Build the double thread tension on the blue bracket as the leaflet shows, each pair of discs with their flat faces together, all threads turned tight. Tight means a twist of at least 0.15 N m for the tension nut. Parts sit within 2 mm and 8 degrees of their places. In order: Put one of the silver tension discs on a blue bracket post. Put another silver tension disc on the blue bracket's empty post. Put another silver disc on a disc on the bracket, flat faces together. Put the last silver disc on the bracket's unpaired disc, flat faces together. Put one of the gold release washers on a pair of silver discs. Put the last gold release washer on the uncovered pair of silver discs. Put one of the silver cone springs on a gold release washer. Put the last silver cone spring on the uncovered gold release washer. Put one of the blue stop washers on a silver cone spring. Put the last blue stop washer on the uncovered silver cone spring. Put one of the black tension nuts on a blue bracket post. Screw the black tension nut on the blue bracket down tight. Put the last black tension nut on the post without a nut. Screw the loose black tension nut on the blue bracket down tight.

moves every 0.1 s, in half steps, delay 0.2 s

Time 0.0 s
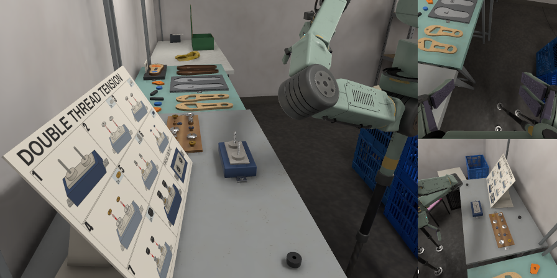C526 R579554508488580559597497525120e552548401

hold
B505500500
B518500500
B534500501
B546500501
B552500501
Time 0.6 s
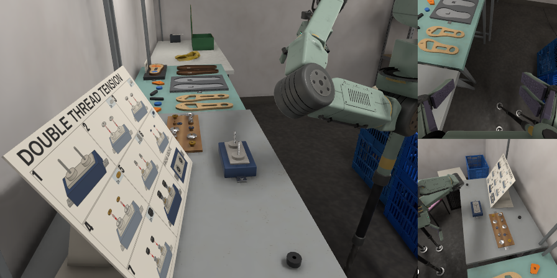C526 R572554509487580559597497525120e545548401

B548500501
B539500501
B524500501
hold
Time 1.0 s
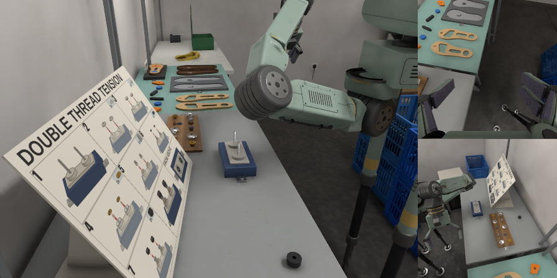C526 R551554509488580559597496525120e525548402

hold
hold
hold
hold
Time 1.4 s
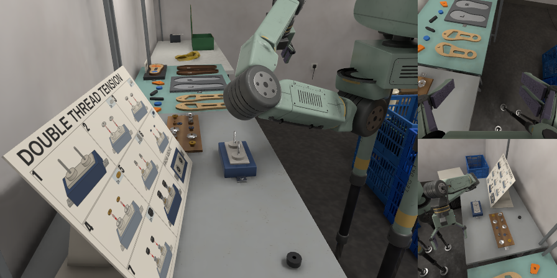C526 R550554509487580559597497525120e522548401

hold
R491504492497494497460
R478508482495486493460
R466512472494478492460
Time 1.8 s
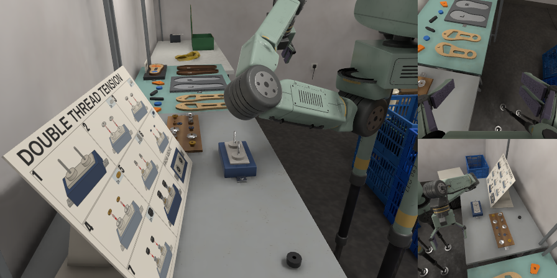C526 R549555508487581558596496527120e523548401

R457516465490472490460
R454516462490468487460
R452516461490468487460
R452518461490468487460
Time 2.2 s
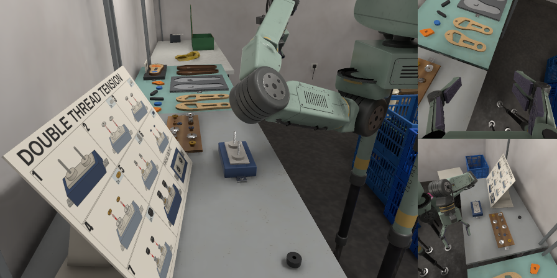C526 R540558501483585550589491545091e526548395

R453518459489468488460
R454516462489468488467
R454516462489468488500
R452518461490468487500e513498485
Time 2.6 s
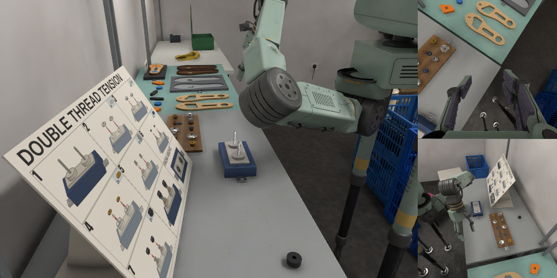C526 R530561493481590539574487566054e531547389

R450518460490468487500
R454516462489470488500
R455516460489468488500
R455516460489468488500
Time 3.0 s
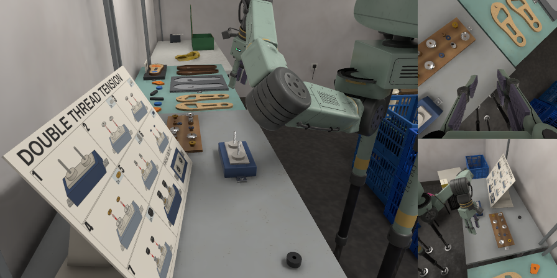C526 R520565484483594528556486582040e534546386

R453518459489468488500
R454518462489470488500
R454516462489468488500
R454516462489468488500
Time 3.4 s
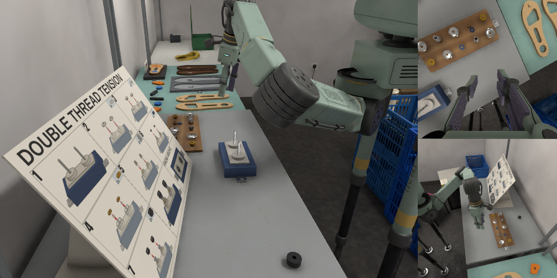C526 R510569476487598516533489594040e536544384

R454516462490468487500
R453516459490468487500
R455516460489470488500
R454516462490472490500
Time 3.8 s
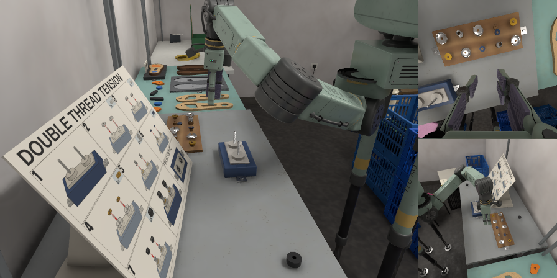C526 R499572467494600507509494599040e537541385

R452520461492476491500e492506506
R452530461495486496500e493520496
R458538466
R471538479
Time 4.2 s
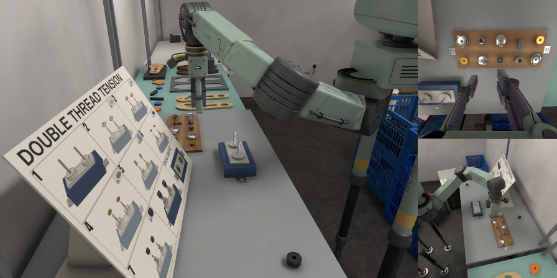C526 R489577459500600500492500600040e535543386

R488530493
R498518499
hold
hold
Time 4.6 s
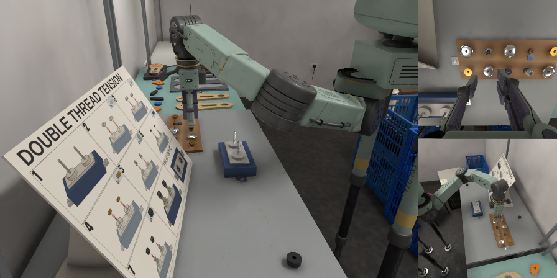C526 R486584456500600500492500600040e535546384

R500500500
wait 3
R500514503
R500530503
R500546503
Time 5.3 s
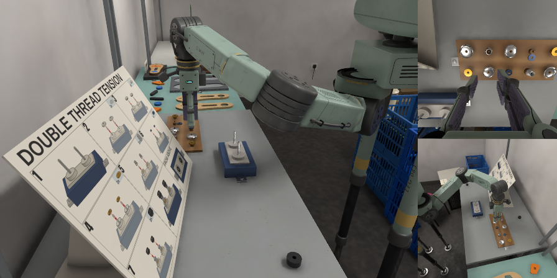C526 R486584456500600500492500600040e535547384

R500552503
R500540503
R502526501
R500512500
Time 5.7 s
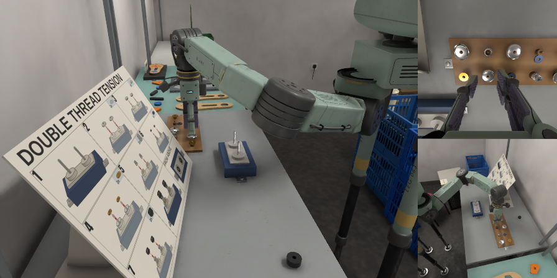C526 R486594457500600500492500600040e534551382

hold
hold
R500498500498500499485
hold
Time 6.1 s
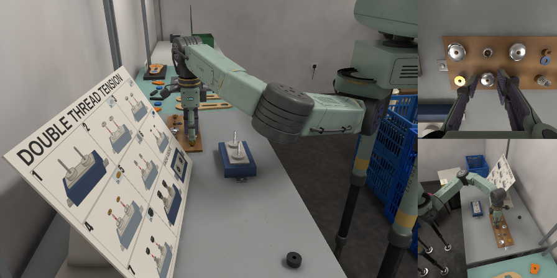C526 R486596457500600500492500600040e534552382

R500500500500500500500
hold
hold
hold
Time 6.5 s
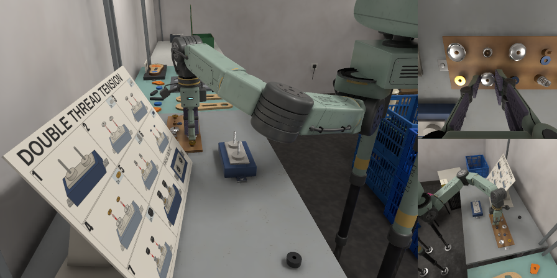C526 R486596457500600500492500600030e534552382

R500500500
R500494500
R500486500
R500476500
R500468500
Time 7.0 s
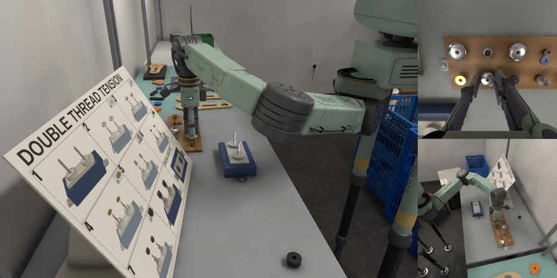C526 R486594457500600500492500600030e534551383

R500472500
R500480500
R500490500
R500496500
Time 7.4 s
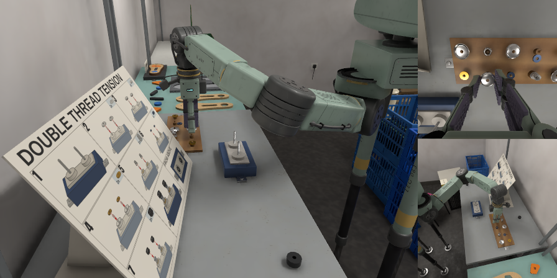C526 R486589457500600500492500600030e535548383

hold
hold
R509494492
R521484484
R539468468
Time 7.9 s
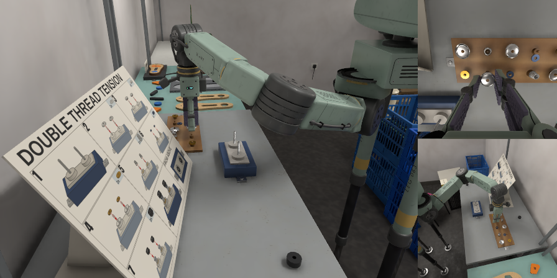C526 R486588456500600500492500600030e535548383

R557454456
R568446445
R574446441
R579454435e586470452
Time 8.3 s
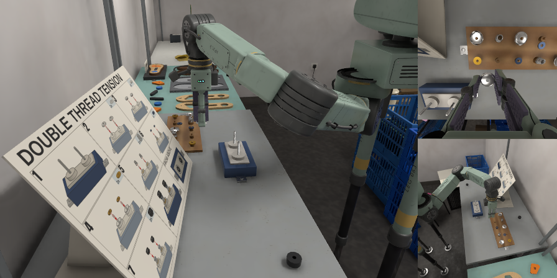C526 R497579448499600500492500600030e545544375

R582464435e593474452
R575478443
R565490449
R539506468e546508475
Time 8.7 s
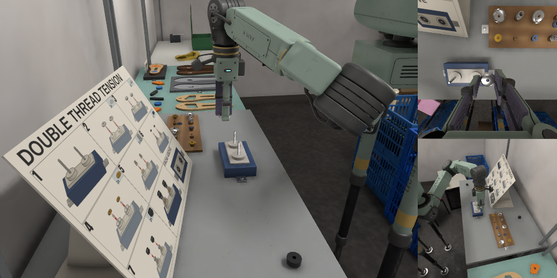C526 R514571434499600500492500600030e563541365

R521516484e531500487
R508514494e517496495
R501506498
hold
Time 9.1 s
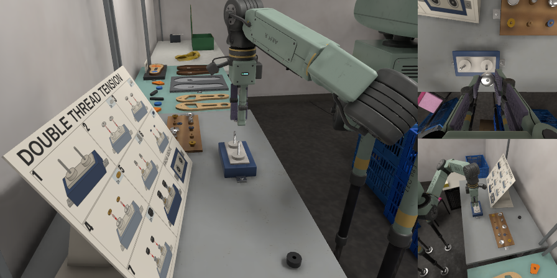C526 R520573430500600500492500600030e571542361

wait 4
R493504499
R487510497
R483516496
R484522497
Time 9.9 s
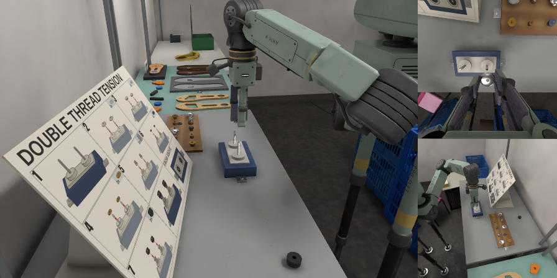C526 R519574430500600500492500600030e570542361

R491522498
R497518500
R500514500
R500512500
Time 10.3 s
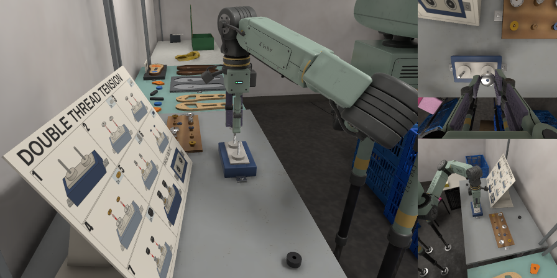C526 R516578429500600500492500600030e569544361

R500518500
R500524500
R500528500
R500528500
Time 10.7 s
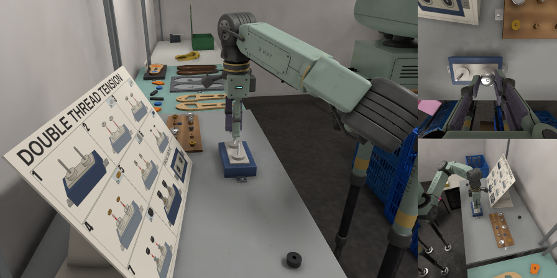C526 R516582429500600500492500600030e569546360

R500524500
R500514500
R500506500
hold
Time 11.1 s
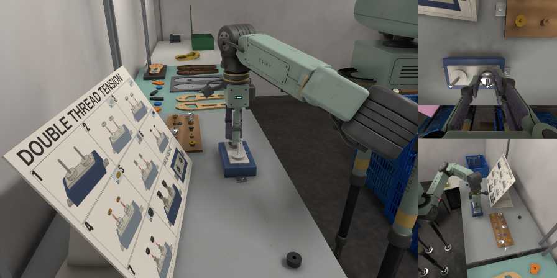C526 R516587429500600500492500600030e569548359

hold
hold
R500500500500500500510
R500500500500500500506
hold
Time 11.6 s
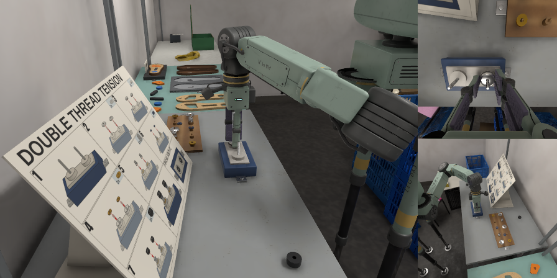C526 R516587429500600500492500600030e569548359

hold
hold
hold
R500486500500500500504
R500470500
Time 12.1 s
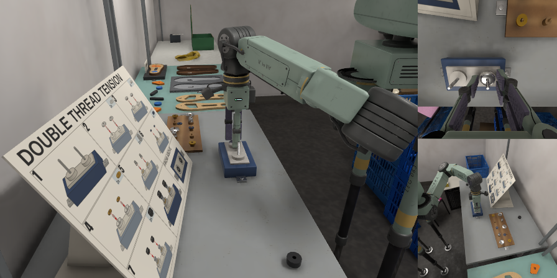C526 R516587429500600500492500600036e569548359

R500446500
R497432503
R482442516
R463462532
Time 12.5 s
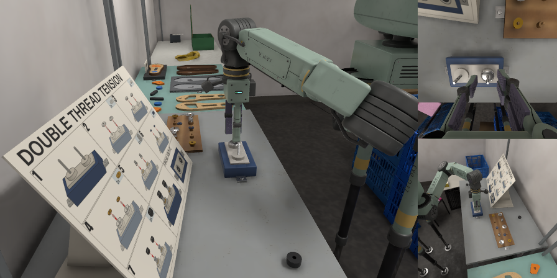C526 R516579429500600500492500600040e569543361

R444486550
R428500565
R421512572
R419518571
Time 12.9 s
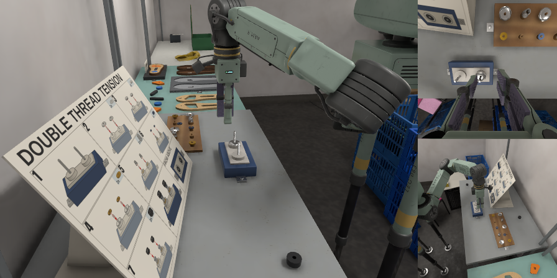C526 R507572437500600500492500600040e557537370

R416522574e420502566
R418522572e424508567
R419522574
R421524572
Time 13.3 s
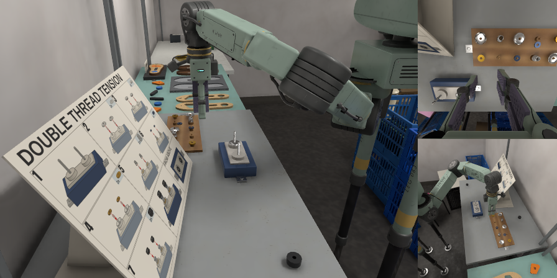C526 R490576453501600500492500600040e540536384

R431530560
R444538550
R466540529
R486534511
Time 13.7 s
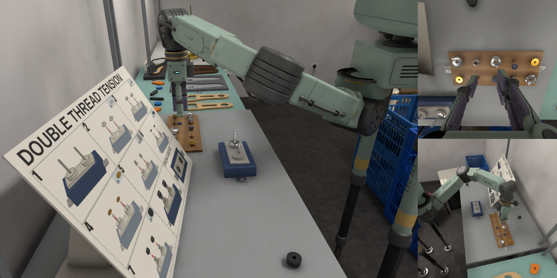C526 R474581467501600500492500600040e528539399

R497520500
hold
hold
hold
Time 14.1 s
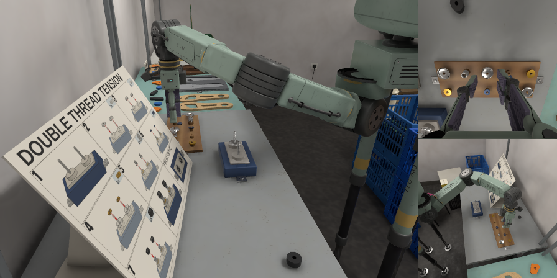C526 R471587469500600500492500600040e526541399

R500510500
R500522500
R498534499
R498538499
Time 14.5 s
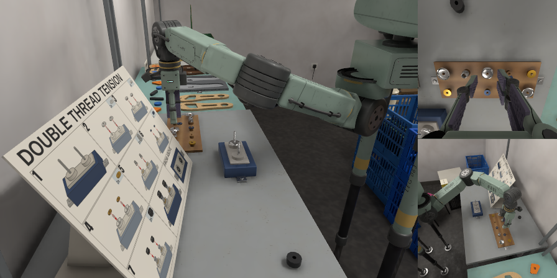C526 R471588469500600500492500600040e526542399

R500530500
R500520500
R500510500
hold
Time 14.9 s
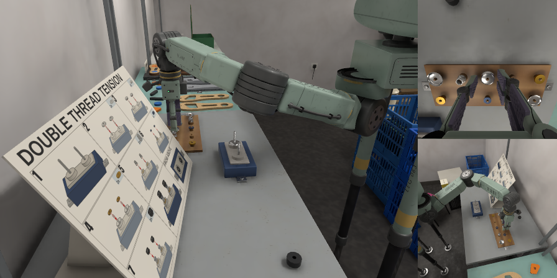C526 R471595469500600500492500600040e526545398

hold
R500498500500500500485
hold
R500500500
hold
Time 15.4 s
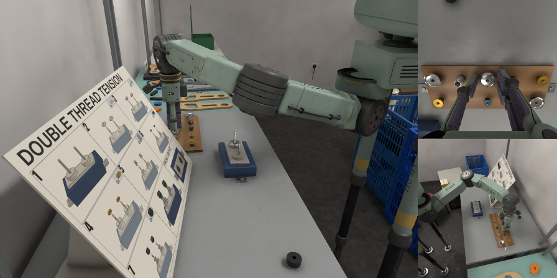C526 R471596469500600500492500600039e526545398

hold
hold
R500500500
R500494500
R500486500
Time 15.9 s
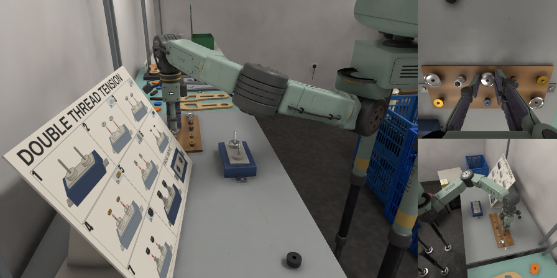C526 R471596469500600500492500600030e526545398

R500476500
R500468500
R500472500
R500480500
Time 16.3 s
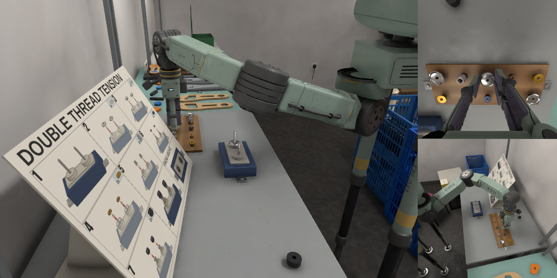C526 R471591469500600500492500600030e526543399

R500490500
hold
hold
R509496489
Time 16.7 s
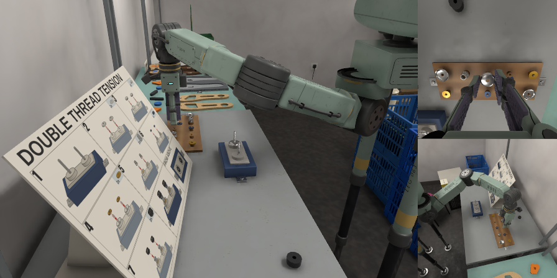C526 R471588469500600500492500600030e526542399

R520488475
R537478455
R553472438
R564466425
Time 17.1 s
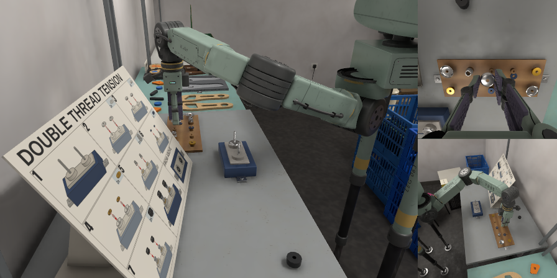C526 R475586464500600500492500600030e530540394

R566464419
R567464418e571496432
R568464416e572500437
R570466418e576504438
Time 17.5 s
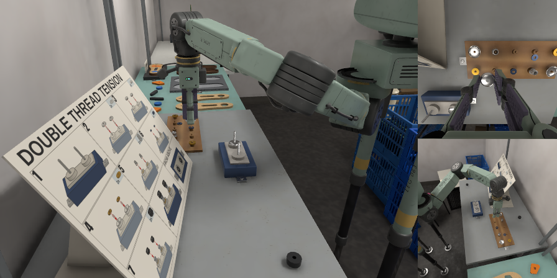C526 R489579447499600500492500600030e545538378

R571470416
R572480412
R571490413
R567500418
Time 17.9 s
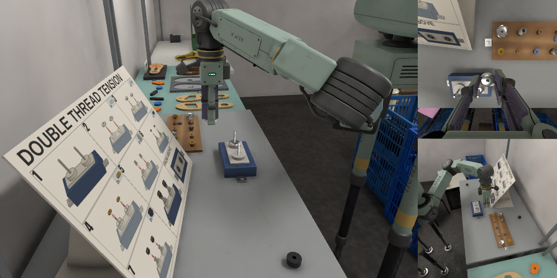C526 R504572430499600500492500600030e563539366

R558506429e593502468
R541520453e575494481
R523532475
R508530491
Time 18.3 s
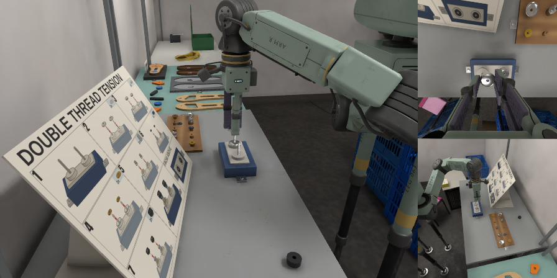C526 R517574415500600500492500600030e581541358

R501522496
R500514500
R500514500
R500518500
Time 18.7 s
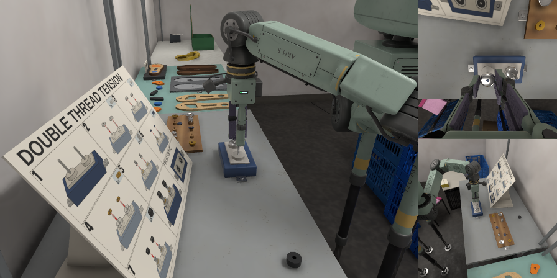C526 R518579414500600500492500600030e583544357

R500522500
R500526500
R500530500
R500524500
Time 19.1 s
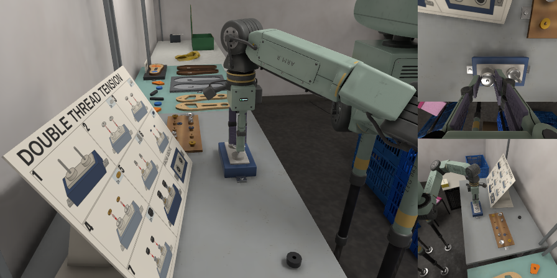C526 R518584414500600500492500600030e583546356

R500514500
R500506500
hold
hold
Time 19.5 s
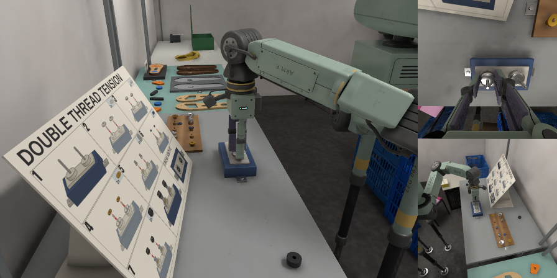C526 R518587414500600500492500600030e583548355

R500500500500500500510
R500500500500500500506
hold
hold
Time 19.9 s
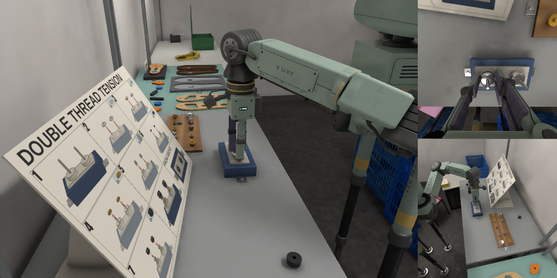C526 R518587414500600500492500600036e583548355

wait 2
R500488500500500500504
R500474500
R500452500
R496436502
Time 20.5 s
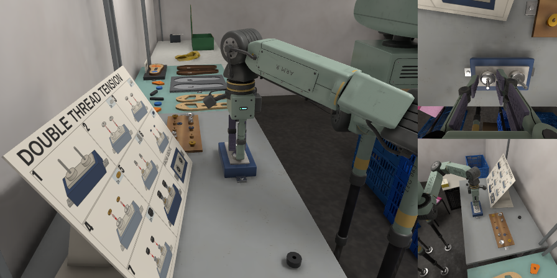C526 R518586414500600500492500600039e583546356

R487442510
R472456518
R449478534
R429496545
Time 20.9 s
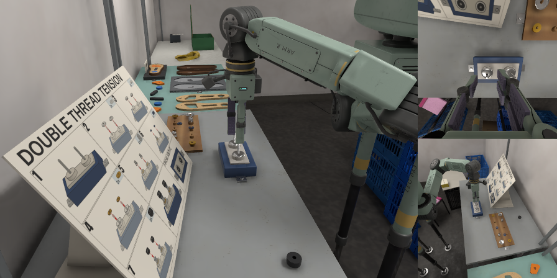C526 R516574415500600500492500600040e580540359

R419506552
R417512554
R415518557
R415524557
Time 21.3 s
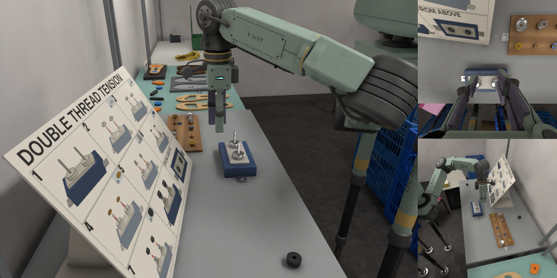C526 R501573424501600500492500600040e563536367

R417526554
R419528552
R431534544
R448542532
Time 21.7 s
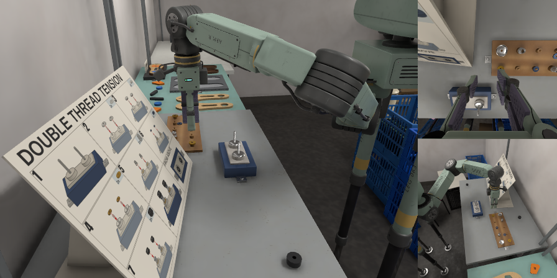C526 R483578436501600500492500600040e546536379

R472538518
R488532508
R497518500
R500506500
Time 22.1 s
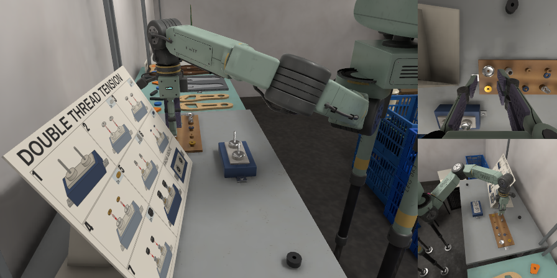C526 R474585442501600500492500600040e539540383

hold
hold
R500510500
R500520500
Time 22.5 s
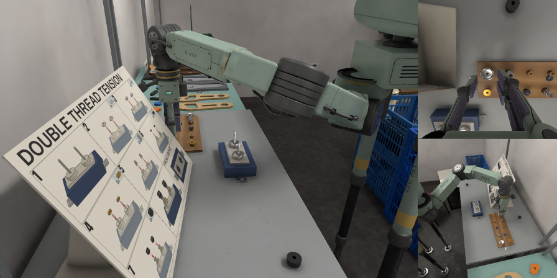C526 R473587442500600500492500600040e539540382

R500528497
R500530497
R500526500
R500518500
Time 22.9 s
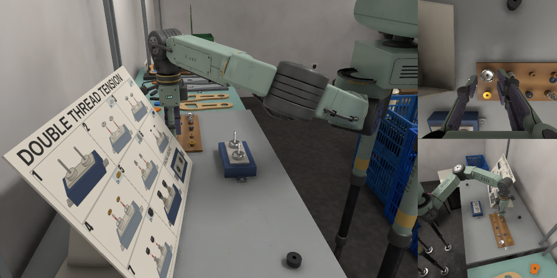C526 R473591442500600500492500600040e539542381

R500508500
hold
R500500500500500500485
hold
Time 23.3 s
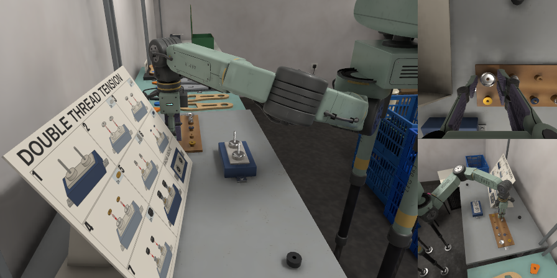C526 R473595442500600500492500600040e539543381

hold
hold
hold
hold
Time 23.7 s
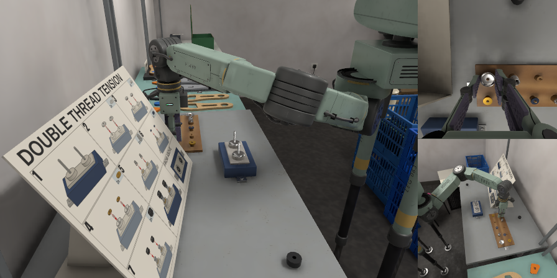C526 R473595442500600500492500600030e539543381

hold
R500494500
R500486500
R500476500
R500468500
R500470500
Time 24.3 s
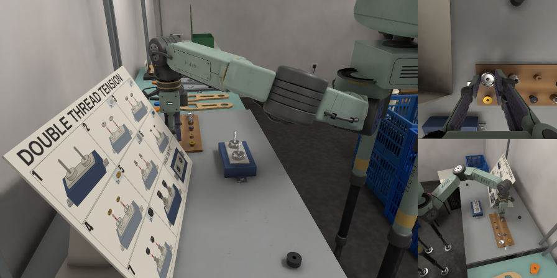C526 R473593442500600500492500600030e539542381

R500480500
R500492500
hold
hold
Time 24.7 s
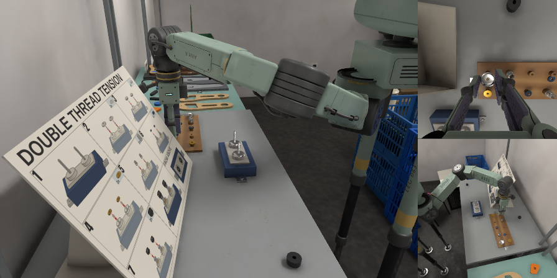C526 R473587442500600500492500600030e540540382

R511494496
R526486493
R548472485e533492473
R569462479
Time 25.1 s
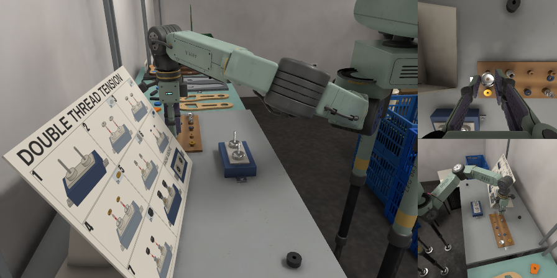C526 R475586442500600500492500600030e542539381

R583456475
R592452472
R597458470
R598468469
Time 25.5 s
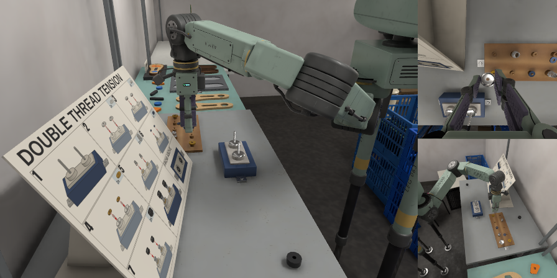C526 R490578437499600500492500600030e554535373

R594482471
R583496475
R558514483
R530526491
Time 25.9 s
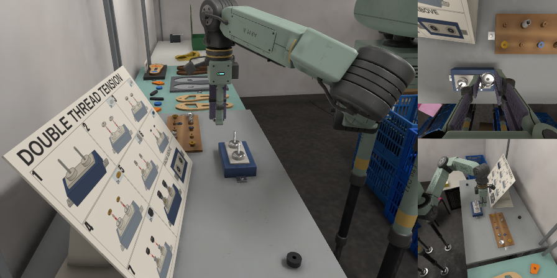C526 R510572431499600500492500600030e570535365

R513528497
R503520500
R500514500
R500512500
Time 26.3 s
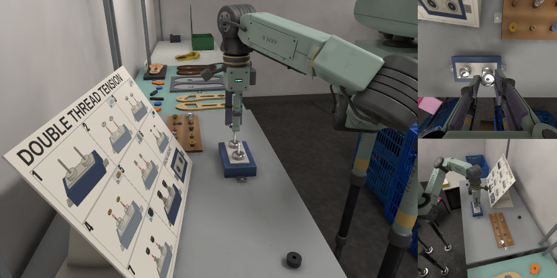C526 R516577429500600500492500600030e573537362

R500518500
R500524500
R500528500
R500528500
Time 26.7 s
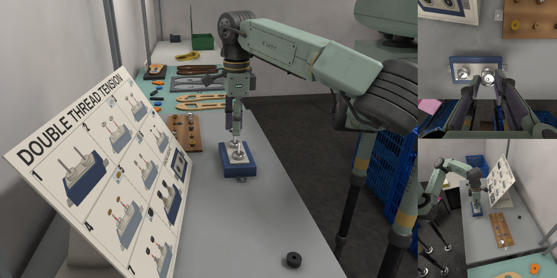C526 R516581429500600500492500600030e573539361

R500524500
R500516500
hold
hold
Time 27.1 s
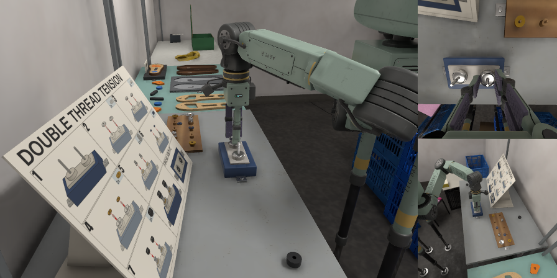C526 R516586429500600500492500600030e573541361

hold
R500500500500500500510
R500500500500500500506
hold
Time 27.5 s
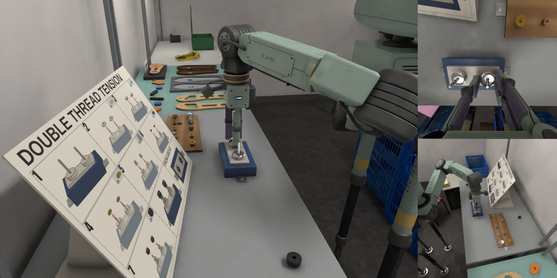C526 R516587429500600500492500600032e573541361

hold
hold
hold
R500486500500500500504
R500470500
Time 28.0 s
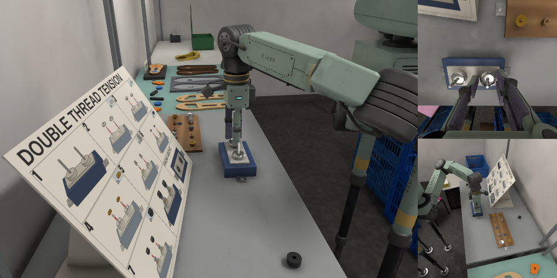C526 R516587429500600500492500600036e573541361

R499446502
R496432507
R487446528
R474468551
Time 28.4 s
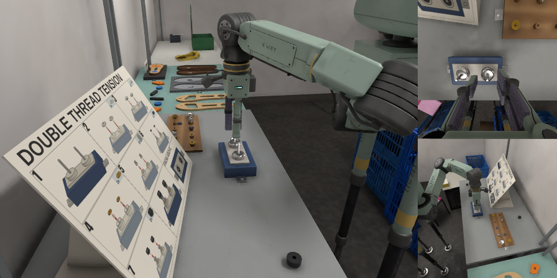C526 R516576430500600500492500600040e573536363

R462490575e420492541
R455502593e399506551
R450512599e405500562
R449514600e406506568
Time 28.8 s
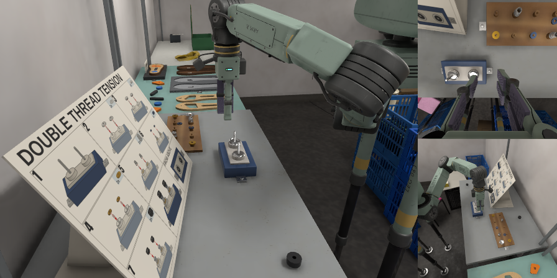C526 R509573445500600500492500600040e557533372

R452514600e406518571
R451516602e415512578
R450518599
R450516599
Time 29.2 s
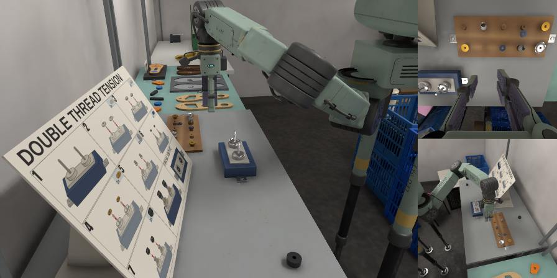C526 R498576466501600499492501600040e537535388

R452516600
R452518597
R458524587
R464532569
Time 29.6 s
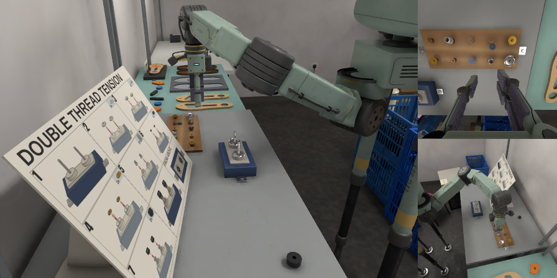C526 R488579487501600499492501600040e526535408

R478536539
R489534517
R496520502
hold
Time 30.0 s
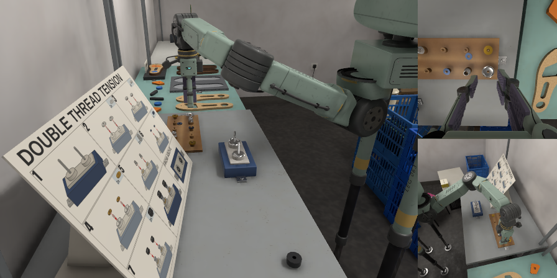C526 R482586497500600499492501600040e521538417

hold
R500500500
R500502500
R500510500
R500520500
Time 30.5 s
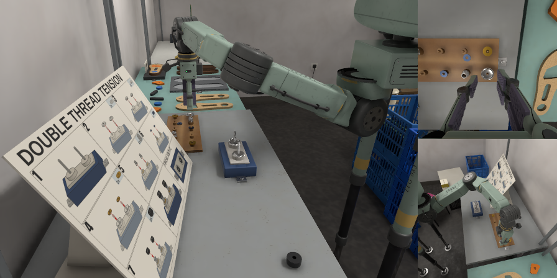C526 R482587497500600500492500600040e521538416

R500528500
R498530499
R498526499
R500518500
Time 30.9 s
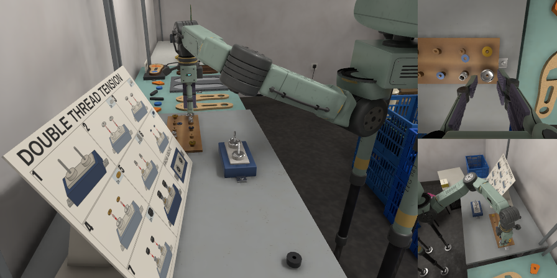C526 R482591497500600500492500600040e520540416

hold
R501502498
R501500498500500500485
R500500500
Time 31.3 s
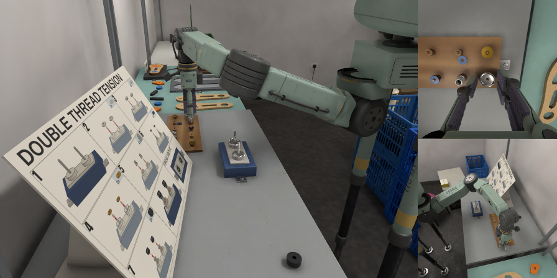C526 R482595497500600500492500600040e520541415

hold
hold
hold
hold
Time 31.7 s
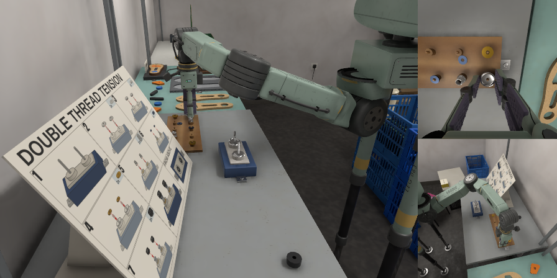C526 R482595497500600500492500600030e520541415

hold
R500494500
R500486500
R500474500
R500468500
R500472500
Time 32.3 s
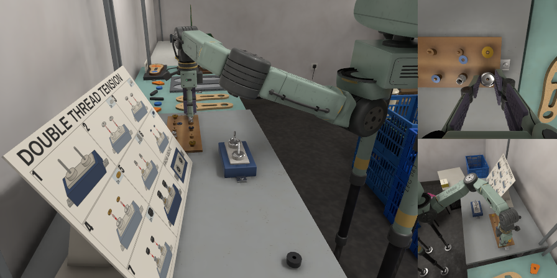C526 R482593497500600500492500600030e520540416

R500480500
R500490500
R500496500
hold
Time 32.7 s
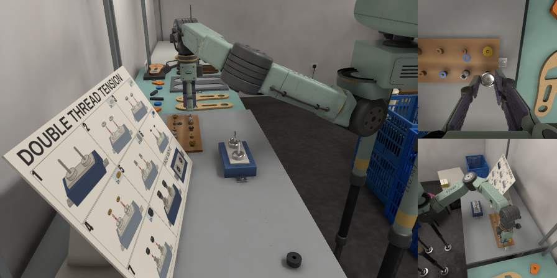C526 R482587497500600500492500600030e521538416

hold
R504498488
R510494475
R521486450
R530480429
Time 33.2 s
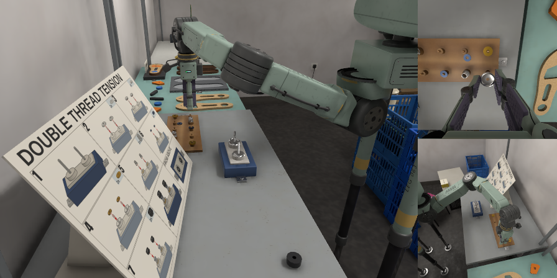C526 R483587495500600500492500600030e522538414

R537476414e540496419
R538476409
R539476405
R539474405
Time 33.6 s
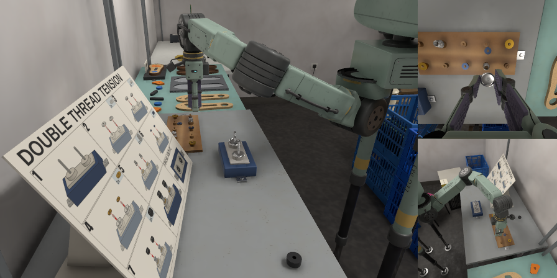C526 R490582480499600500492500600030e530536397

R540474406
R540476406
R540476404
R540476404
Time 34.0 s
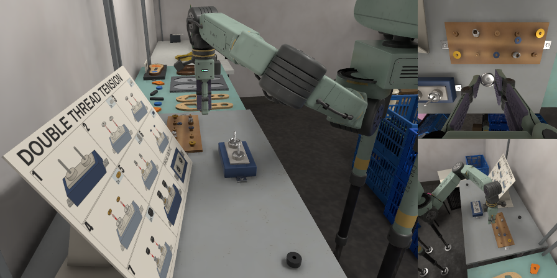C526 R498577460499600500492500600030e544536381

R540482401e570522436
R541488402e569528440
R540494401e577526444
R540496404e595504454
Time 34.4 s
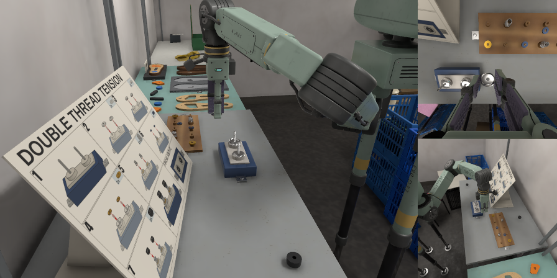C526 R507573439499600500492500600030e559540367

R538500409e593502462
R533504421e587498473
R521518445e567494485
R510526472e539498490
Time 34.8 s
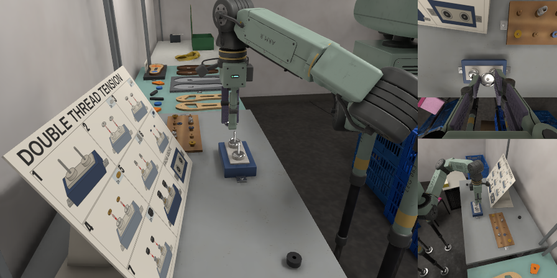C526 R515572419500600500492500600030e578541359

R503526490
R501520498
R500514500
R500512500
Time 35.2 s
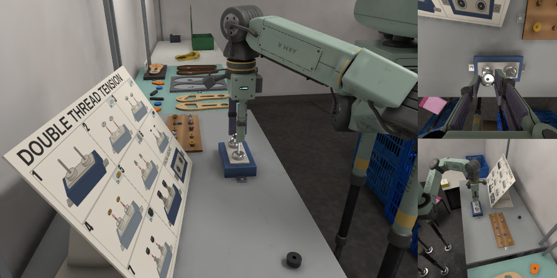C526 R518577414500600500492500600030e583542357

R500518500
R500524500
R500528500
R500528500
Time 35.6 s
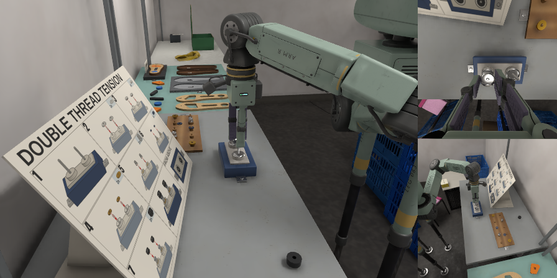C526 R518581414500600500492500600030e583544357

R500524500
R500516500
hold
R500502500
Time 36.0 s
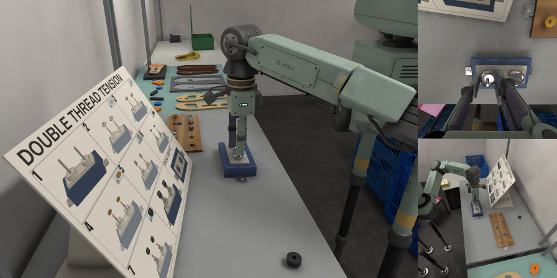C526 R518586414500600500492500600030e584546356

hold
hold
R500500500500500500510
R500500500500500500506
hold
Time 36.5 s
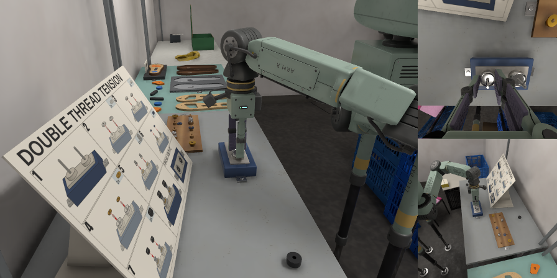C526 R518587414500600500492500600030e584546356

hold
hold
hold
R500488500500500500494
R500472500
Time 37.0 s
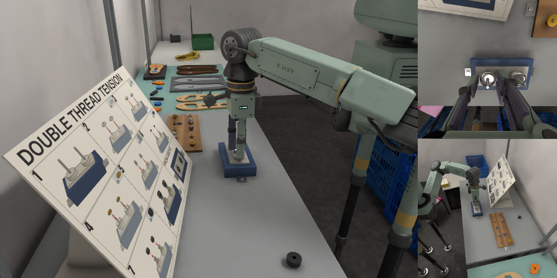C526 R518587414500600500492500600036e584546356

R500452500
R497438503
R486444514
R472462528
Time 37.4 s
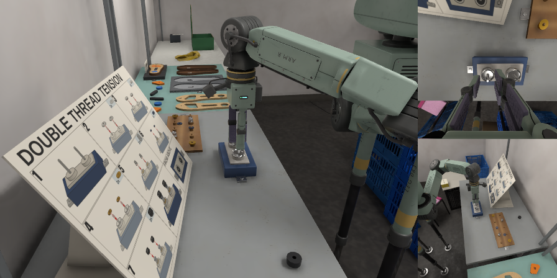C526 R517577414500600500492500600030e583542358

R452482546
R437496562
R427506570
R427516570
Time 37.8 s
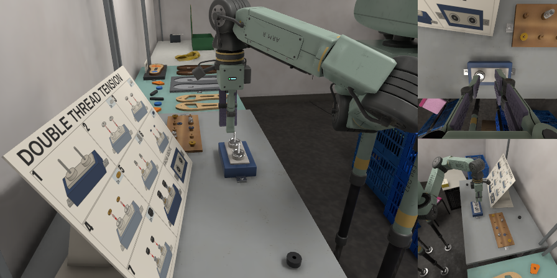C526 R508572423501600500492500600030e571535364

R429526568
R434536565
R444546555
R456550541
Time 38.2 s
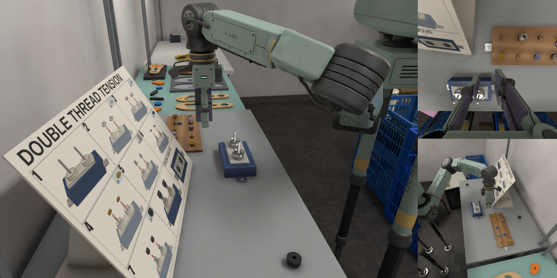C526 R493577437501600500492500600030e554533374

R477544522
R490534510
hold
R500506500
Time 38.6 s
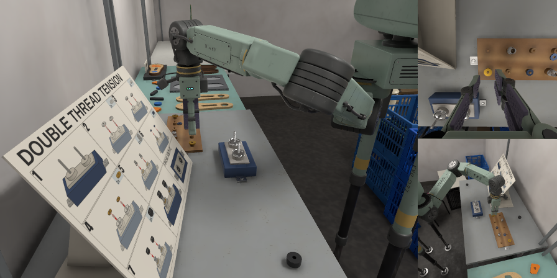C526 R487586443501600500492500600030e547537377

hold
hold
R500510500
R500520500
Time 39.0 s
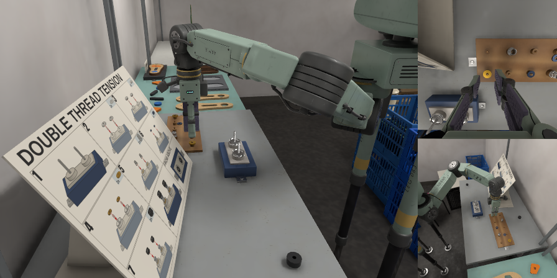C526 R487587443500600500492500600030e547537377

R500528500
R501532498
R501526498
R500518500
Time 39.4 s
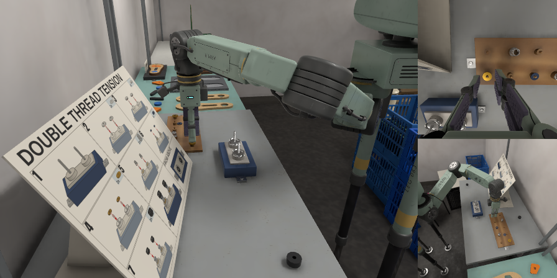C526 R487592443500600500492500600030e547539376

hold
R500502500
R500500500500500500485
hold
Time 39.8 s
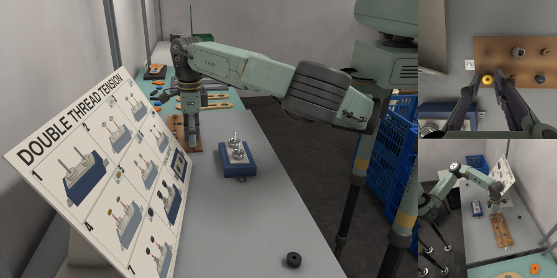C526 R487595443500600500492500600030e547540376

hold
hold
hold
hold
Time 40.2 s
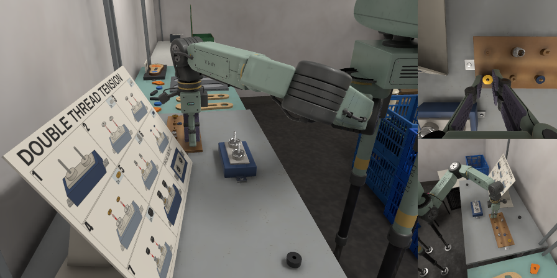C526 R487595443500600500492500600019e546540376

hold
R500494500
R500486500
R500476500
R500468500
R500470500
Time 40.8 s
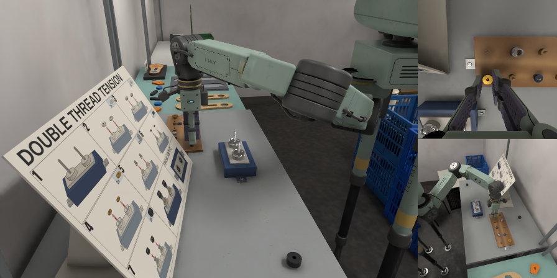C526 R487592443500600500492500600019e547539376

R500480500
R500490500
hold
hold
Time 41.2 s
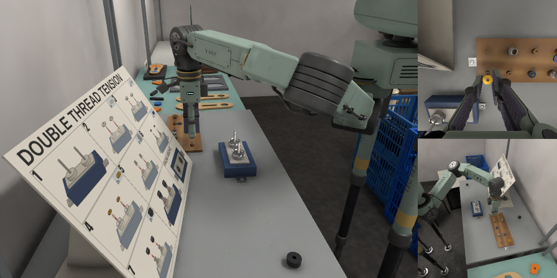C526 R487587443500600500492500600019e547537377

hold
R509492495
R522480489
R539460480
R557446472
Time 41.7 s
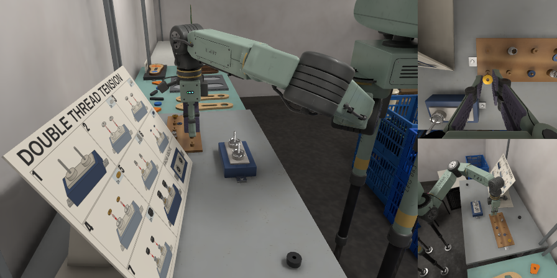C526 R488586443500600500492500600019e549536376

R573444464e563486467
R584450460e570494462
R587468457
R578490461
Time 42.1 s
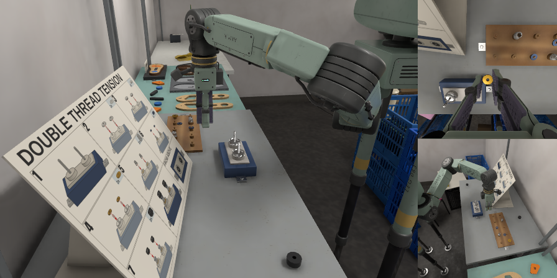C526 R501575436499600500492500600019e563533369

R556514473
R531528484
R512528495
R504522498
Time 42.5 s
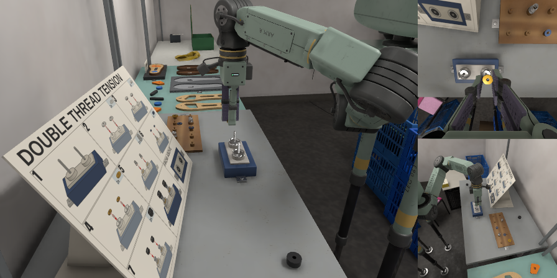C526 R515574430499600500492500600019e573535363

R500514500
R500512500
R500516500
R500520500
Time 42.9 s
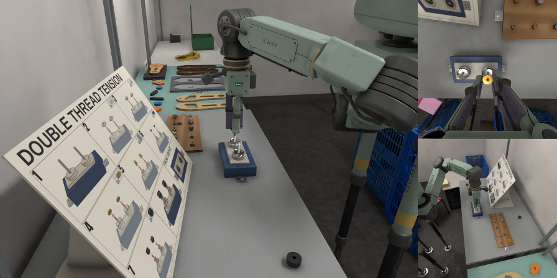C526 R516579429500600500492500600019e574537362

R500524500
R500524500
R500520500
R500514500
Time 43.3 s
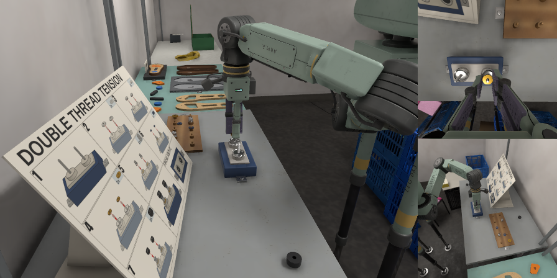C526 R516583429500600500492500600019e574539361

hold
hold
hold
R500500500500500500510
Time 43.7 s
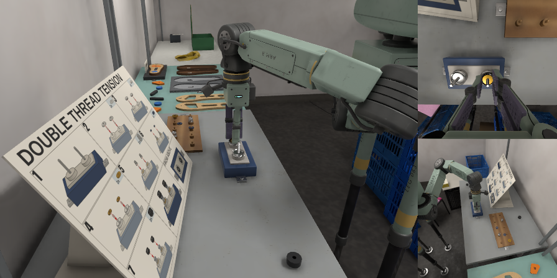C526 R516586429500600500492500600019e574540361

R500500500500500500507
hold
hold
hold
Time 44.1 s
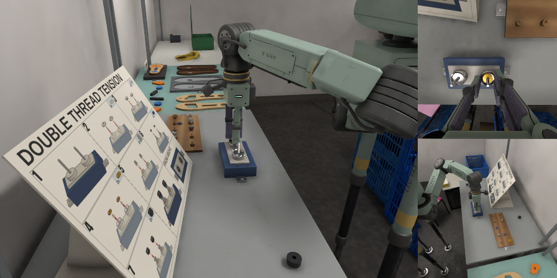C526 R516586429500600500492500600026e574540361

hold
R500488500500500500504
R500472500
R499452502
R495438506
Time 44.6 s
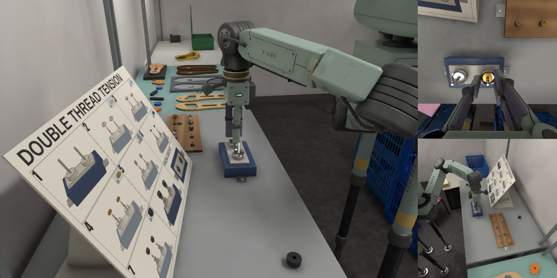C526 R516583429500600500492500600030e574538361

R484448523
R470470543
R454492563500500500500e424492539
R444502578e402508547
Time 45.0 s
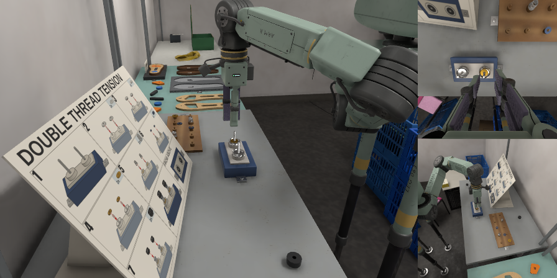C526 R513572434500600500492500600030e569532366

R439508587e404504558
R439512587e408510562
R440512586e408520565
R438514589e416516571
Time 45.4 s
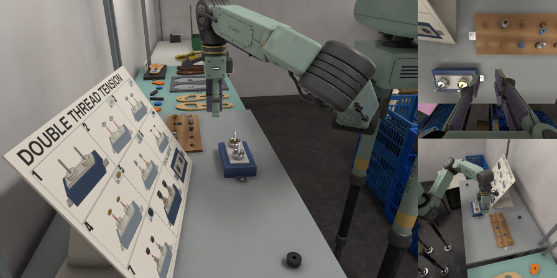C526 R501573451501600500492500600030e549533378

R438516589
R440514586
R439514587
R439514587
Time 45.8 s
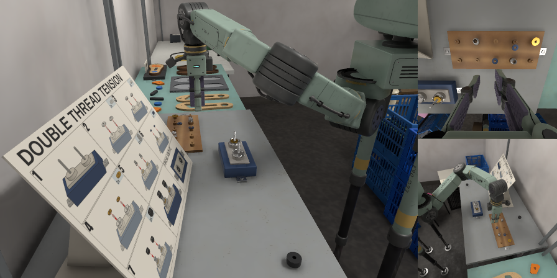C526 R487576470501600500492500600030e532535395

R438514589
R441516581
R449526569
R460534555
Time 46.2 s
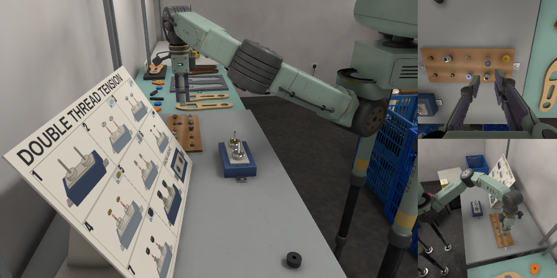C526 R475579488501600500492500600030e522537414

R476534532
R490530512
R497518500
R498506499
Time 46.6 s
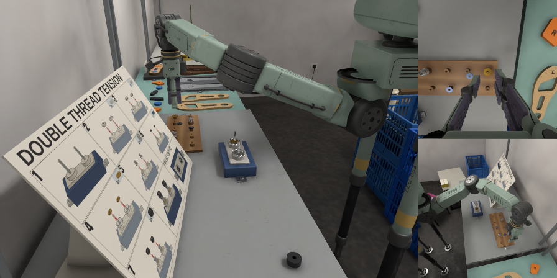C526 R469586496500600500492500600030e518541422

hold
hold
R500510500
R500520500
R500528500
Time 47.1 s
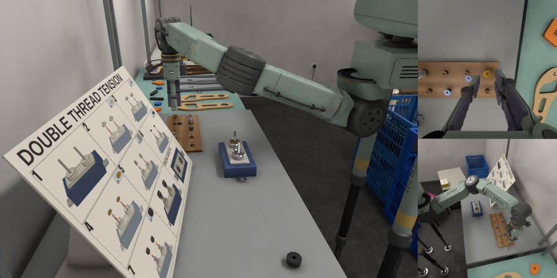C526 R469587496500600500492500600030e518541422

R501532498
R501528498
R498518499
R498508499
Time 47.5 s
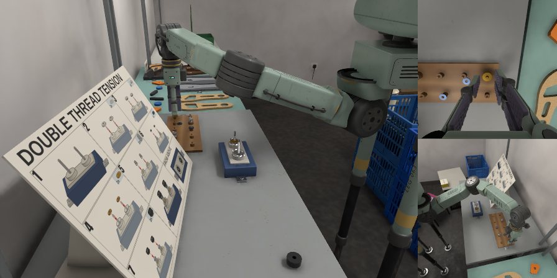C526 R469593496500600500492500600030e517544420

hold
hold
R500500500500500500485
hold
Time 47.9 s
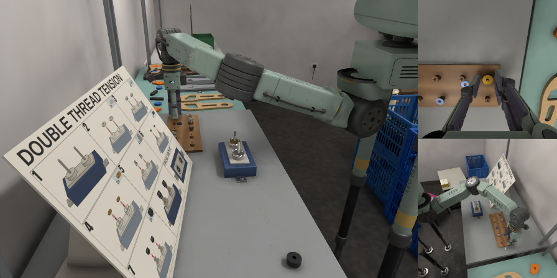C526 R469595496500600500492500600030e517544420

hold
hold
hold
hold
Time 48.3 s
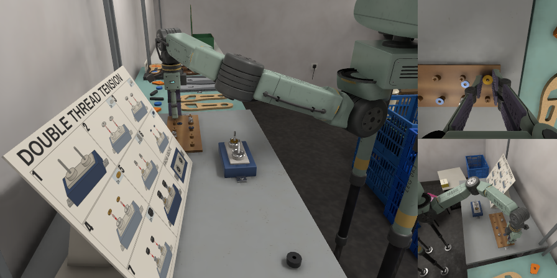C526 R469595496500600500492500600019e517544420

R500498500
R500494500
R500486500
R500476500
R500468500
R500472500
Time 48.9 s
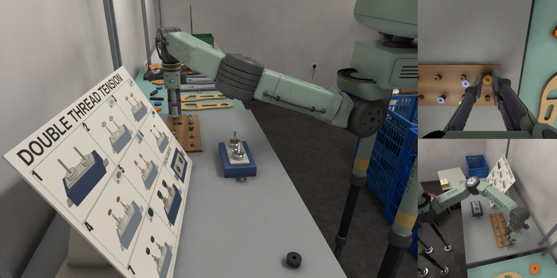C526 R469593496500600500492500600019e518543421

R502480501
R500490500
R500496500
hold
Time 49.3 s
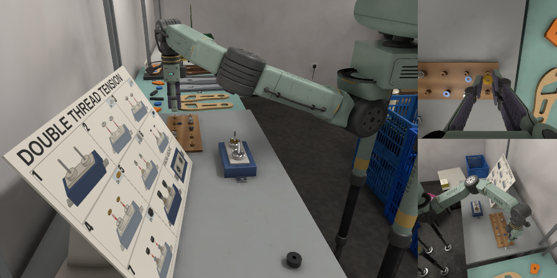C526 R469587496500600500492500600019e518541421

hold
R506496489
R514492473
R529486449
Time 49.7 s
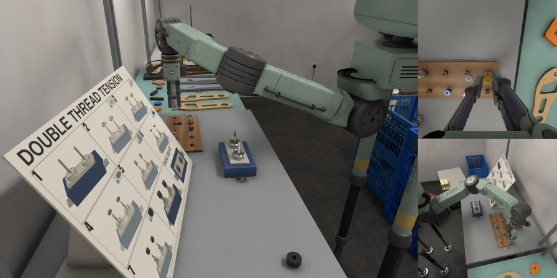C526 R470587495500600500492500600019e519541421

R541482430
R550478414
R553478409e545492410
R556476403e551496410
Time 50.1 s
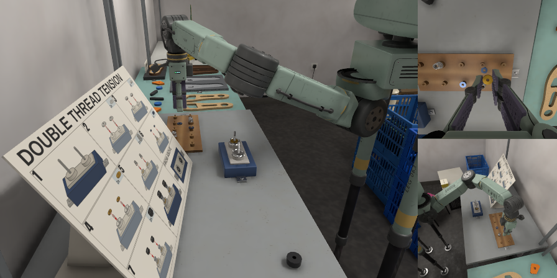C526 R477583482499600500492499600019e525538406

R556476406
R554476405
R554476405
R554476405
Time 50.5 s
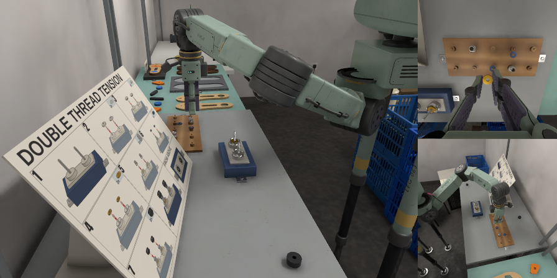C526 R489578461499600500492499600019e538537387

R556476406
R556480406
R556484403
R556490403
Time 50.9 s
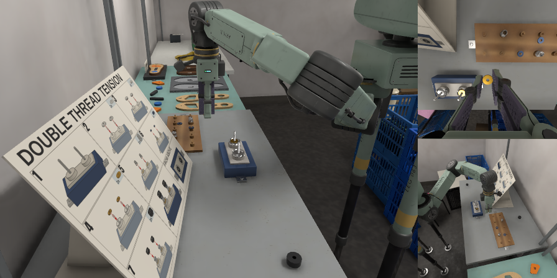C526 R501573442499600500492499600019e554537372

R554496405
R552500411e595506459
R547506420e591504468
R530516447e557514477
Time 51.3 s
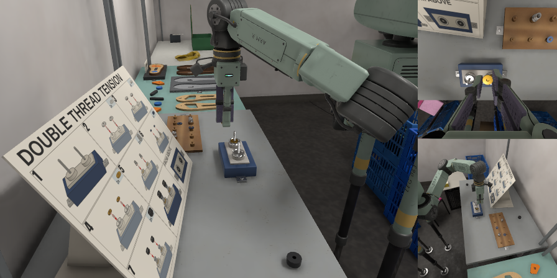C526 R513572421499600500492499600019e573541360

R516528471
R504528488
R503520497
R500514500
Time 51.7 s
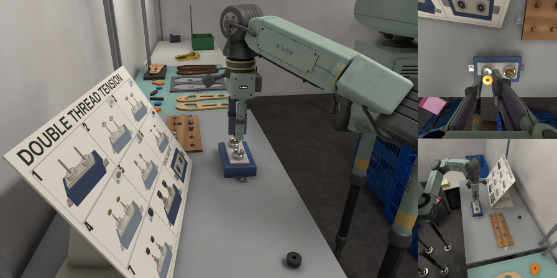C526 R517577414500600500492500600019e582545357

R500514500
R500516500e507500498
R500520500e513492500
R500522500e514490501
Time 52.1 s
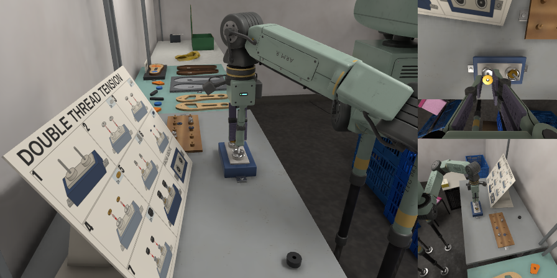C526 R517580414500600500492500600019e582545356

R500524500e513492500
R500518500e508496499
R500512500
R500506500
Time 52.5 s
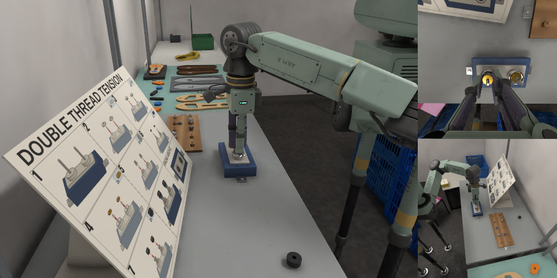C526 R517585414500600500492500600019e584544356

hold
hold
R500500500500500500510
R500500500500500500507
hold
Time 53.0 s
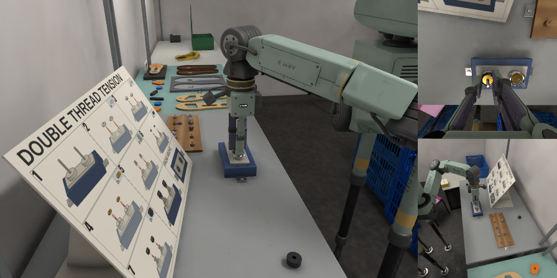C526 R517586414500600500492500600019e585544356

hold
hold
hold
R500488500
R499472502
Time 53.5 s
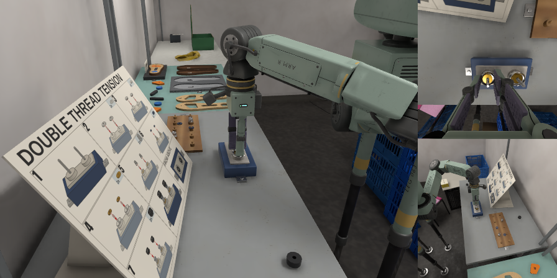C526 R518586414500600500492500600026e585544356

R497448503
R493436505
R478448521
R458472538
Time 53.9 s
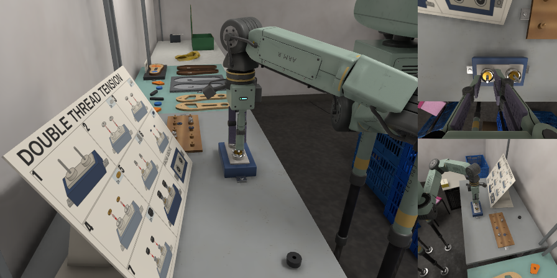C526 R517578414500600500492500600026e584539358

R438490557
R425500570
R422508573
R421514575e395516546
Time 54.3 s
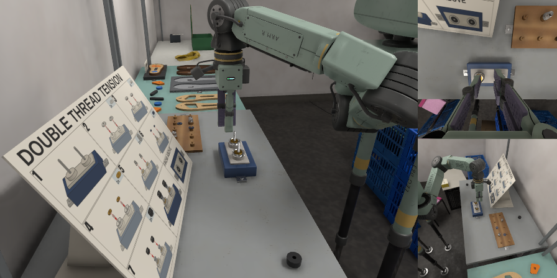C526 R507572423500600500492500600026e569533366

R422520573e397528547
R422524573e410516556
R421524575
R425524573
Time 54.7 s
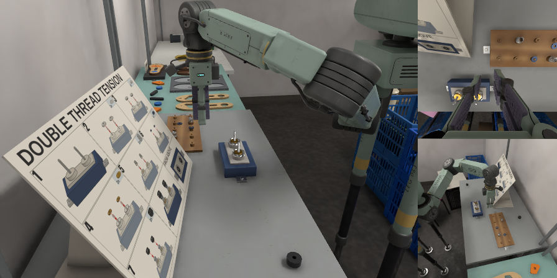C526 R490575439501600500492500600026e548536377

R435532561
R449540546
R469540529
R487534513
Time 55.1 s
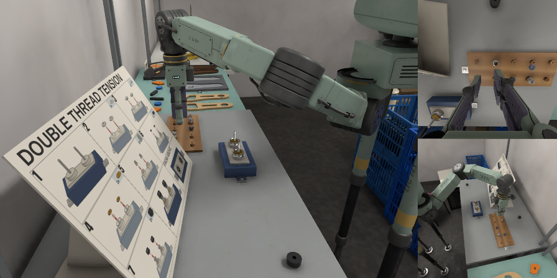C526 R475581453501600500492500600026e534538390

R497520500
hold
hold
R500500500
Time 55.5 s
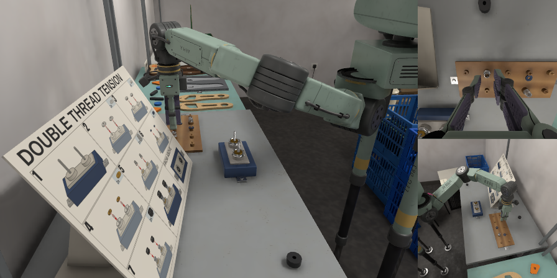C526 R472587456500600500492500600026e533540390

hold
R500510500
R500520500
R498530499
R498532499
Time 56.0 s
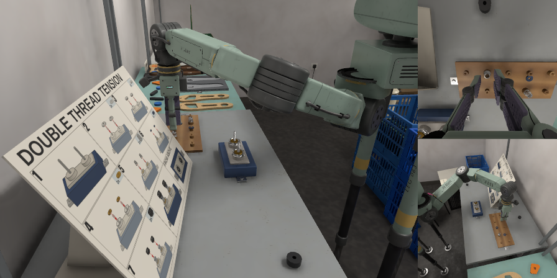C526 R472588456500600500492500600026e533541390

R500526500
R501518498
hold
R500504500
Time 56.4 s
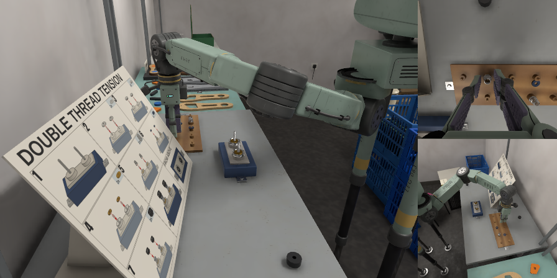C526 R472594456500600500492500600026e532543389

hold
R499500502500500500486
hold
hold
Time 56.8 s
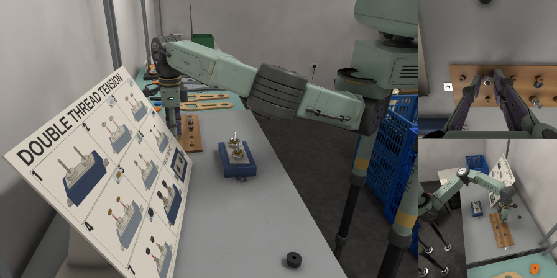C526 R472595456500600500492500600026e532544389

hold
hold
hold
R500496500500500500493
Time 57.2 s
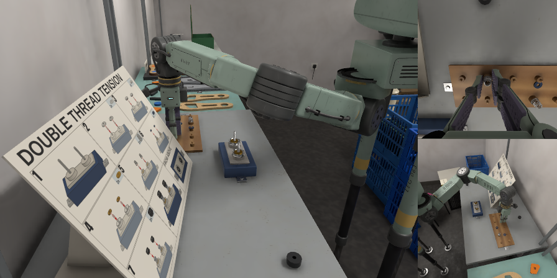C526 R472595456500600500492500600018e532543389

R500490500500500500504
R502478501
R502464501
R502452501
R501468498
R498488499
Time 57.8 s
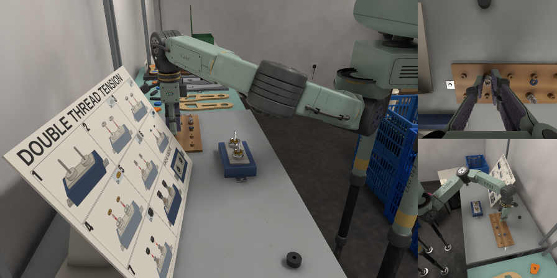C526 R473589456500600500492500600016e533541390

hold
hold
hold
hold
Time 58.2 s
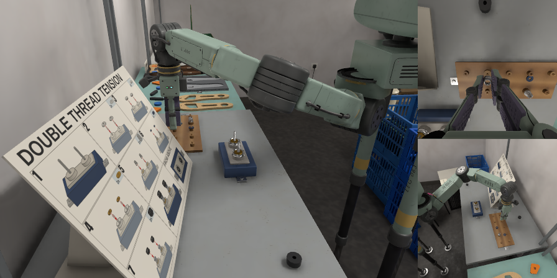C526 R472587456500600500492500600016e533540390

hold
R509496495
R521490486
R539480475
R556470466
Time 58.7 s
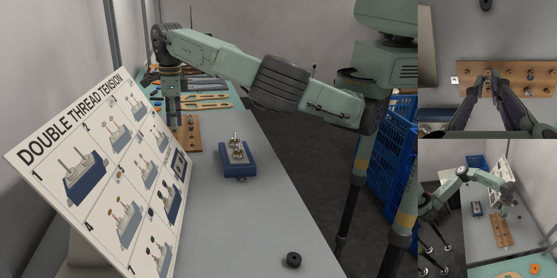C526 R474587454500600500492500600016e535539388

R571464457
R576462454
R579462451
R580464452e566494454
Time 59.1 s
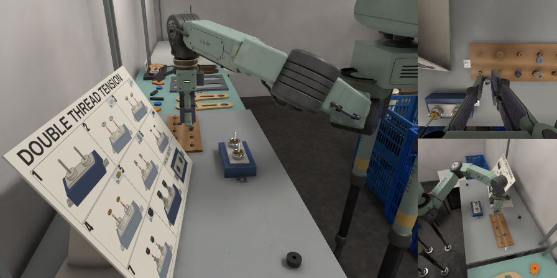C526 R488579446499600500492500600016e547536378

R583468449e570502452
R582478451
R578490452
R567500459
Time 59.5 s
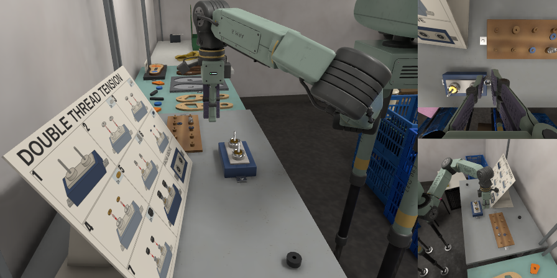C526 R506573436499600500492500600016e562535368

R544516474
R524528486
R507528495
R501520498
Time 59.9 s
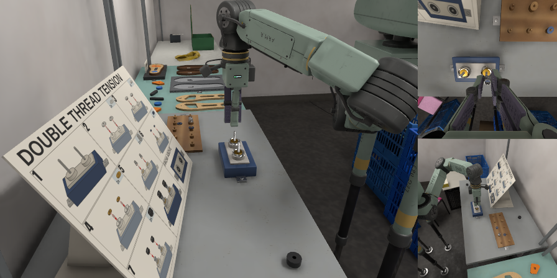C526 R516576429500600500492500600016e572538362

R500514500
R500512500
R500516500
R500520500
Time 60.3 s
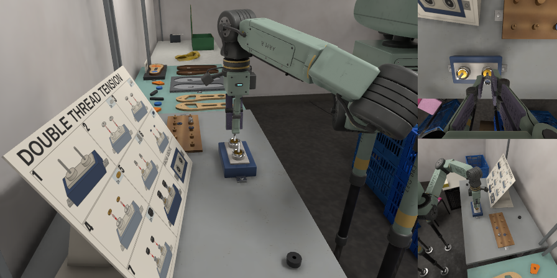C526 R516579429500600500492500600016e572540361

R500524500
R500524500
R500518500
R500512500
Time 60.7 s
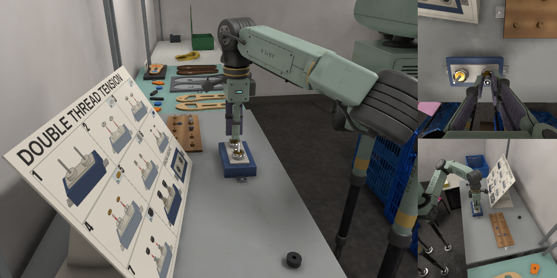C526 R516584429500600500492500600016e572542361

hold
hold
hold
R500500500500500500510
R500500500500500500507
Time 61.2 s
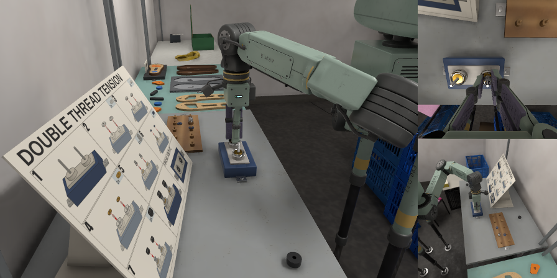C526 R516586429500600500492500600016e572543360

hold
hold
hold
hold
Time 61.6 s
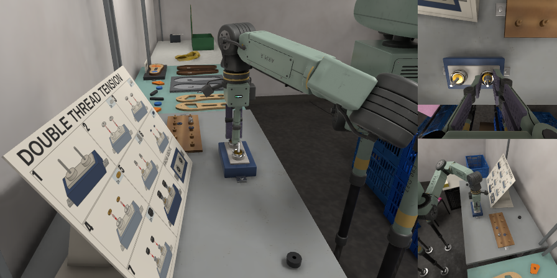C526 R516586429500600500492500600023e572543360

R500486500500500500504
R500470500
R497448503
R495438509
R483452530
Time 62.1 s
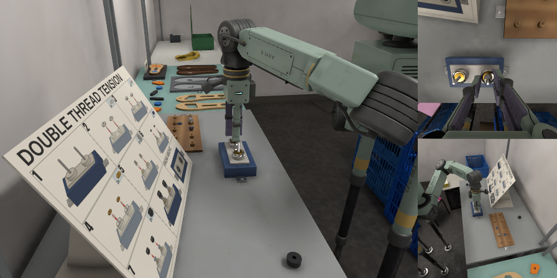C526 R516581429500600500492500600027e572540362

R470474553
R455494574
R448504586e418482557
R443512595e398508561
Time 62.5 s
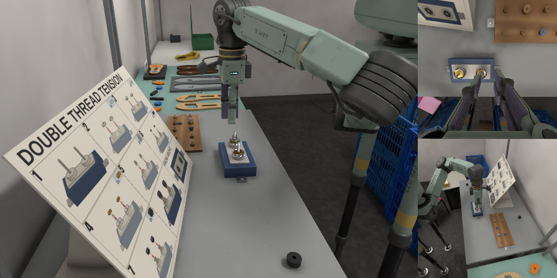C526 R512572437500600500492500600027e562533369

R444518594e403518562
R443520595
R443520595
R444520594e427516577
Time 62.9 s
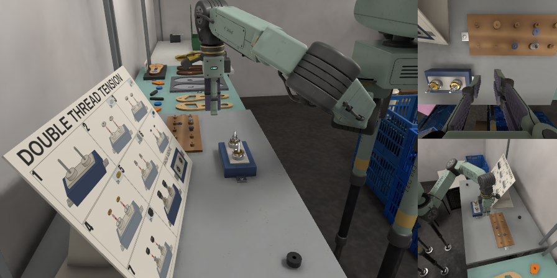C526 R499575457501600500492500600027e542534384

R444522594e423536579
R453530580e441534566
R462536562
R477536538
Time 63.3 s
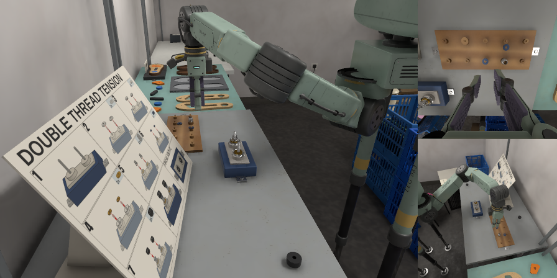C526 R488579477501600500492500600027e527538401

R490532515
R496520502
R500508500
hold
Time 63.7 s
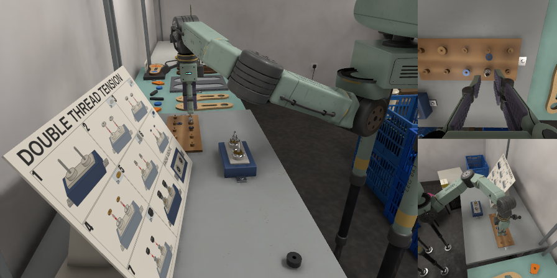C526 R484586484500600500492500600027e524541405

hold
R498510499
R500520500
R501530498
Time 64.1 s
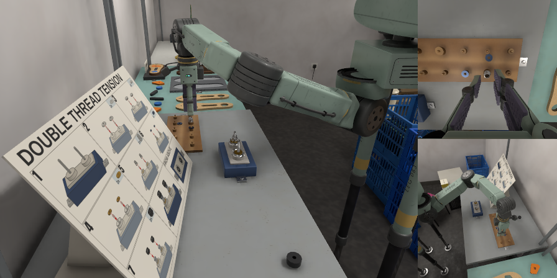C526 R484587484500600500492500600027e524542404

R500532497
R498526499
R500518500
R502510501
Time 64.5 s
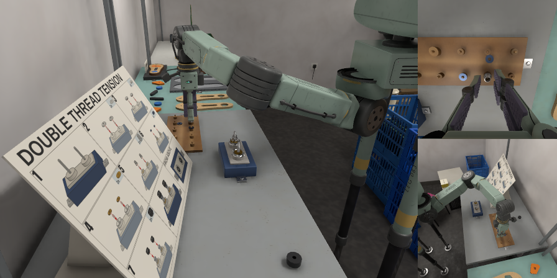C526 R483593484500600500492500600027e523544403

hold
hold
R498498499500500500485
hold
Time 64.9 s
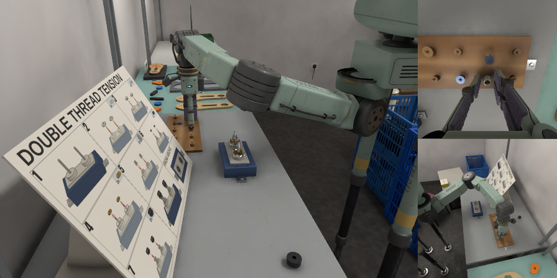C526 R484595484500600500492500600027e523545403

R500500500
hold
hold
hold
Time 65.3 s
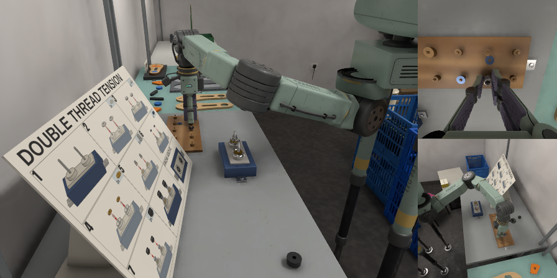C526 R483595484500600500492500600016e523545403

R500502500
R500496500
R500490500
R500476500
R500468500
R502470501
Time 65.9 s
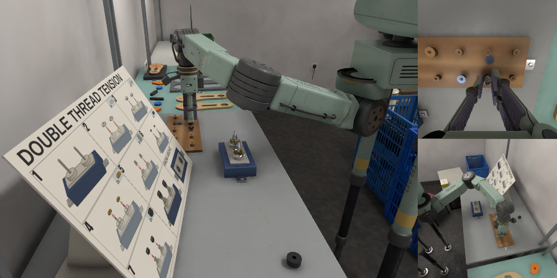C526 R483593484500600500492500600016e523543403

R500480500
R500490500
hold
hold
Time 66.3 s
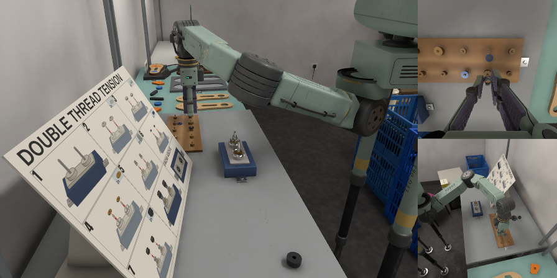C526 R483587484500600500492500600016e524541404

hold
hold
R504496488
R512492476
R522484454
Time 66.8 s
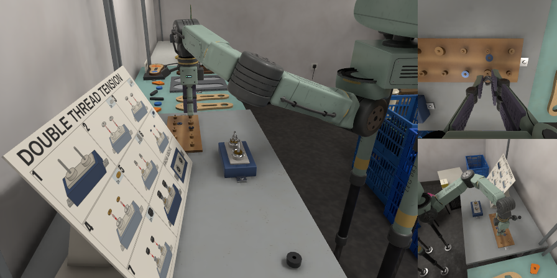C526 R484587483500600500492500600016e524541404

R532476433
R540470416
R542468410
R543470409e558502429
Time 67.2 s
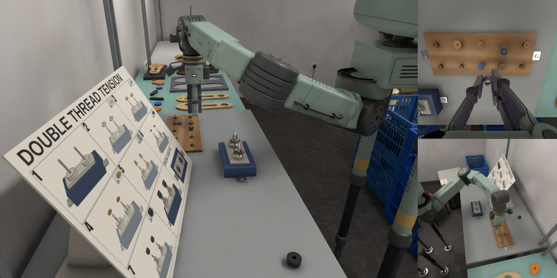C526 R490583470499600500492499600016e532539391

R543470409e560506433
R543470409e563506435
R543470409
R545476407
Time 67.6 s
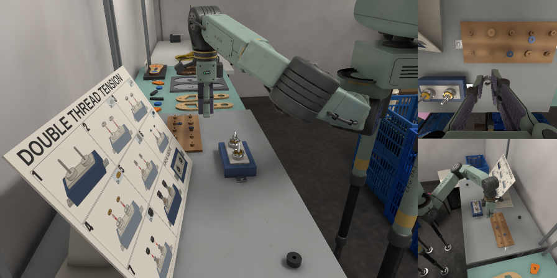C526 R500576450499600501492499600016e546540376

R545484407
R546492406e593500449
R544498405e602494454
R542500413e600490466
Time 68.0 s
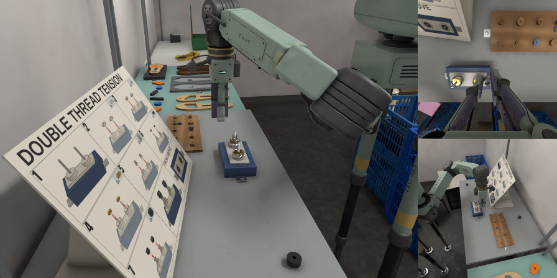C526 R509572430499600500492500600016e563542364

R536506424e587496473
R523518449e556506482
R510528475e524518486
R503528490
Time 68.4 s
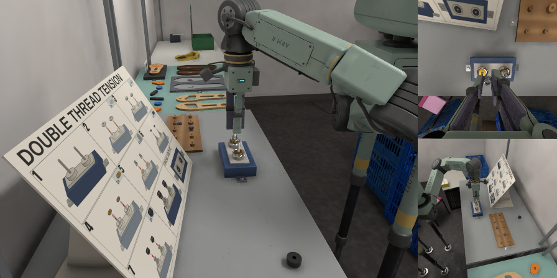C526 R517574415500600501492499600016e581542358

R501520498
R500514500
R500512500
R500516500
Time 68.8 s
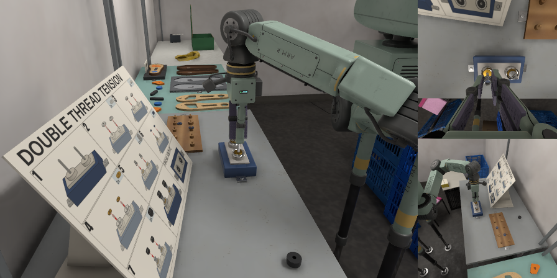C526 R518579414500600500492500600016e582544357

R500520500
R500522500
R500524500
R500520500
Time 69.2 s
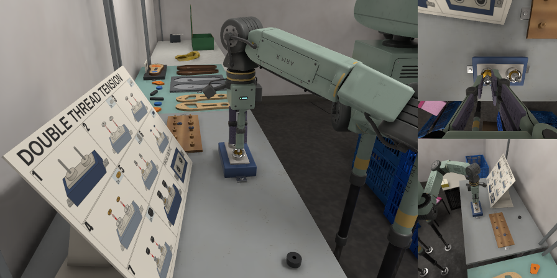C526 R518583414500600500492500600016e582546356

R500512500
R500504500
R500502500
hold
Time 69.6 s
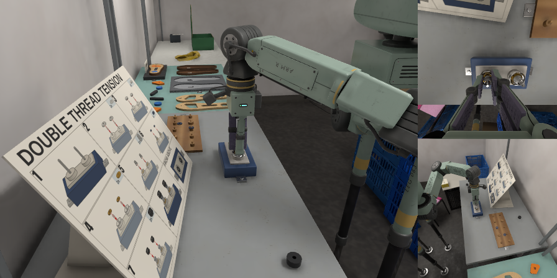C526 R518586414500600500492500600016e583548355

hold
R500500500500500500510
R500500500500500500507
hold
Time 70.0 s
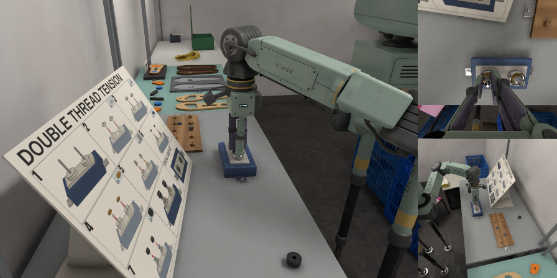C526 R518586414500600500492500600016e583548355

hold
hold
hold
R500486500500500500504
R500470500
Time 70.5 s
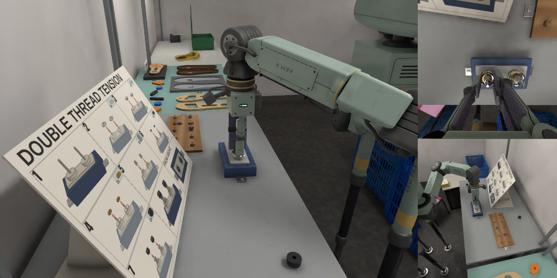C526 R518586414500600500492500600023e583548355

R497448503
R494436511
R482450532
R467474556
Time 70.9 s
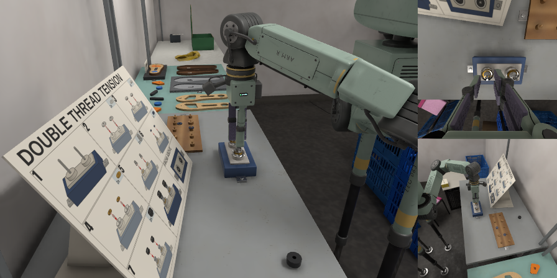C526 R517576415500600500492500600027e581542358

R454490579
R448500592
R444506597
R444510597e413486556
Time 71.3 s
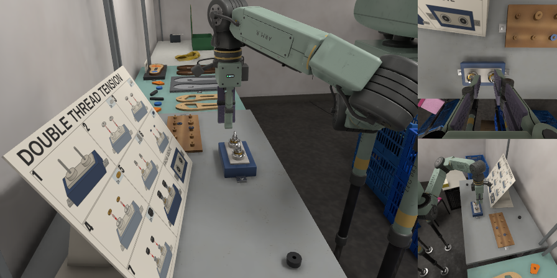C526 R508572430500600500492500600027e567535366

R443516598e399514557
R444522597e404522561
R444526597e417512567
R444528597
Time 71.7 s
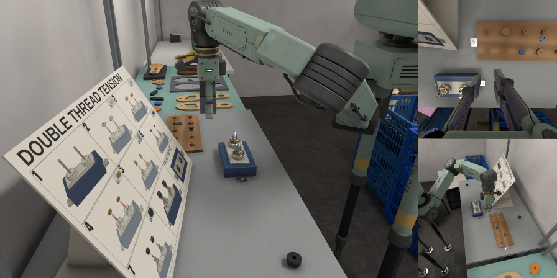C526 R496575450501600500492500600027e547535379

R451534582
R460540565
R477540538
R490536518
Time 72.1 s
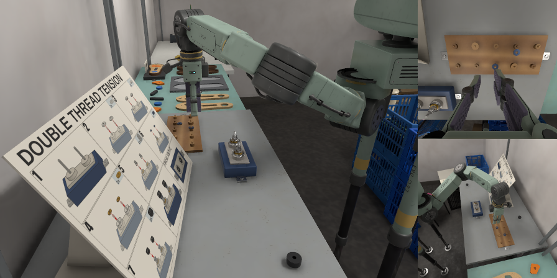C526 R486582468501600499492501600027e533536393

R497520503
R500506500
hold
hold
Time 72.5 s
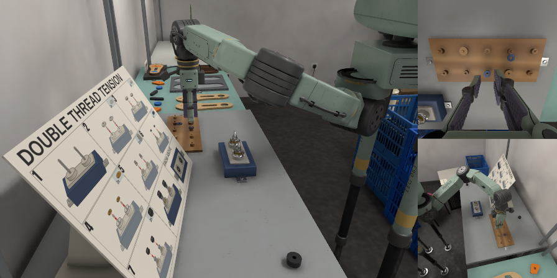C526 R485587470500600500492500600027e531538394

R500510500
R500522500
R498530499
R500534497
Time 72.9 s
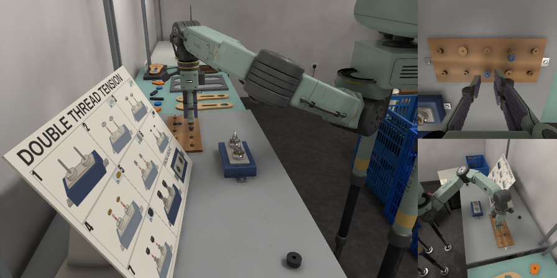C526 R485589470500600500492500600027e531539394

R500528500
R500518500
R500510500
hold
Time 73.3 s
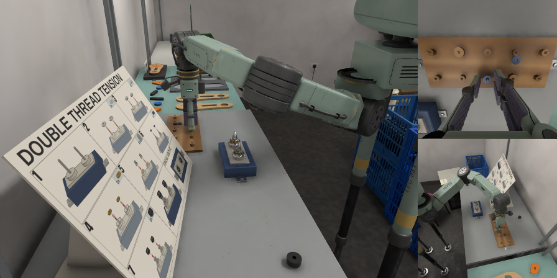C526 R485595470500600500492500600027e530541393

hold
R502498501500500500485
hold
R500500500
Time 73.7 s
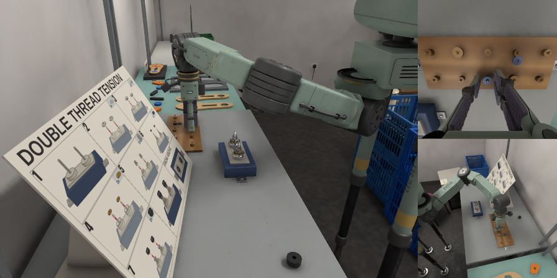C526 R485595470500600500492500600026e530542393

hold
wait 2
R500500500
R500494500
R500486500
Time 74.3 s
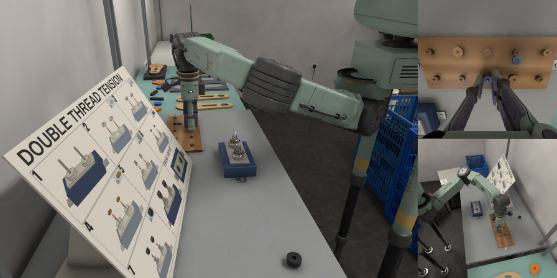C526 R485595470500600500492500600016e530542393

R500476500
R500470500
R500470500
R500478500
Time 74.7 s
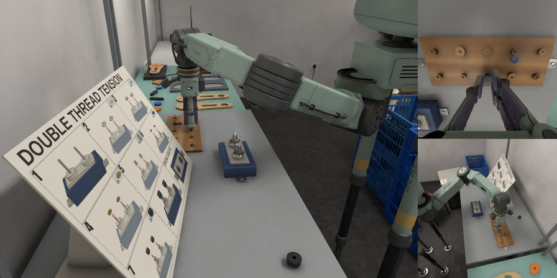C526 R485591470500600500492500600016e531540393

R500490500
R500498500
hold
hold
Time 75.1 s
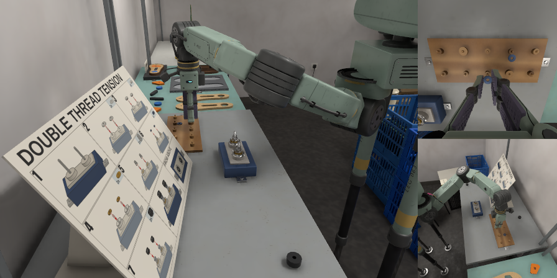C526 R485588470500600500492500600016e531538394

R506496492
R515490479
R529478462
R541470446
R550464435
R554462428
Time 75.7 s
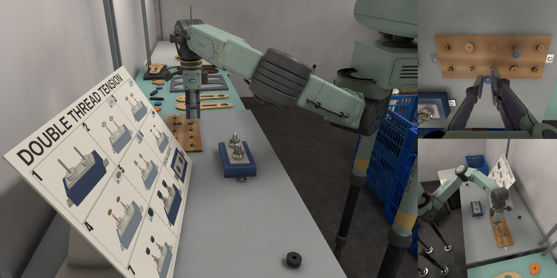C526 R489584464499600500492500600016e538537387

R558460423
R558462423e567504444
R559470424
R559480424
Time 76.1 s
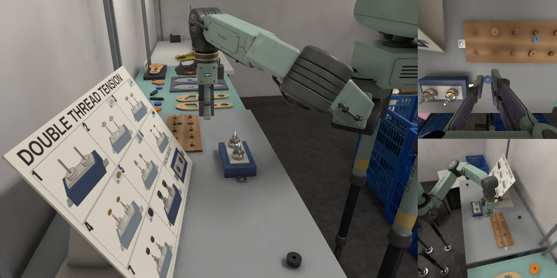C526 R501576449499600500492500600016e552536374

R554490428
R546502437
R531518458
R516528480
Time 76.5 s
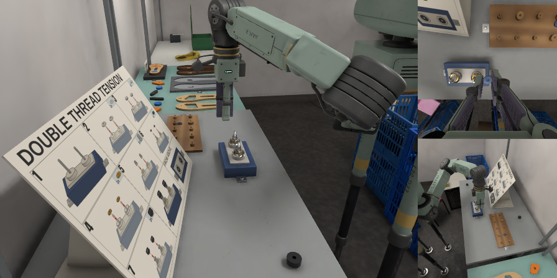C526 R513573433499600500492500600016e567539364

R506528492
R503520497
R500514500
R500512500
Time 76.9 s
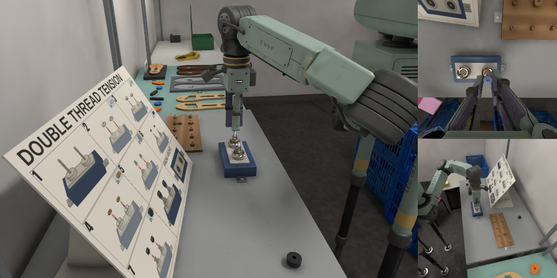C526 R516578429500600500492500600016e570543361

R500514500
R500516500
R500514500
R500510500
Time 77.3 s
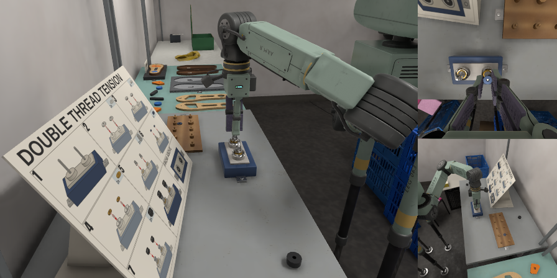C526 R516581429500600500492500600016e570544361

R498506499
hold
R500500500
hold
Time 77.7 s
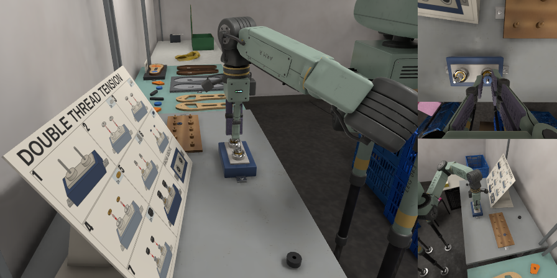C526 R516583429500600500492500600016e570545360

hold
hold
R500500500500500500510
R500500500500500500507
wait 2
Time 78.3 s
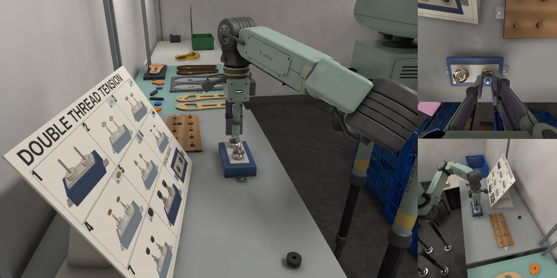C526 R516583429500600500492500600019e570545360

hold
hold
R500486500500498500504
R499470502
R494454508500498500500
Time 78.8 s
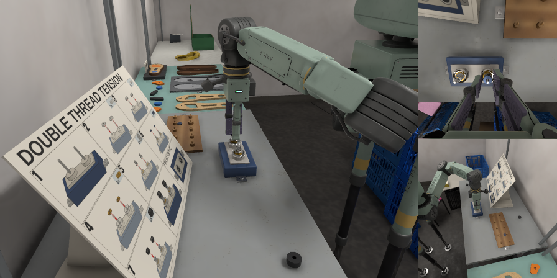C526 R516582429500600500492500600023e570544360

R486450520500496500500
R467466543500494500500
R450486565500492500500
R437504580500492500500
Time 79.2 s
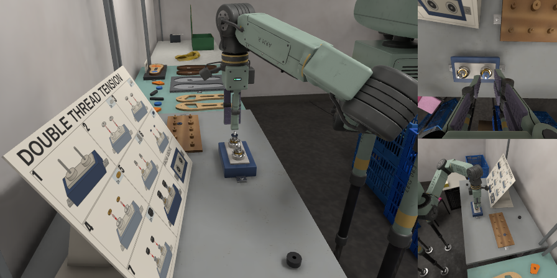C526 R514573432500600500489500599027e566538365

R435512586500492500500
R433518588502492501500e416494565
R432522586500492503500e406524565
R432524586500492503500e412526570
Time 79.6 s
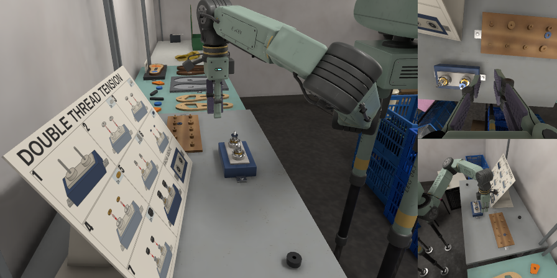C526 R501574449501600500483500599027e548533379

R431526591502492501500e423516579
R432524589502492501500e436506582
R435524586500492503500e443508582
R441526576
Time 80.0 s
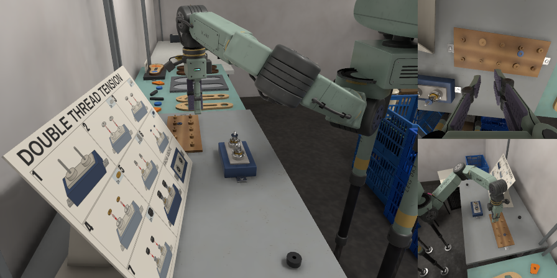C526 R486579468501600500477500597027e531536395

R451530563
R467534540
R486532517
R496522505
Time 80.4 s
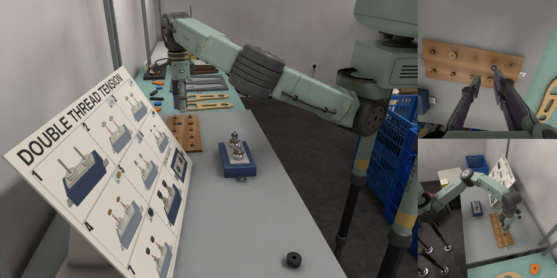C526 R475584483500600500475501597027e523539409

hold
hold
hold
hold
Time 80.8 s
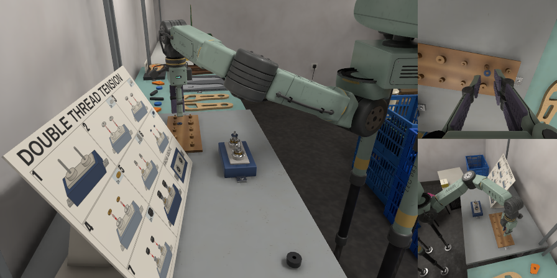C526 R474588484500600500475500597027e522540409

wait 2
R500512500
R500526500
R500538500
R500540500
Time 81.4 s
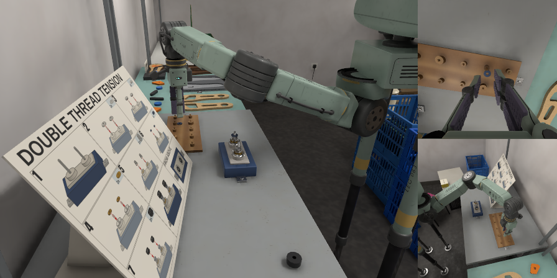C526 R474591484500600500475500597027e522542408

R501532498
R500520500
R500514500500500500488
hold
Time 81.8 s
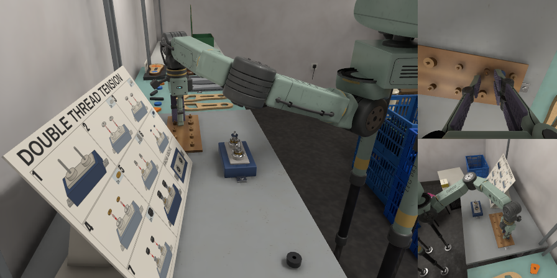C526 R474596484499600500475499597027e521544407

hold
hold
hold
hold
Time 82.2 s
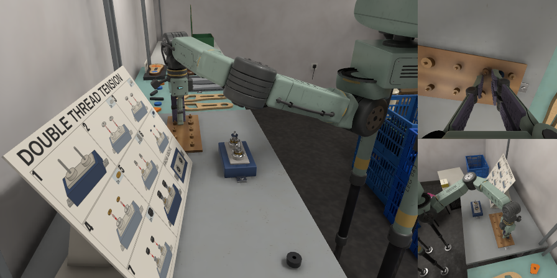C526 R474597484499600501475499597014e521544407

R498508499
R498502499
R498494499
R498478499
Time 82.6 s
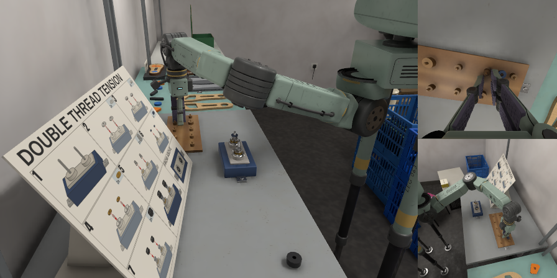C526 R474597484500600500475500597015e521544407

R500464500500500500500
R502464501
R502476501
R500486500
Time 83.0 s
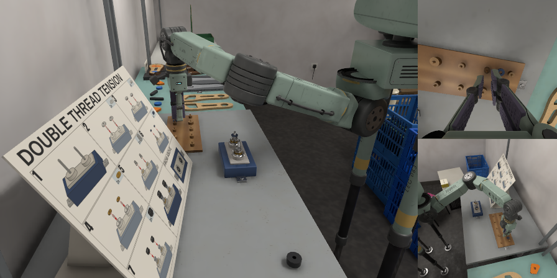C526 R474591484500600500475500597015e522542408

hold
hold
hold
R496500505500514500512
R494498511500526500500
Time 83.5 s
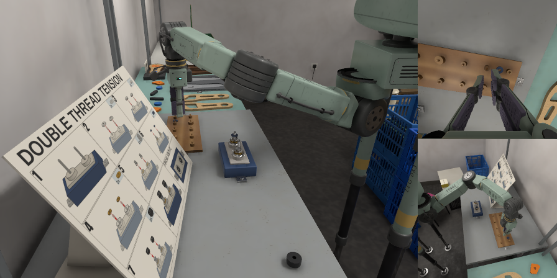C526 R474589484500600500475500597015e522541409

R493498512500534500500
R493496512500536500500
R493496512500538500500
R491496514500538500500
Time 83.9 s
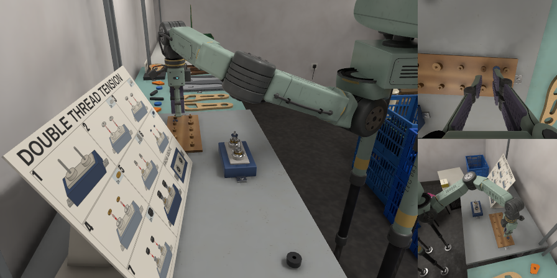C526 R473589486500600500494500600027e521542411

R490498515500538500500
R491498514500534500500
R493498512500526500500
R494500511500522500500
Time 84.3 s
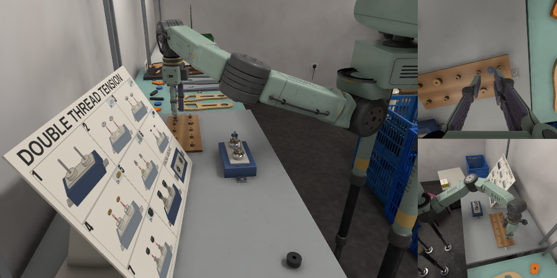C526 R471588489500600500521500598027e519544415

R496500507500542500500
R499500504500568500500
R500500500500582500500
R498500499500584500500
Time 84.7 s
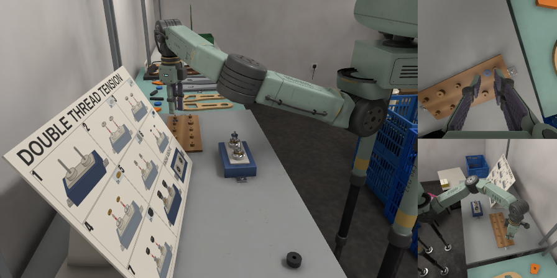C526 R470588491500600500548500588027e518546417

R500500500502584501500
R500500500502584501500
R501500498499584502500
R500500500499578502500
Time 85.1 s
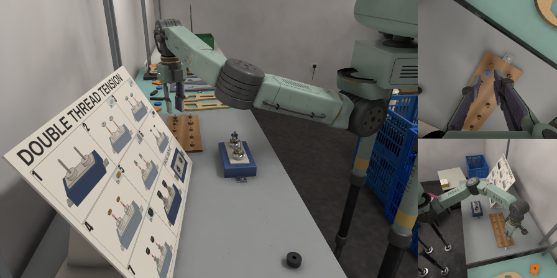C526 R470588491500600501590500543027e517548416

R499500502500548500500
R500502500500516500500
R500500500500502500500
R500500500
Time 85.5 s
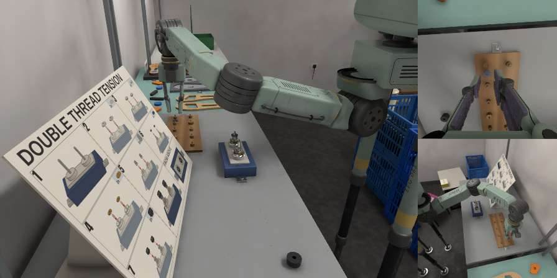C526 R470588491500600500600500500027e516550417

hold
hold
hold
R498512499
R497526497
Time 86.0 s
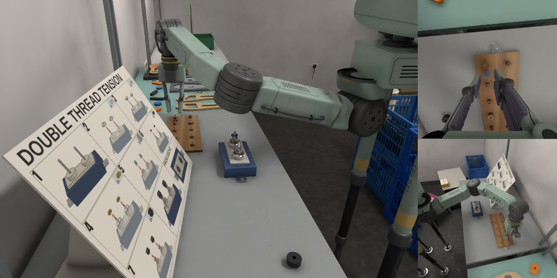C526 R470588491500600500600500500027e516550417

R497538497
R500540500
R500532500
R500522500
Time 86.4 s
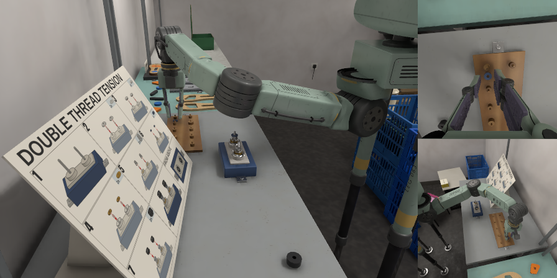C526 R469595490500600500600500500027e516553415

hold
R500510500
R500510500500500500488
hold
hold
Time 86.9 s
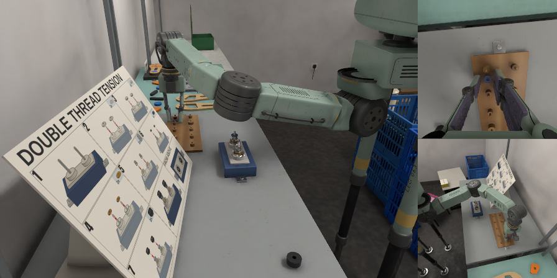C526 R469597490500600500600500500027e515554415

R497510500500500500500
hold
hold
R498504499
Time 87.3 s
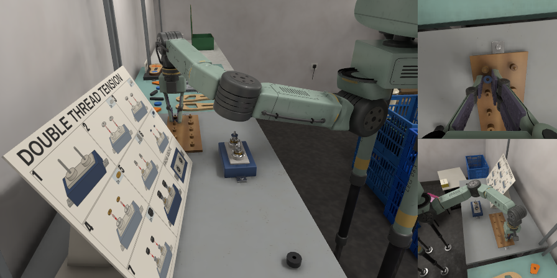C526 R470597491500600500600500500017e515554415

R498498499
R498486499
R500470500
R500462500
R499470502
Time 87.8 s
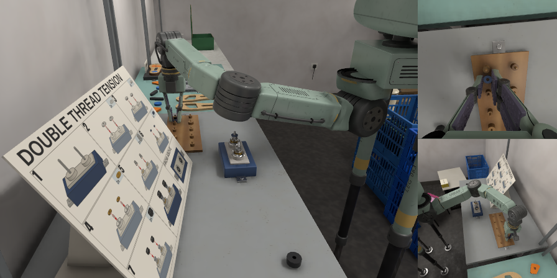C526 R469595490500600500600500500016e516553415

R500482500
R500492500
hold
hold
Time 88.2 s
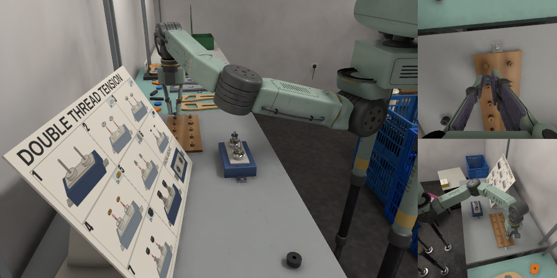C526 R469589490500600500600500500016e516550416

R507496488500508500500
R516492474500516500500e516478471
R526486459500526500500
R533482447500534500500
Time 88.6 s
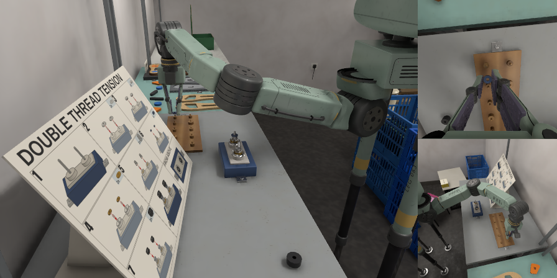C526 R470589489500600500600500496016e518549413

R535482441500538500500
R535482441498538499500
R537482442498538499500
R537482442501538498500e536488444
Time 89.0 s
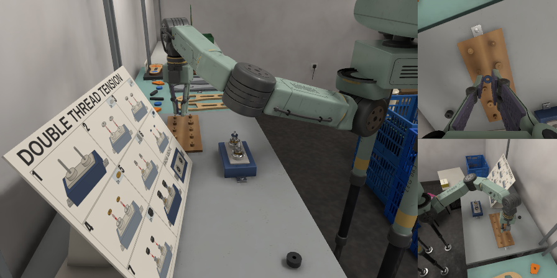C526 R477585477499600500596501471016e523547401

R538482441500538497500e544474446
R538480441498538499500
R537480442498536499500
R535482441500538500500e542496452
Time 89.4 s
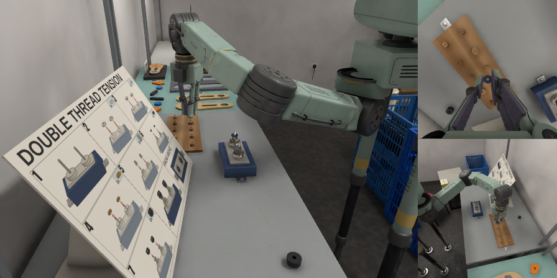C526 R486581465500600500584500445016e532544389

R534482443501538498500e549484452
R538480441498538499500e547492456
R537482442498536499500e544498459
R535484441498538499500e554488459
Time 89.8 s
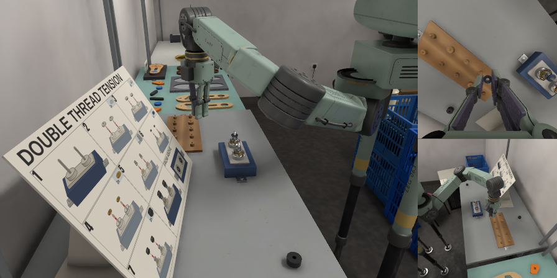C526 R493577452499600501565501424016e542543378

R537484439498538499500e554494459
R537486442500538500500e556496463
R537490442500536497500e560496464
R537492439498538499500e566490466
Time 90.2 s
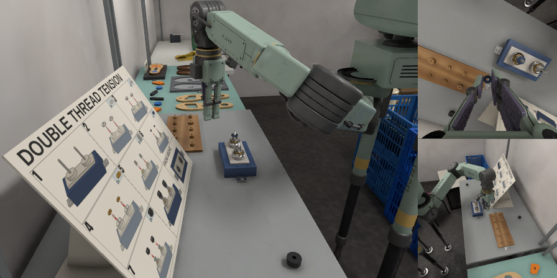C526 R502573440499600500541500409016e553542369

R538496438498538499500e569494466
R538500438500534500500e572496469
R540502435501522498500e578496471
R542504436e571508473
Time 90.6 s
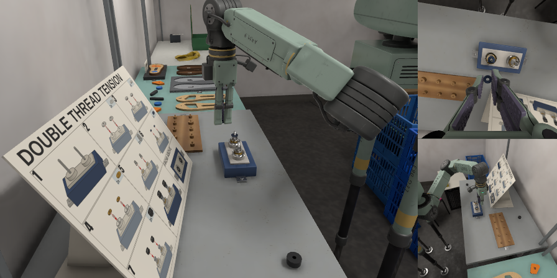C526 R510572427499600500514500401016e569541362

R532514451498500499500e553514479
R517526473e537504489
R504526488e525492497
R501520496e517488501
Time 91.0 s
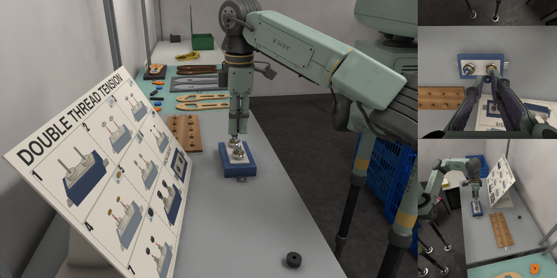C526 R517574415500600500508501400016e582543357

R500514500e509492502
R500514500
R499514502
R500516500
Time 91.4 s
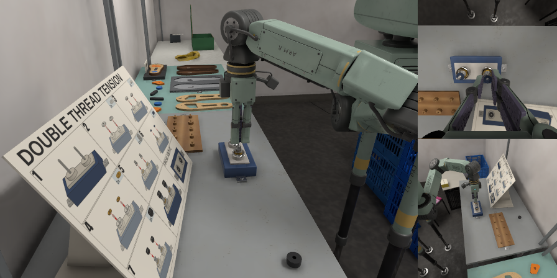C526 R518578414500600500508500400016e584542357

R500514500
R500510500
hold
hold
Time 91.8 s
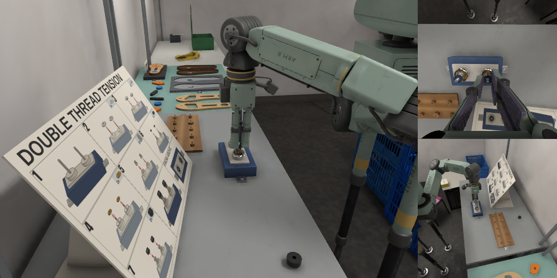C526 R518582414500600500508500400016e584543357

hold
R500500500500500500507
hold
hold
hold
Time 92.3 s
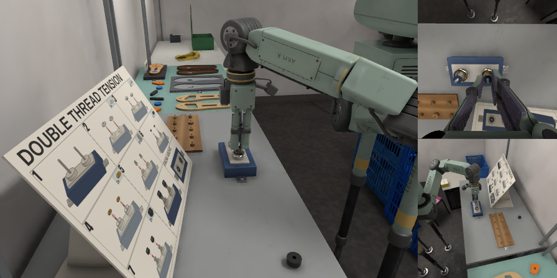C526 R518582414500600500508500400018e584543357

hold
hold
R500488500500490500500
R500474500500478500514
R501464498500468500500
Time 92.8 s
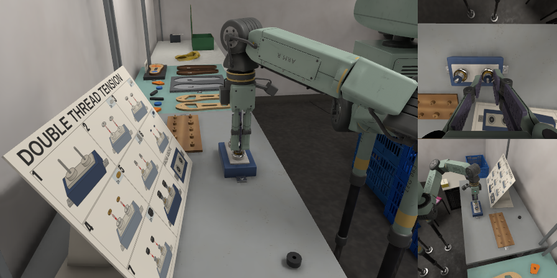C526 R518582414500600500509500400023e584542357

R502462494500464500500e509478508
R504468483500464500500e516486503
R507478469500462500500e519502495
R509490461500462500500e526506493
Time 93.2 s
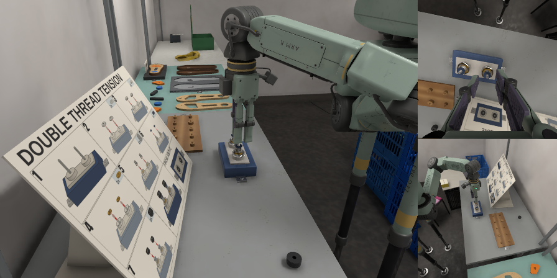C526 R518574413500600500532500405038e586538359

R509498458500462500500
R509502458500462500500
R509502458500462500500
R509502458500462500500
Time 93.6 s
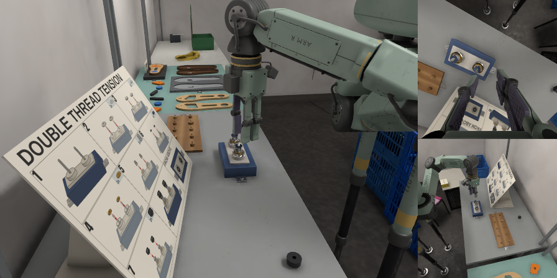C526 R520572405500600500557500418038e593538358

R511504458500462500500e528506497
R511506458500462500500e527510496
R509506458500462500500
R509506458498462499500
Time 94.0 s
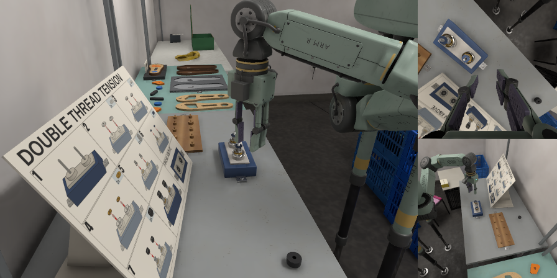C526 R522573396500600500578501437038e600539357

R510506459498464499500
R510506459500464500500
R509506458500462500500e524506499
R509506458500462500500e520508498
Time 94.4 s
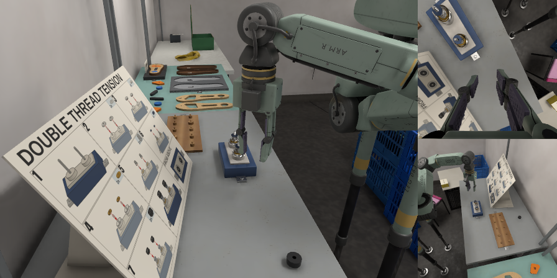C526 R524574387500600500592500461038e606539357

R509508461500464500500
R509508461500464500500
R509508458498462499500
R509506458497462500500e519502502
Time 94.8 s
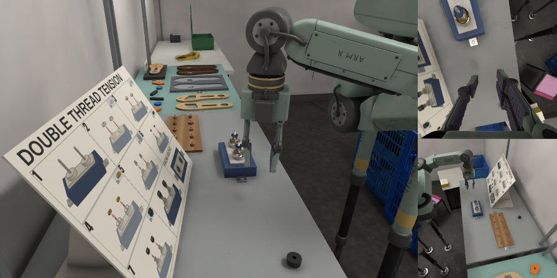C526 R526576378500600501599500489038e611540357

R510506459499462502500e517510498
R510506459500462500500
R509508458500462500500
R509508461500464500500
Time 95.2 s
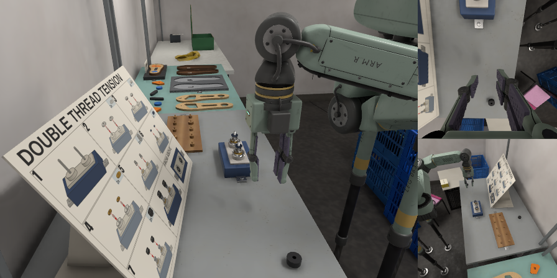C526 R528577369500600500598500518038e615541358

R510508459500462500500
R510506456500462500500e510506500
R510506456498462499500e508508499
R510508459498464499500
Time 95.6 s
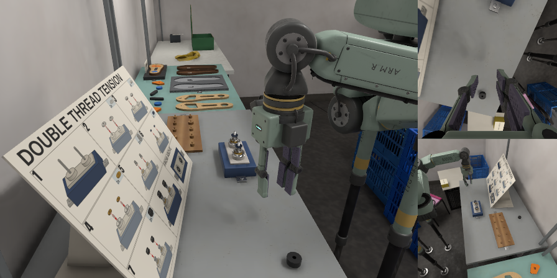C526 R530579360500600501590500544038e618541358

R509508461500464500500
R509508458499466502500
R510508454499472502500
R513514446500484500500
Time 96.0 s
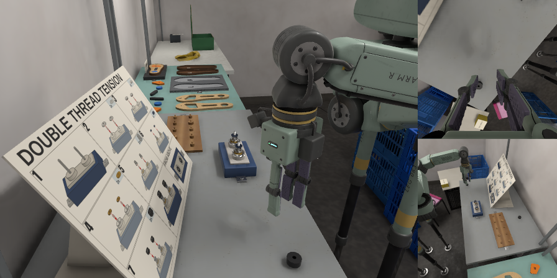C526 R532581351500600501574499567038e620541358

R513524443e507502501
R509530458e504500501
R504528480
R501518496
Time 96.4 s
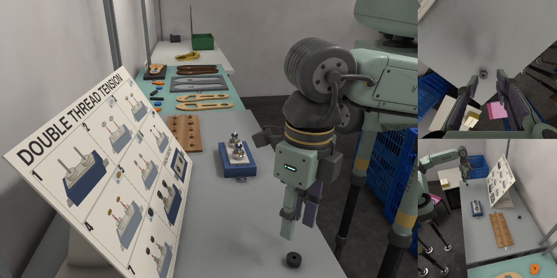C526 R534584340500600501567499574038e621542358

R500506500
hold
hold
hold
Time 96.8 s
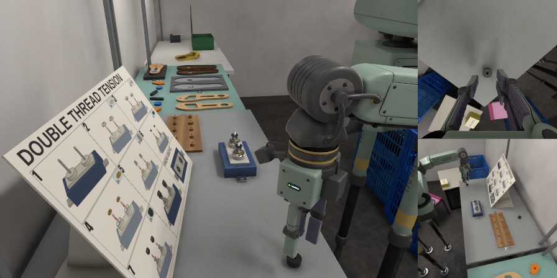C526 R535588339500600500568500574038e621543358

R500508500500488500500
R500516500500478500500
R500520500500470500500
R500522500500470500500
R499528502500480500500
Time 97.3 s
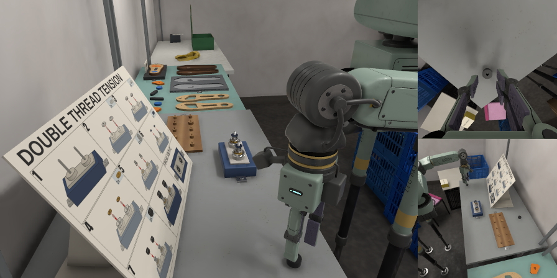C526 R535590339500600500557500582038e622543358

R499530502
R500526500
R500518500
R500510500
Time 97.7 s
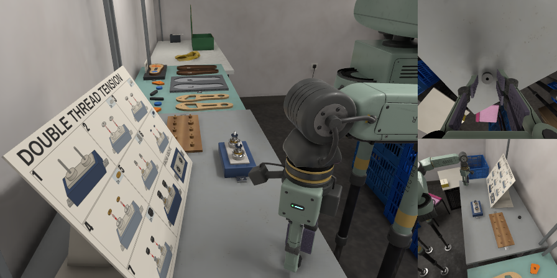C526 R535596339500600500549500587038e622545358

hold
hold
R500500500500500500477
hold
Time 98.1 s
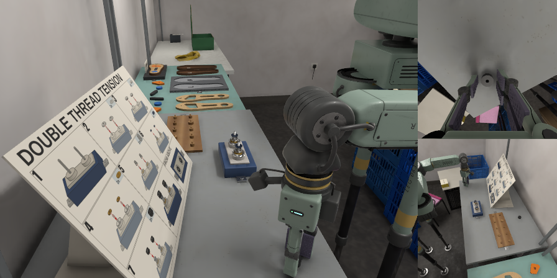C526 R535598339500600500549500587038e623546358

hold
hold
hold
hold
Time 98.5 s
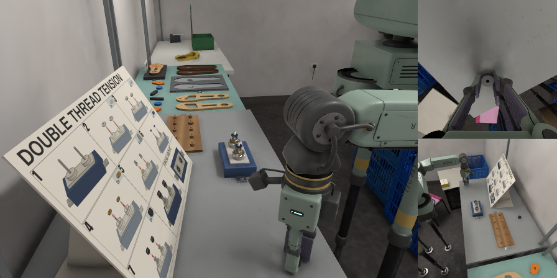C526 R535598339500600500549500587023e622546358

R500496500
R500484500
R500472500
R500466500
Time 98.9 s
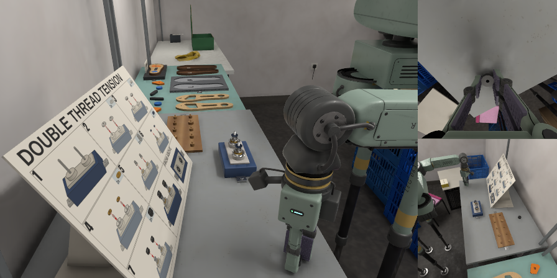C526 R535596339500600500549500587023e622545358

R500466500
R500480500
hold
hold
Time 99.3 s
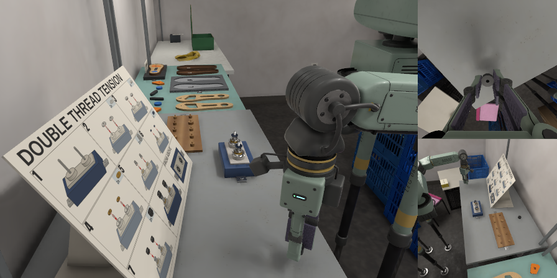C526 R535590339500600500549500587023e622542359

R498496512
R494492526
R489484551e494508495
R483478571e489510494
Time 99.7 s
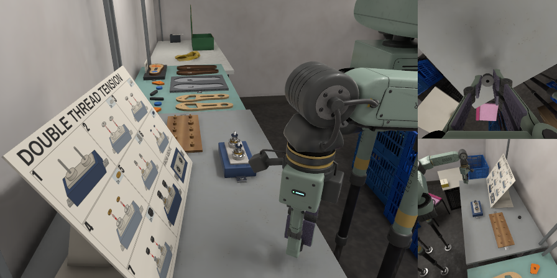C526 R534589341500600500549500587023e622542359

R480474584500498500500e484492500
R478470593e477488499
R479468599e470492496
R478470596501498498500e464490497
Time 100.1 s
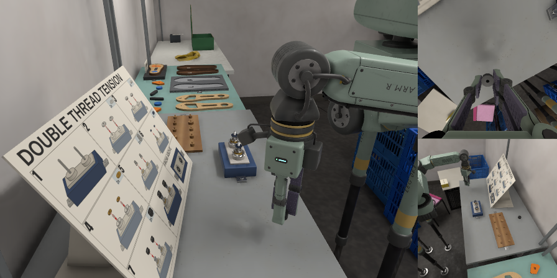C526 R530583359500600500548501588023e618541358

R477470600e455494495
R479470599e451492496
R477470598502498501500e443494497
R477470598e436498497
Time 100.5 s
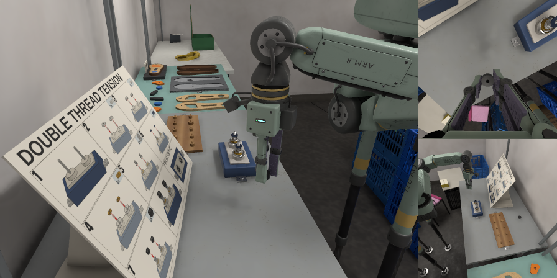C526 R525577380500600499548500588023e609539358

R477476598e429500499
R477482598501498498500e423498502
R481490590e425498506
R482500579e441494509
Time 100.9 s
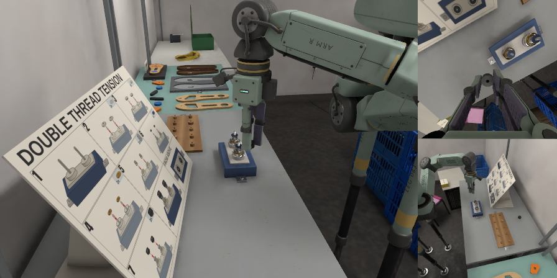C526 R520572401500600499546500589023e594538358

R487514554502500501500
R493524531
R498524509
R499520502
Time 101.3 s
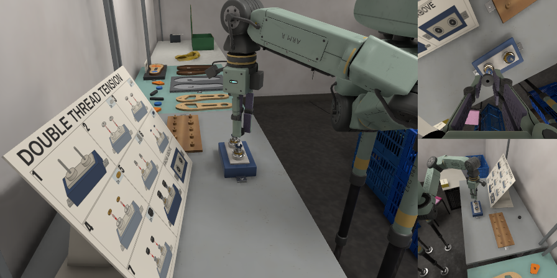C526 R518574414500600500546500589023e585537359

R500516500
R500512500
R500512500
R500514500
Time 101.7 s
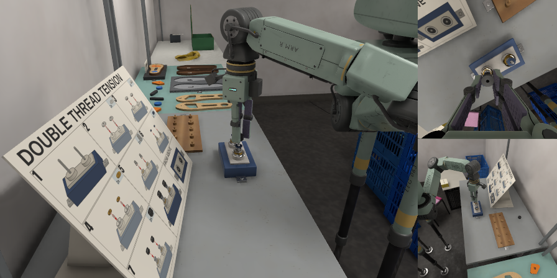C526 R517577414500600500546500589023e585539358

hold
hold
hold
R499500502500544500500
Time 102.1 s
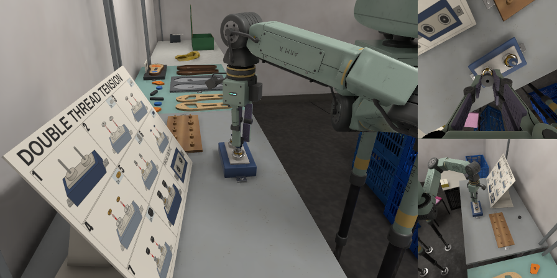C526 R518579414500600500546500589023e585540358

R499500502500588500500e484528492
R499500502500606500500e487522494
R499500502500608500500e494508498
R499500502500608500500e500498500
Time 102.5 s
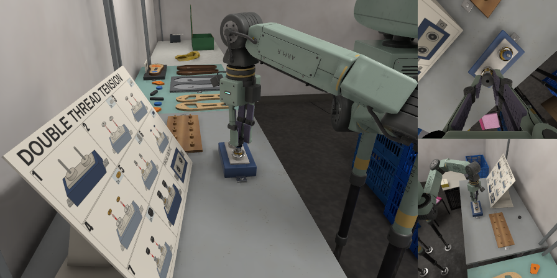C526 R517579414500600500583500556023e583544357

R500500503500608500500e498504499
R500500503500610500500e498504499
R500500503500610500500e503498500
R500500503500608500500e498502499
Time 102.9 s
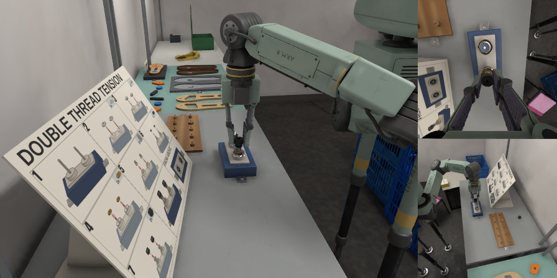C526 R517579414500600500598500479023e582544357

R502500501500608500500e498504499
R502500501500610500500e503498500
R502500501500608500500e504496501
R502500501500606500500e502498501
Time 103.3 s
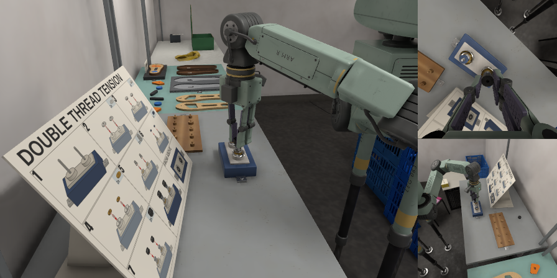C526 R517579414500600500553500415023e582544357

R502500501500608500500e500500500
R502500501500608500500e493512496
R503500500500602500500
R503500500500566500500
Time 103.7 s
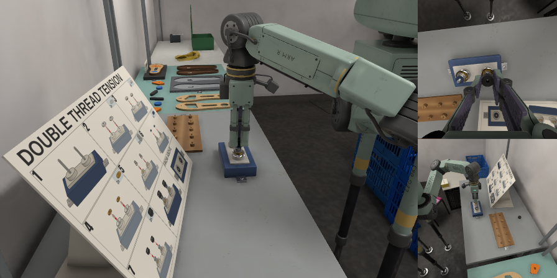C526 R517579414500600500478500402023e582545356

Re494508501
hold
hold
R501500498498500499510
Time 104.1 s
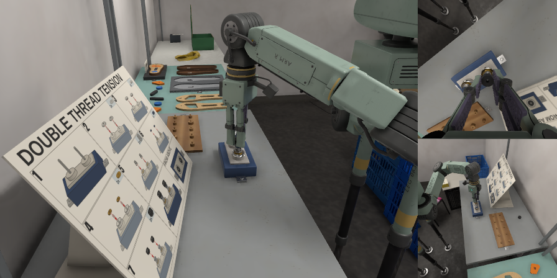C526 R517579414499600500451500413023e580549356

R501500498498500499508
hold
R500500500
R500500500500492500500
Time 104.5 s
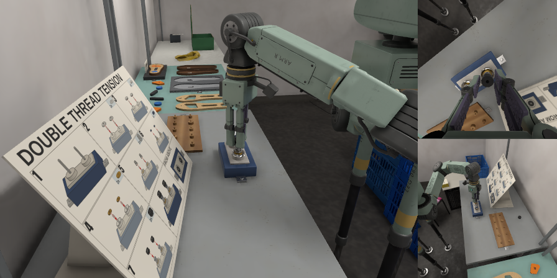C526 R518579414500600500451500413031e580548356

R499500502500454500500
R500500500502414501500e531454510
R500500500500394500500
R500500500500388500500e522464511
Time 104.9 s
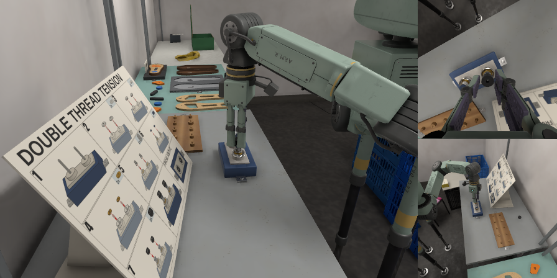C526 R517580414500600500481500402031e583544357

R500500500502388501500e506494502
R498500499502388501500e503500500
R500500500500390500500e500498500
R500500500500388500500e502496501
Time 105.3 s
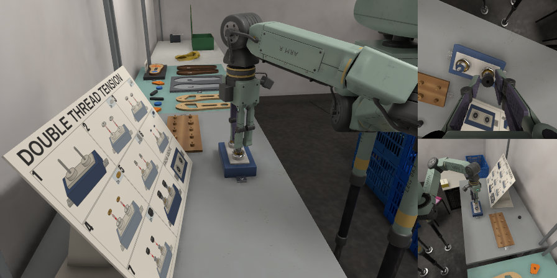C526 R517580414500600500559500419031e586539358

R500500500500388500500e504496501
R501500498500388500500e504498501
R500500500500388500500e498504499
R500500500500388500500e497506497
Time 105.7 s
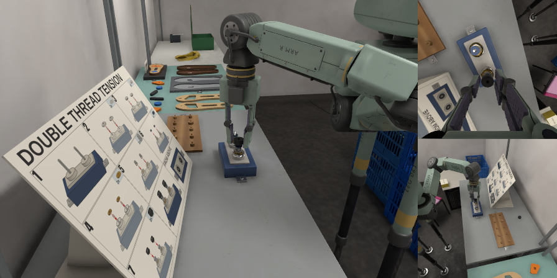C526 R518580414500600500599500489031e586538359

R500500500502388501500e501502498
R500500500500388500500e501500498
R500500500500388500500e497504497
R500500500500390500500e497506497
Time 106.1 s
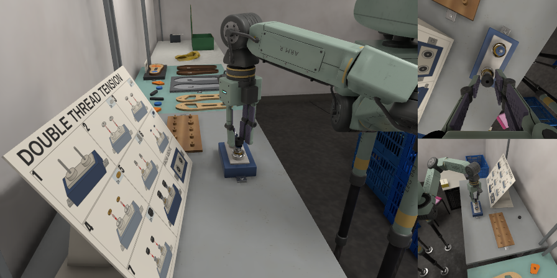C526 R518580414500600500575500566031e586539358

R500500500500388500500e506494502
R500500500500390500500e503494503
R500498500500388500500e500500500
R500500500500390500500e501500498
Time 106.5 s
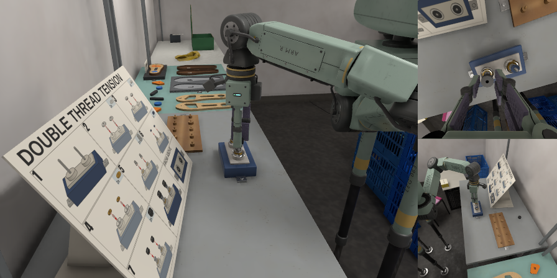C526 R518580414500600500503500600031e586538358

R500500500500390500500e503498500
R500500500500390500500e498504499
R500500500500388500500e497508497
R500500500500390500500e500500500
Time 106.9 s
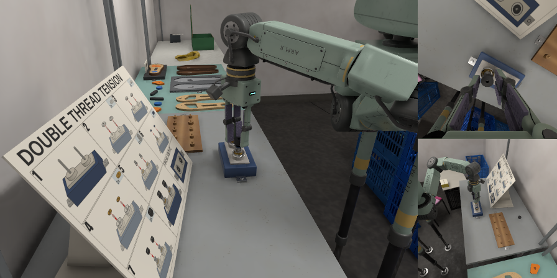C526 R518579414500600500429500571031e586539358

R500500500500390500500e502496501
R500500500500388500500e500500500
R500500500500388500500e504494501
R500500500500396500500e504494501
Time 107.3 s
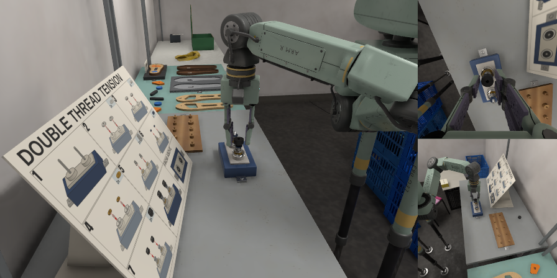C526 R518579414500600500400500496031e586539358

R502500501500434500500e500500500
R500500500500478500500
hold
R500500500500500500484
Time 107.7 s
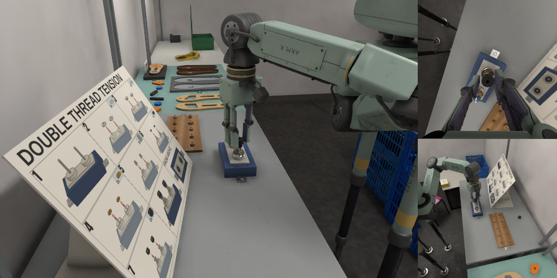C526 R518580414500600500414500449031e586538359

hold
hold
hold
hold
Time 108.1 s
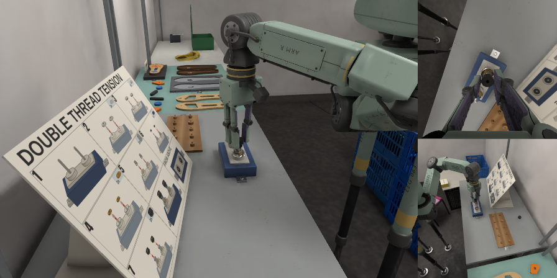C526 R518580414500600500414500449023e586538359

hold
R500500500500508500500
R500500500500544500500
R500500500500582500500e485528490
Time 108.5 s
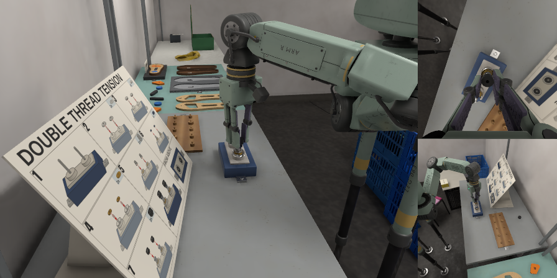C526 R518580414500600500413500451023e586538358

R500500500500600500500e485524493
R500500500500606500500e491516495
R500500500500604500500e493514496
R500500500500602500500e497506497
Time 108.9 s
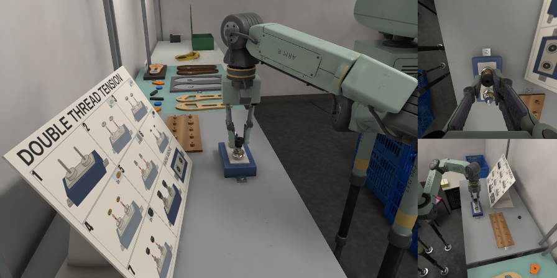C526 R518580414500600500401500517023e583543357

R500500500500604500500e502496501
R500500500500604500500e498504499
R500500500500606500500e500502500
R500500500500608500500e503494503
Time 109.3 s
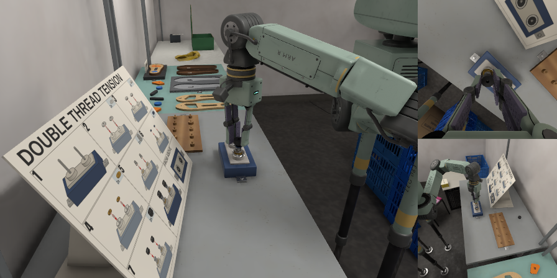C526 R518580414500600500440500580023e583544357

R500500500500604500500e497502500
R500500500500604500500e497502500
R500500500500604500500e502494501
R500500500500604500500e497502500
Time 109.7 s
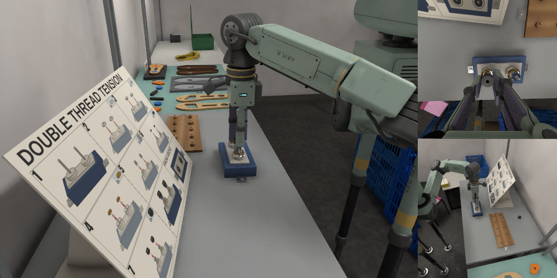C526 R517580414500600500514500599023e583544357

R500500500500604500500e498504499
R500500500500606500500e503494503
R500500500500606500500e500500500
R500500500500606500500e498502499
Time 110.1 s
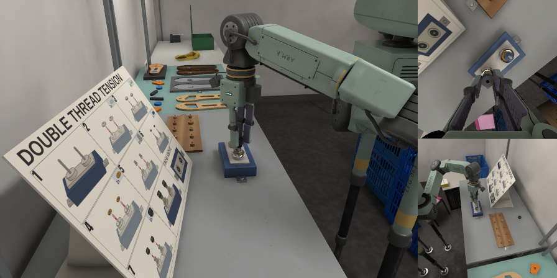C526 R517580414500600500579500561023e583544357

R500500500500606500500e502496501
R500500500500606500500e497502500
R500500500500604500500e500502500
R500500500500606500500e504494501
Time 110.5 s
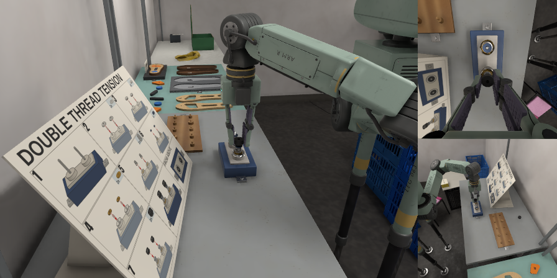C526 R517580414500600500599500488023e582544357

R500500500500606500500e498502499
R500500500500604500500e498502499
R500500500500604500500e504494501
R500500500500606500500e500500500
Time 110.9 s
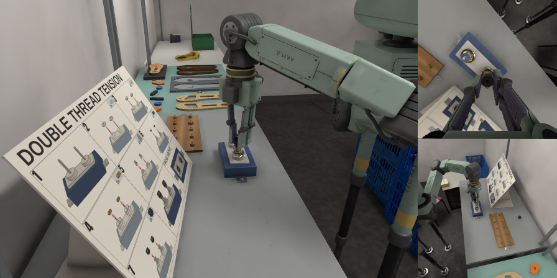C526 R517580414500600500562500422023e582544357

R500500500500606500500e498502499
R500500500500608500500e491518495
R500500500500604500500e491518495
R500500500500596500500e493514496
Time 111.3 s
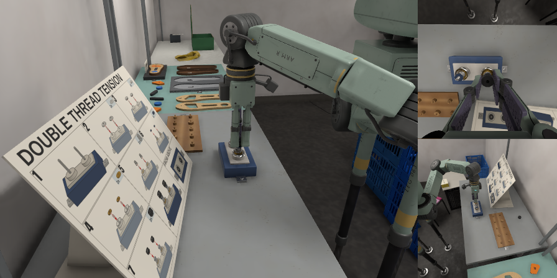C526 R518580414500600500488500401023e582545356

R500500500500560500500
R500500500500524500500
hold
hold
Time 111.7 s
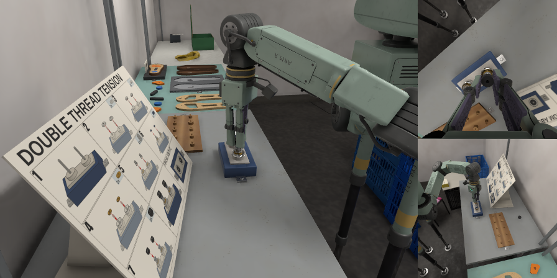C526 R518580414500600500445500416023e580548356

R500500500500500500510
R500500500500500500508
hold
hold
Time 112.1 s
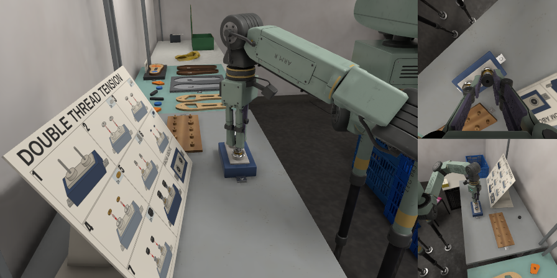C526 R518580414500600500445500416030e580548356

R500500500500492500500
R500500500500454500500
R500500500500412500500e532450511
R500500500500392500500
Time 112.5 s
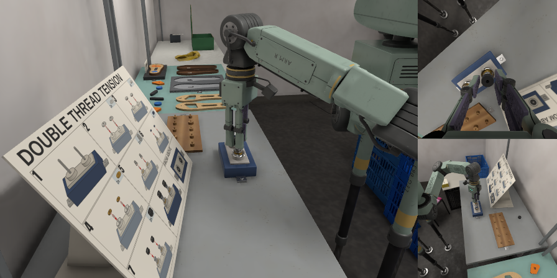C526 R517580414500600500457500410031e581546356

R500498500500390500500e521468509
R500498500502392501500e506494502
R500500500502390501500e503500500
R500500500500388500500e502498501
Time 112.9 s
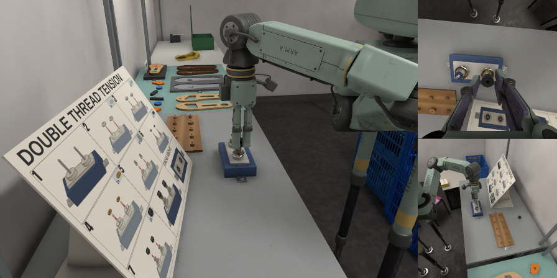C526 R518580414500600500535500406031e586538358

R500500500500388500500e497504500
R498500499500390500500e497506497
R500500500500390500500e498502499
R500500500500388500500e500500500
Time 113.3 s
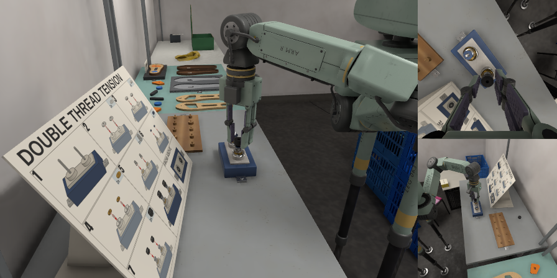C526 R517580414500600500592500462031e586539358

R500500500500390500500e498504499
R500500500500390500500e497506497
R500500500500390500500e503494503
R500500500500390500500e504494501
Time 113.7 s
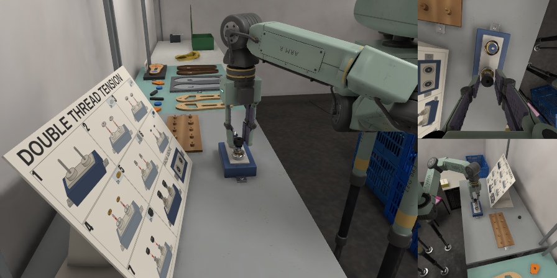C526 R517580414500600500590500543031e586539358

R500500500500390500500e500500500
R500500500500388500500e500500500
R501500498500388500500e503500500
R501500498500390500500e498504499
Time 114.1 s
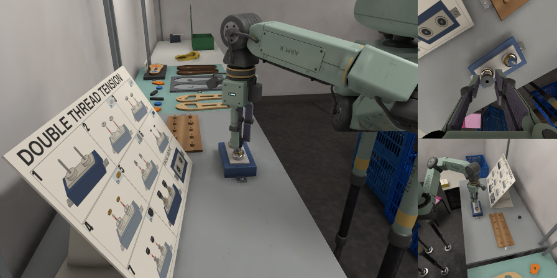C526 R517580414500600500530500595031e586538359

R500500500500390500500e497506497
R499500502500390500500e498502499
R500500500500390500500e500500500
R500500500500388500500e498504499
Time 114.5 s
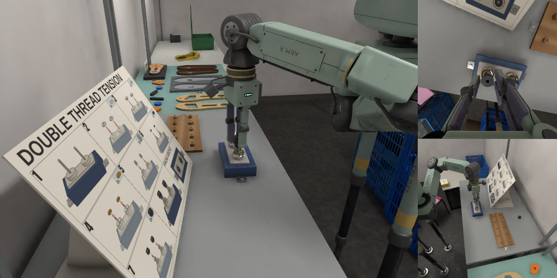C526 R518580414500600500452500587031e586539358

R500500500500390500500e504494501
R500500500500388500500e505490504
R502500501500388500500e500500500
R500500500500388500500e500500500
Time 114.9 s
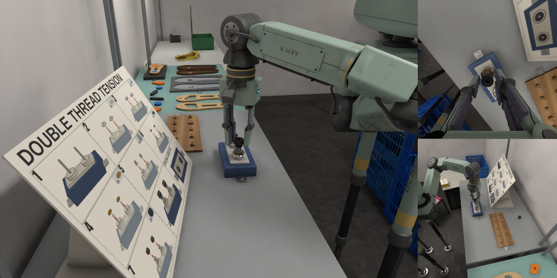C526 R518580414500600500403500524031e586538359

R500500500500398500500e503494503
R500500500500434500500
hold
hold
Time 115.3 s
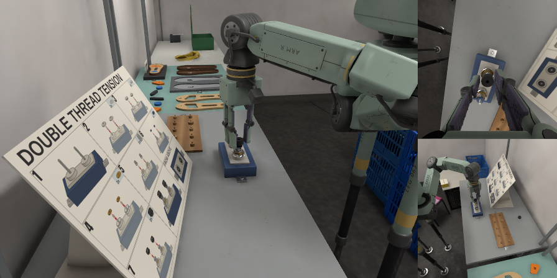C526 R518580414500600500410500456031e587537359

R500500500500500500483
hold
hold
hold
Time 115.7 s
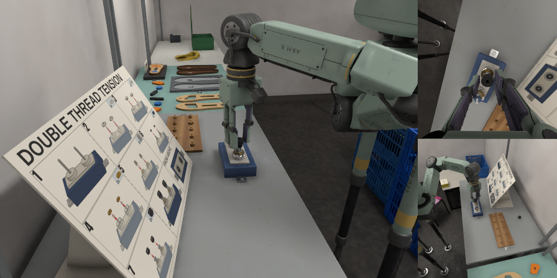C526 R518580414500600500411500455026e587537359

hold
hold
R500500500500508500500
R500500500500546500500e482532488
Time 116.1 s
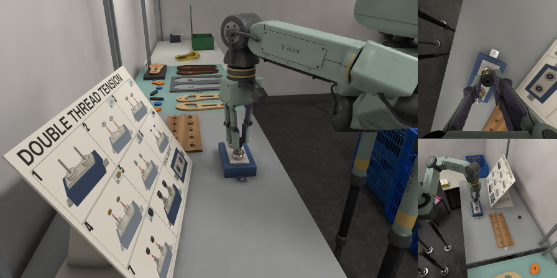C526 R518580414500600500411500455023e587537359

R500500500500588500500
R500500500500606500500e480534489
R500500500500608500500e491518495
R500500500500612500500e494510498
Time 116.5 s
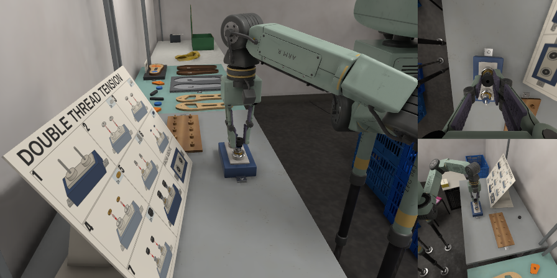C526 R518580414500600500400500506023e583544357

R500500500500614500500e502498501
R500500500500612500500e506492502
R499500502500610500500e502496501
R499500502500610500500e497500500
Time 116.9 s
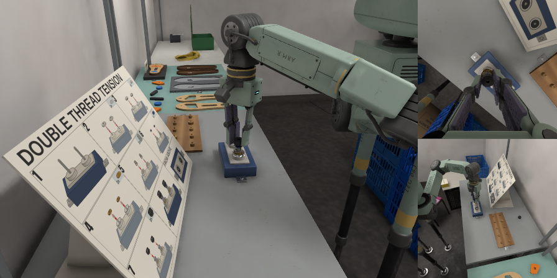C526 R518580414500600500437500577023e583544357

R499500502500614500500e497502500
R500500500500612500500e496506499
R499500502500614500500e497502500
R499500502500610500500e502494501
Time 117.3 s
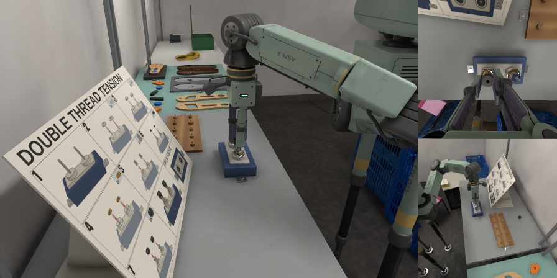C526 R517580414500600500513500599023e583545356

R500500503500610500500e503490503
R502500501500612500500e497502500
R502500501500612500500e497504500
R502500501500610500500e500500500
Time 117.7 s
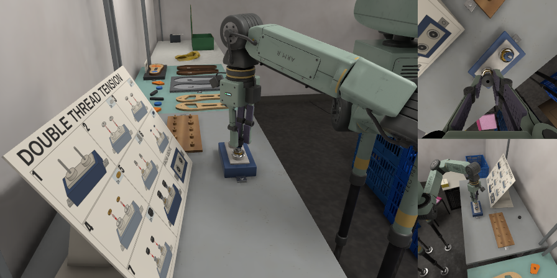C526 R517580414500600500582500558023e583544357

R502500501499610502500e500500500
R502500501499614502500e500500500
R502500501500612500500e500500500
R502500501500612500500e498504499
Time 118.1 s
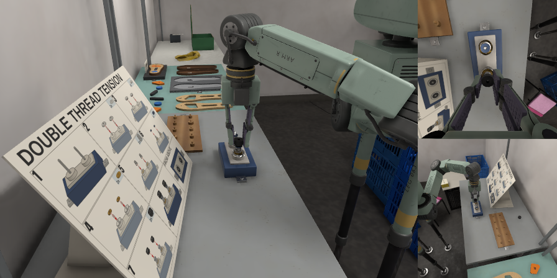C526 R517580414500600500598500480023e582545357

R500500500500610500500e501502498
R500500500500612500500e504494501
R501500498500610500500e506492502
R501500498500612500500e498506499
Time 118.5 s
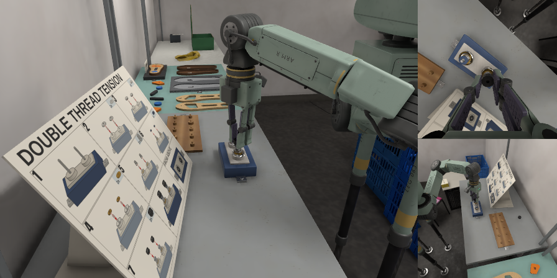C526 R517580414500600500552500415023e583544357

R500500500500610500500e497506497
R500500500500612500500e488518496
R500500500500604500500
R500500500500564500500
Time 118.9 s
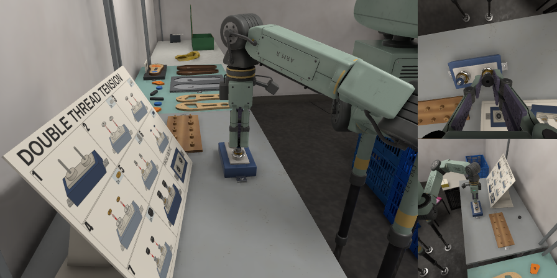C526 R518580414500600500472500404023e581546356

R500500500500524500500
hold
hold
R500500500500500500510
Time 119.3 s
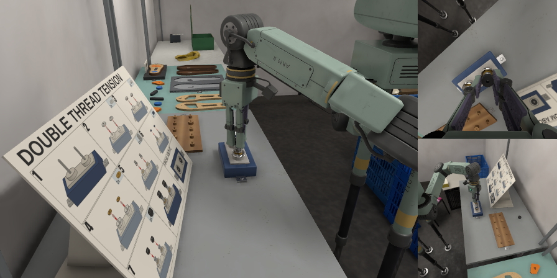C526 R518580414500600500445500416023e579551355

R500500500500500500508
hold
hold
R500500500500492500500
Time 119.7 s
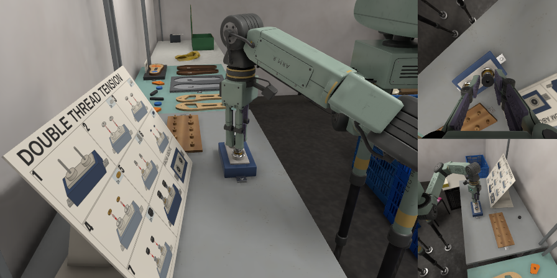C526 R518580414500600500445500416031e579551355

R500500500500454500500e519470505
R500500500500412500500
R500500500500392500500
R500500500500388500500
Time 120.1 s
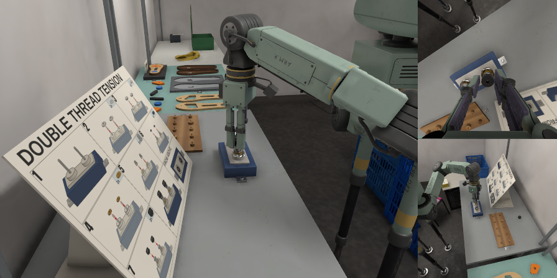C526 R518580414500600500475500403031e582545356

R500500500500388500500e521468509
R500498500500390500500e504494501
R498500499502390501500e497508497
R498500499500390500500e501502498
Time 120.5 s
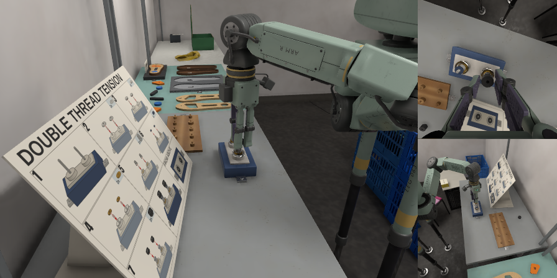C526 R518580414500600500554500416031e586538358

R500500500500390500500e502498501
R500500500500388500500e498504499
R500500500500390500500e495508496
R500500500500390500500e502496501
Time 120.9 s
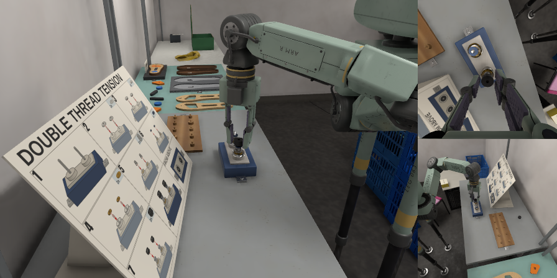C526 R517580414500600500599500483031e586539358

R500500500500390500500e504496501
R500500500500388500500e502498501
R500500500500390500500e500500500
R500500500500388500500e500500500
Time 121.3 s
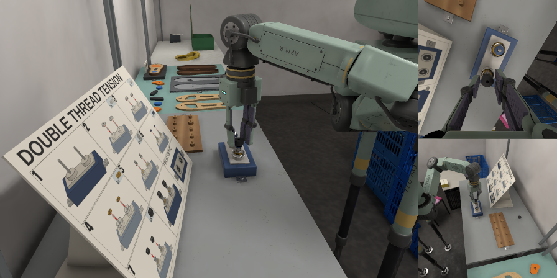C526 R517580414500600500580500560031e586538358

R501500498500390500500e498506499
R501500498500390500500e497506497
R500500500500388500500e498502499
R500500500500390500500e500500500
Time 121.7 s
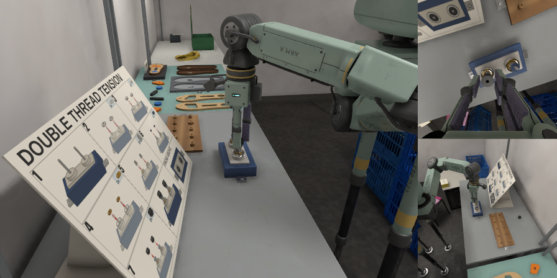C526 R518580414500600500510500600031e586539358

R500500500500388500500e498504499
R500500500500388500500e503494503
R500500500500390500500e505490504
R502500501500390500500e500500500
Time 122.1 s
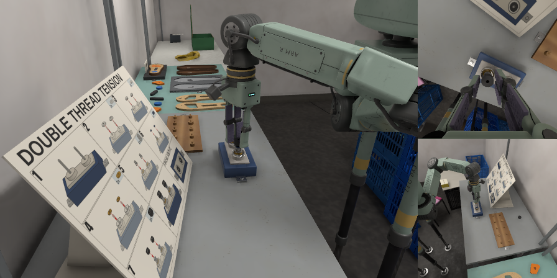C526 R518580414500600500434500575031e586539358

R500500500500388500500e497506497
R500500500500390500500e500500500
R500500500500386500500e502496501
R500500500500394500500e502496501
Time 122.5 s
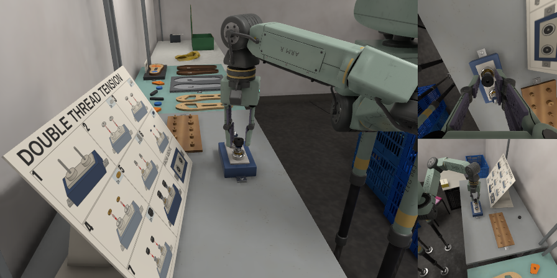C526 R518580414500600500400500503031e586539358

R499500502500436500500
R500500500500476500500
R500500500500496500500
R500500500500500500483
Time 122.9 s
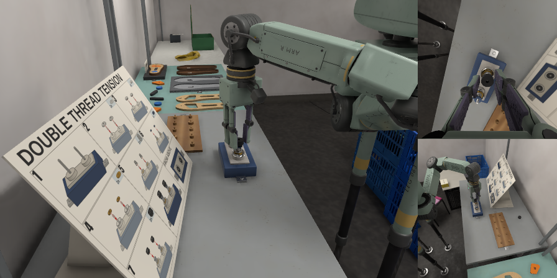C526 R518580414500600500411500454031e587537359

hold
hold
hold
hold
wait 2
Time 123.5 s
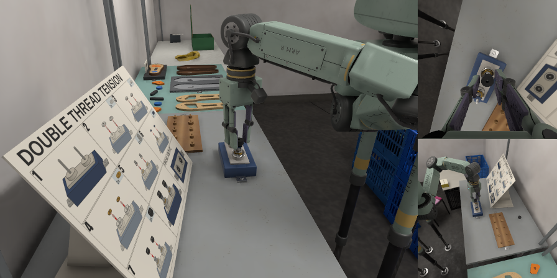C526 R518580414500600500411500454029e587537359

hold
R500500500500508500500
R500500500500546500500
R500500500500586500500
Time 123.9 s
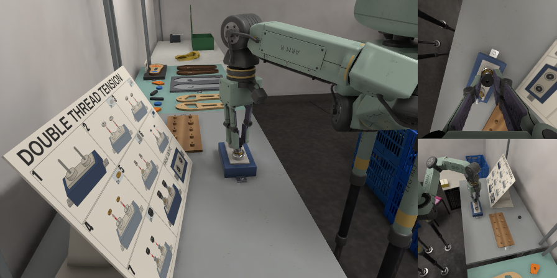C526 R518580414500600500411500455023e587538359

R500500500500608500500e479538488
R500500500500610500500e493514496
R500500500500612500500e500502500
R500500500500614500500e500502500
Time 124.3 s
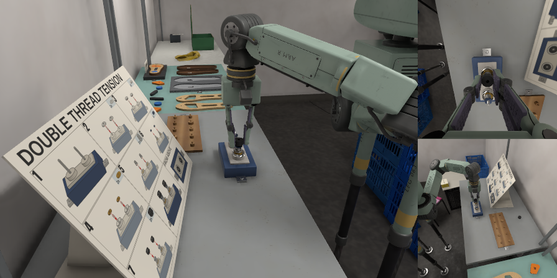C526 R518580414500600500401500515023e583544357

R500500500500610500500e498502499
R500500500500612500500e496504499
R500500500500610500500e497502500
R500500500500612500500e503494503
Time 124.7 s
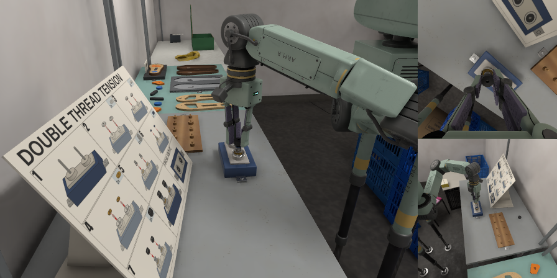C526 R518580414500600500445500583023e583545356

R500500500500612500500e505490504
R500500500500614500500e496506499
R500500500500612500500e494504501
R499500502500610500500e499496502
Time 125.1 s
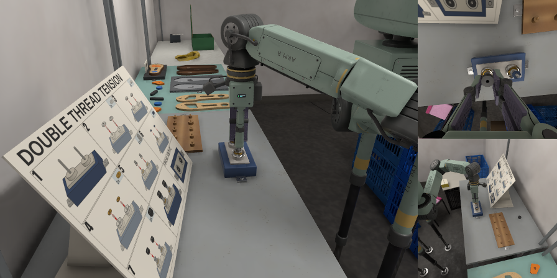C526 R518580414500600500524500597023e583545356

R499500502499612502500e502496501
R500500500499612502500e500500500
R500500500500610500500e497502500
R500500500500612500500e497502500
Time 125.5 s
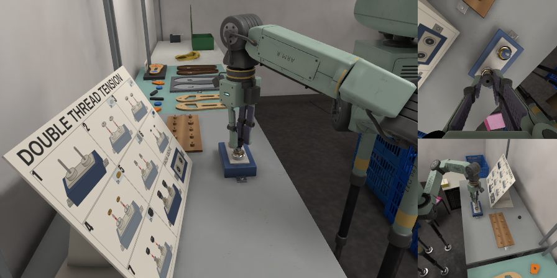C526 R517580414500600500587500548023e583544357

R502500501500610500500e497502500
R502500501500612500500e502496501
R502500501500614500500e506492502
R502500501500612500500e498504499
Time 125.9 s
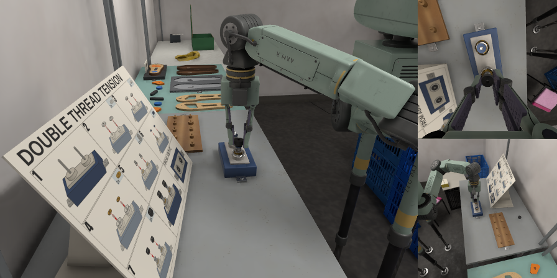C526 R517580414500600500595500469023e582545357

R502500501500612500500e498504499
R502500501500612500500e500498500
R502500501500610500500e497506497
R500500500500612500500e498504499
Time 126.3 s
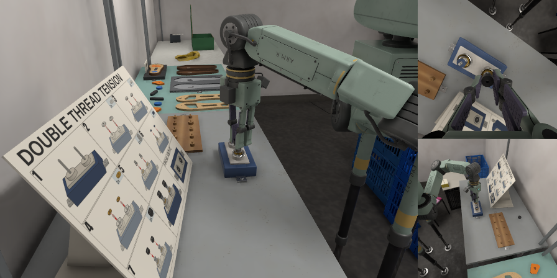C526 R517580414500600500542500409023e582544357

R500500500500614500500e490518497
R500500500500604500500
R500500500500568500500
hold
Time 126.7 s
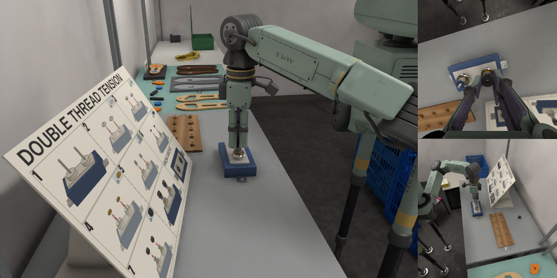C526 R517580414500600500461500408023e580549356

hold
hold
R500500500500500500510
R500500500500500500508
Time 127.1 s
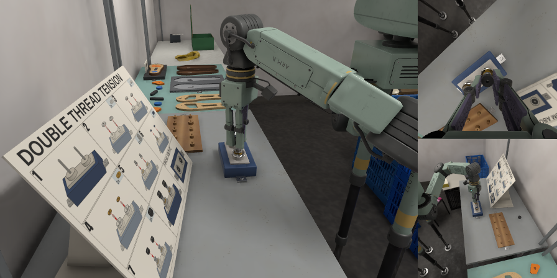C526 R518580414500600500444500417023e578551355

hold
hold
R500500500500476500500
R500500500500432500500e526460506
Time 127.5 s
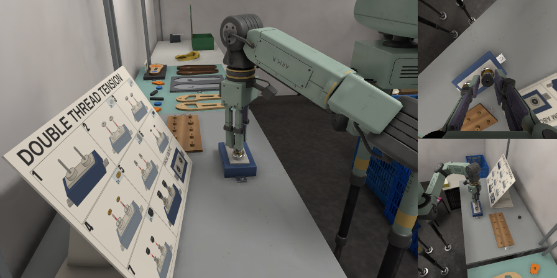C526 R517580414500600500444500417031e578551355

R500500500500400500500
R500500500500390500500
R500500500500388500500e525462510
R501500498500388500500e512484504
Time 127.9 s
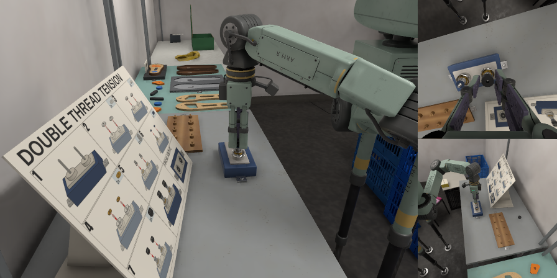C526 R517580414500600500504500400031e584541358

R500498500500386500500e504496501
R500500500500388500500e501502498
R500500500500388500500e503498500
R500500500500390500500e504494501
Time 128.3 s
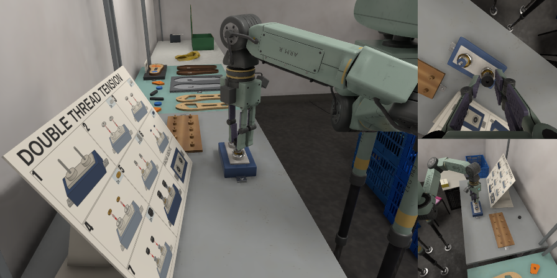C526 R518580414500600500577500436031e586539358

R500500500500390500500e503498500
R500500500500388500500e498504499
R498500499500388500500e498504499
R498500499500390500500e500502500
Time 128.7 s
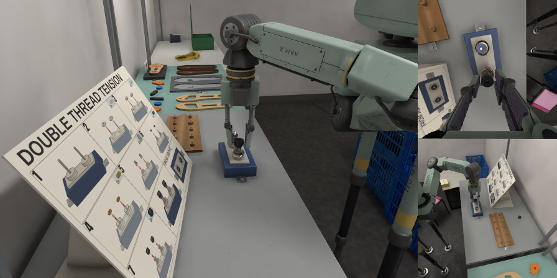C526 R518580414500600500599500512031e586539358

R500500500500390500500e500504497
R500500500500388500500e497506497
R500500500500388500500e504494501
R500500500500388500500e506494502
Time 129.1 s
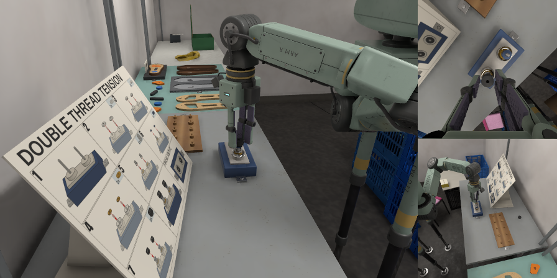C526 R517580414500600500559500581031e586539358

R503500500500386500500e500502500
R500500500500390500500e498504499
R500500500500390500500e500500500
R500500500500390500500e500500500
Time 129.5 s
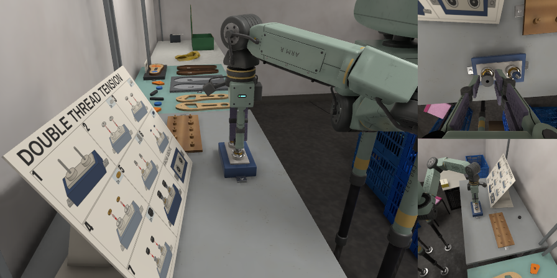C526 R518580414500600500481500598031e586539358

R500500500500388500500e496506499
R500500500500388500500e496504499
R500500500500390500500e502496501
R502500501500390500500e503494503
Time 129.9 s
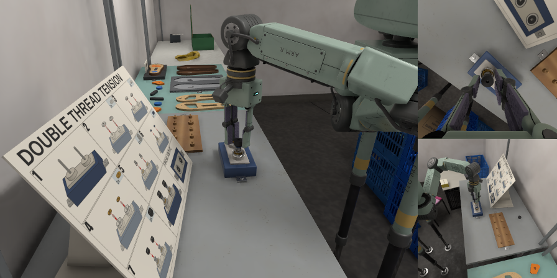C526 R518580414500600500415500552031e586539358

R502500501500388500500e503494503
R500500500500388500500e502496501
R500500500500414500500e497500500
R500500500500458500500
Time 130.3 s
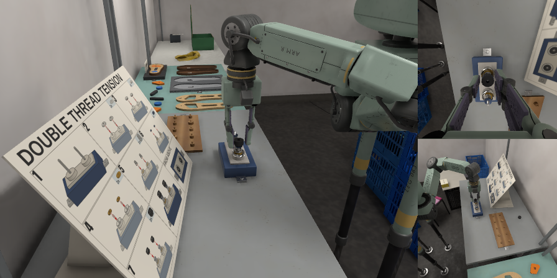C526 R518580414500600500404500473031e587538358

R500500500500488500500
hold
R500500500500500500483
hold
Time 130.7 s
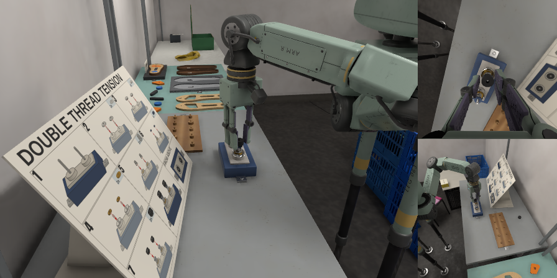C526 R518580414500600500410500455031e587538358

hold
hold
hold
hold
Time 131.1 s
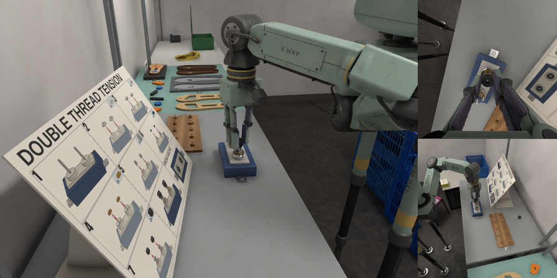C526 R518580414500600500410500456023e587538358

R500500500501524498500
R500500500501564498500
R500500500500592500500e482532490
R500500500500602500500e487524494
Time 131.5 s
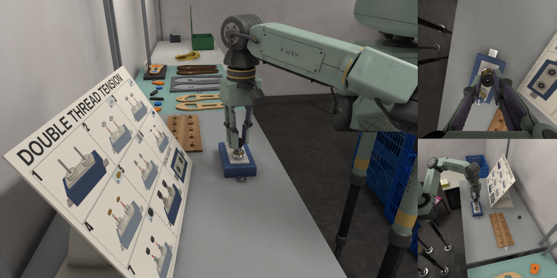C526 R518580414500600500403500476023e585541357

R500500500500604500500e493508499
R500500500500606500500e498504499
R500500500500602500500e496506499
R500500500500604500500e497502500
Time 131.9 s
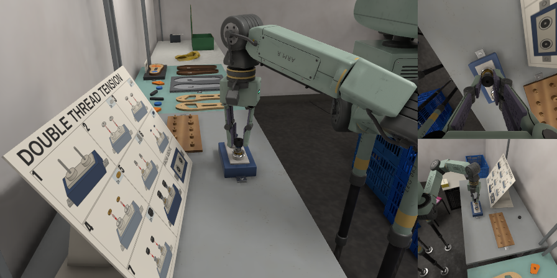C526 R518580414500600500413500550023e583544357

R500500500500604500500e502496501
R500500500500604500500e500500500
R500500500500604500500e500500500
R500500500500606500500e502496501
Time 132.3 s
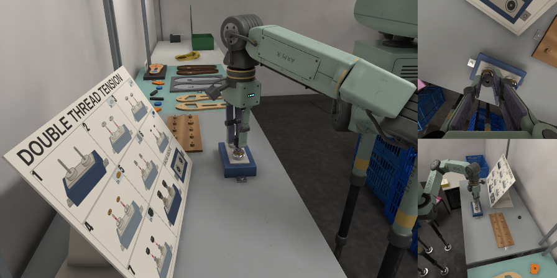C526 R518580414500600500471500596023e583545357

R500500500500604500500e500500500
R500500500500604500500e500500500
R500500500500604500500e502496501
R500500500500606500500e500500500
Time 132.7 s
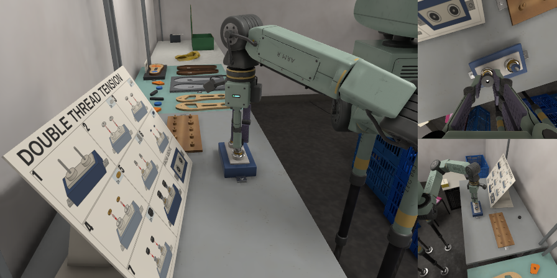C526 R517580414500600500546500589023e583544357

R500500500500606500500e500500500
R500500500500604500500e496506499
R500500500500604500500e497502500
R500500500500604500500e503492503
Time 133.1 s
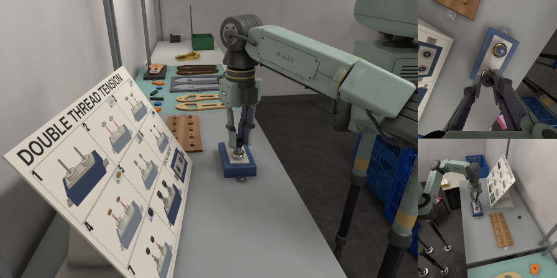C526 R517580414500600500595500531023e583545357

R500500500500604500500e498502499
R500500500500604500500e498504499
R500500500500594500500e502498501
R500500500500576500500e506492502
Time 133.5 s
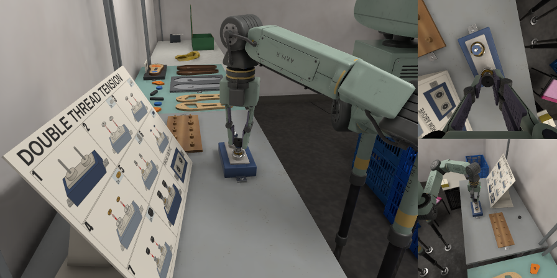C526 R517580414500600500590500457023e582545356

R500500500499562502500
R498500499499558502500e493512496
R498500499500560500500e500498500
R498500499500558500500e500500500
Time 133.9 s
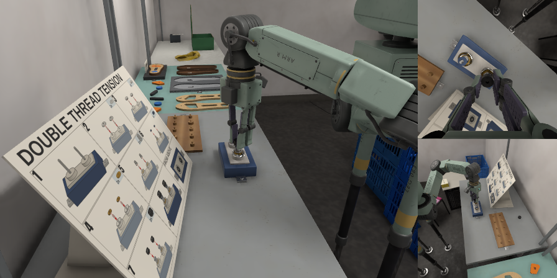C526 R518580414500600500558500419023e582545356

R498500499500546500500
R498500499500526500500
hold
hold
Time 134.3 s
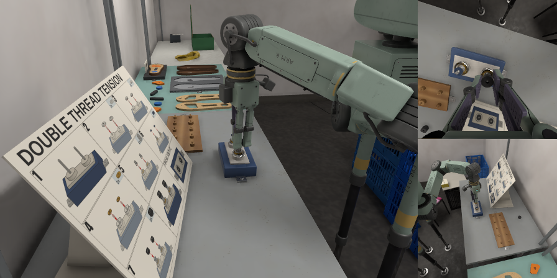C526 R518580414501600500531500405023e582546356

R499500502499500502510
hold
hold
R500500500
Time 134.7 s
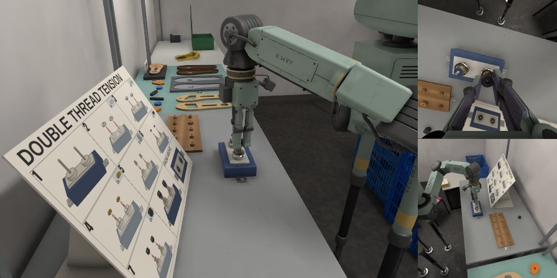C526 R518580414500600500531500405027e581546356

hold
hold
R500486500500494500500
R499472502501484498504
R487462510500474500500
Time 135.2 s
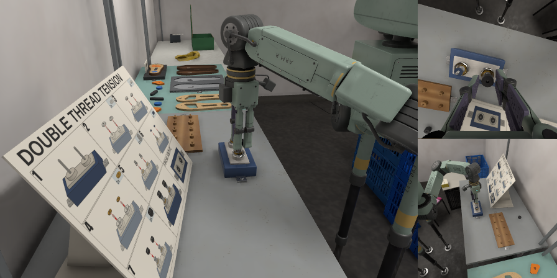C526 R518580414500600500531500405033e581546356

R472462518500468500500
R455474530500464500500e468450530
R444492537500462500500e458454535
R441500540500462500500e448472532
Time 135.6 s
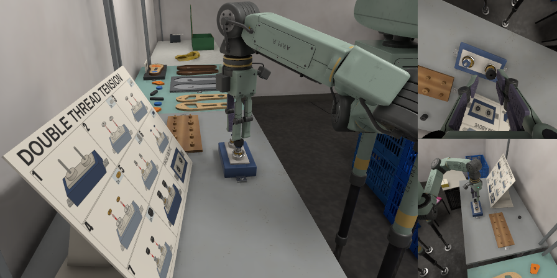C526 R513572417500600500549500413037e577537361

R441502540502464501500e434500526
R441506540500464503500e437500526
R441510540499462502500e442494533
R438510537499462502500e438506532
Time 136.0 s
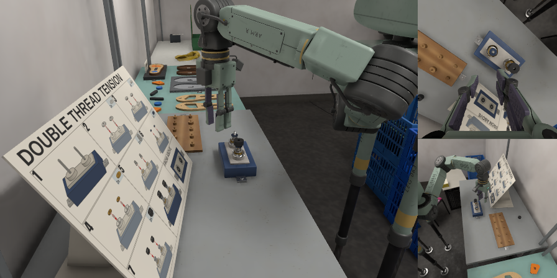C526 R501572425501600500571500430037e564534368

R438510535502462501500e438512532
R436510531502462501500e447502534
R435510529499462502500
R436510528499462502500e453502539
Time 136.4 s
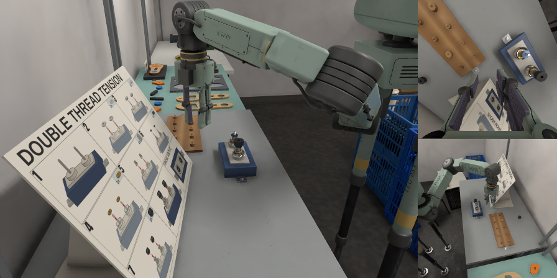C526 R488574433501600500588499453037e551534375

R436512525500462503500e447524534
R434512524500462503500e448522538
R434512524500464500500
R434510524500462500500
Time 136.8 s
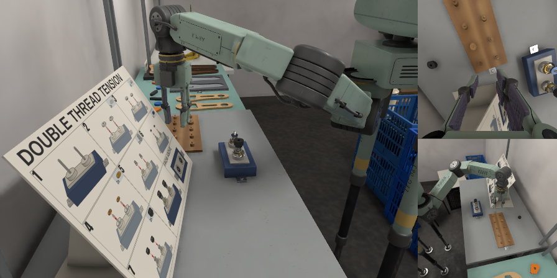C526 R474577439500600500598500479037e540537384

R434510524500464503500
R433510522500462503500
R434510524499464502500
R431510524499468502500
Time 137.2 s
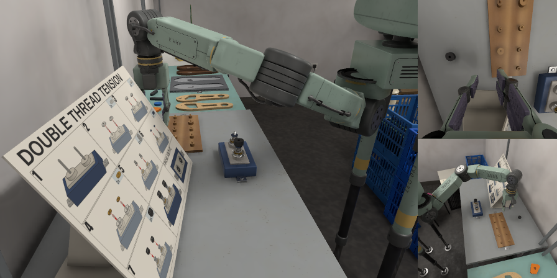C526 R459579444501600500600499507037e531538395

R431512524500474503500
R431518524500484503500
R433524522
R455528515
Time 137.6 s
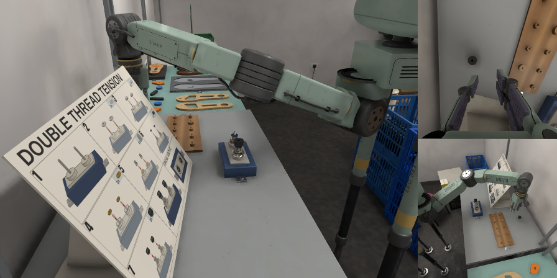C526 R445581449501600500596499530037e521541411

R479530506
R494518501
hold
hold
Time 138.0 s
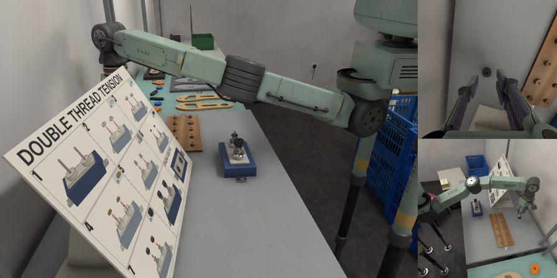C526 R437587452500600500595500531037e518545417

R500500500
hold
hold
R500512500500498500500
R500526500500496500500
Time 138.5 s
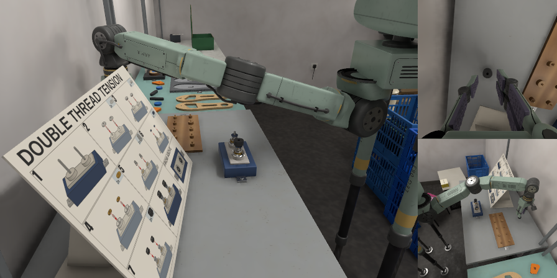C526 R437587452500600500595500530037e518545417

R500538500
R500540500500498500500
R501532498
R501522498
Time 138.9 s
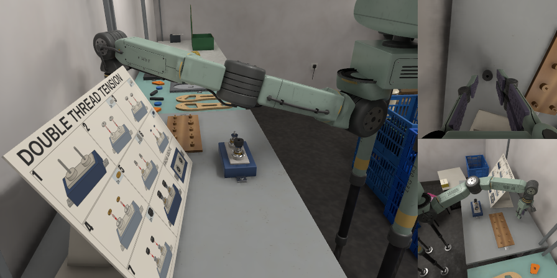C526 R437593452500600500595500532037e518548414

R500512500
hold
hold
R500498500500500500477
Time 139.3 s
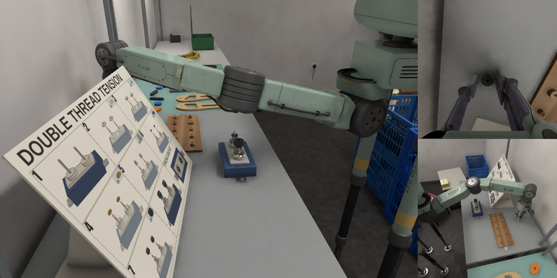C526 R437598452500600500595500533037e517549413

hold
R500500500
hold
hold
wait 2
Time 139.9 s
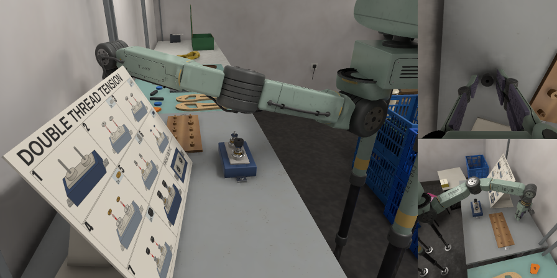C526 R437597452500600500595500533034e517549413

hold
hold
hold
R500498500
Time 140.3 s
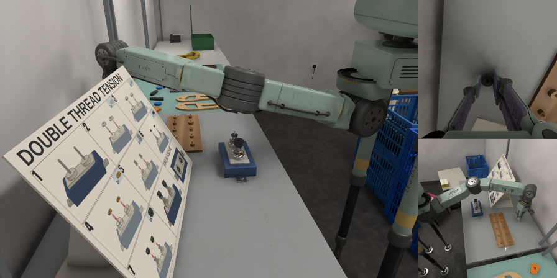C526 R437597452500600500595500533023e517549413

R500486500
R500472500
R500464500
R500466500
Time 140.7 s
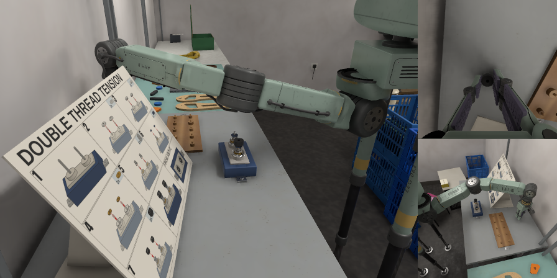C526 R437595451500600500595500533023e518548414

R500480500
hold
R500500500
hold
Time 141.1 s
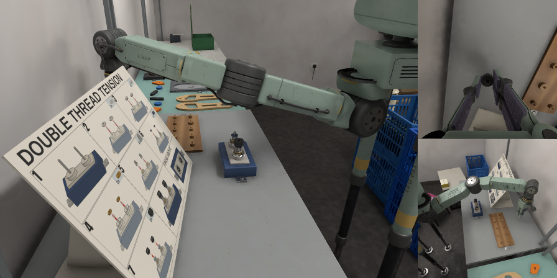C526 R437590451500600500595500533023e518546415

hold
R513496497500496500500
R528492492500492500500
R555482483500484500500
R577476478501478498500
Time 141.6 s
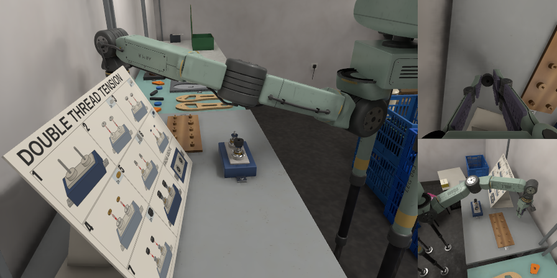C526 R439589451500600500594501535023e519545412

R592472472501474498500
R599472470501472498500
R604470471500472497500e562482421
R604468471501472496500e560488430
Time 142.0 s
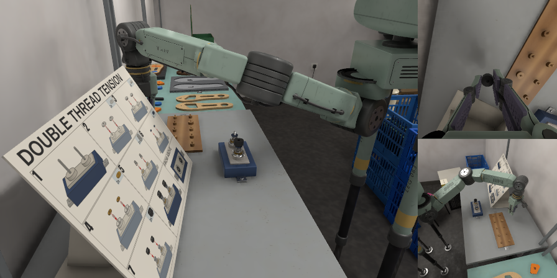C526 R458584445499600500586501552023e532538394

R605470470501470496500e566486435
R604470471500470497500e562498440
R604468471500470497500e565500442
R602470470501472498500e572490450
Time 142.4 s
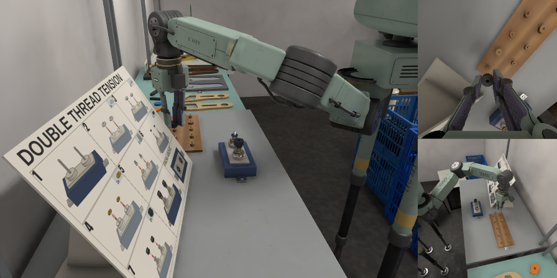C526 R480577439499600500573501569023e545535380

R605472470500470497500
R602478470500472497500
R598488472500482497500
R587498476500492497500
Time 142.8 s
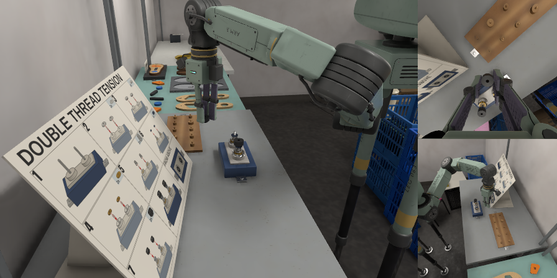C526 R502572433499600500557501582023e563532369

R561512483
R532524490
R511524496501500498500
R503518500
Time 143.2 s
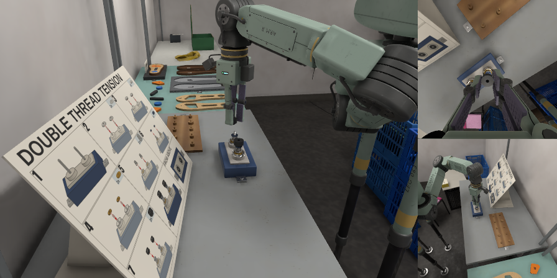C526 R516574429500600500554501584023e574534364

R501514498
R500514500
R500514500
R500512500
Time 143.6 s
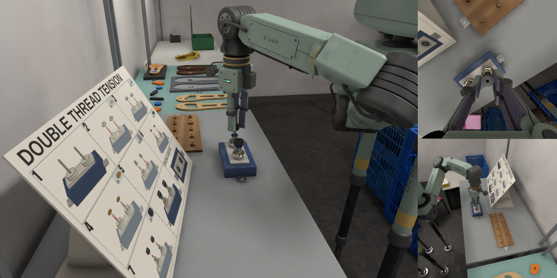C526 R516578429500600500554500584023e574536363

R500508500
hold
hold
R500502500500546500500
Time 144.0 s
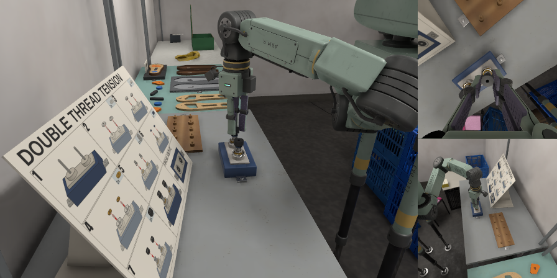C526 R516579429500600500554500584023e574537362

R499502502500590500500
R499502502500610500500e471544492
R499502502500610500500e487520497
R500502500500612500500e496506499
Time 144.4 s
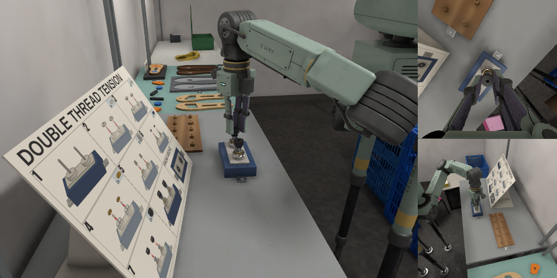C526 R516579429500600500588500547023e569544361

R500502500500612500500e503496500
R500502500500610500500e504494501
R500502500500610500500e498506499
R500502500500610500500e496508499
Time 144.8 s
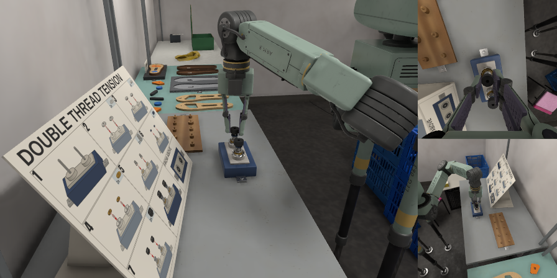C526 R516579429500600500594500467023e569544361

R502502501500612500500e499500502
R502502501500610500500e500500500
R500502500500612500500e500500500
R500502500500610500500e502496501
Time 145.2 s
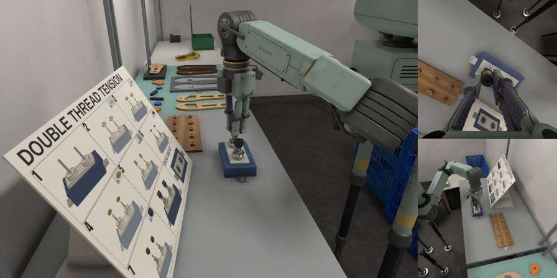C526 R516579429500600500541500409023e569545361

R500502500500610500500e497504500
R500502500500610500500e493510499
R500502500500602500500e484524497
R500502500500566500500
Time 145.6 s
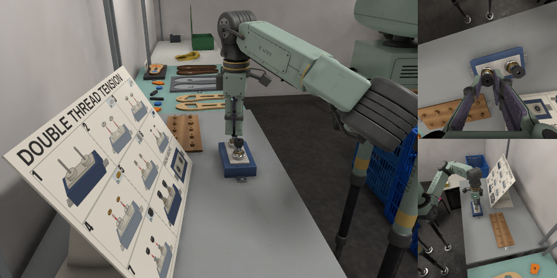C526 R516579429500600500462500407023e568545361

R500502500500524500500
hold
hold
R500502500500498500510
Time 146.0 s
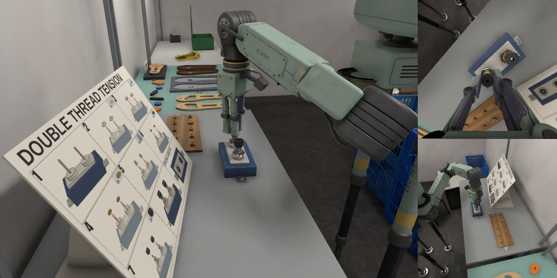C526 R516579429500600500437500423023e566548360

R500502500500498500508
hold
hold
R500500500500492500500
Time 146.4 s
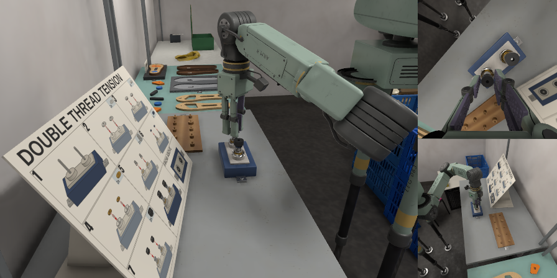C526 R516580429500600500437500422031e566548360

R500500500500456500500
R500498500500416500500e531452507
R500498500500396500500
R500500500500390500500
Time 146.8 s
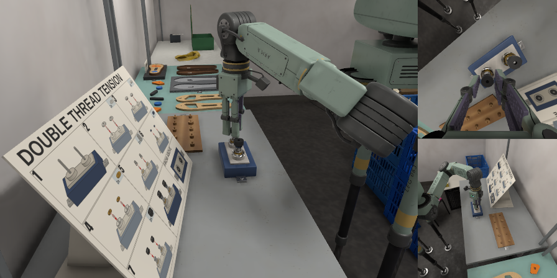C526 R516579429500600500464500407031e569544361

R500500500500388500500e524464509
R500500500500390500500e510486503
R500500500500392500500e504494501
R500500500500392500500e503498500
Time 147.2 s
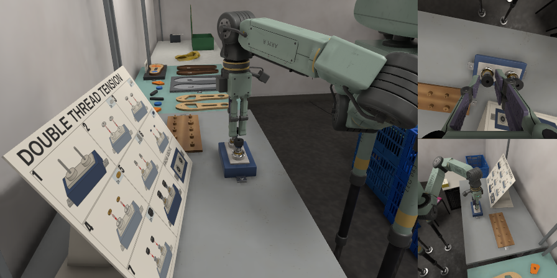C526 R516579429500600500544500410031e575535363

R500500500500392500500e498504499
R500500500500390500500e498504499
R500500500500390500500e500500500
R500500500500392500500e503498500
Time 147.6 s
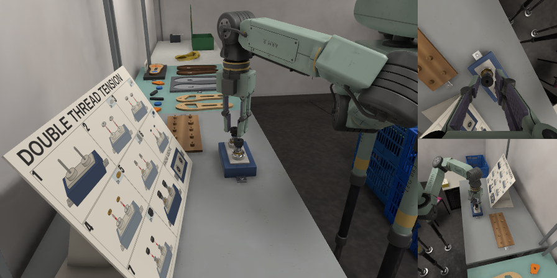C526 R516580429500600500595500469031e575535363

R500500500500392500500e498502499
R500500500500394500500e497506497
R500500500500390500500e500500500
R500500500500390500500e503498500
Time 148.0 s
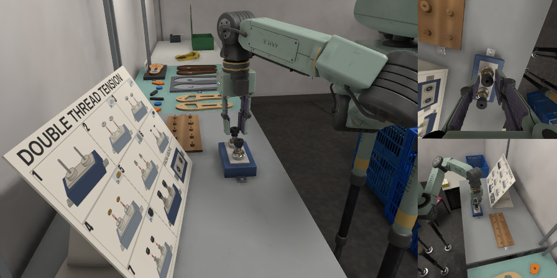C526 R516579429500600500589500546031e575536363

R500500500500390500500e500502500
R500500500500392500500e498504499
R500500500500392500500e500500500
R500500500500390500500e502498501
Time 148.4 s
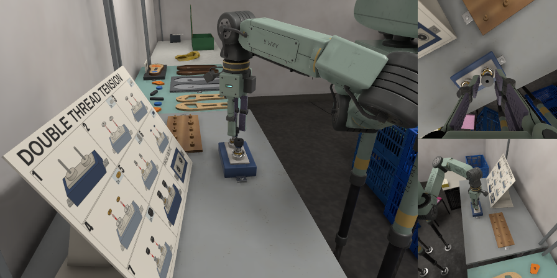C526 R516580429500600500528500596031e575536363

R500500500500390500500e498504499
R500500500500394500500e496504499
R500500500500394500500e500498500
R500500500500392500500e502496501
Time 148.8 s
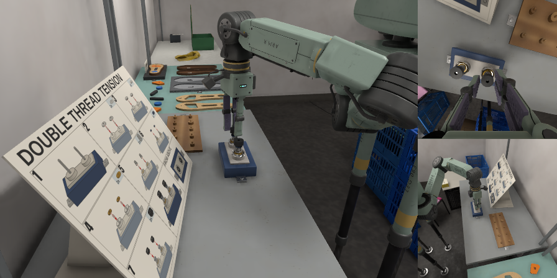C526 R516579429500600500450500587031e575536362

R500500500500390500500e499502502
R500500500500400500500e499502502
R500500500500434500500e499500502
hold
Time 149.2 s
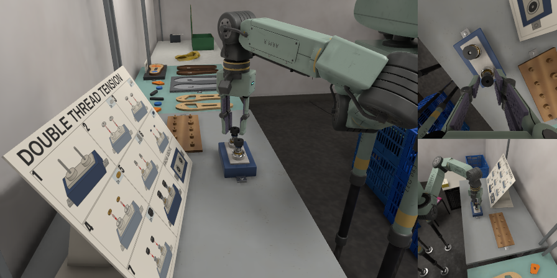C526 R516580429500600500404500527031e575536363

hold
R500500500500500500483
hold
hold
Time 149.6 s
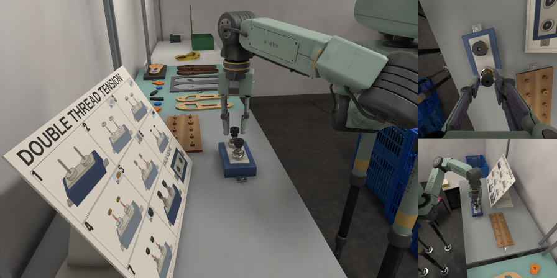C526 R516579429500600500401500515030e575536363

hold
hold
hold
R500500500500508500500
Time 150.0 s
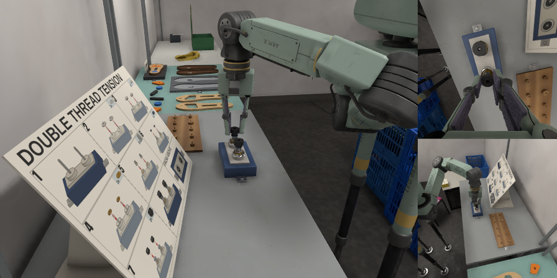C526 R516579429500600500401500515023e575536363

R500500500500546500500
R500500500500586500500
R500500500500606500500e471544492
R500500500500610500500e478530495
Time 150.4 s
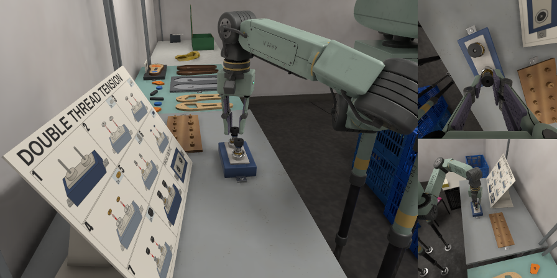C526 R516579429500600500411500546023e572541361

R500500500500612500500e491512498
R500500500500610500500e499500502
R500500500500612500500e499500502
R500500500500610500500e500500500
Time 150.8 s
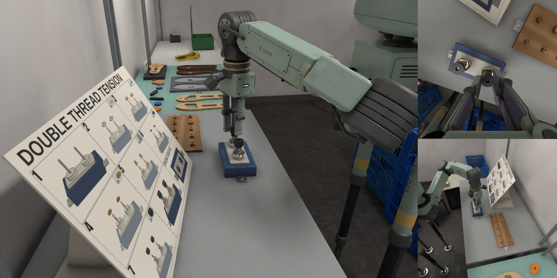C526 R516579429500600500473500596023e569544361

R500500500500612500500e502494501
R500500500500612500500e503492503
R500500500500612500500e499498502
R500500500500612500500e497502500
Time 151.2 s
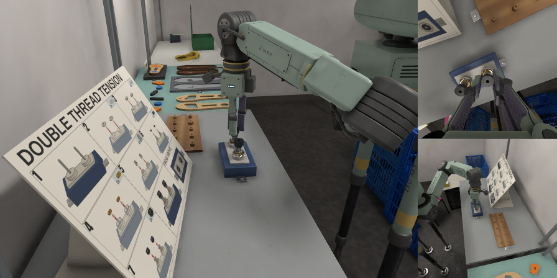C526 R516579429500600500551500586023e569544361

R500500500499612502500e497504500
R500500500499610502500e497504500
R500500500500610500500e497502500
R500500500500612500500e503496500
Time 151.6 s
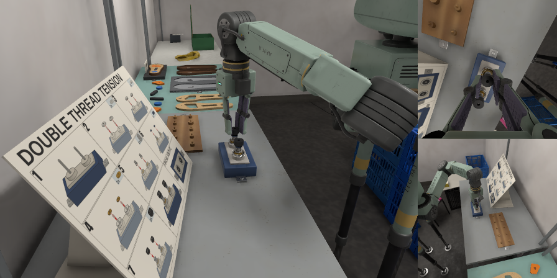C526 R516579429500600500598500521023e569545361

R500500500500612500500e504494501
R500500500500608500500e502498501
R500500500500610500500e500500500
R500500500500612500500e503496500
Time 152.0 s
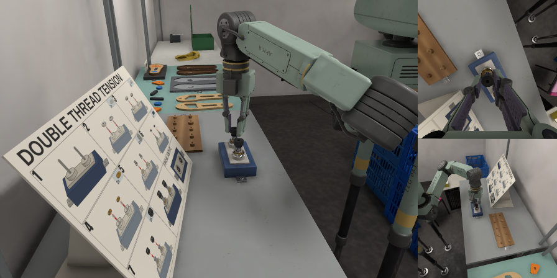C526 R516580429500600500582500443023e569544361

R500500500500614500500e496506499
R500500500500610500500e494510498
R500500500500612500500e501500498
R500500500500612500500e494510498
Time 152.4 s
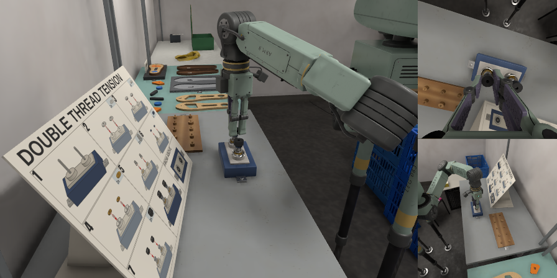C526 R516580429500600500515500401023e568545361

R500500500500610500500e493514496
R500500500500602500500e488518498
R500500500500564500500
R500500500500526500500
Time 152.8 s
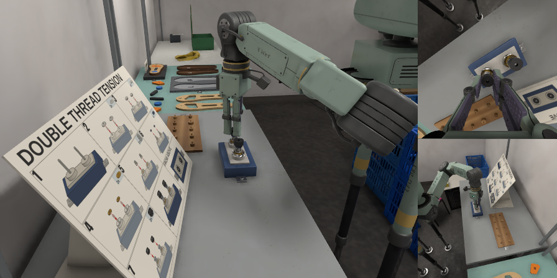C526 R516580429500600500440500420023e567547360

hold
hold
R500500500500500500510
R500500500500500500508
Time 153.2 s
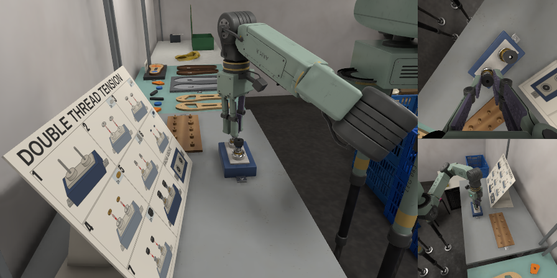C526 R516580429500600500431500428023e566549360

hold
hold
R500500500500492500500
R500500500500454500500
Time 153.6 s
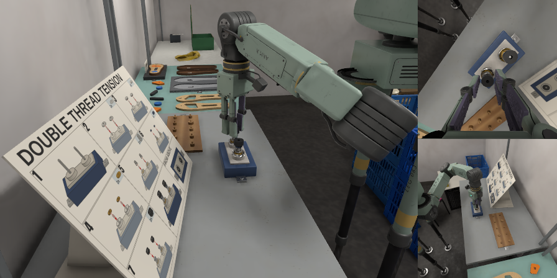C526 R516580429500600500431500428031e566549360

R500500500502414501500e535452505
R500500500500394500500
R500500500500390500500
R498500499500390500500e525464507
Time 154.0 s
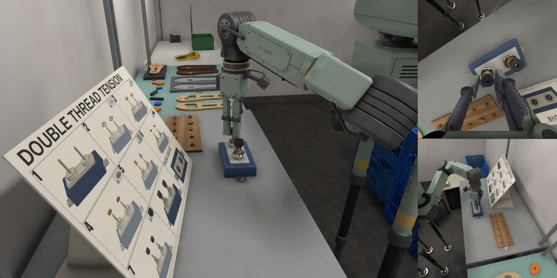C526 R516580429500600500477500403031e572540361

R500500500502388501500e507494501
R500500500502390501500e497508497
R500500500500388500500e498504499
R500498500500390500500e502498501
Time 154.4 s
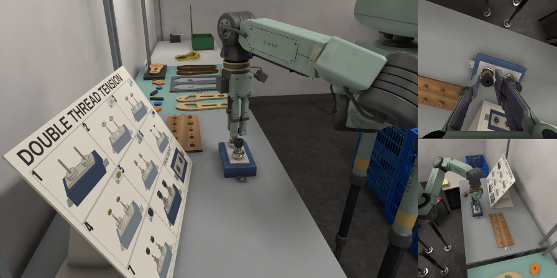C526 R516580429500600500556500417031e574536362

R500500500500390500500e500502500
R500500500500390500500e498502499
R500500500500388500500e500498500
R500500500500388500500e503496500
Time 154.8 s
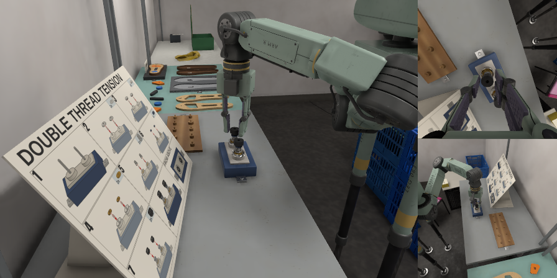C526 R516580429500600500599500483031e574536362

R500500500500390500500e500502500
R500500500500390500500e498504499
R500500500500390500500e501500498
R500500500500388500500e503498500
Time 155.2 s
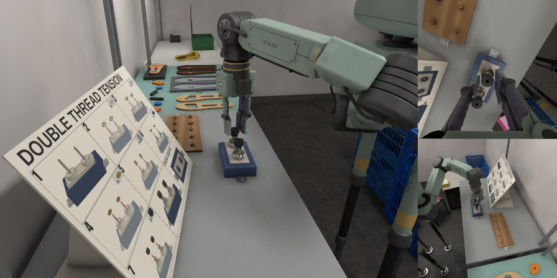C526 R516580429500600500579500561031e574536362

R500500500500386500500e501502498
R500500500500390500500e498504499
R500500500500388500500e501498498
R500500500500388500500e503496500
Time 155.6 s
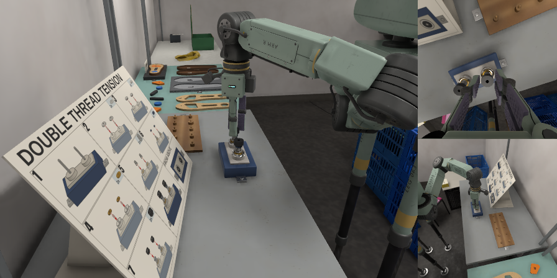C526 R516580429500600500509500600031e574536362

R500500500500388500500e500500500
R500500500500390500500e498504499
R500500500500390500500e500500500
R500500500500390500500e502496501
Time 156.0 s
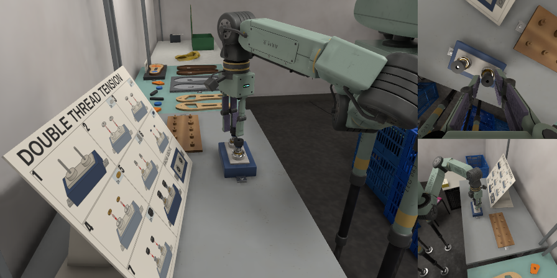C526 R516580429500600500433500574031e574536362

R500500500500388500500e500500500
R500500500500386500500e498504499
R500500500500396500500e503494503
R500500500500436500500
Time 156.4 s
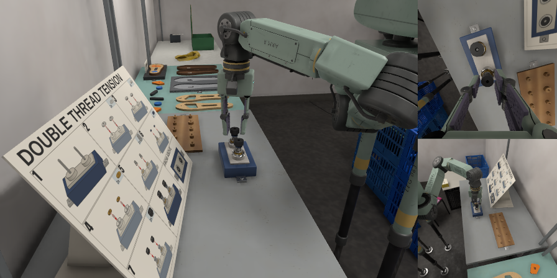C526 R516580429500600500400500501031e575536362

R502500501500478500500
R502500501500496500500
R500500500500500500483
hold
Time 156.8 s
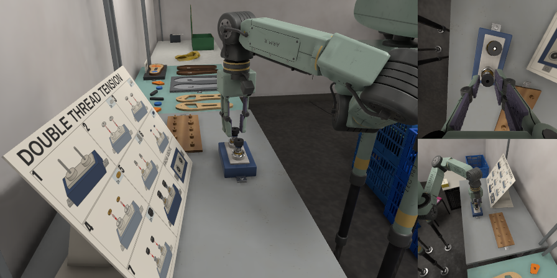C526 R516580429500600500404500472031e576534363

hold
hold
hold
hold
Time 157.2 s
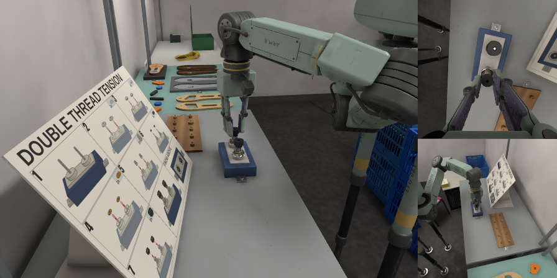C526 R516580429500600500404500472023e576534363

R500500500500508500500
R500500500500546500500
R500500500500586500500e465554487
R500500500500606500500e463556488
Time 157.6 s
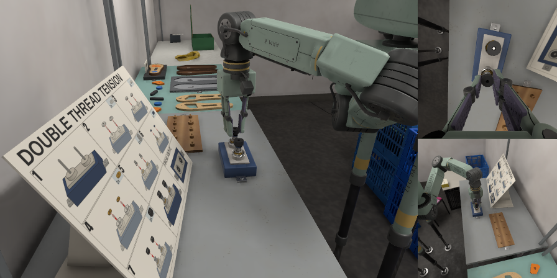C526 R516580429500600500401500486023e574536362

R500500500500610500500e479532494
R500500500500610500500e491514498
R500500500500610500500e496508499
R500500500500612500500e497504500
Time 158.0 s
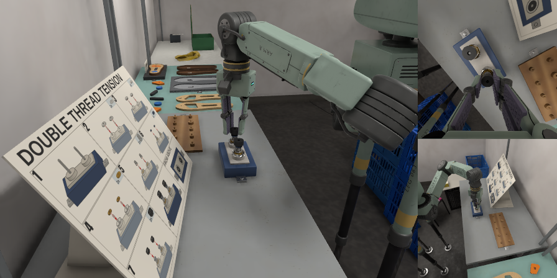C526 R516580429500600500421500561023e569544361

R500500500500612500500e503496500
R500500500500614500500e504492501
R500500500500612500500e502498501
R500500500500610500500e499502502
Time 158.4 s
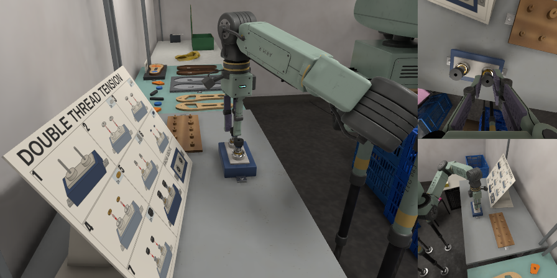C526 R516580429500600500492500600023e569544361

R500500500500610500500e502496501
R500500500500612500500e503494500
R500500500500612500500e496506499
R500500500500610500500e496506499
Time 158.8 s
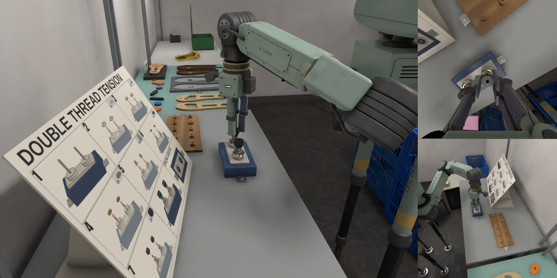C526 R516580429500600500568500574023e569544361

R500500500500610500500e500500500
R500500500500610500500e500500500
R500500500500610500500e499500502
R500500500500610500500e502496501
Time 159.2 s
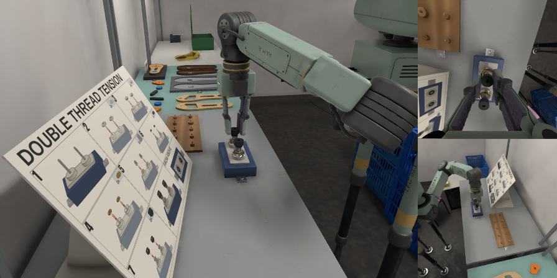C526 R516580429500600500600500500023e569545361

R500500500500612500500e504494501
R500500500500610500500e500500500
R500500500500612500500e500500500
R500500500500612500500e503496500
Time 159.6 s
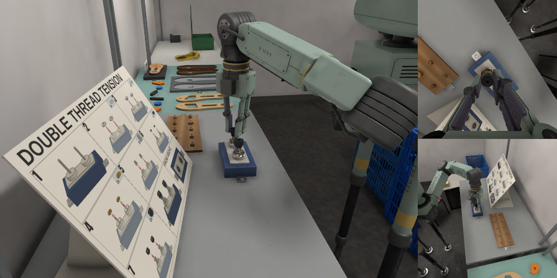C526 R516580429500600500569500428023e569544361

R500500500500614500500e496506499
R500500500500612500500e494510498
R500500500500612500500e500500500
R500500500500612500500e491514498
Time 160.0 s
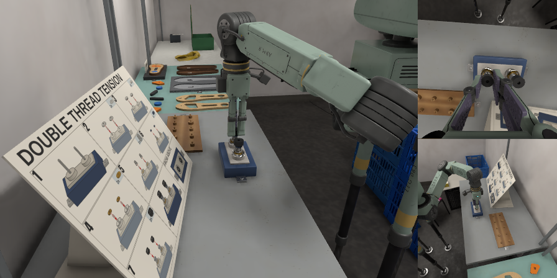C526 R516580429500600500493500400023e568545361

R500500500500604500500
R500500500500566500500
hold
R500500500500504500500
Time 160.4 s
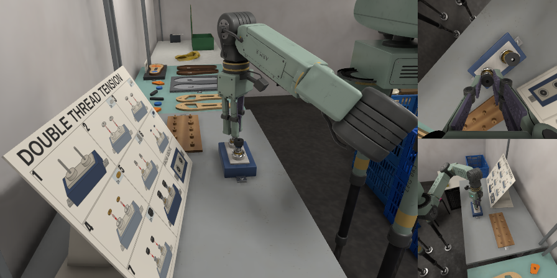C526 R516580429500600500431500427023e565550360

hold
R500500500500500500510
R500500500500500500508
hold
hold
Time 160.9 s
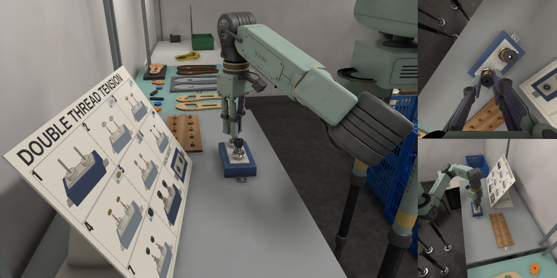C526 R516580429500600500430500429025e565551360

R500500500500492500500
R500500500500454500500e523468501
R500500500500412500500
R500498500500394500500
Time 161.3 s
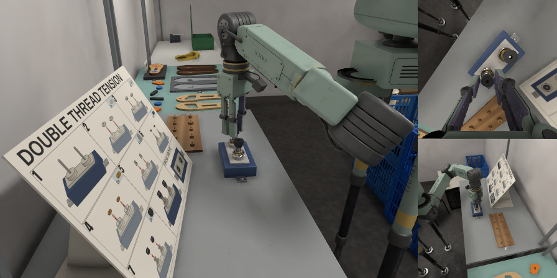C526 R516580429500600500435500424031e566548360

R500500500502390501500e542440511
R500500500502390501500e532454511
R500500500500390500500e515476507
R498500499500388500500e503494503
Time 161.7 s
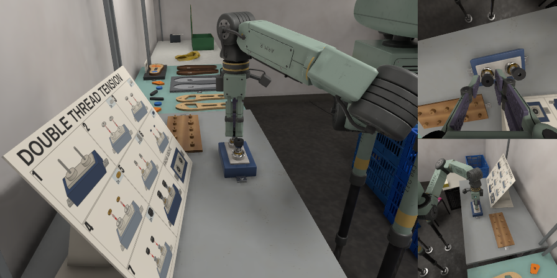C526 R516580429500600500506500400031e574536362

R500500500500390500500e498504499
R500498500500388500500e497506497
R500500500500390500500e500498500
R500500500500388500500e503496500
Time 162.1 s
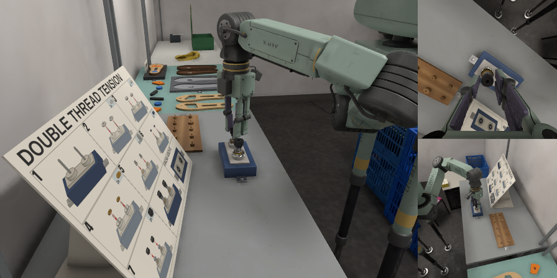C526 R516580429500600500577500436031e575536363

R500500500500388500500e500502500
R500500500500386500500e498504499
R500500500500388500500e503500500
R500500500500388500500e504496501
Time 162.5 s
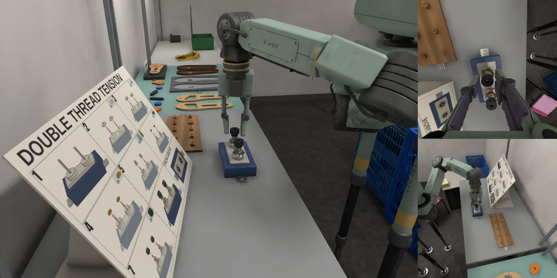C526 R516580429500600500599500514031e575536363

R500500500500390500500e500500500
R500500500500388500500e498502499
R500500500500390500500e500500500
R500500500500388500500e498504499
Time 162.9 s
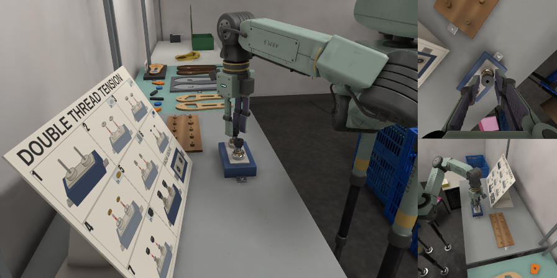C526 R516580429500600500557500582031e575535363

R500500500500388500500e497506497
R500500500500390500500e494508498
R500500500500392500500e496506499
R500500500500390500500e500500500
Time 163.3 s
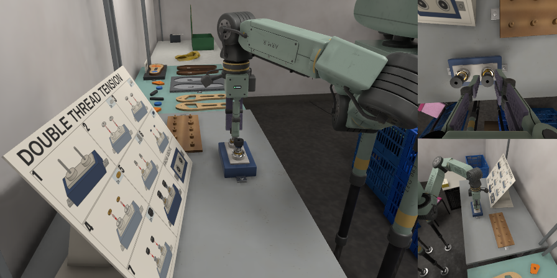C526 R516580429500600500478500598031e574536362

R502500501500390500500e502496501
R502500501500390500500e500500500
R500500500500388500500e498502499
R500500500500388500500e500500500
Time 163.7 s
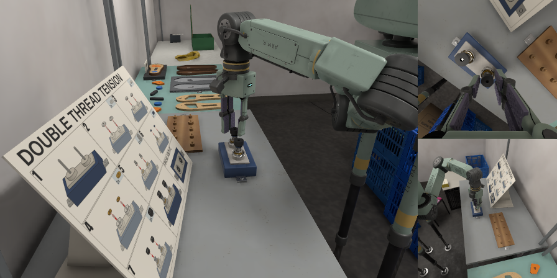C526 R516580429500600500414500552031e574536362

R500500500500394500500e500500500
R500500500500434500500
R500500500500476500500
R500500500
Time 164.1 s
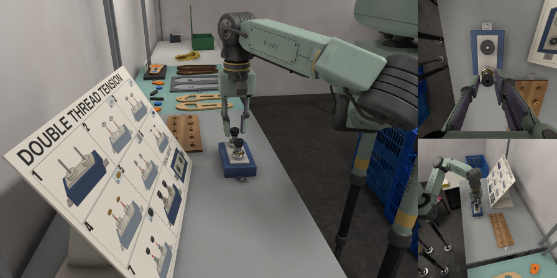C526 R516580429500600500403500477031e575536362

R500500500500500500483
hold
hold
hold
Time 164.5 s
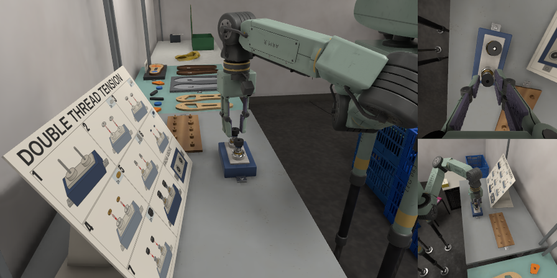C526 R516580429500600500404500473029e575536363

hold
hold
R500500500500508500500
R500500500500546500500e479532491
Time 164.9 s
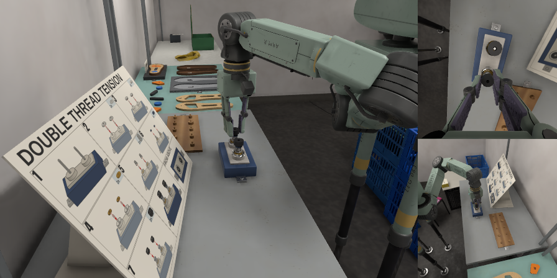C526 R516580429500600500404500473023e575536363

R500500500500588500500
R500500500500608500500e471544492
R500500500500610500500e487522497
R500500500500610500500e496508499
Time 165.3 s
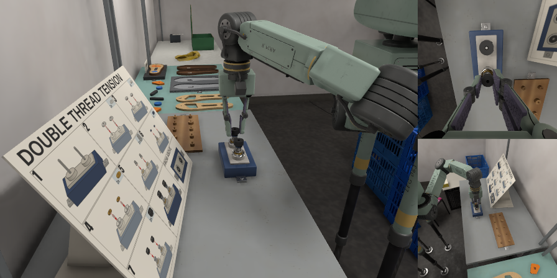C526 R516580429500600500401500516023e570543361

R500500500500610500500e502496501
R499500502500614500500e497502500
R499500502500612500500e494506501
R499500502500610500500e499500502
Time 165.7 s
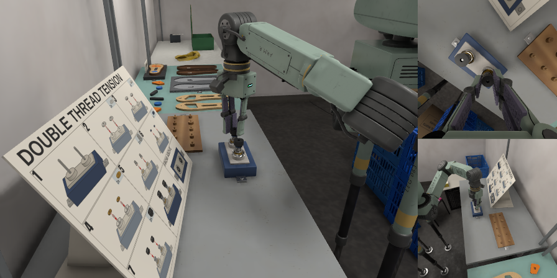C526 R516580429500600500445500583023e569544360

R499500502500612500500e502494501
R499500502500612500500e500498500
R499500502500612500500e497500500
R499500502500614500500e502496501
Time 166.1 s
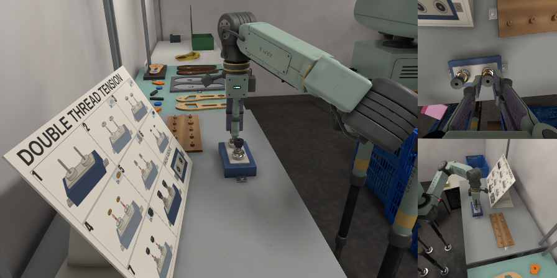C526 R516580429500600500523500597023e569545360

R500500503500610500500e503492503
R502500501500610500500e500500500
R502500501500612500500e497502500
R502500501500614500500e497504500
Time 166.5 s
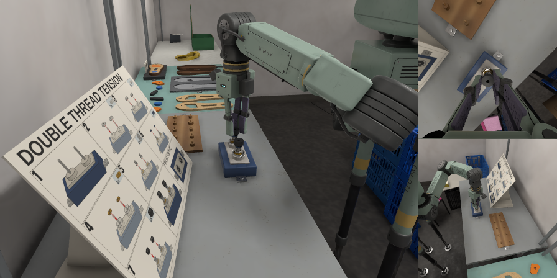C526 R516580429500600500587500550023e569544361

R502500501500614500500e497504500
R502500501500612500500e498504499
R502500501500612500500e503496500
R502500501500612500500e506494499
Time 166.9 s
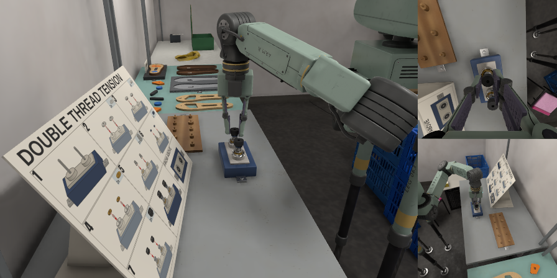C526 R516580429500600500595500469023e569545361

R502500501500612500500e501500498
R500500500500610500500e501500498
R501500498500612500500e504498498
R501500498500612500500e498506499
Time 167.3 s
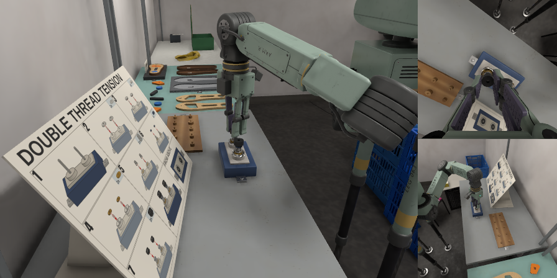C526 R516580429500600500542500409023e569544361

R500500500500612500500e494510498
R500500500500614500500e483528496
R500500500500604500500
R500500500500566500500
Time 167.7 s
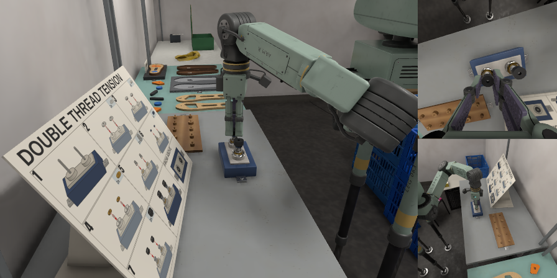C526 R516580429500600500462500407023e567547360

R500500500500524500500
hold
hold
R500500500500500500510
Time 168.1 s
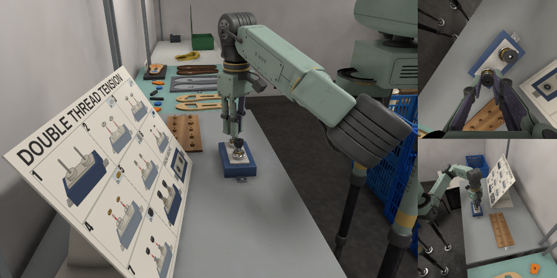C526 R516580429500600500429500430023e564552360

R500500500500500500508
hold
hold
R500500500500492500500
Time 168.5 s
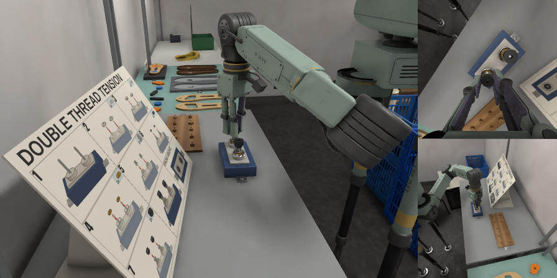C526 R516580429500600500429500430029e564552360

R500500500500454500500e518474500
R500500500500412500500
R500498500500394500500e542438506
R498498499502388501500
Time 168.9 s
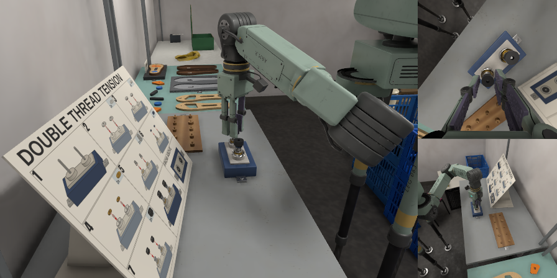C526 R516580429500600499447500415031e567547360

R500500500502388501500
R500500500500390500500e521470506
R500500500500388500500e504494501
R498500499502390501500e498506499
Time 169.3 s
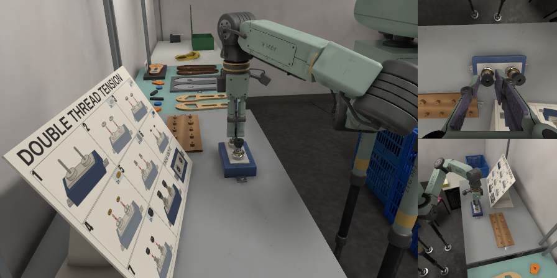C526 R516580429500600500526500403031e575535363

R500500500502390501500e501502498
R500500500500388500500e502498501
R500500500500390500500e498502499
R500500500500388500500e498504499
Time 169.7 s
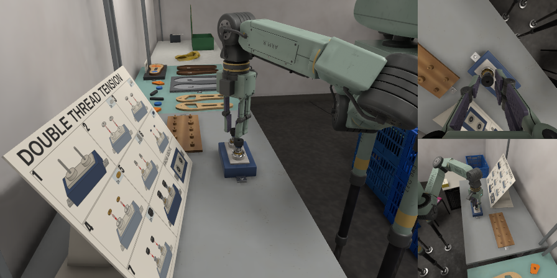C526 R516580429500600500588500453031e575536363

R500500500500390500500e503498500
R500500500500390500500e503496500
R500500500500390500500e500502497
R500500500500390500500e497506497
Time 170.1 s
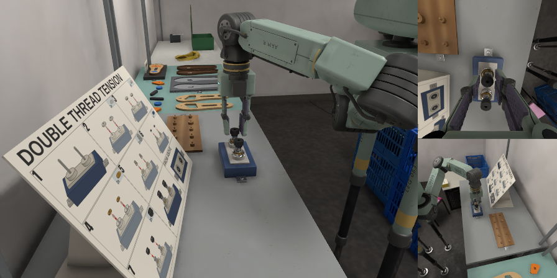C526 R516580429500600500594500533031e575535363

R500500500500390500500e503500500
R500500500500390500500e504496501
R501500498500390500500e501502498
R500500500500388500500e500504497
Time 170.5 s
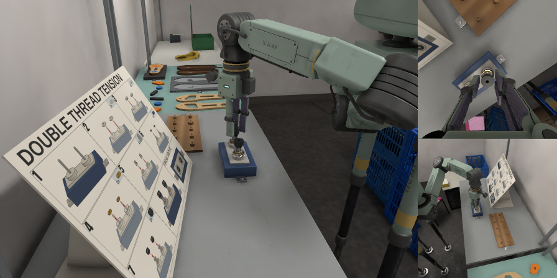C526 R516580429500600500541500591031e575536363

R500500500500388500500e501498498
R500500500500388500500e503496500
R500500500500388500500e500500500
R500500500500390500500e498504499
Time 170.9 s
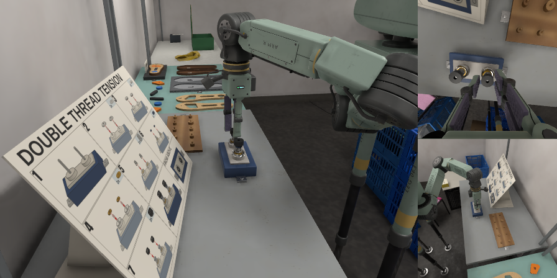C526 R516580429500600500460500592031e575535363

R500500500500388500500e500500500
R502500501500388500500e502496501
R502500501500388500500e500500500
R500500500500394500500e500500500
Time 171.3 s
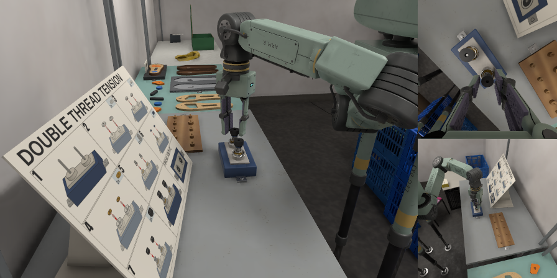C526 R516580429500600500406500534031e575535363

R500500500500436500500
Re500500500
R500500500
R498500499500500500483
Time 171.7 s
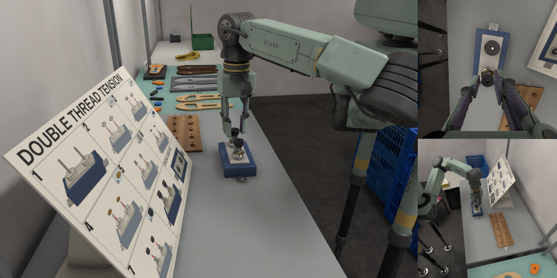C526 R516580429500600500403500474031e575535363

hold
R500500500
hold
hold
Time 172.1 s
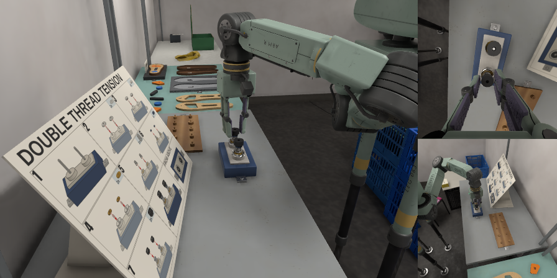C526 R516580429500600500403500474024e575535363

hold
R500500500500508500500
R500500500500544500500
R500500500500582500500
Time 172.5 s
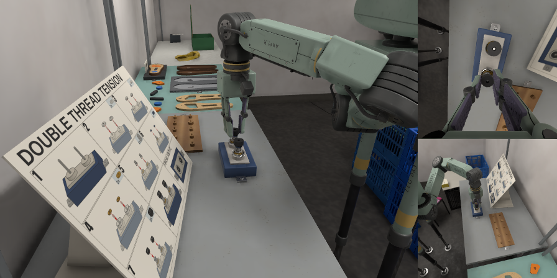C526 R516580429500600500403500475023e575536362

R500500500500598500500
R500500500500606500500e478532495
R500500500500606500500e493510499
R500500500500604500500e498504499
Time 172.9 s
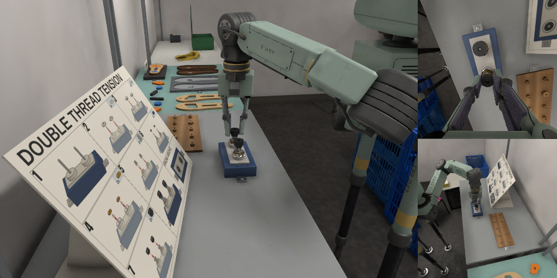C526 R516580429500600500406500533023e570544361

R500500500500606500500e500500500
R500500500500604500500e500500500
R500500500500604500500e500502500
R500500500500606500500e499500502
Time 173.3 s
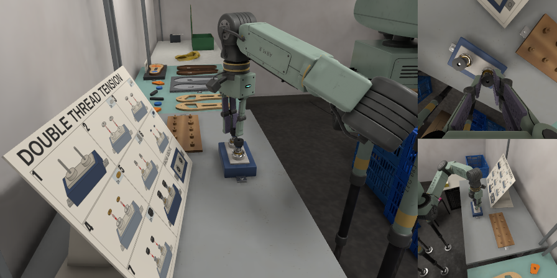C526 R516580429500600500455500589023e569544360

R500500500500606500500e500500500
R500500500500604500500e497502500
R500500500500606500500e500500500
R500500500500604500500e504492501
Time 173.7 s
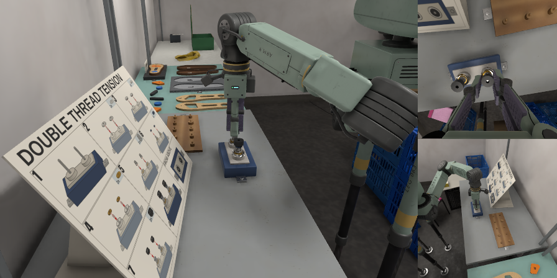C526 R516580429500600500531500595023e569545360

R500500500500606500500e500500500
R500500500500604500500e497504500
R500500500500606500500e502496501
R500500500500606500500e497502500
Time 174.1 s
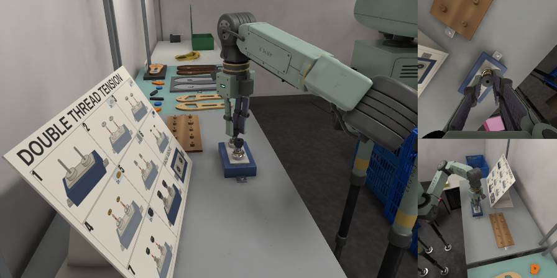C526 R516580429500600500588500547023e569545361

R500500500499604502500e497504500
R500500500499606502500e503496500
R500500500500602500500e500500500
R500500500500604500500e498504499
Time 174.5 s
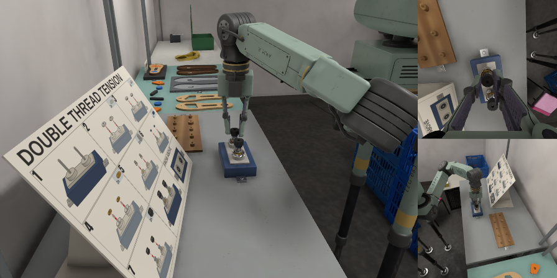C526 R516580429500600500596500471023e569544361

R500500500500606500500e503496500
R500500500500600500500e498504499
R500500500500586500500e500500500
R500500500500568500500e498504499
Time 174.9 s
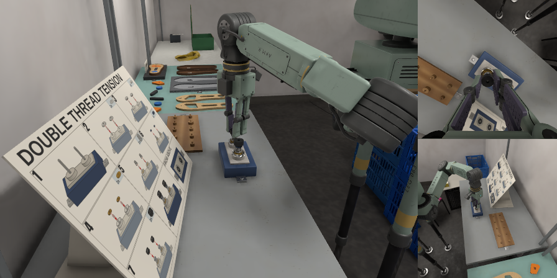C526 R516580429500600500549500413023e569545361

R500500500500560500500e498504499
R500500500500558500500e503496500
R500500500500558500500e501500498
R500500500499554502500e498502499
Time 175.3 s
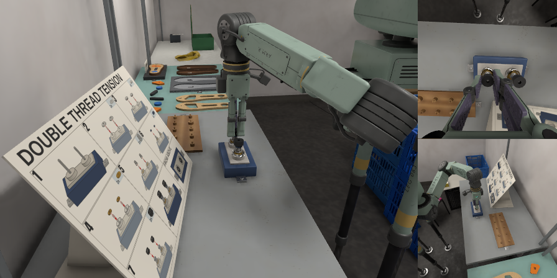C526 R516580429500600500501500400023e569545361

R500500500500536500500
R499500502500514500500
hold
hold
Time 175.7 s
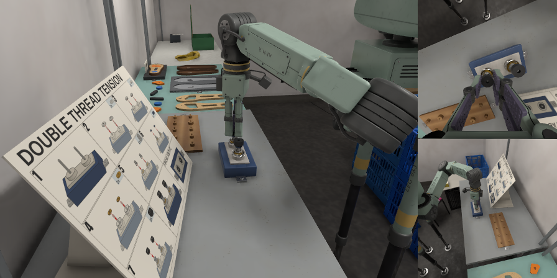C526 R516580429500600500470500404023e568545360

R499500502500500500510
R499500502500500500508
hold
hold
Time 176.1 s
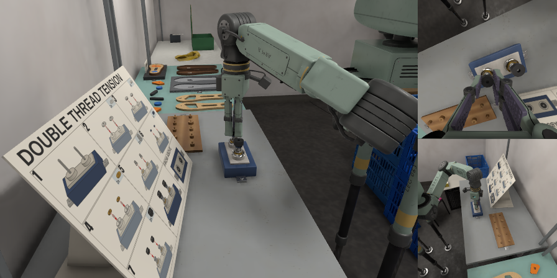C526 R516580429501600500470500405027e568545361

R500500500502476501500e514484501
R500500500500436500500
R501500498500404500500
R498500499500394500500e526462509
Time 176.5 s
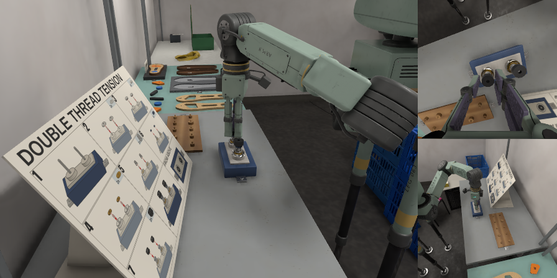C526 R516580430500600500491500400031e571542361

R500500500500396500500e518474507
R500500500500394500500e507488504
R500500500500396500500e500504497
R500500500500394500500e498504499
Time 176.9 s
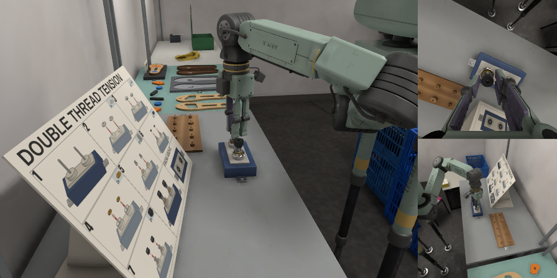C526 R516580429500600500564500423031e575535363

R500500500500416500500e494510498
R500500500500458500500
hold
hold
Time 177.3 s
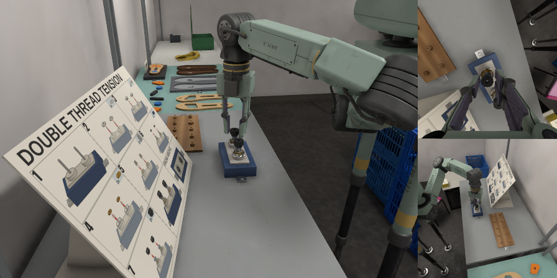C526 R516580429500600500595500470031e574537362

R500500500500500500483
hold
hold
hold
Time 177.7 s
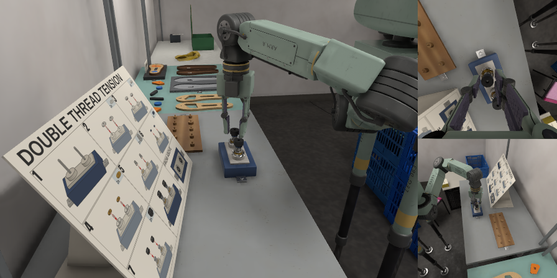C526 R516580429500600500596500470025e574537362

hold
hold
R500498500499512502500
R500498500499532502500
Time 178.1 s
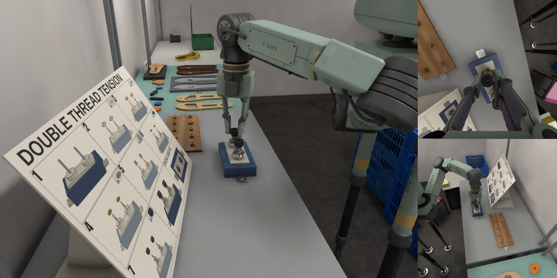C526 R516580429500600500596500470023e574537362

R500498500500548500500
R500498500500552500500
R500498500500554500500
R502498501502554501500e485524496
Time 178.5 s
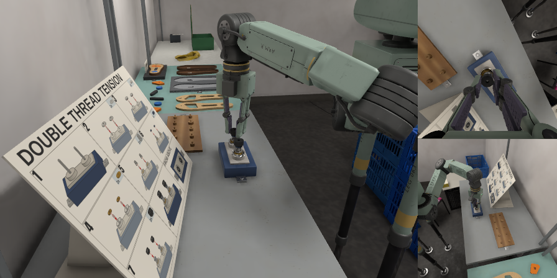C526 R516580429500600499583500445023e571542361

R502500501501542498500e496506499
hold
R500500500500506500500
hold
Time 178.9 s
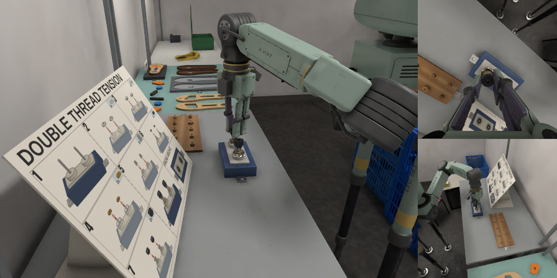C526 R516580429500600500565500424023e569544361

hold
R500500500500500500510
hold
hold
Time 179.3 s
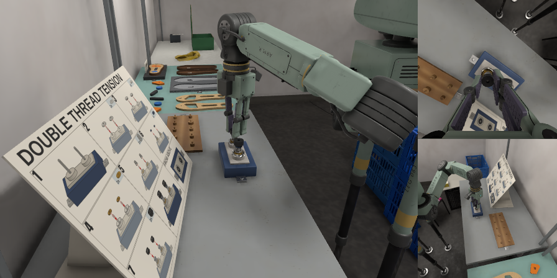C526 R516580429500600500564500423023e569544361

hold
hold
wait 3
R500486500
R503468500500500500527
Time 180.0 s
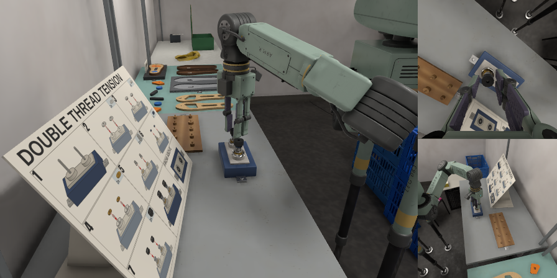C526 R516580429500600500564500423033e569544361

R507444501
R514426501
R532424503
R544434503
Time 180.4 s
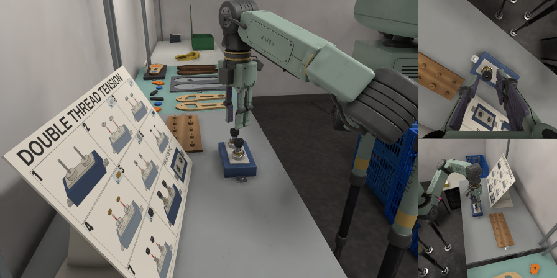C526 R518569430500600500564500423043e570539362

R542450503e525474505
R529470503e517480504
R514486501
hold
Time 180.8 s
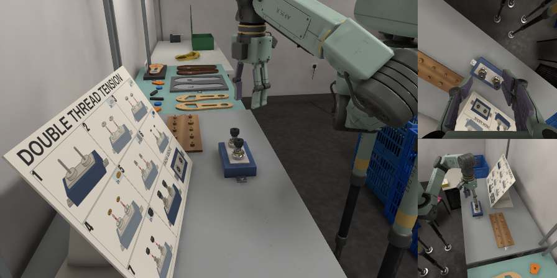C526 R526558430499600500564501423060e574534363

hold
hold
hold
hold
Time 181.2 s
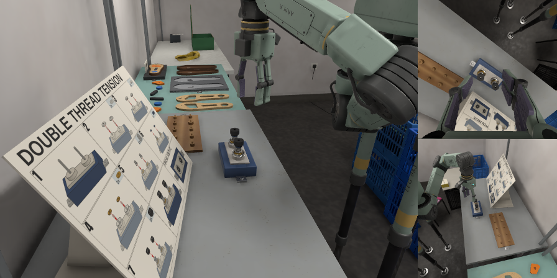C526 R526558430500600500564500423060e575534363

hold
hold
hold
hold
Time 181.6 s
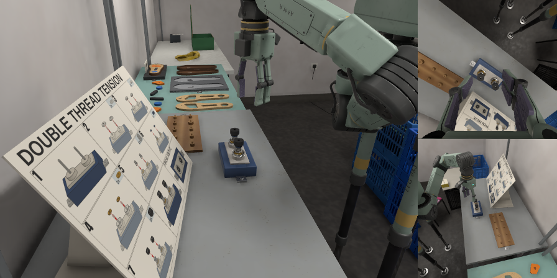C526 R526558430500600500564500423060e575534363

hold
hold
hold
hold
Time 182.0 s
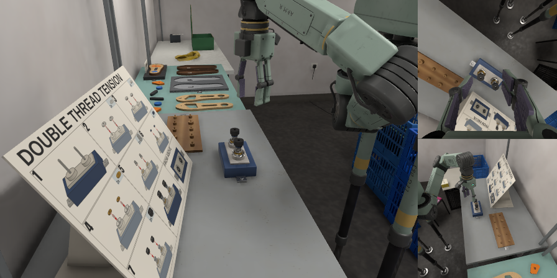C526 R526558430500600500564500423060e575534363

done
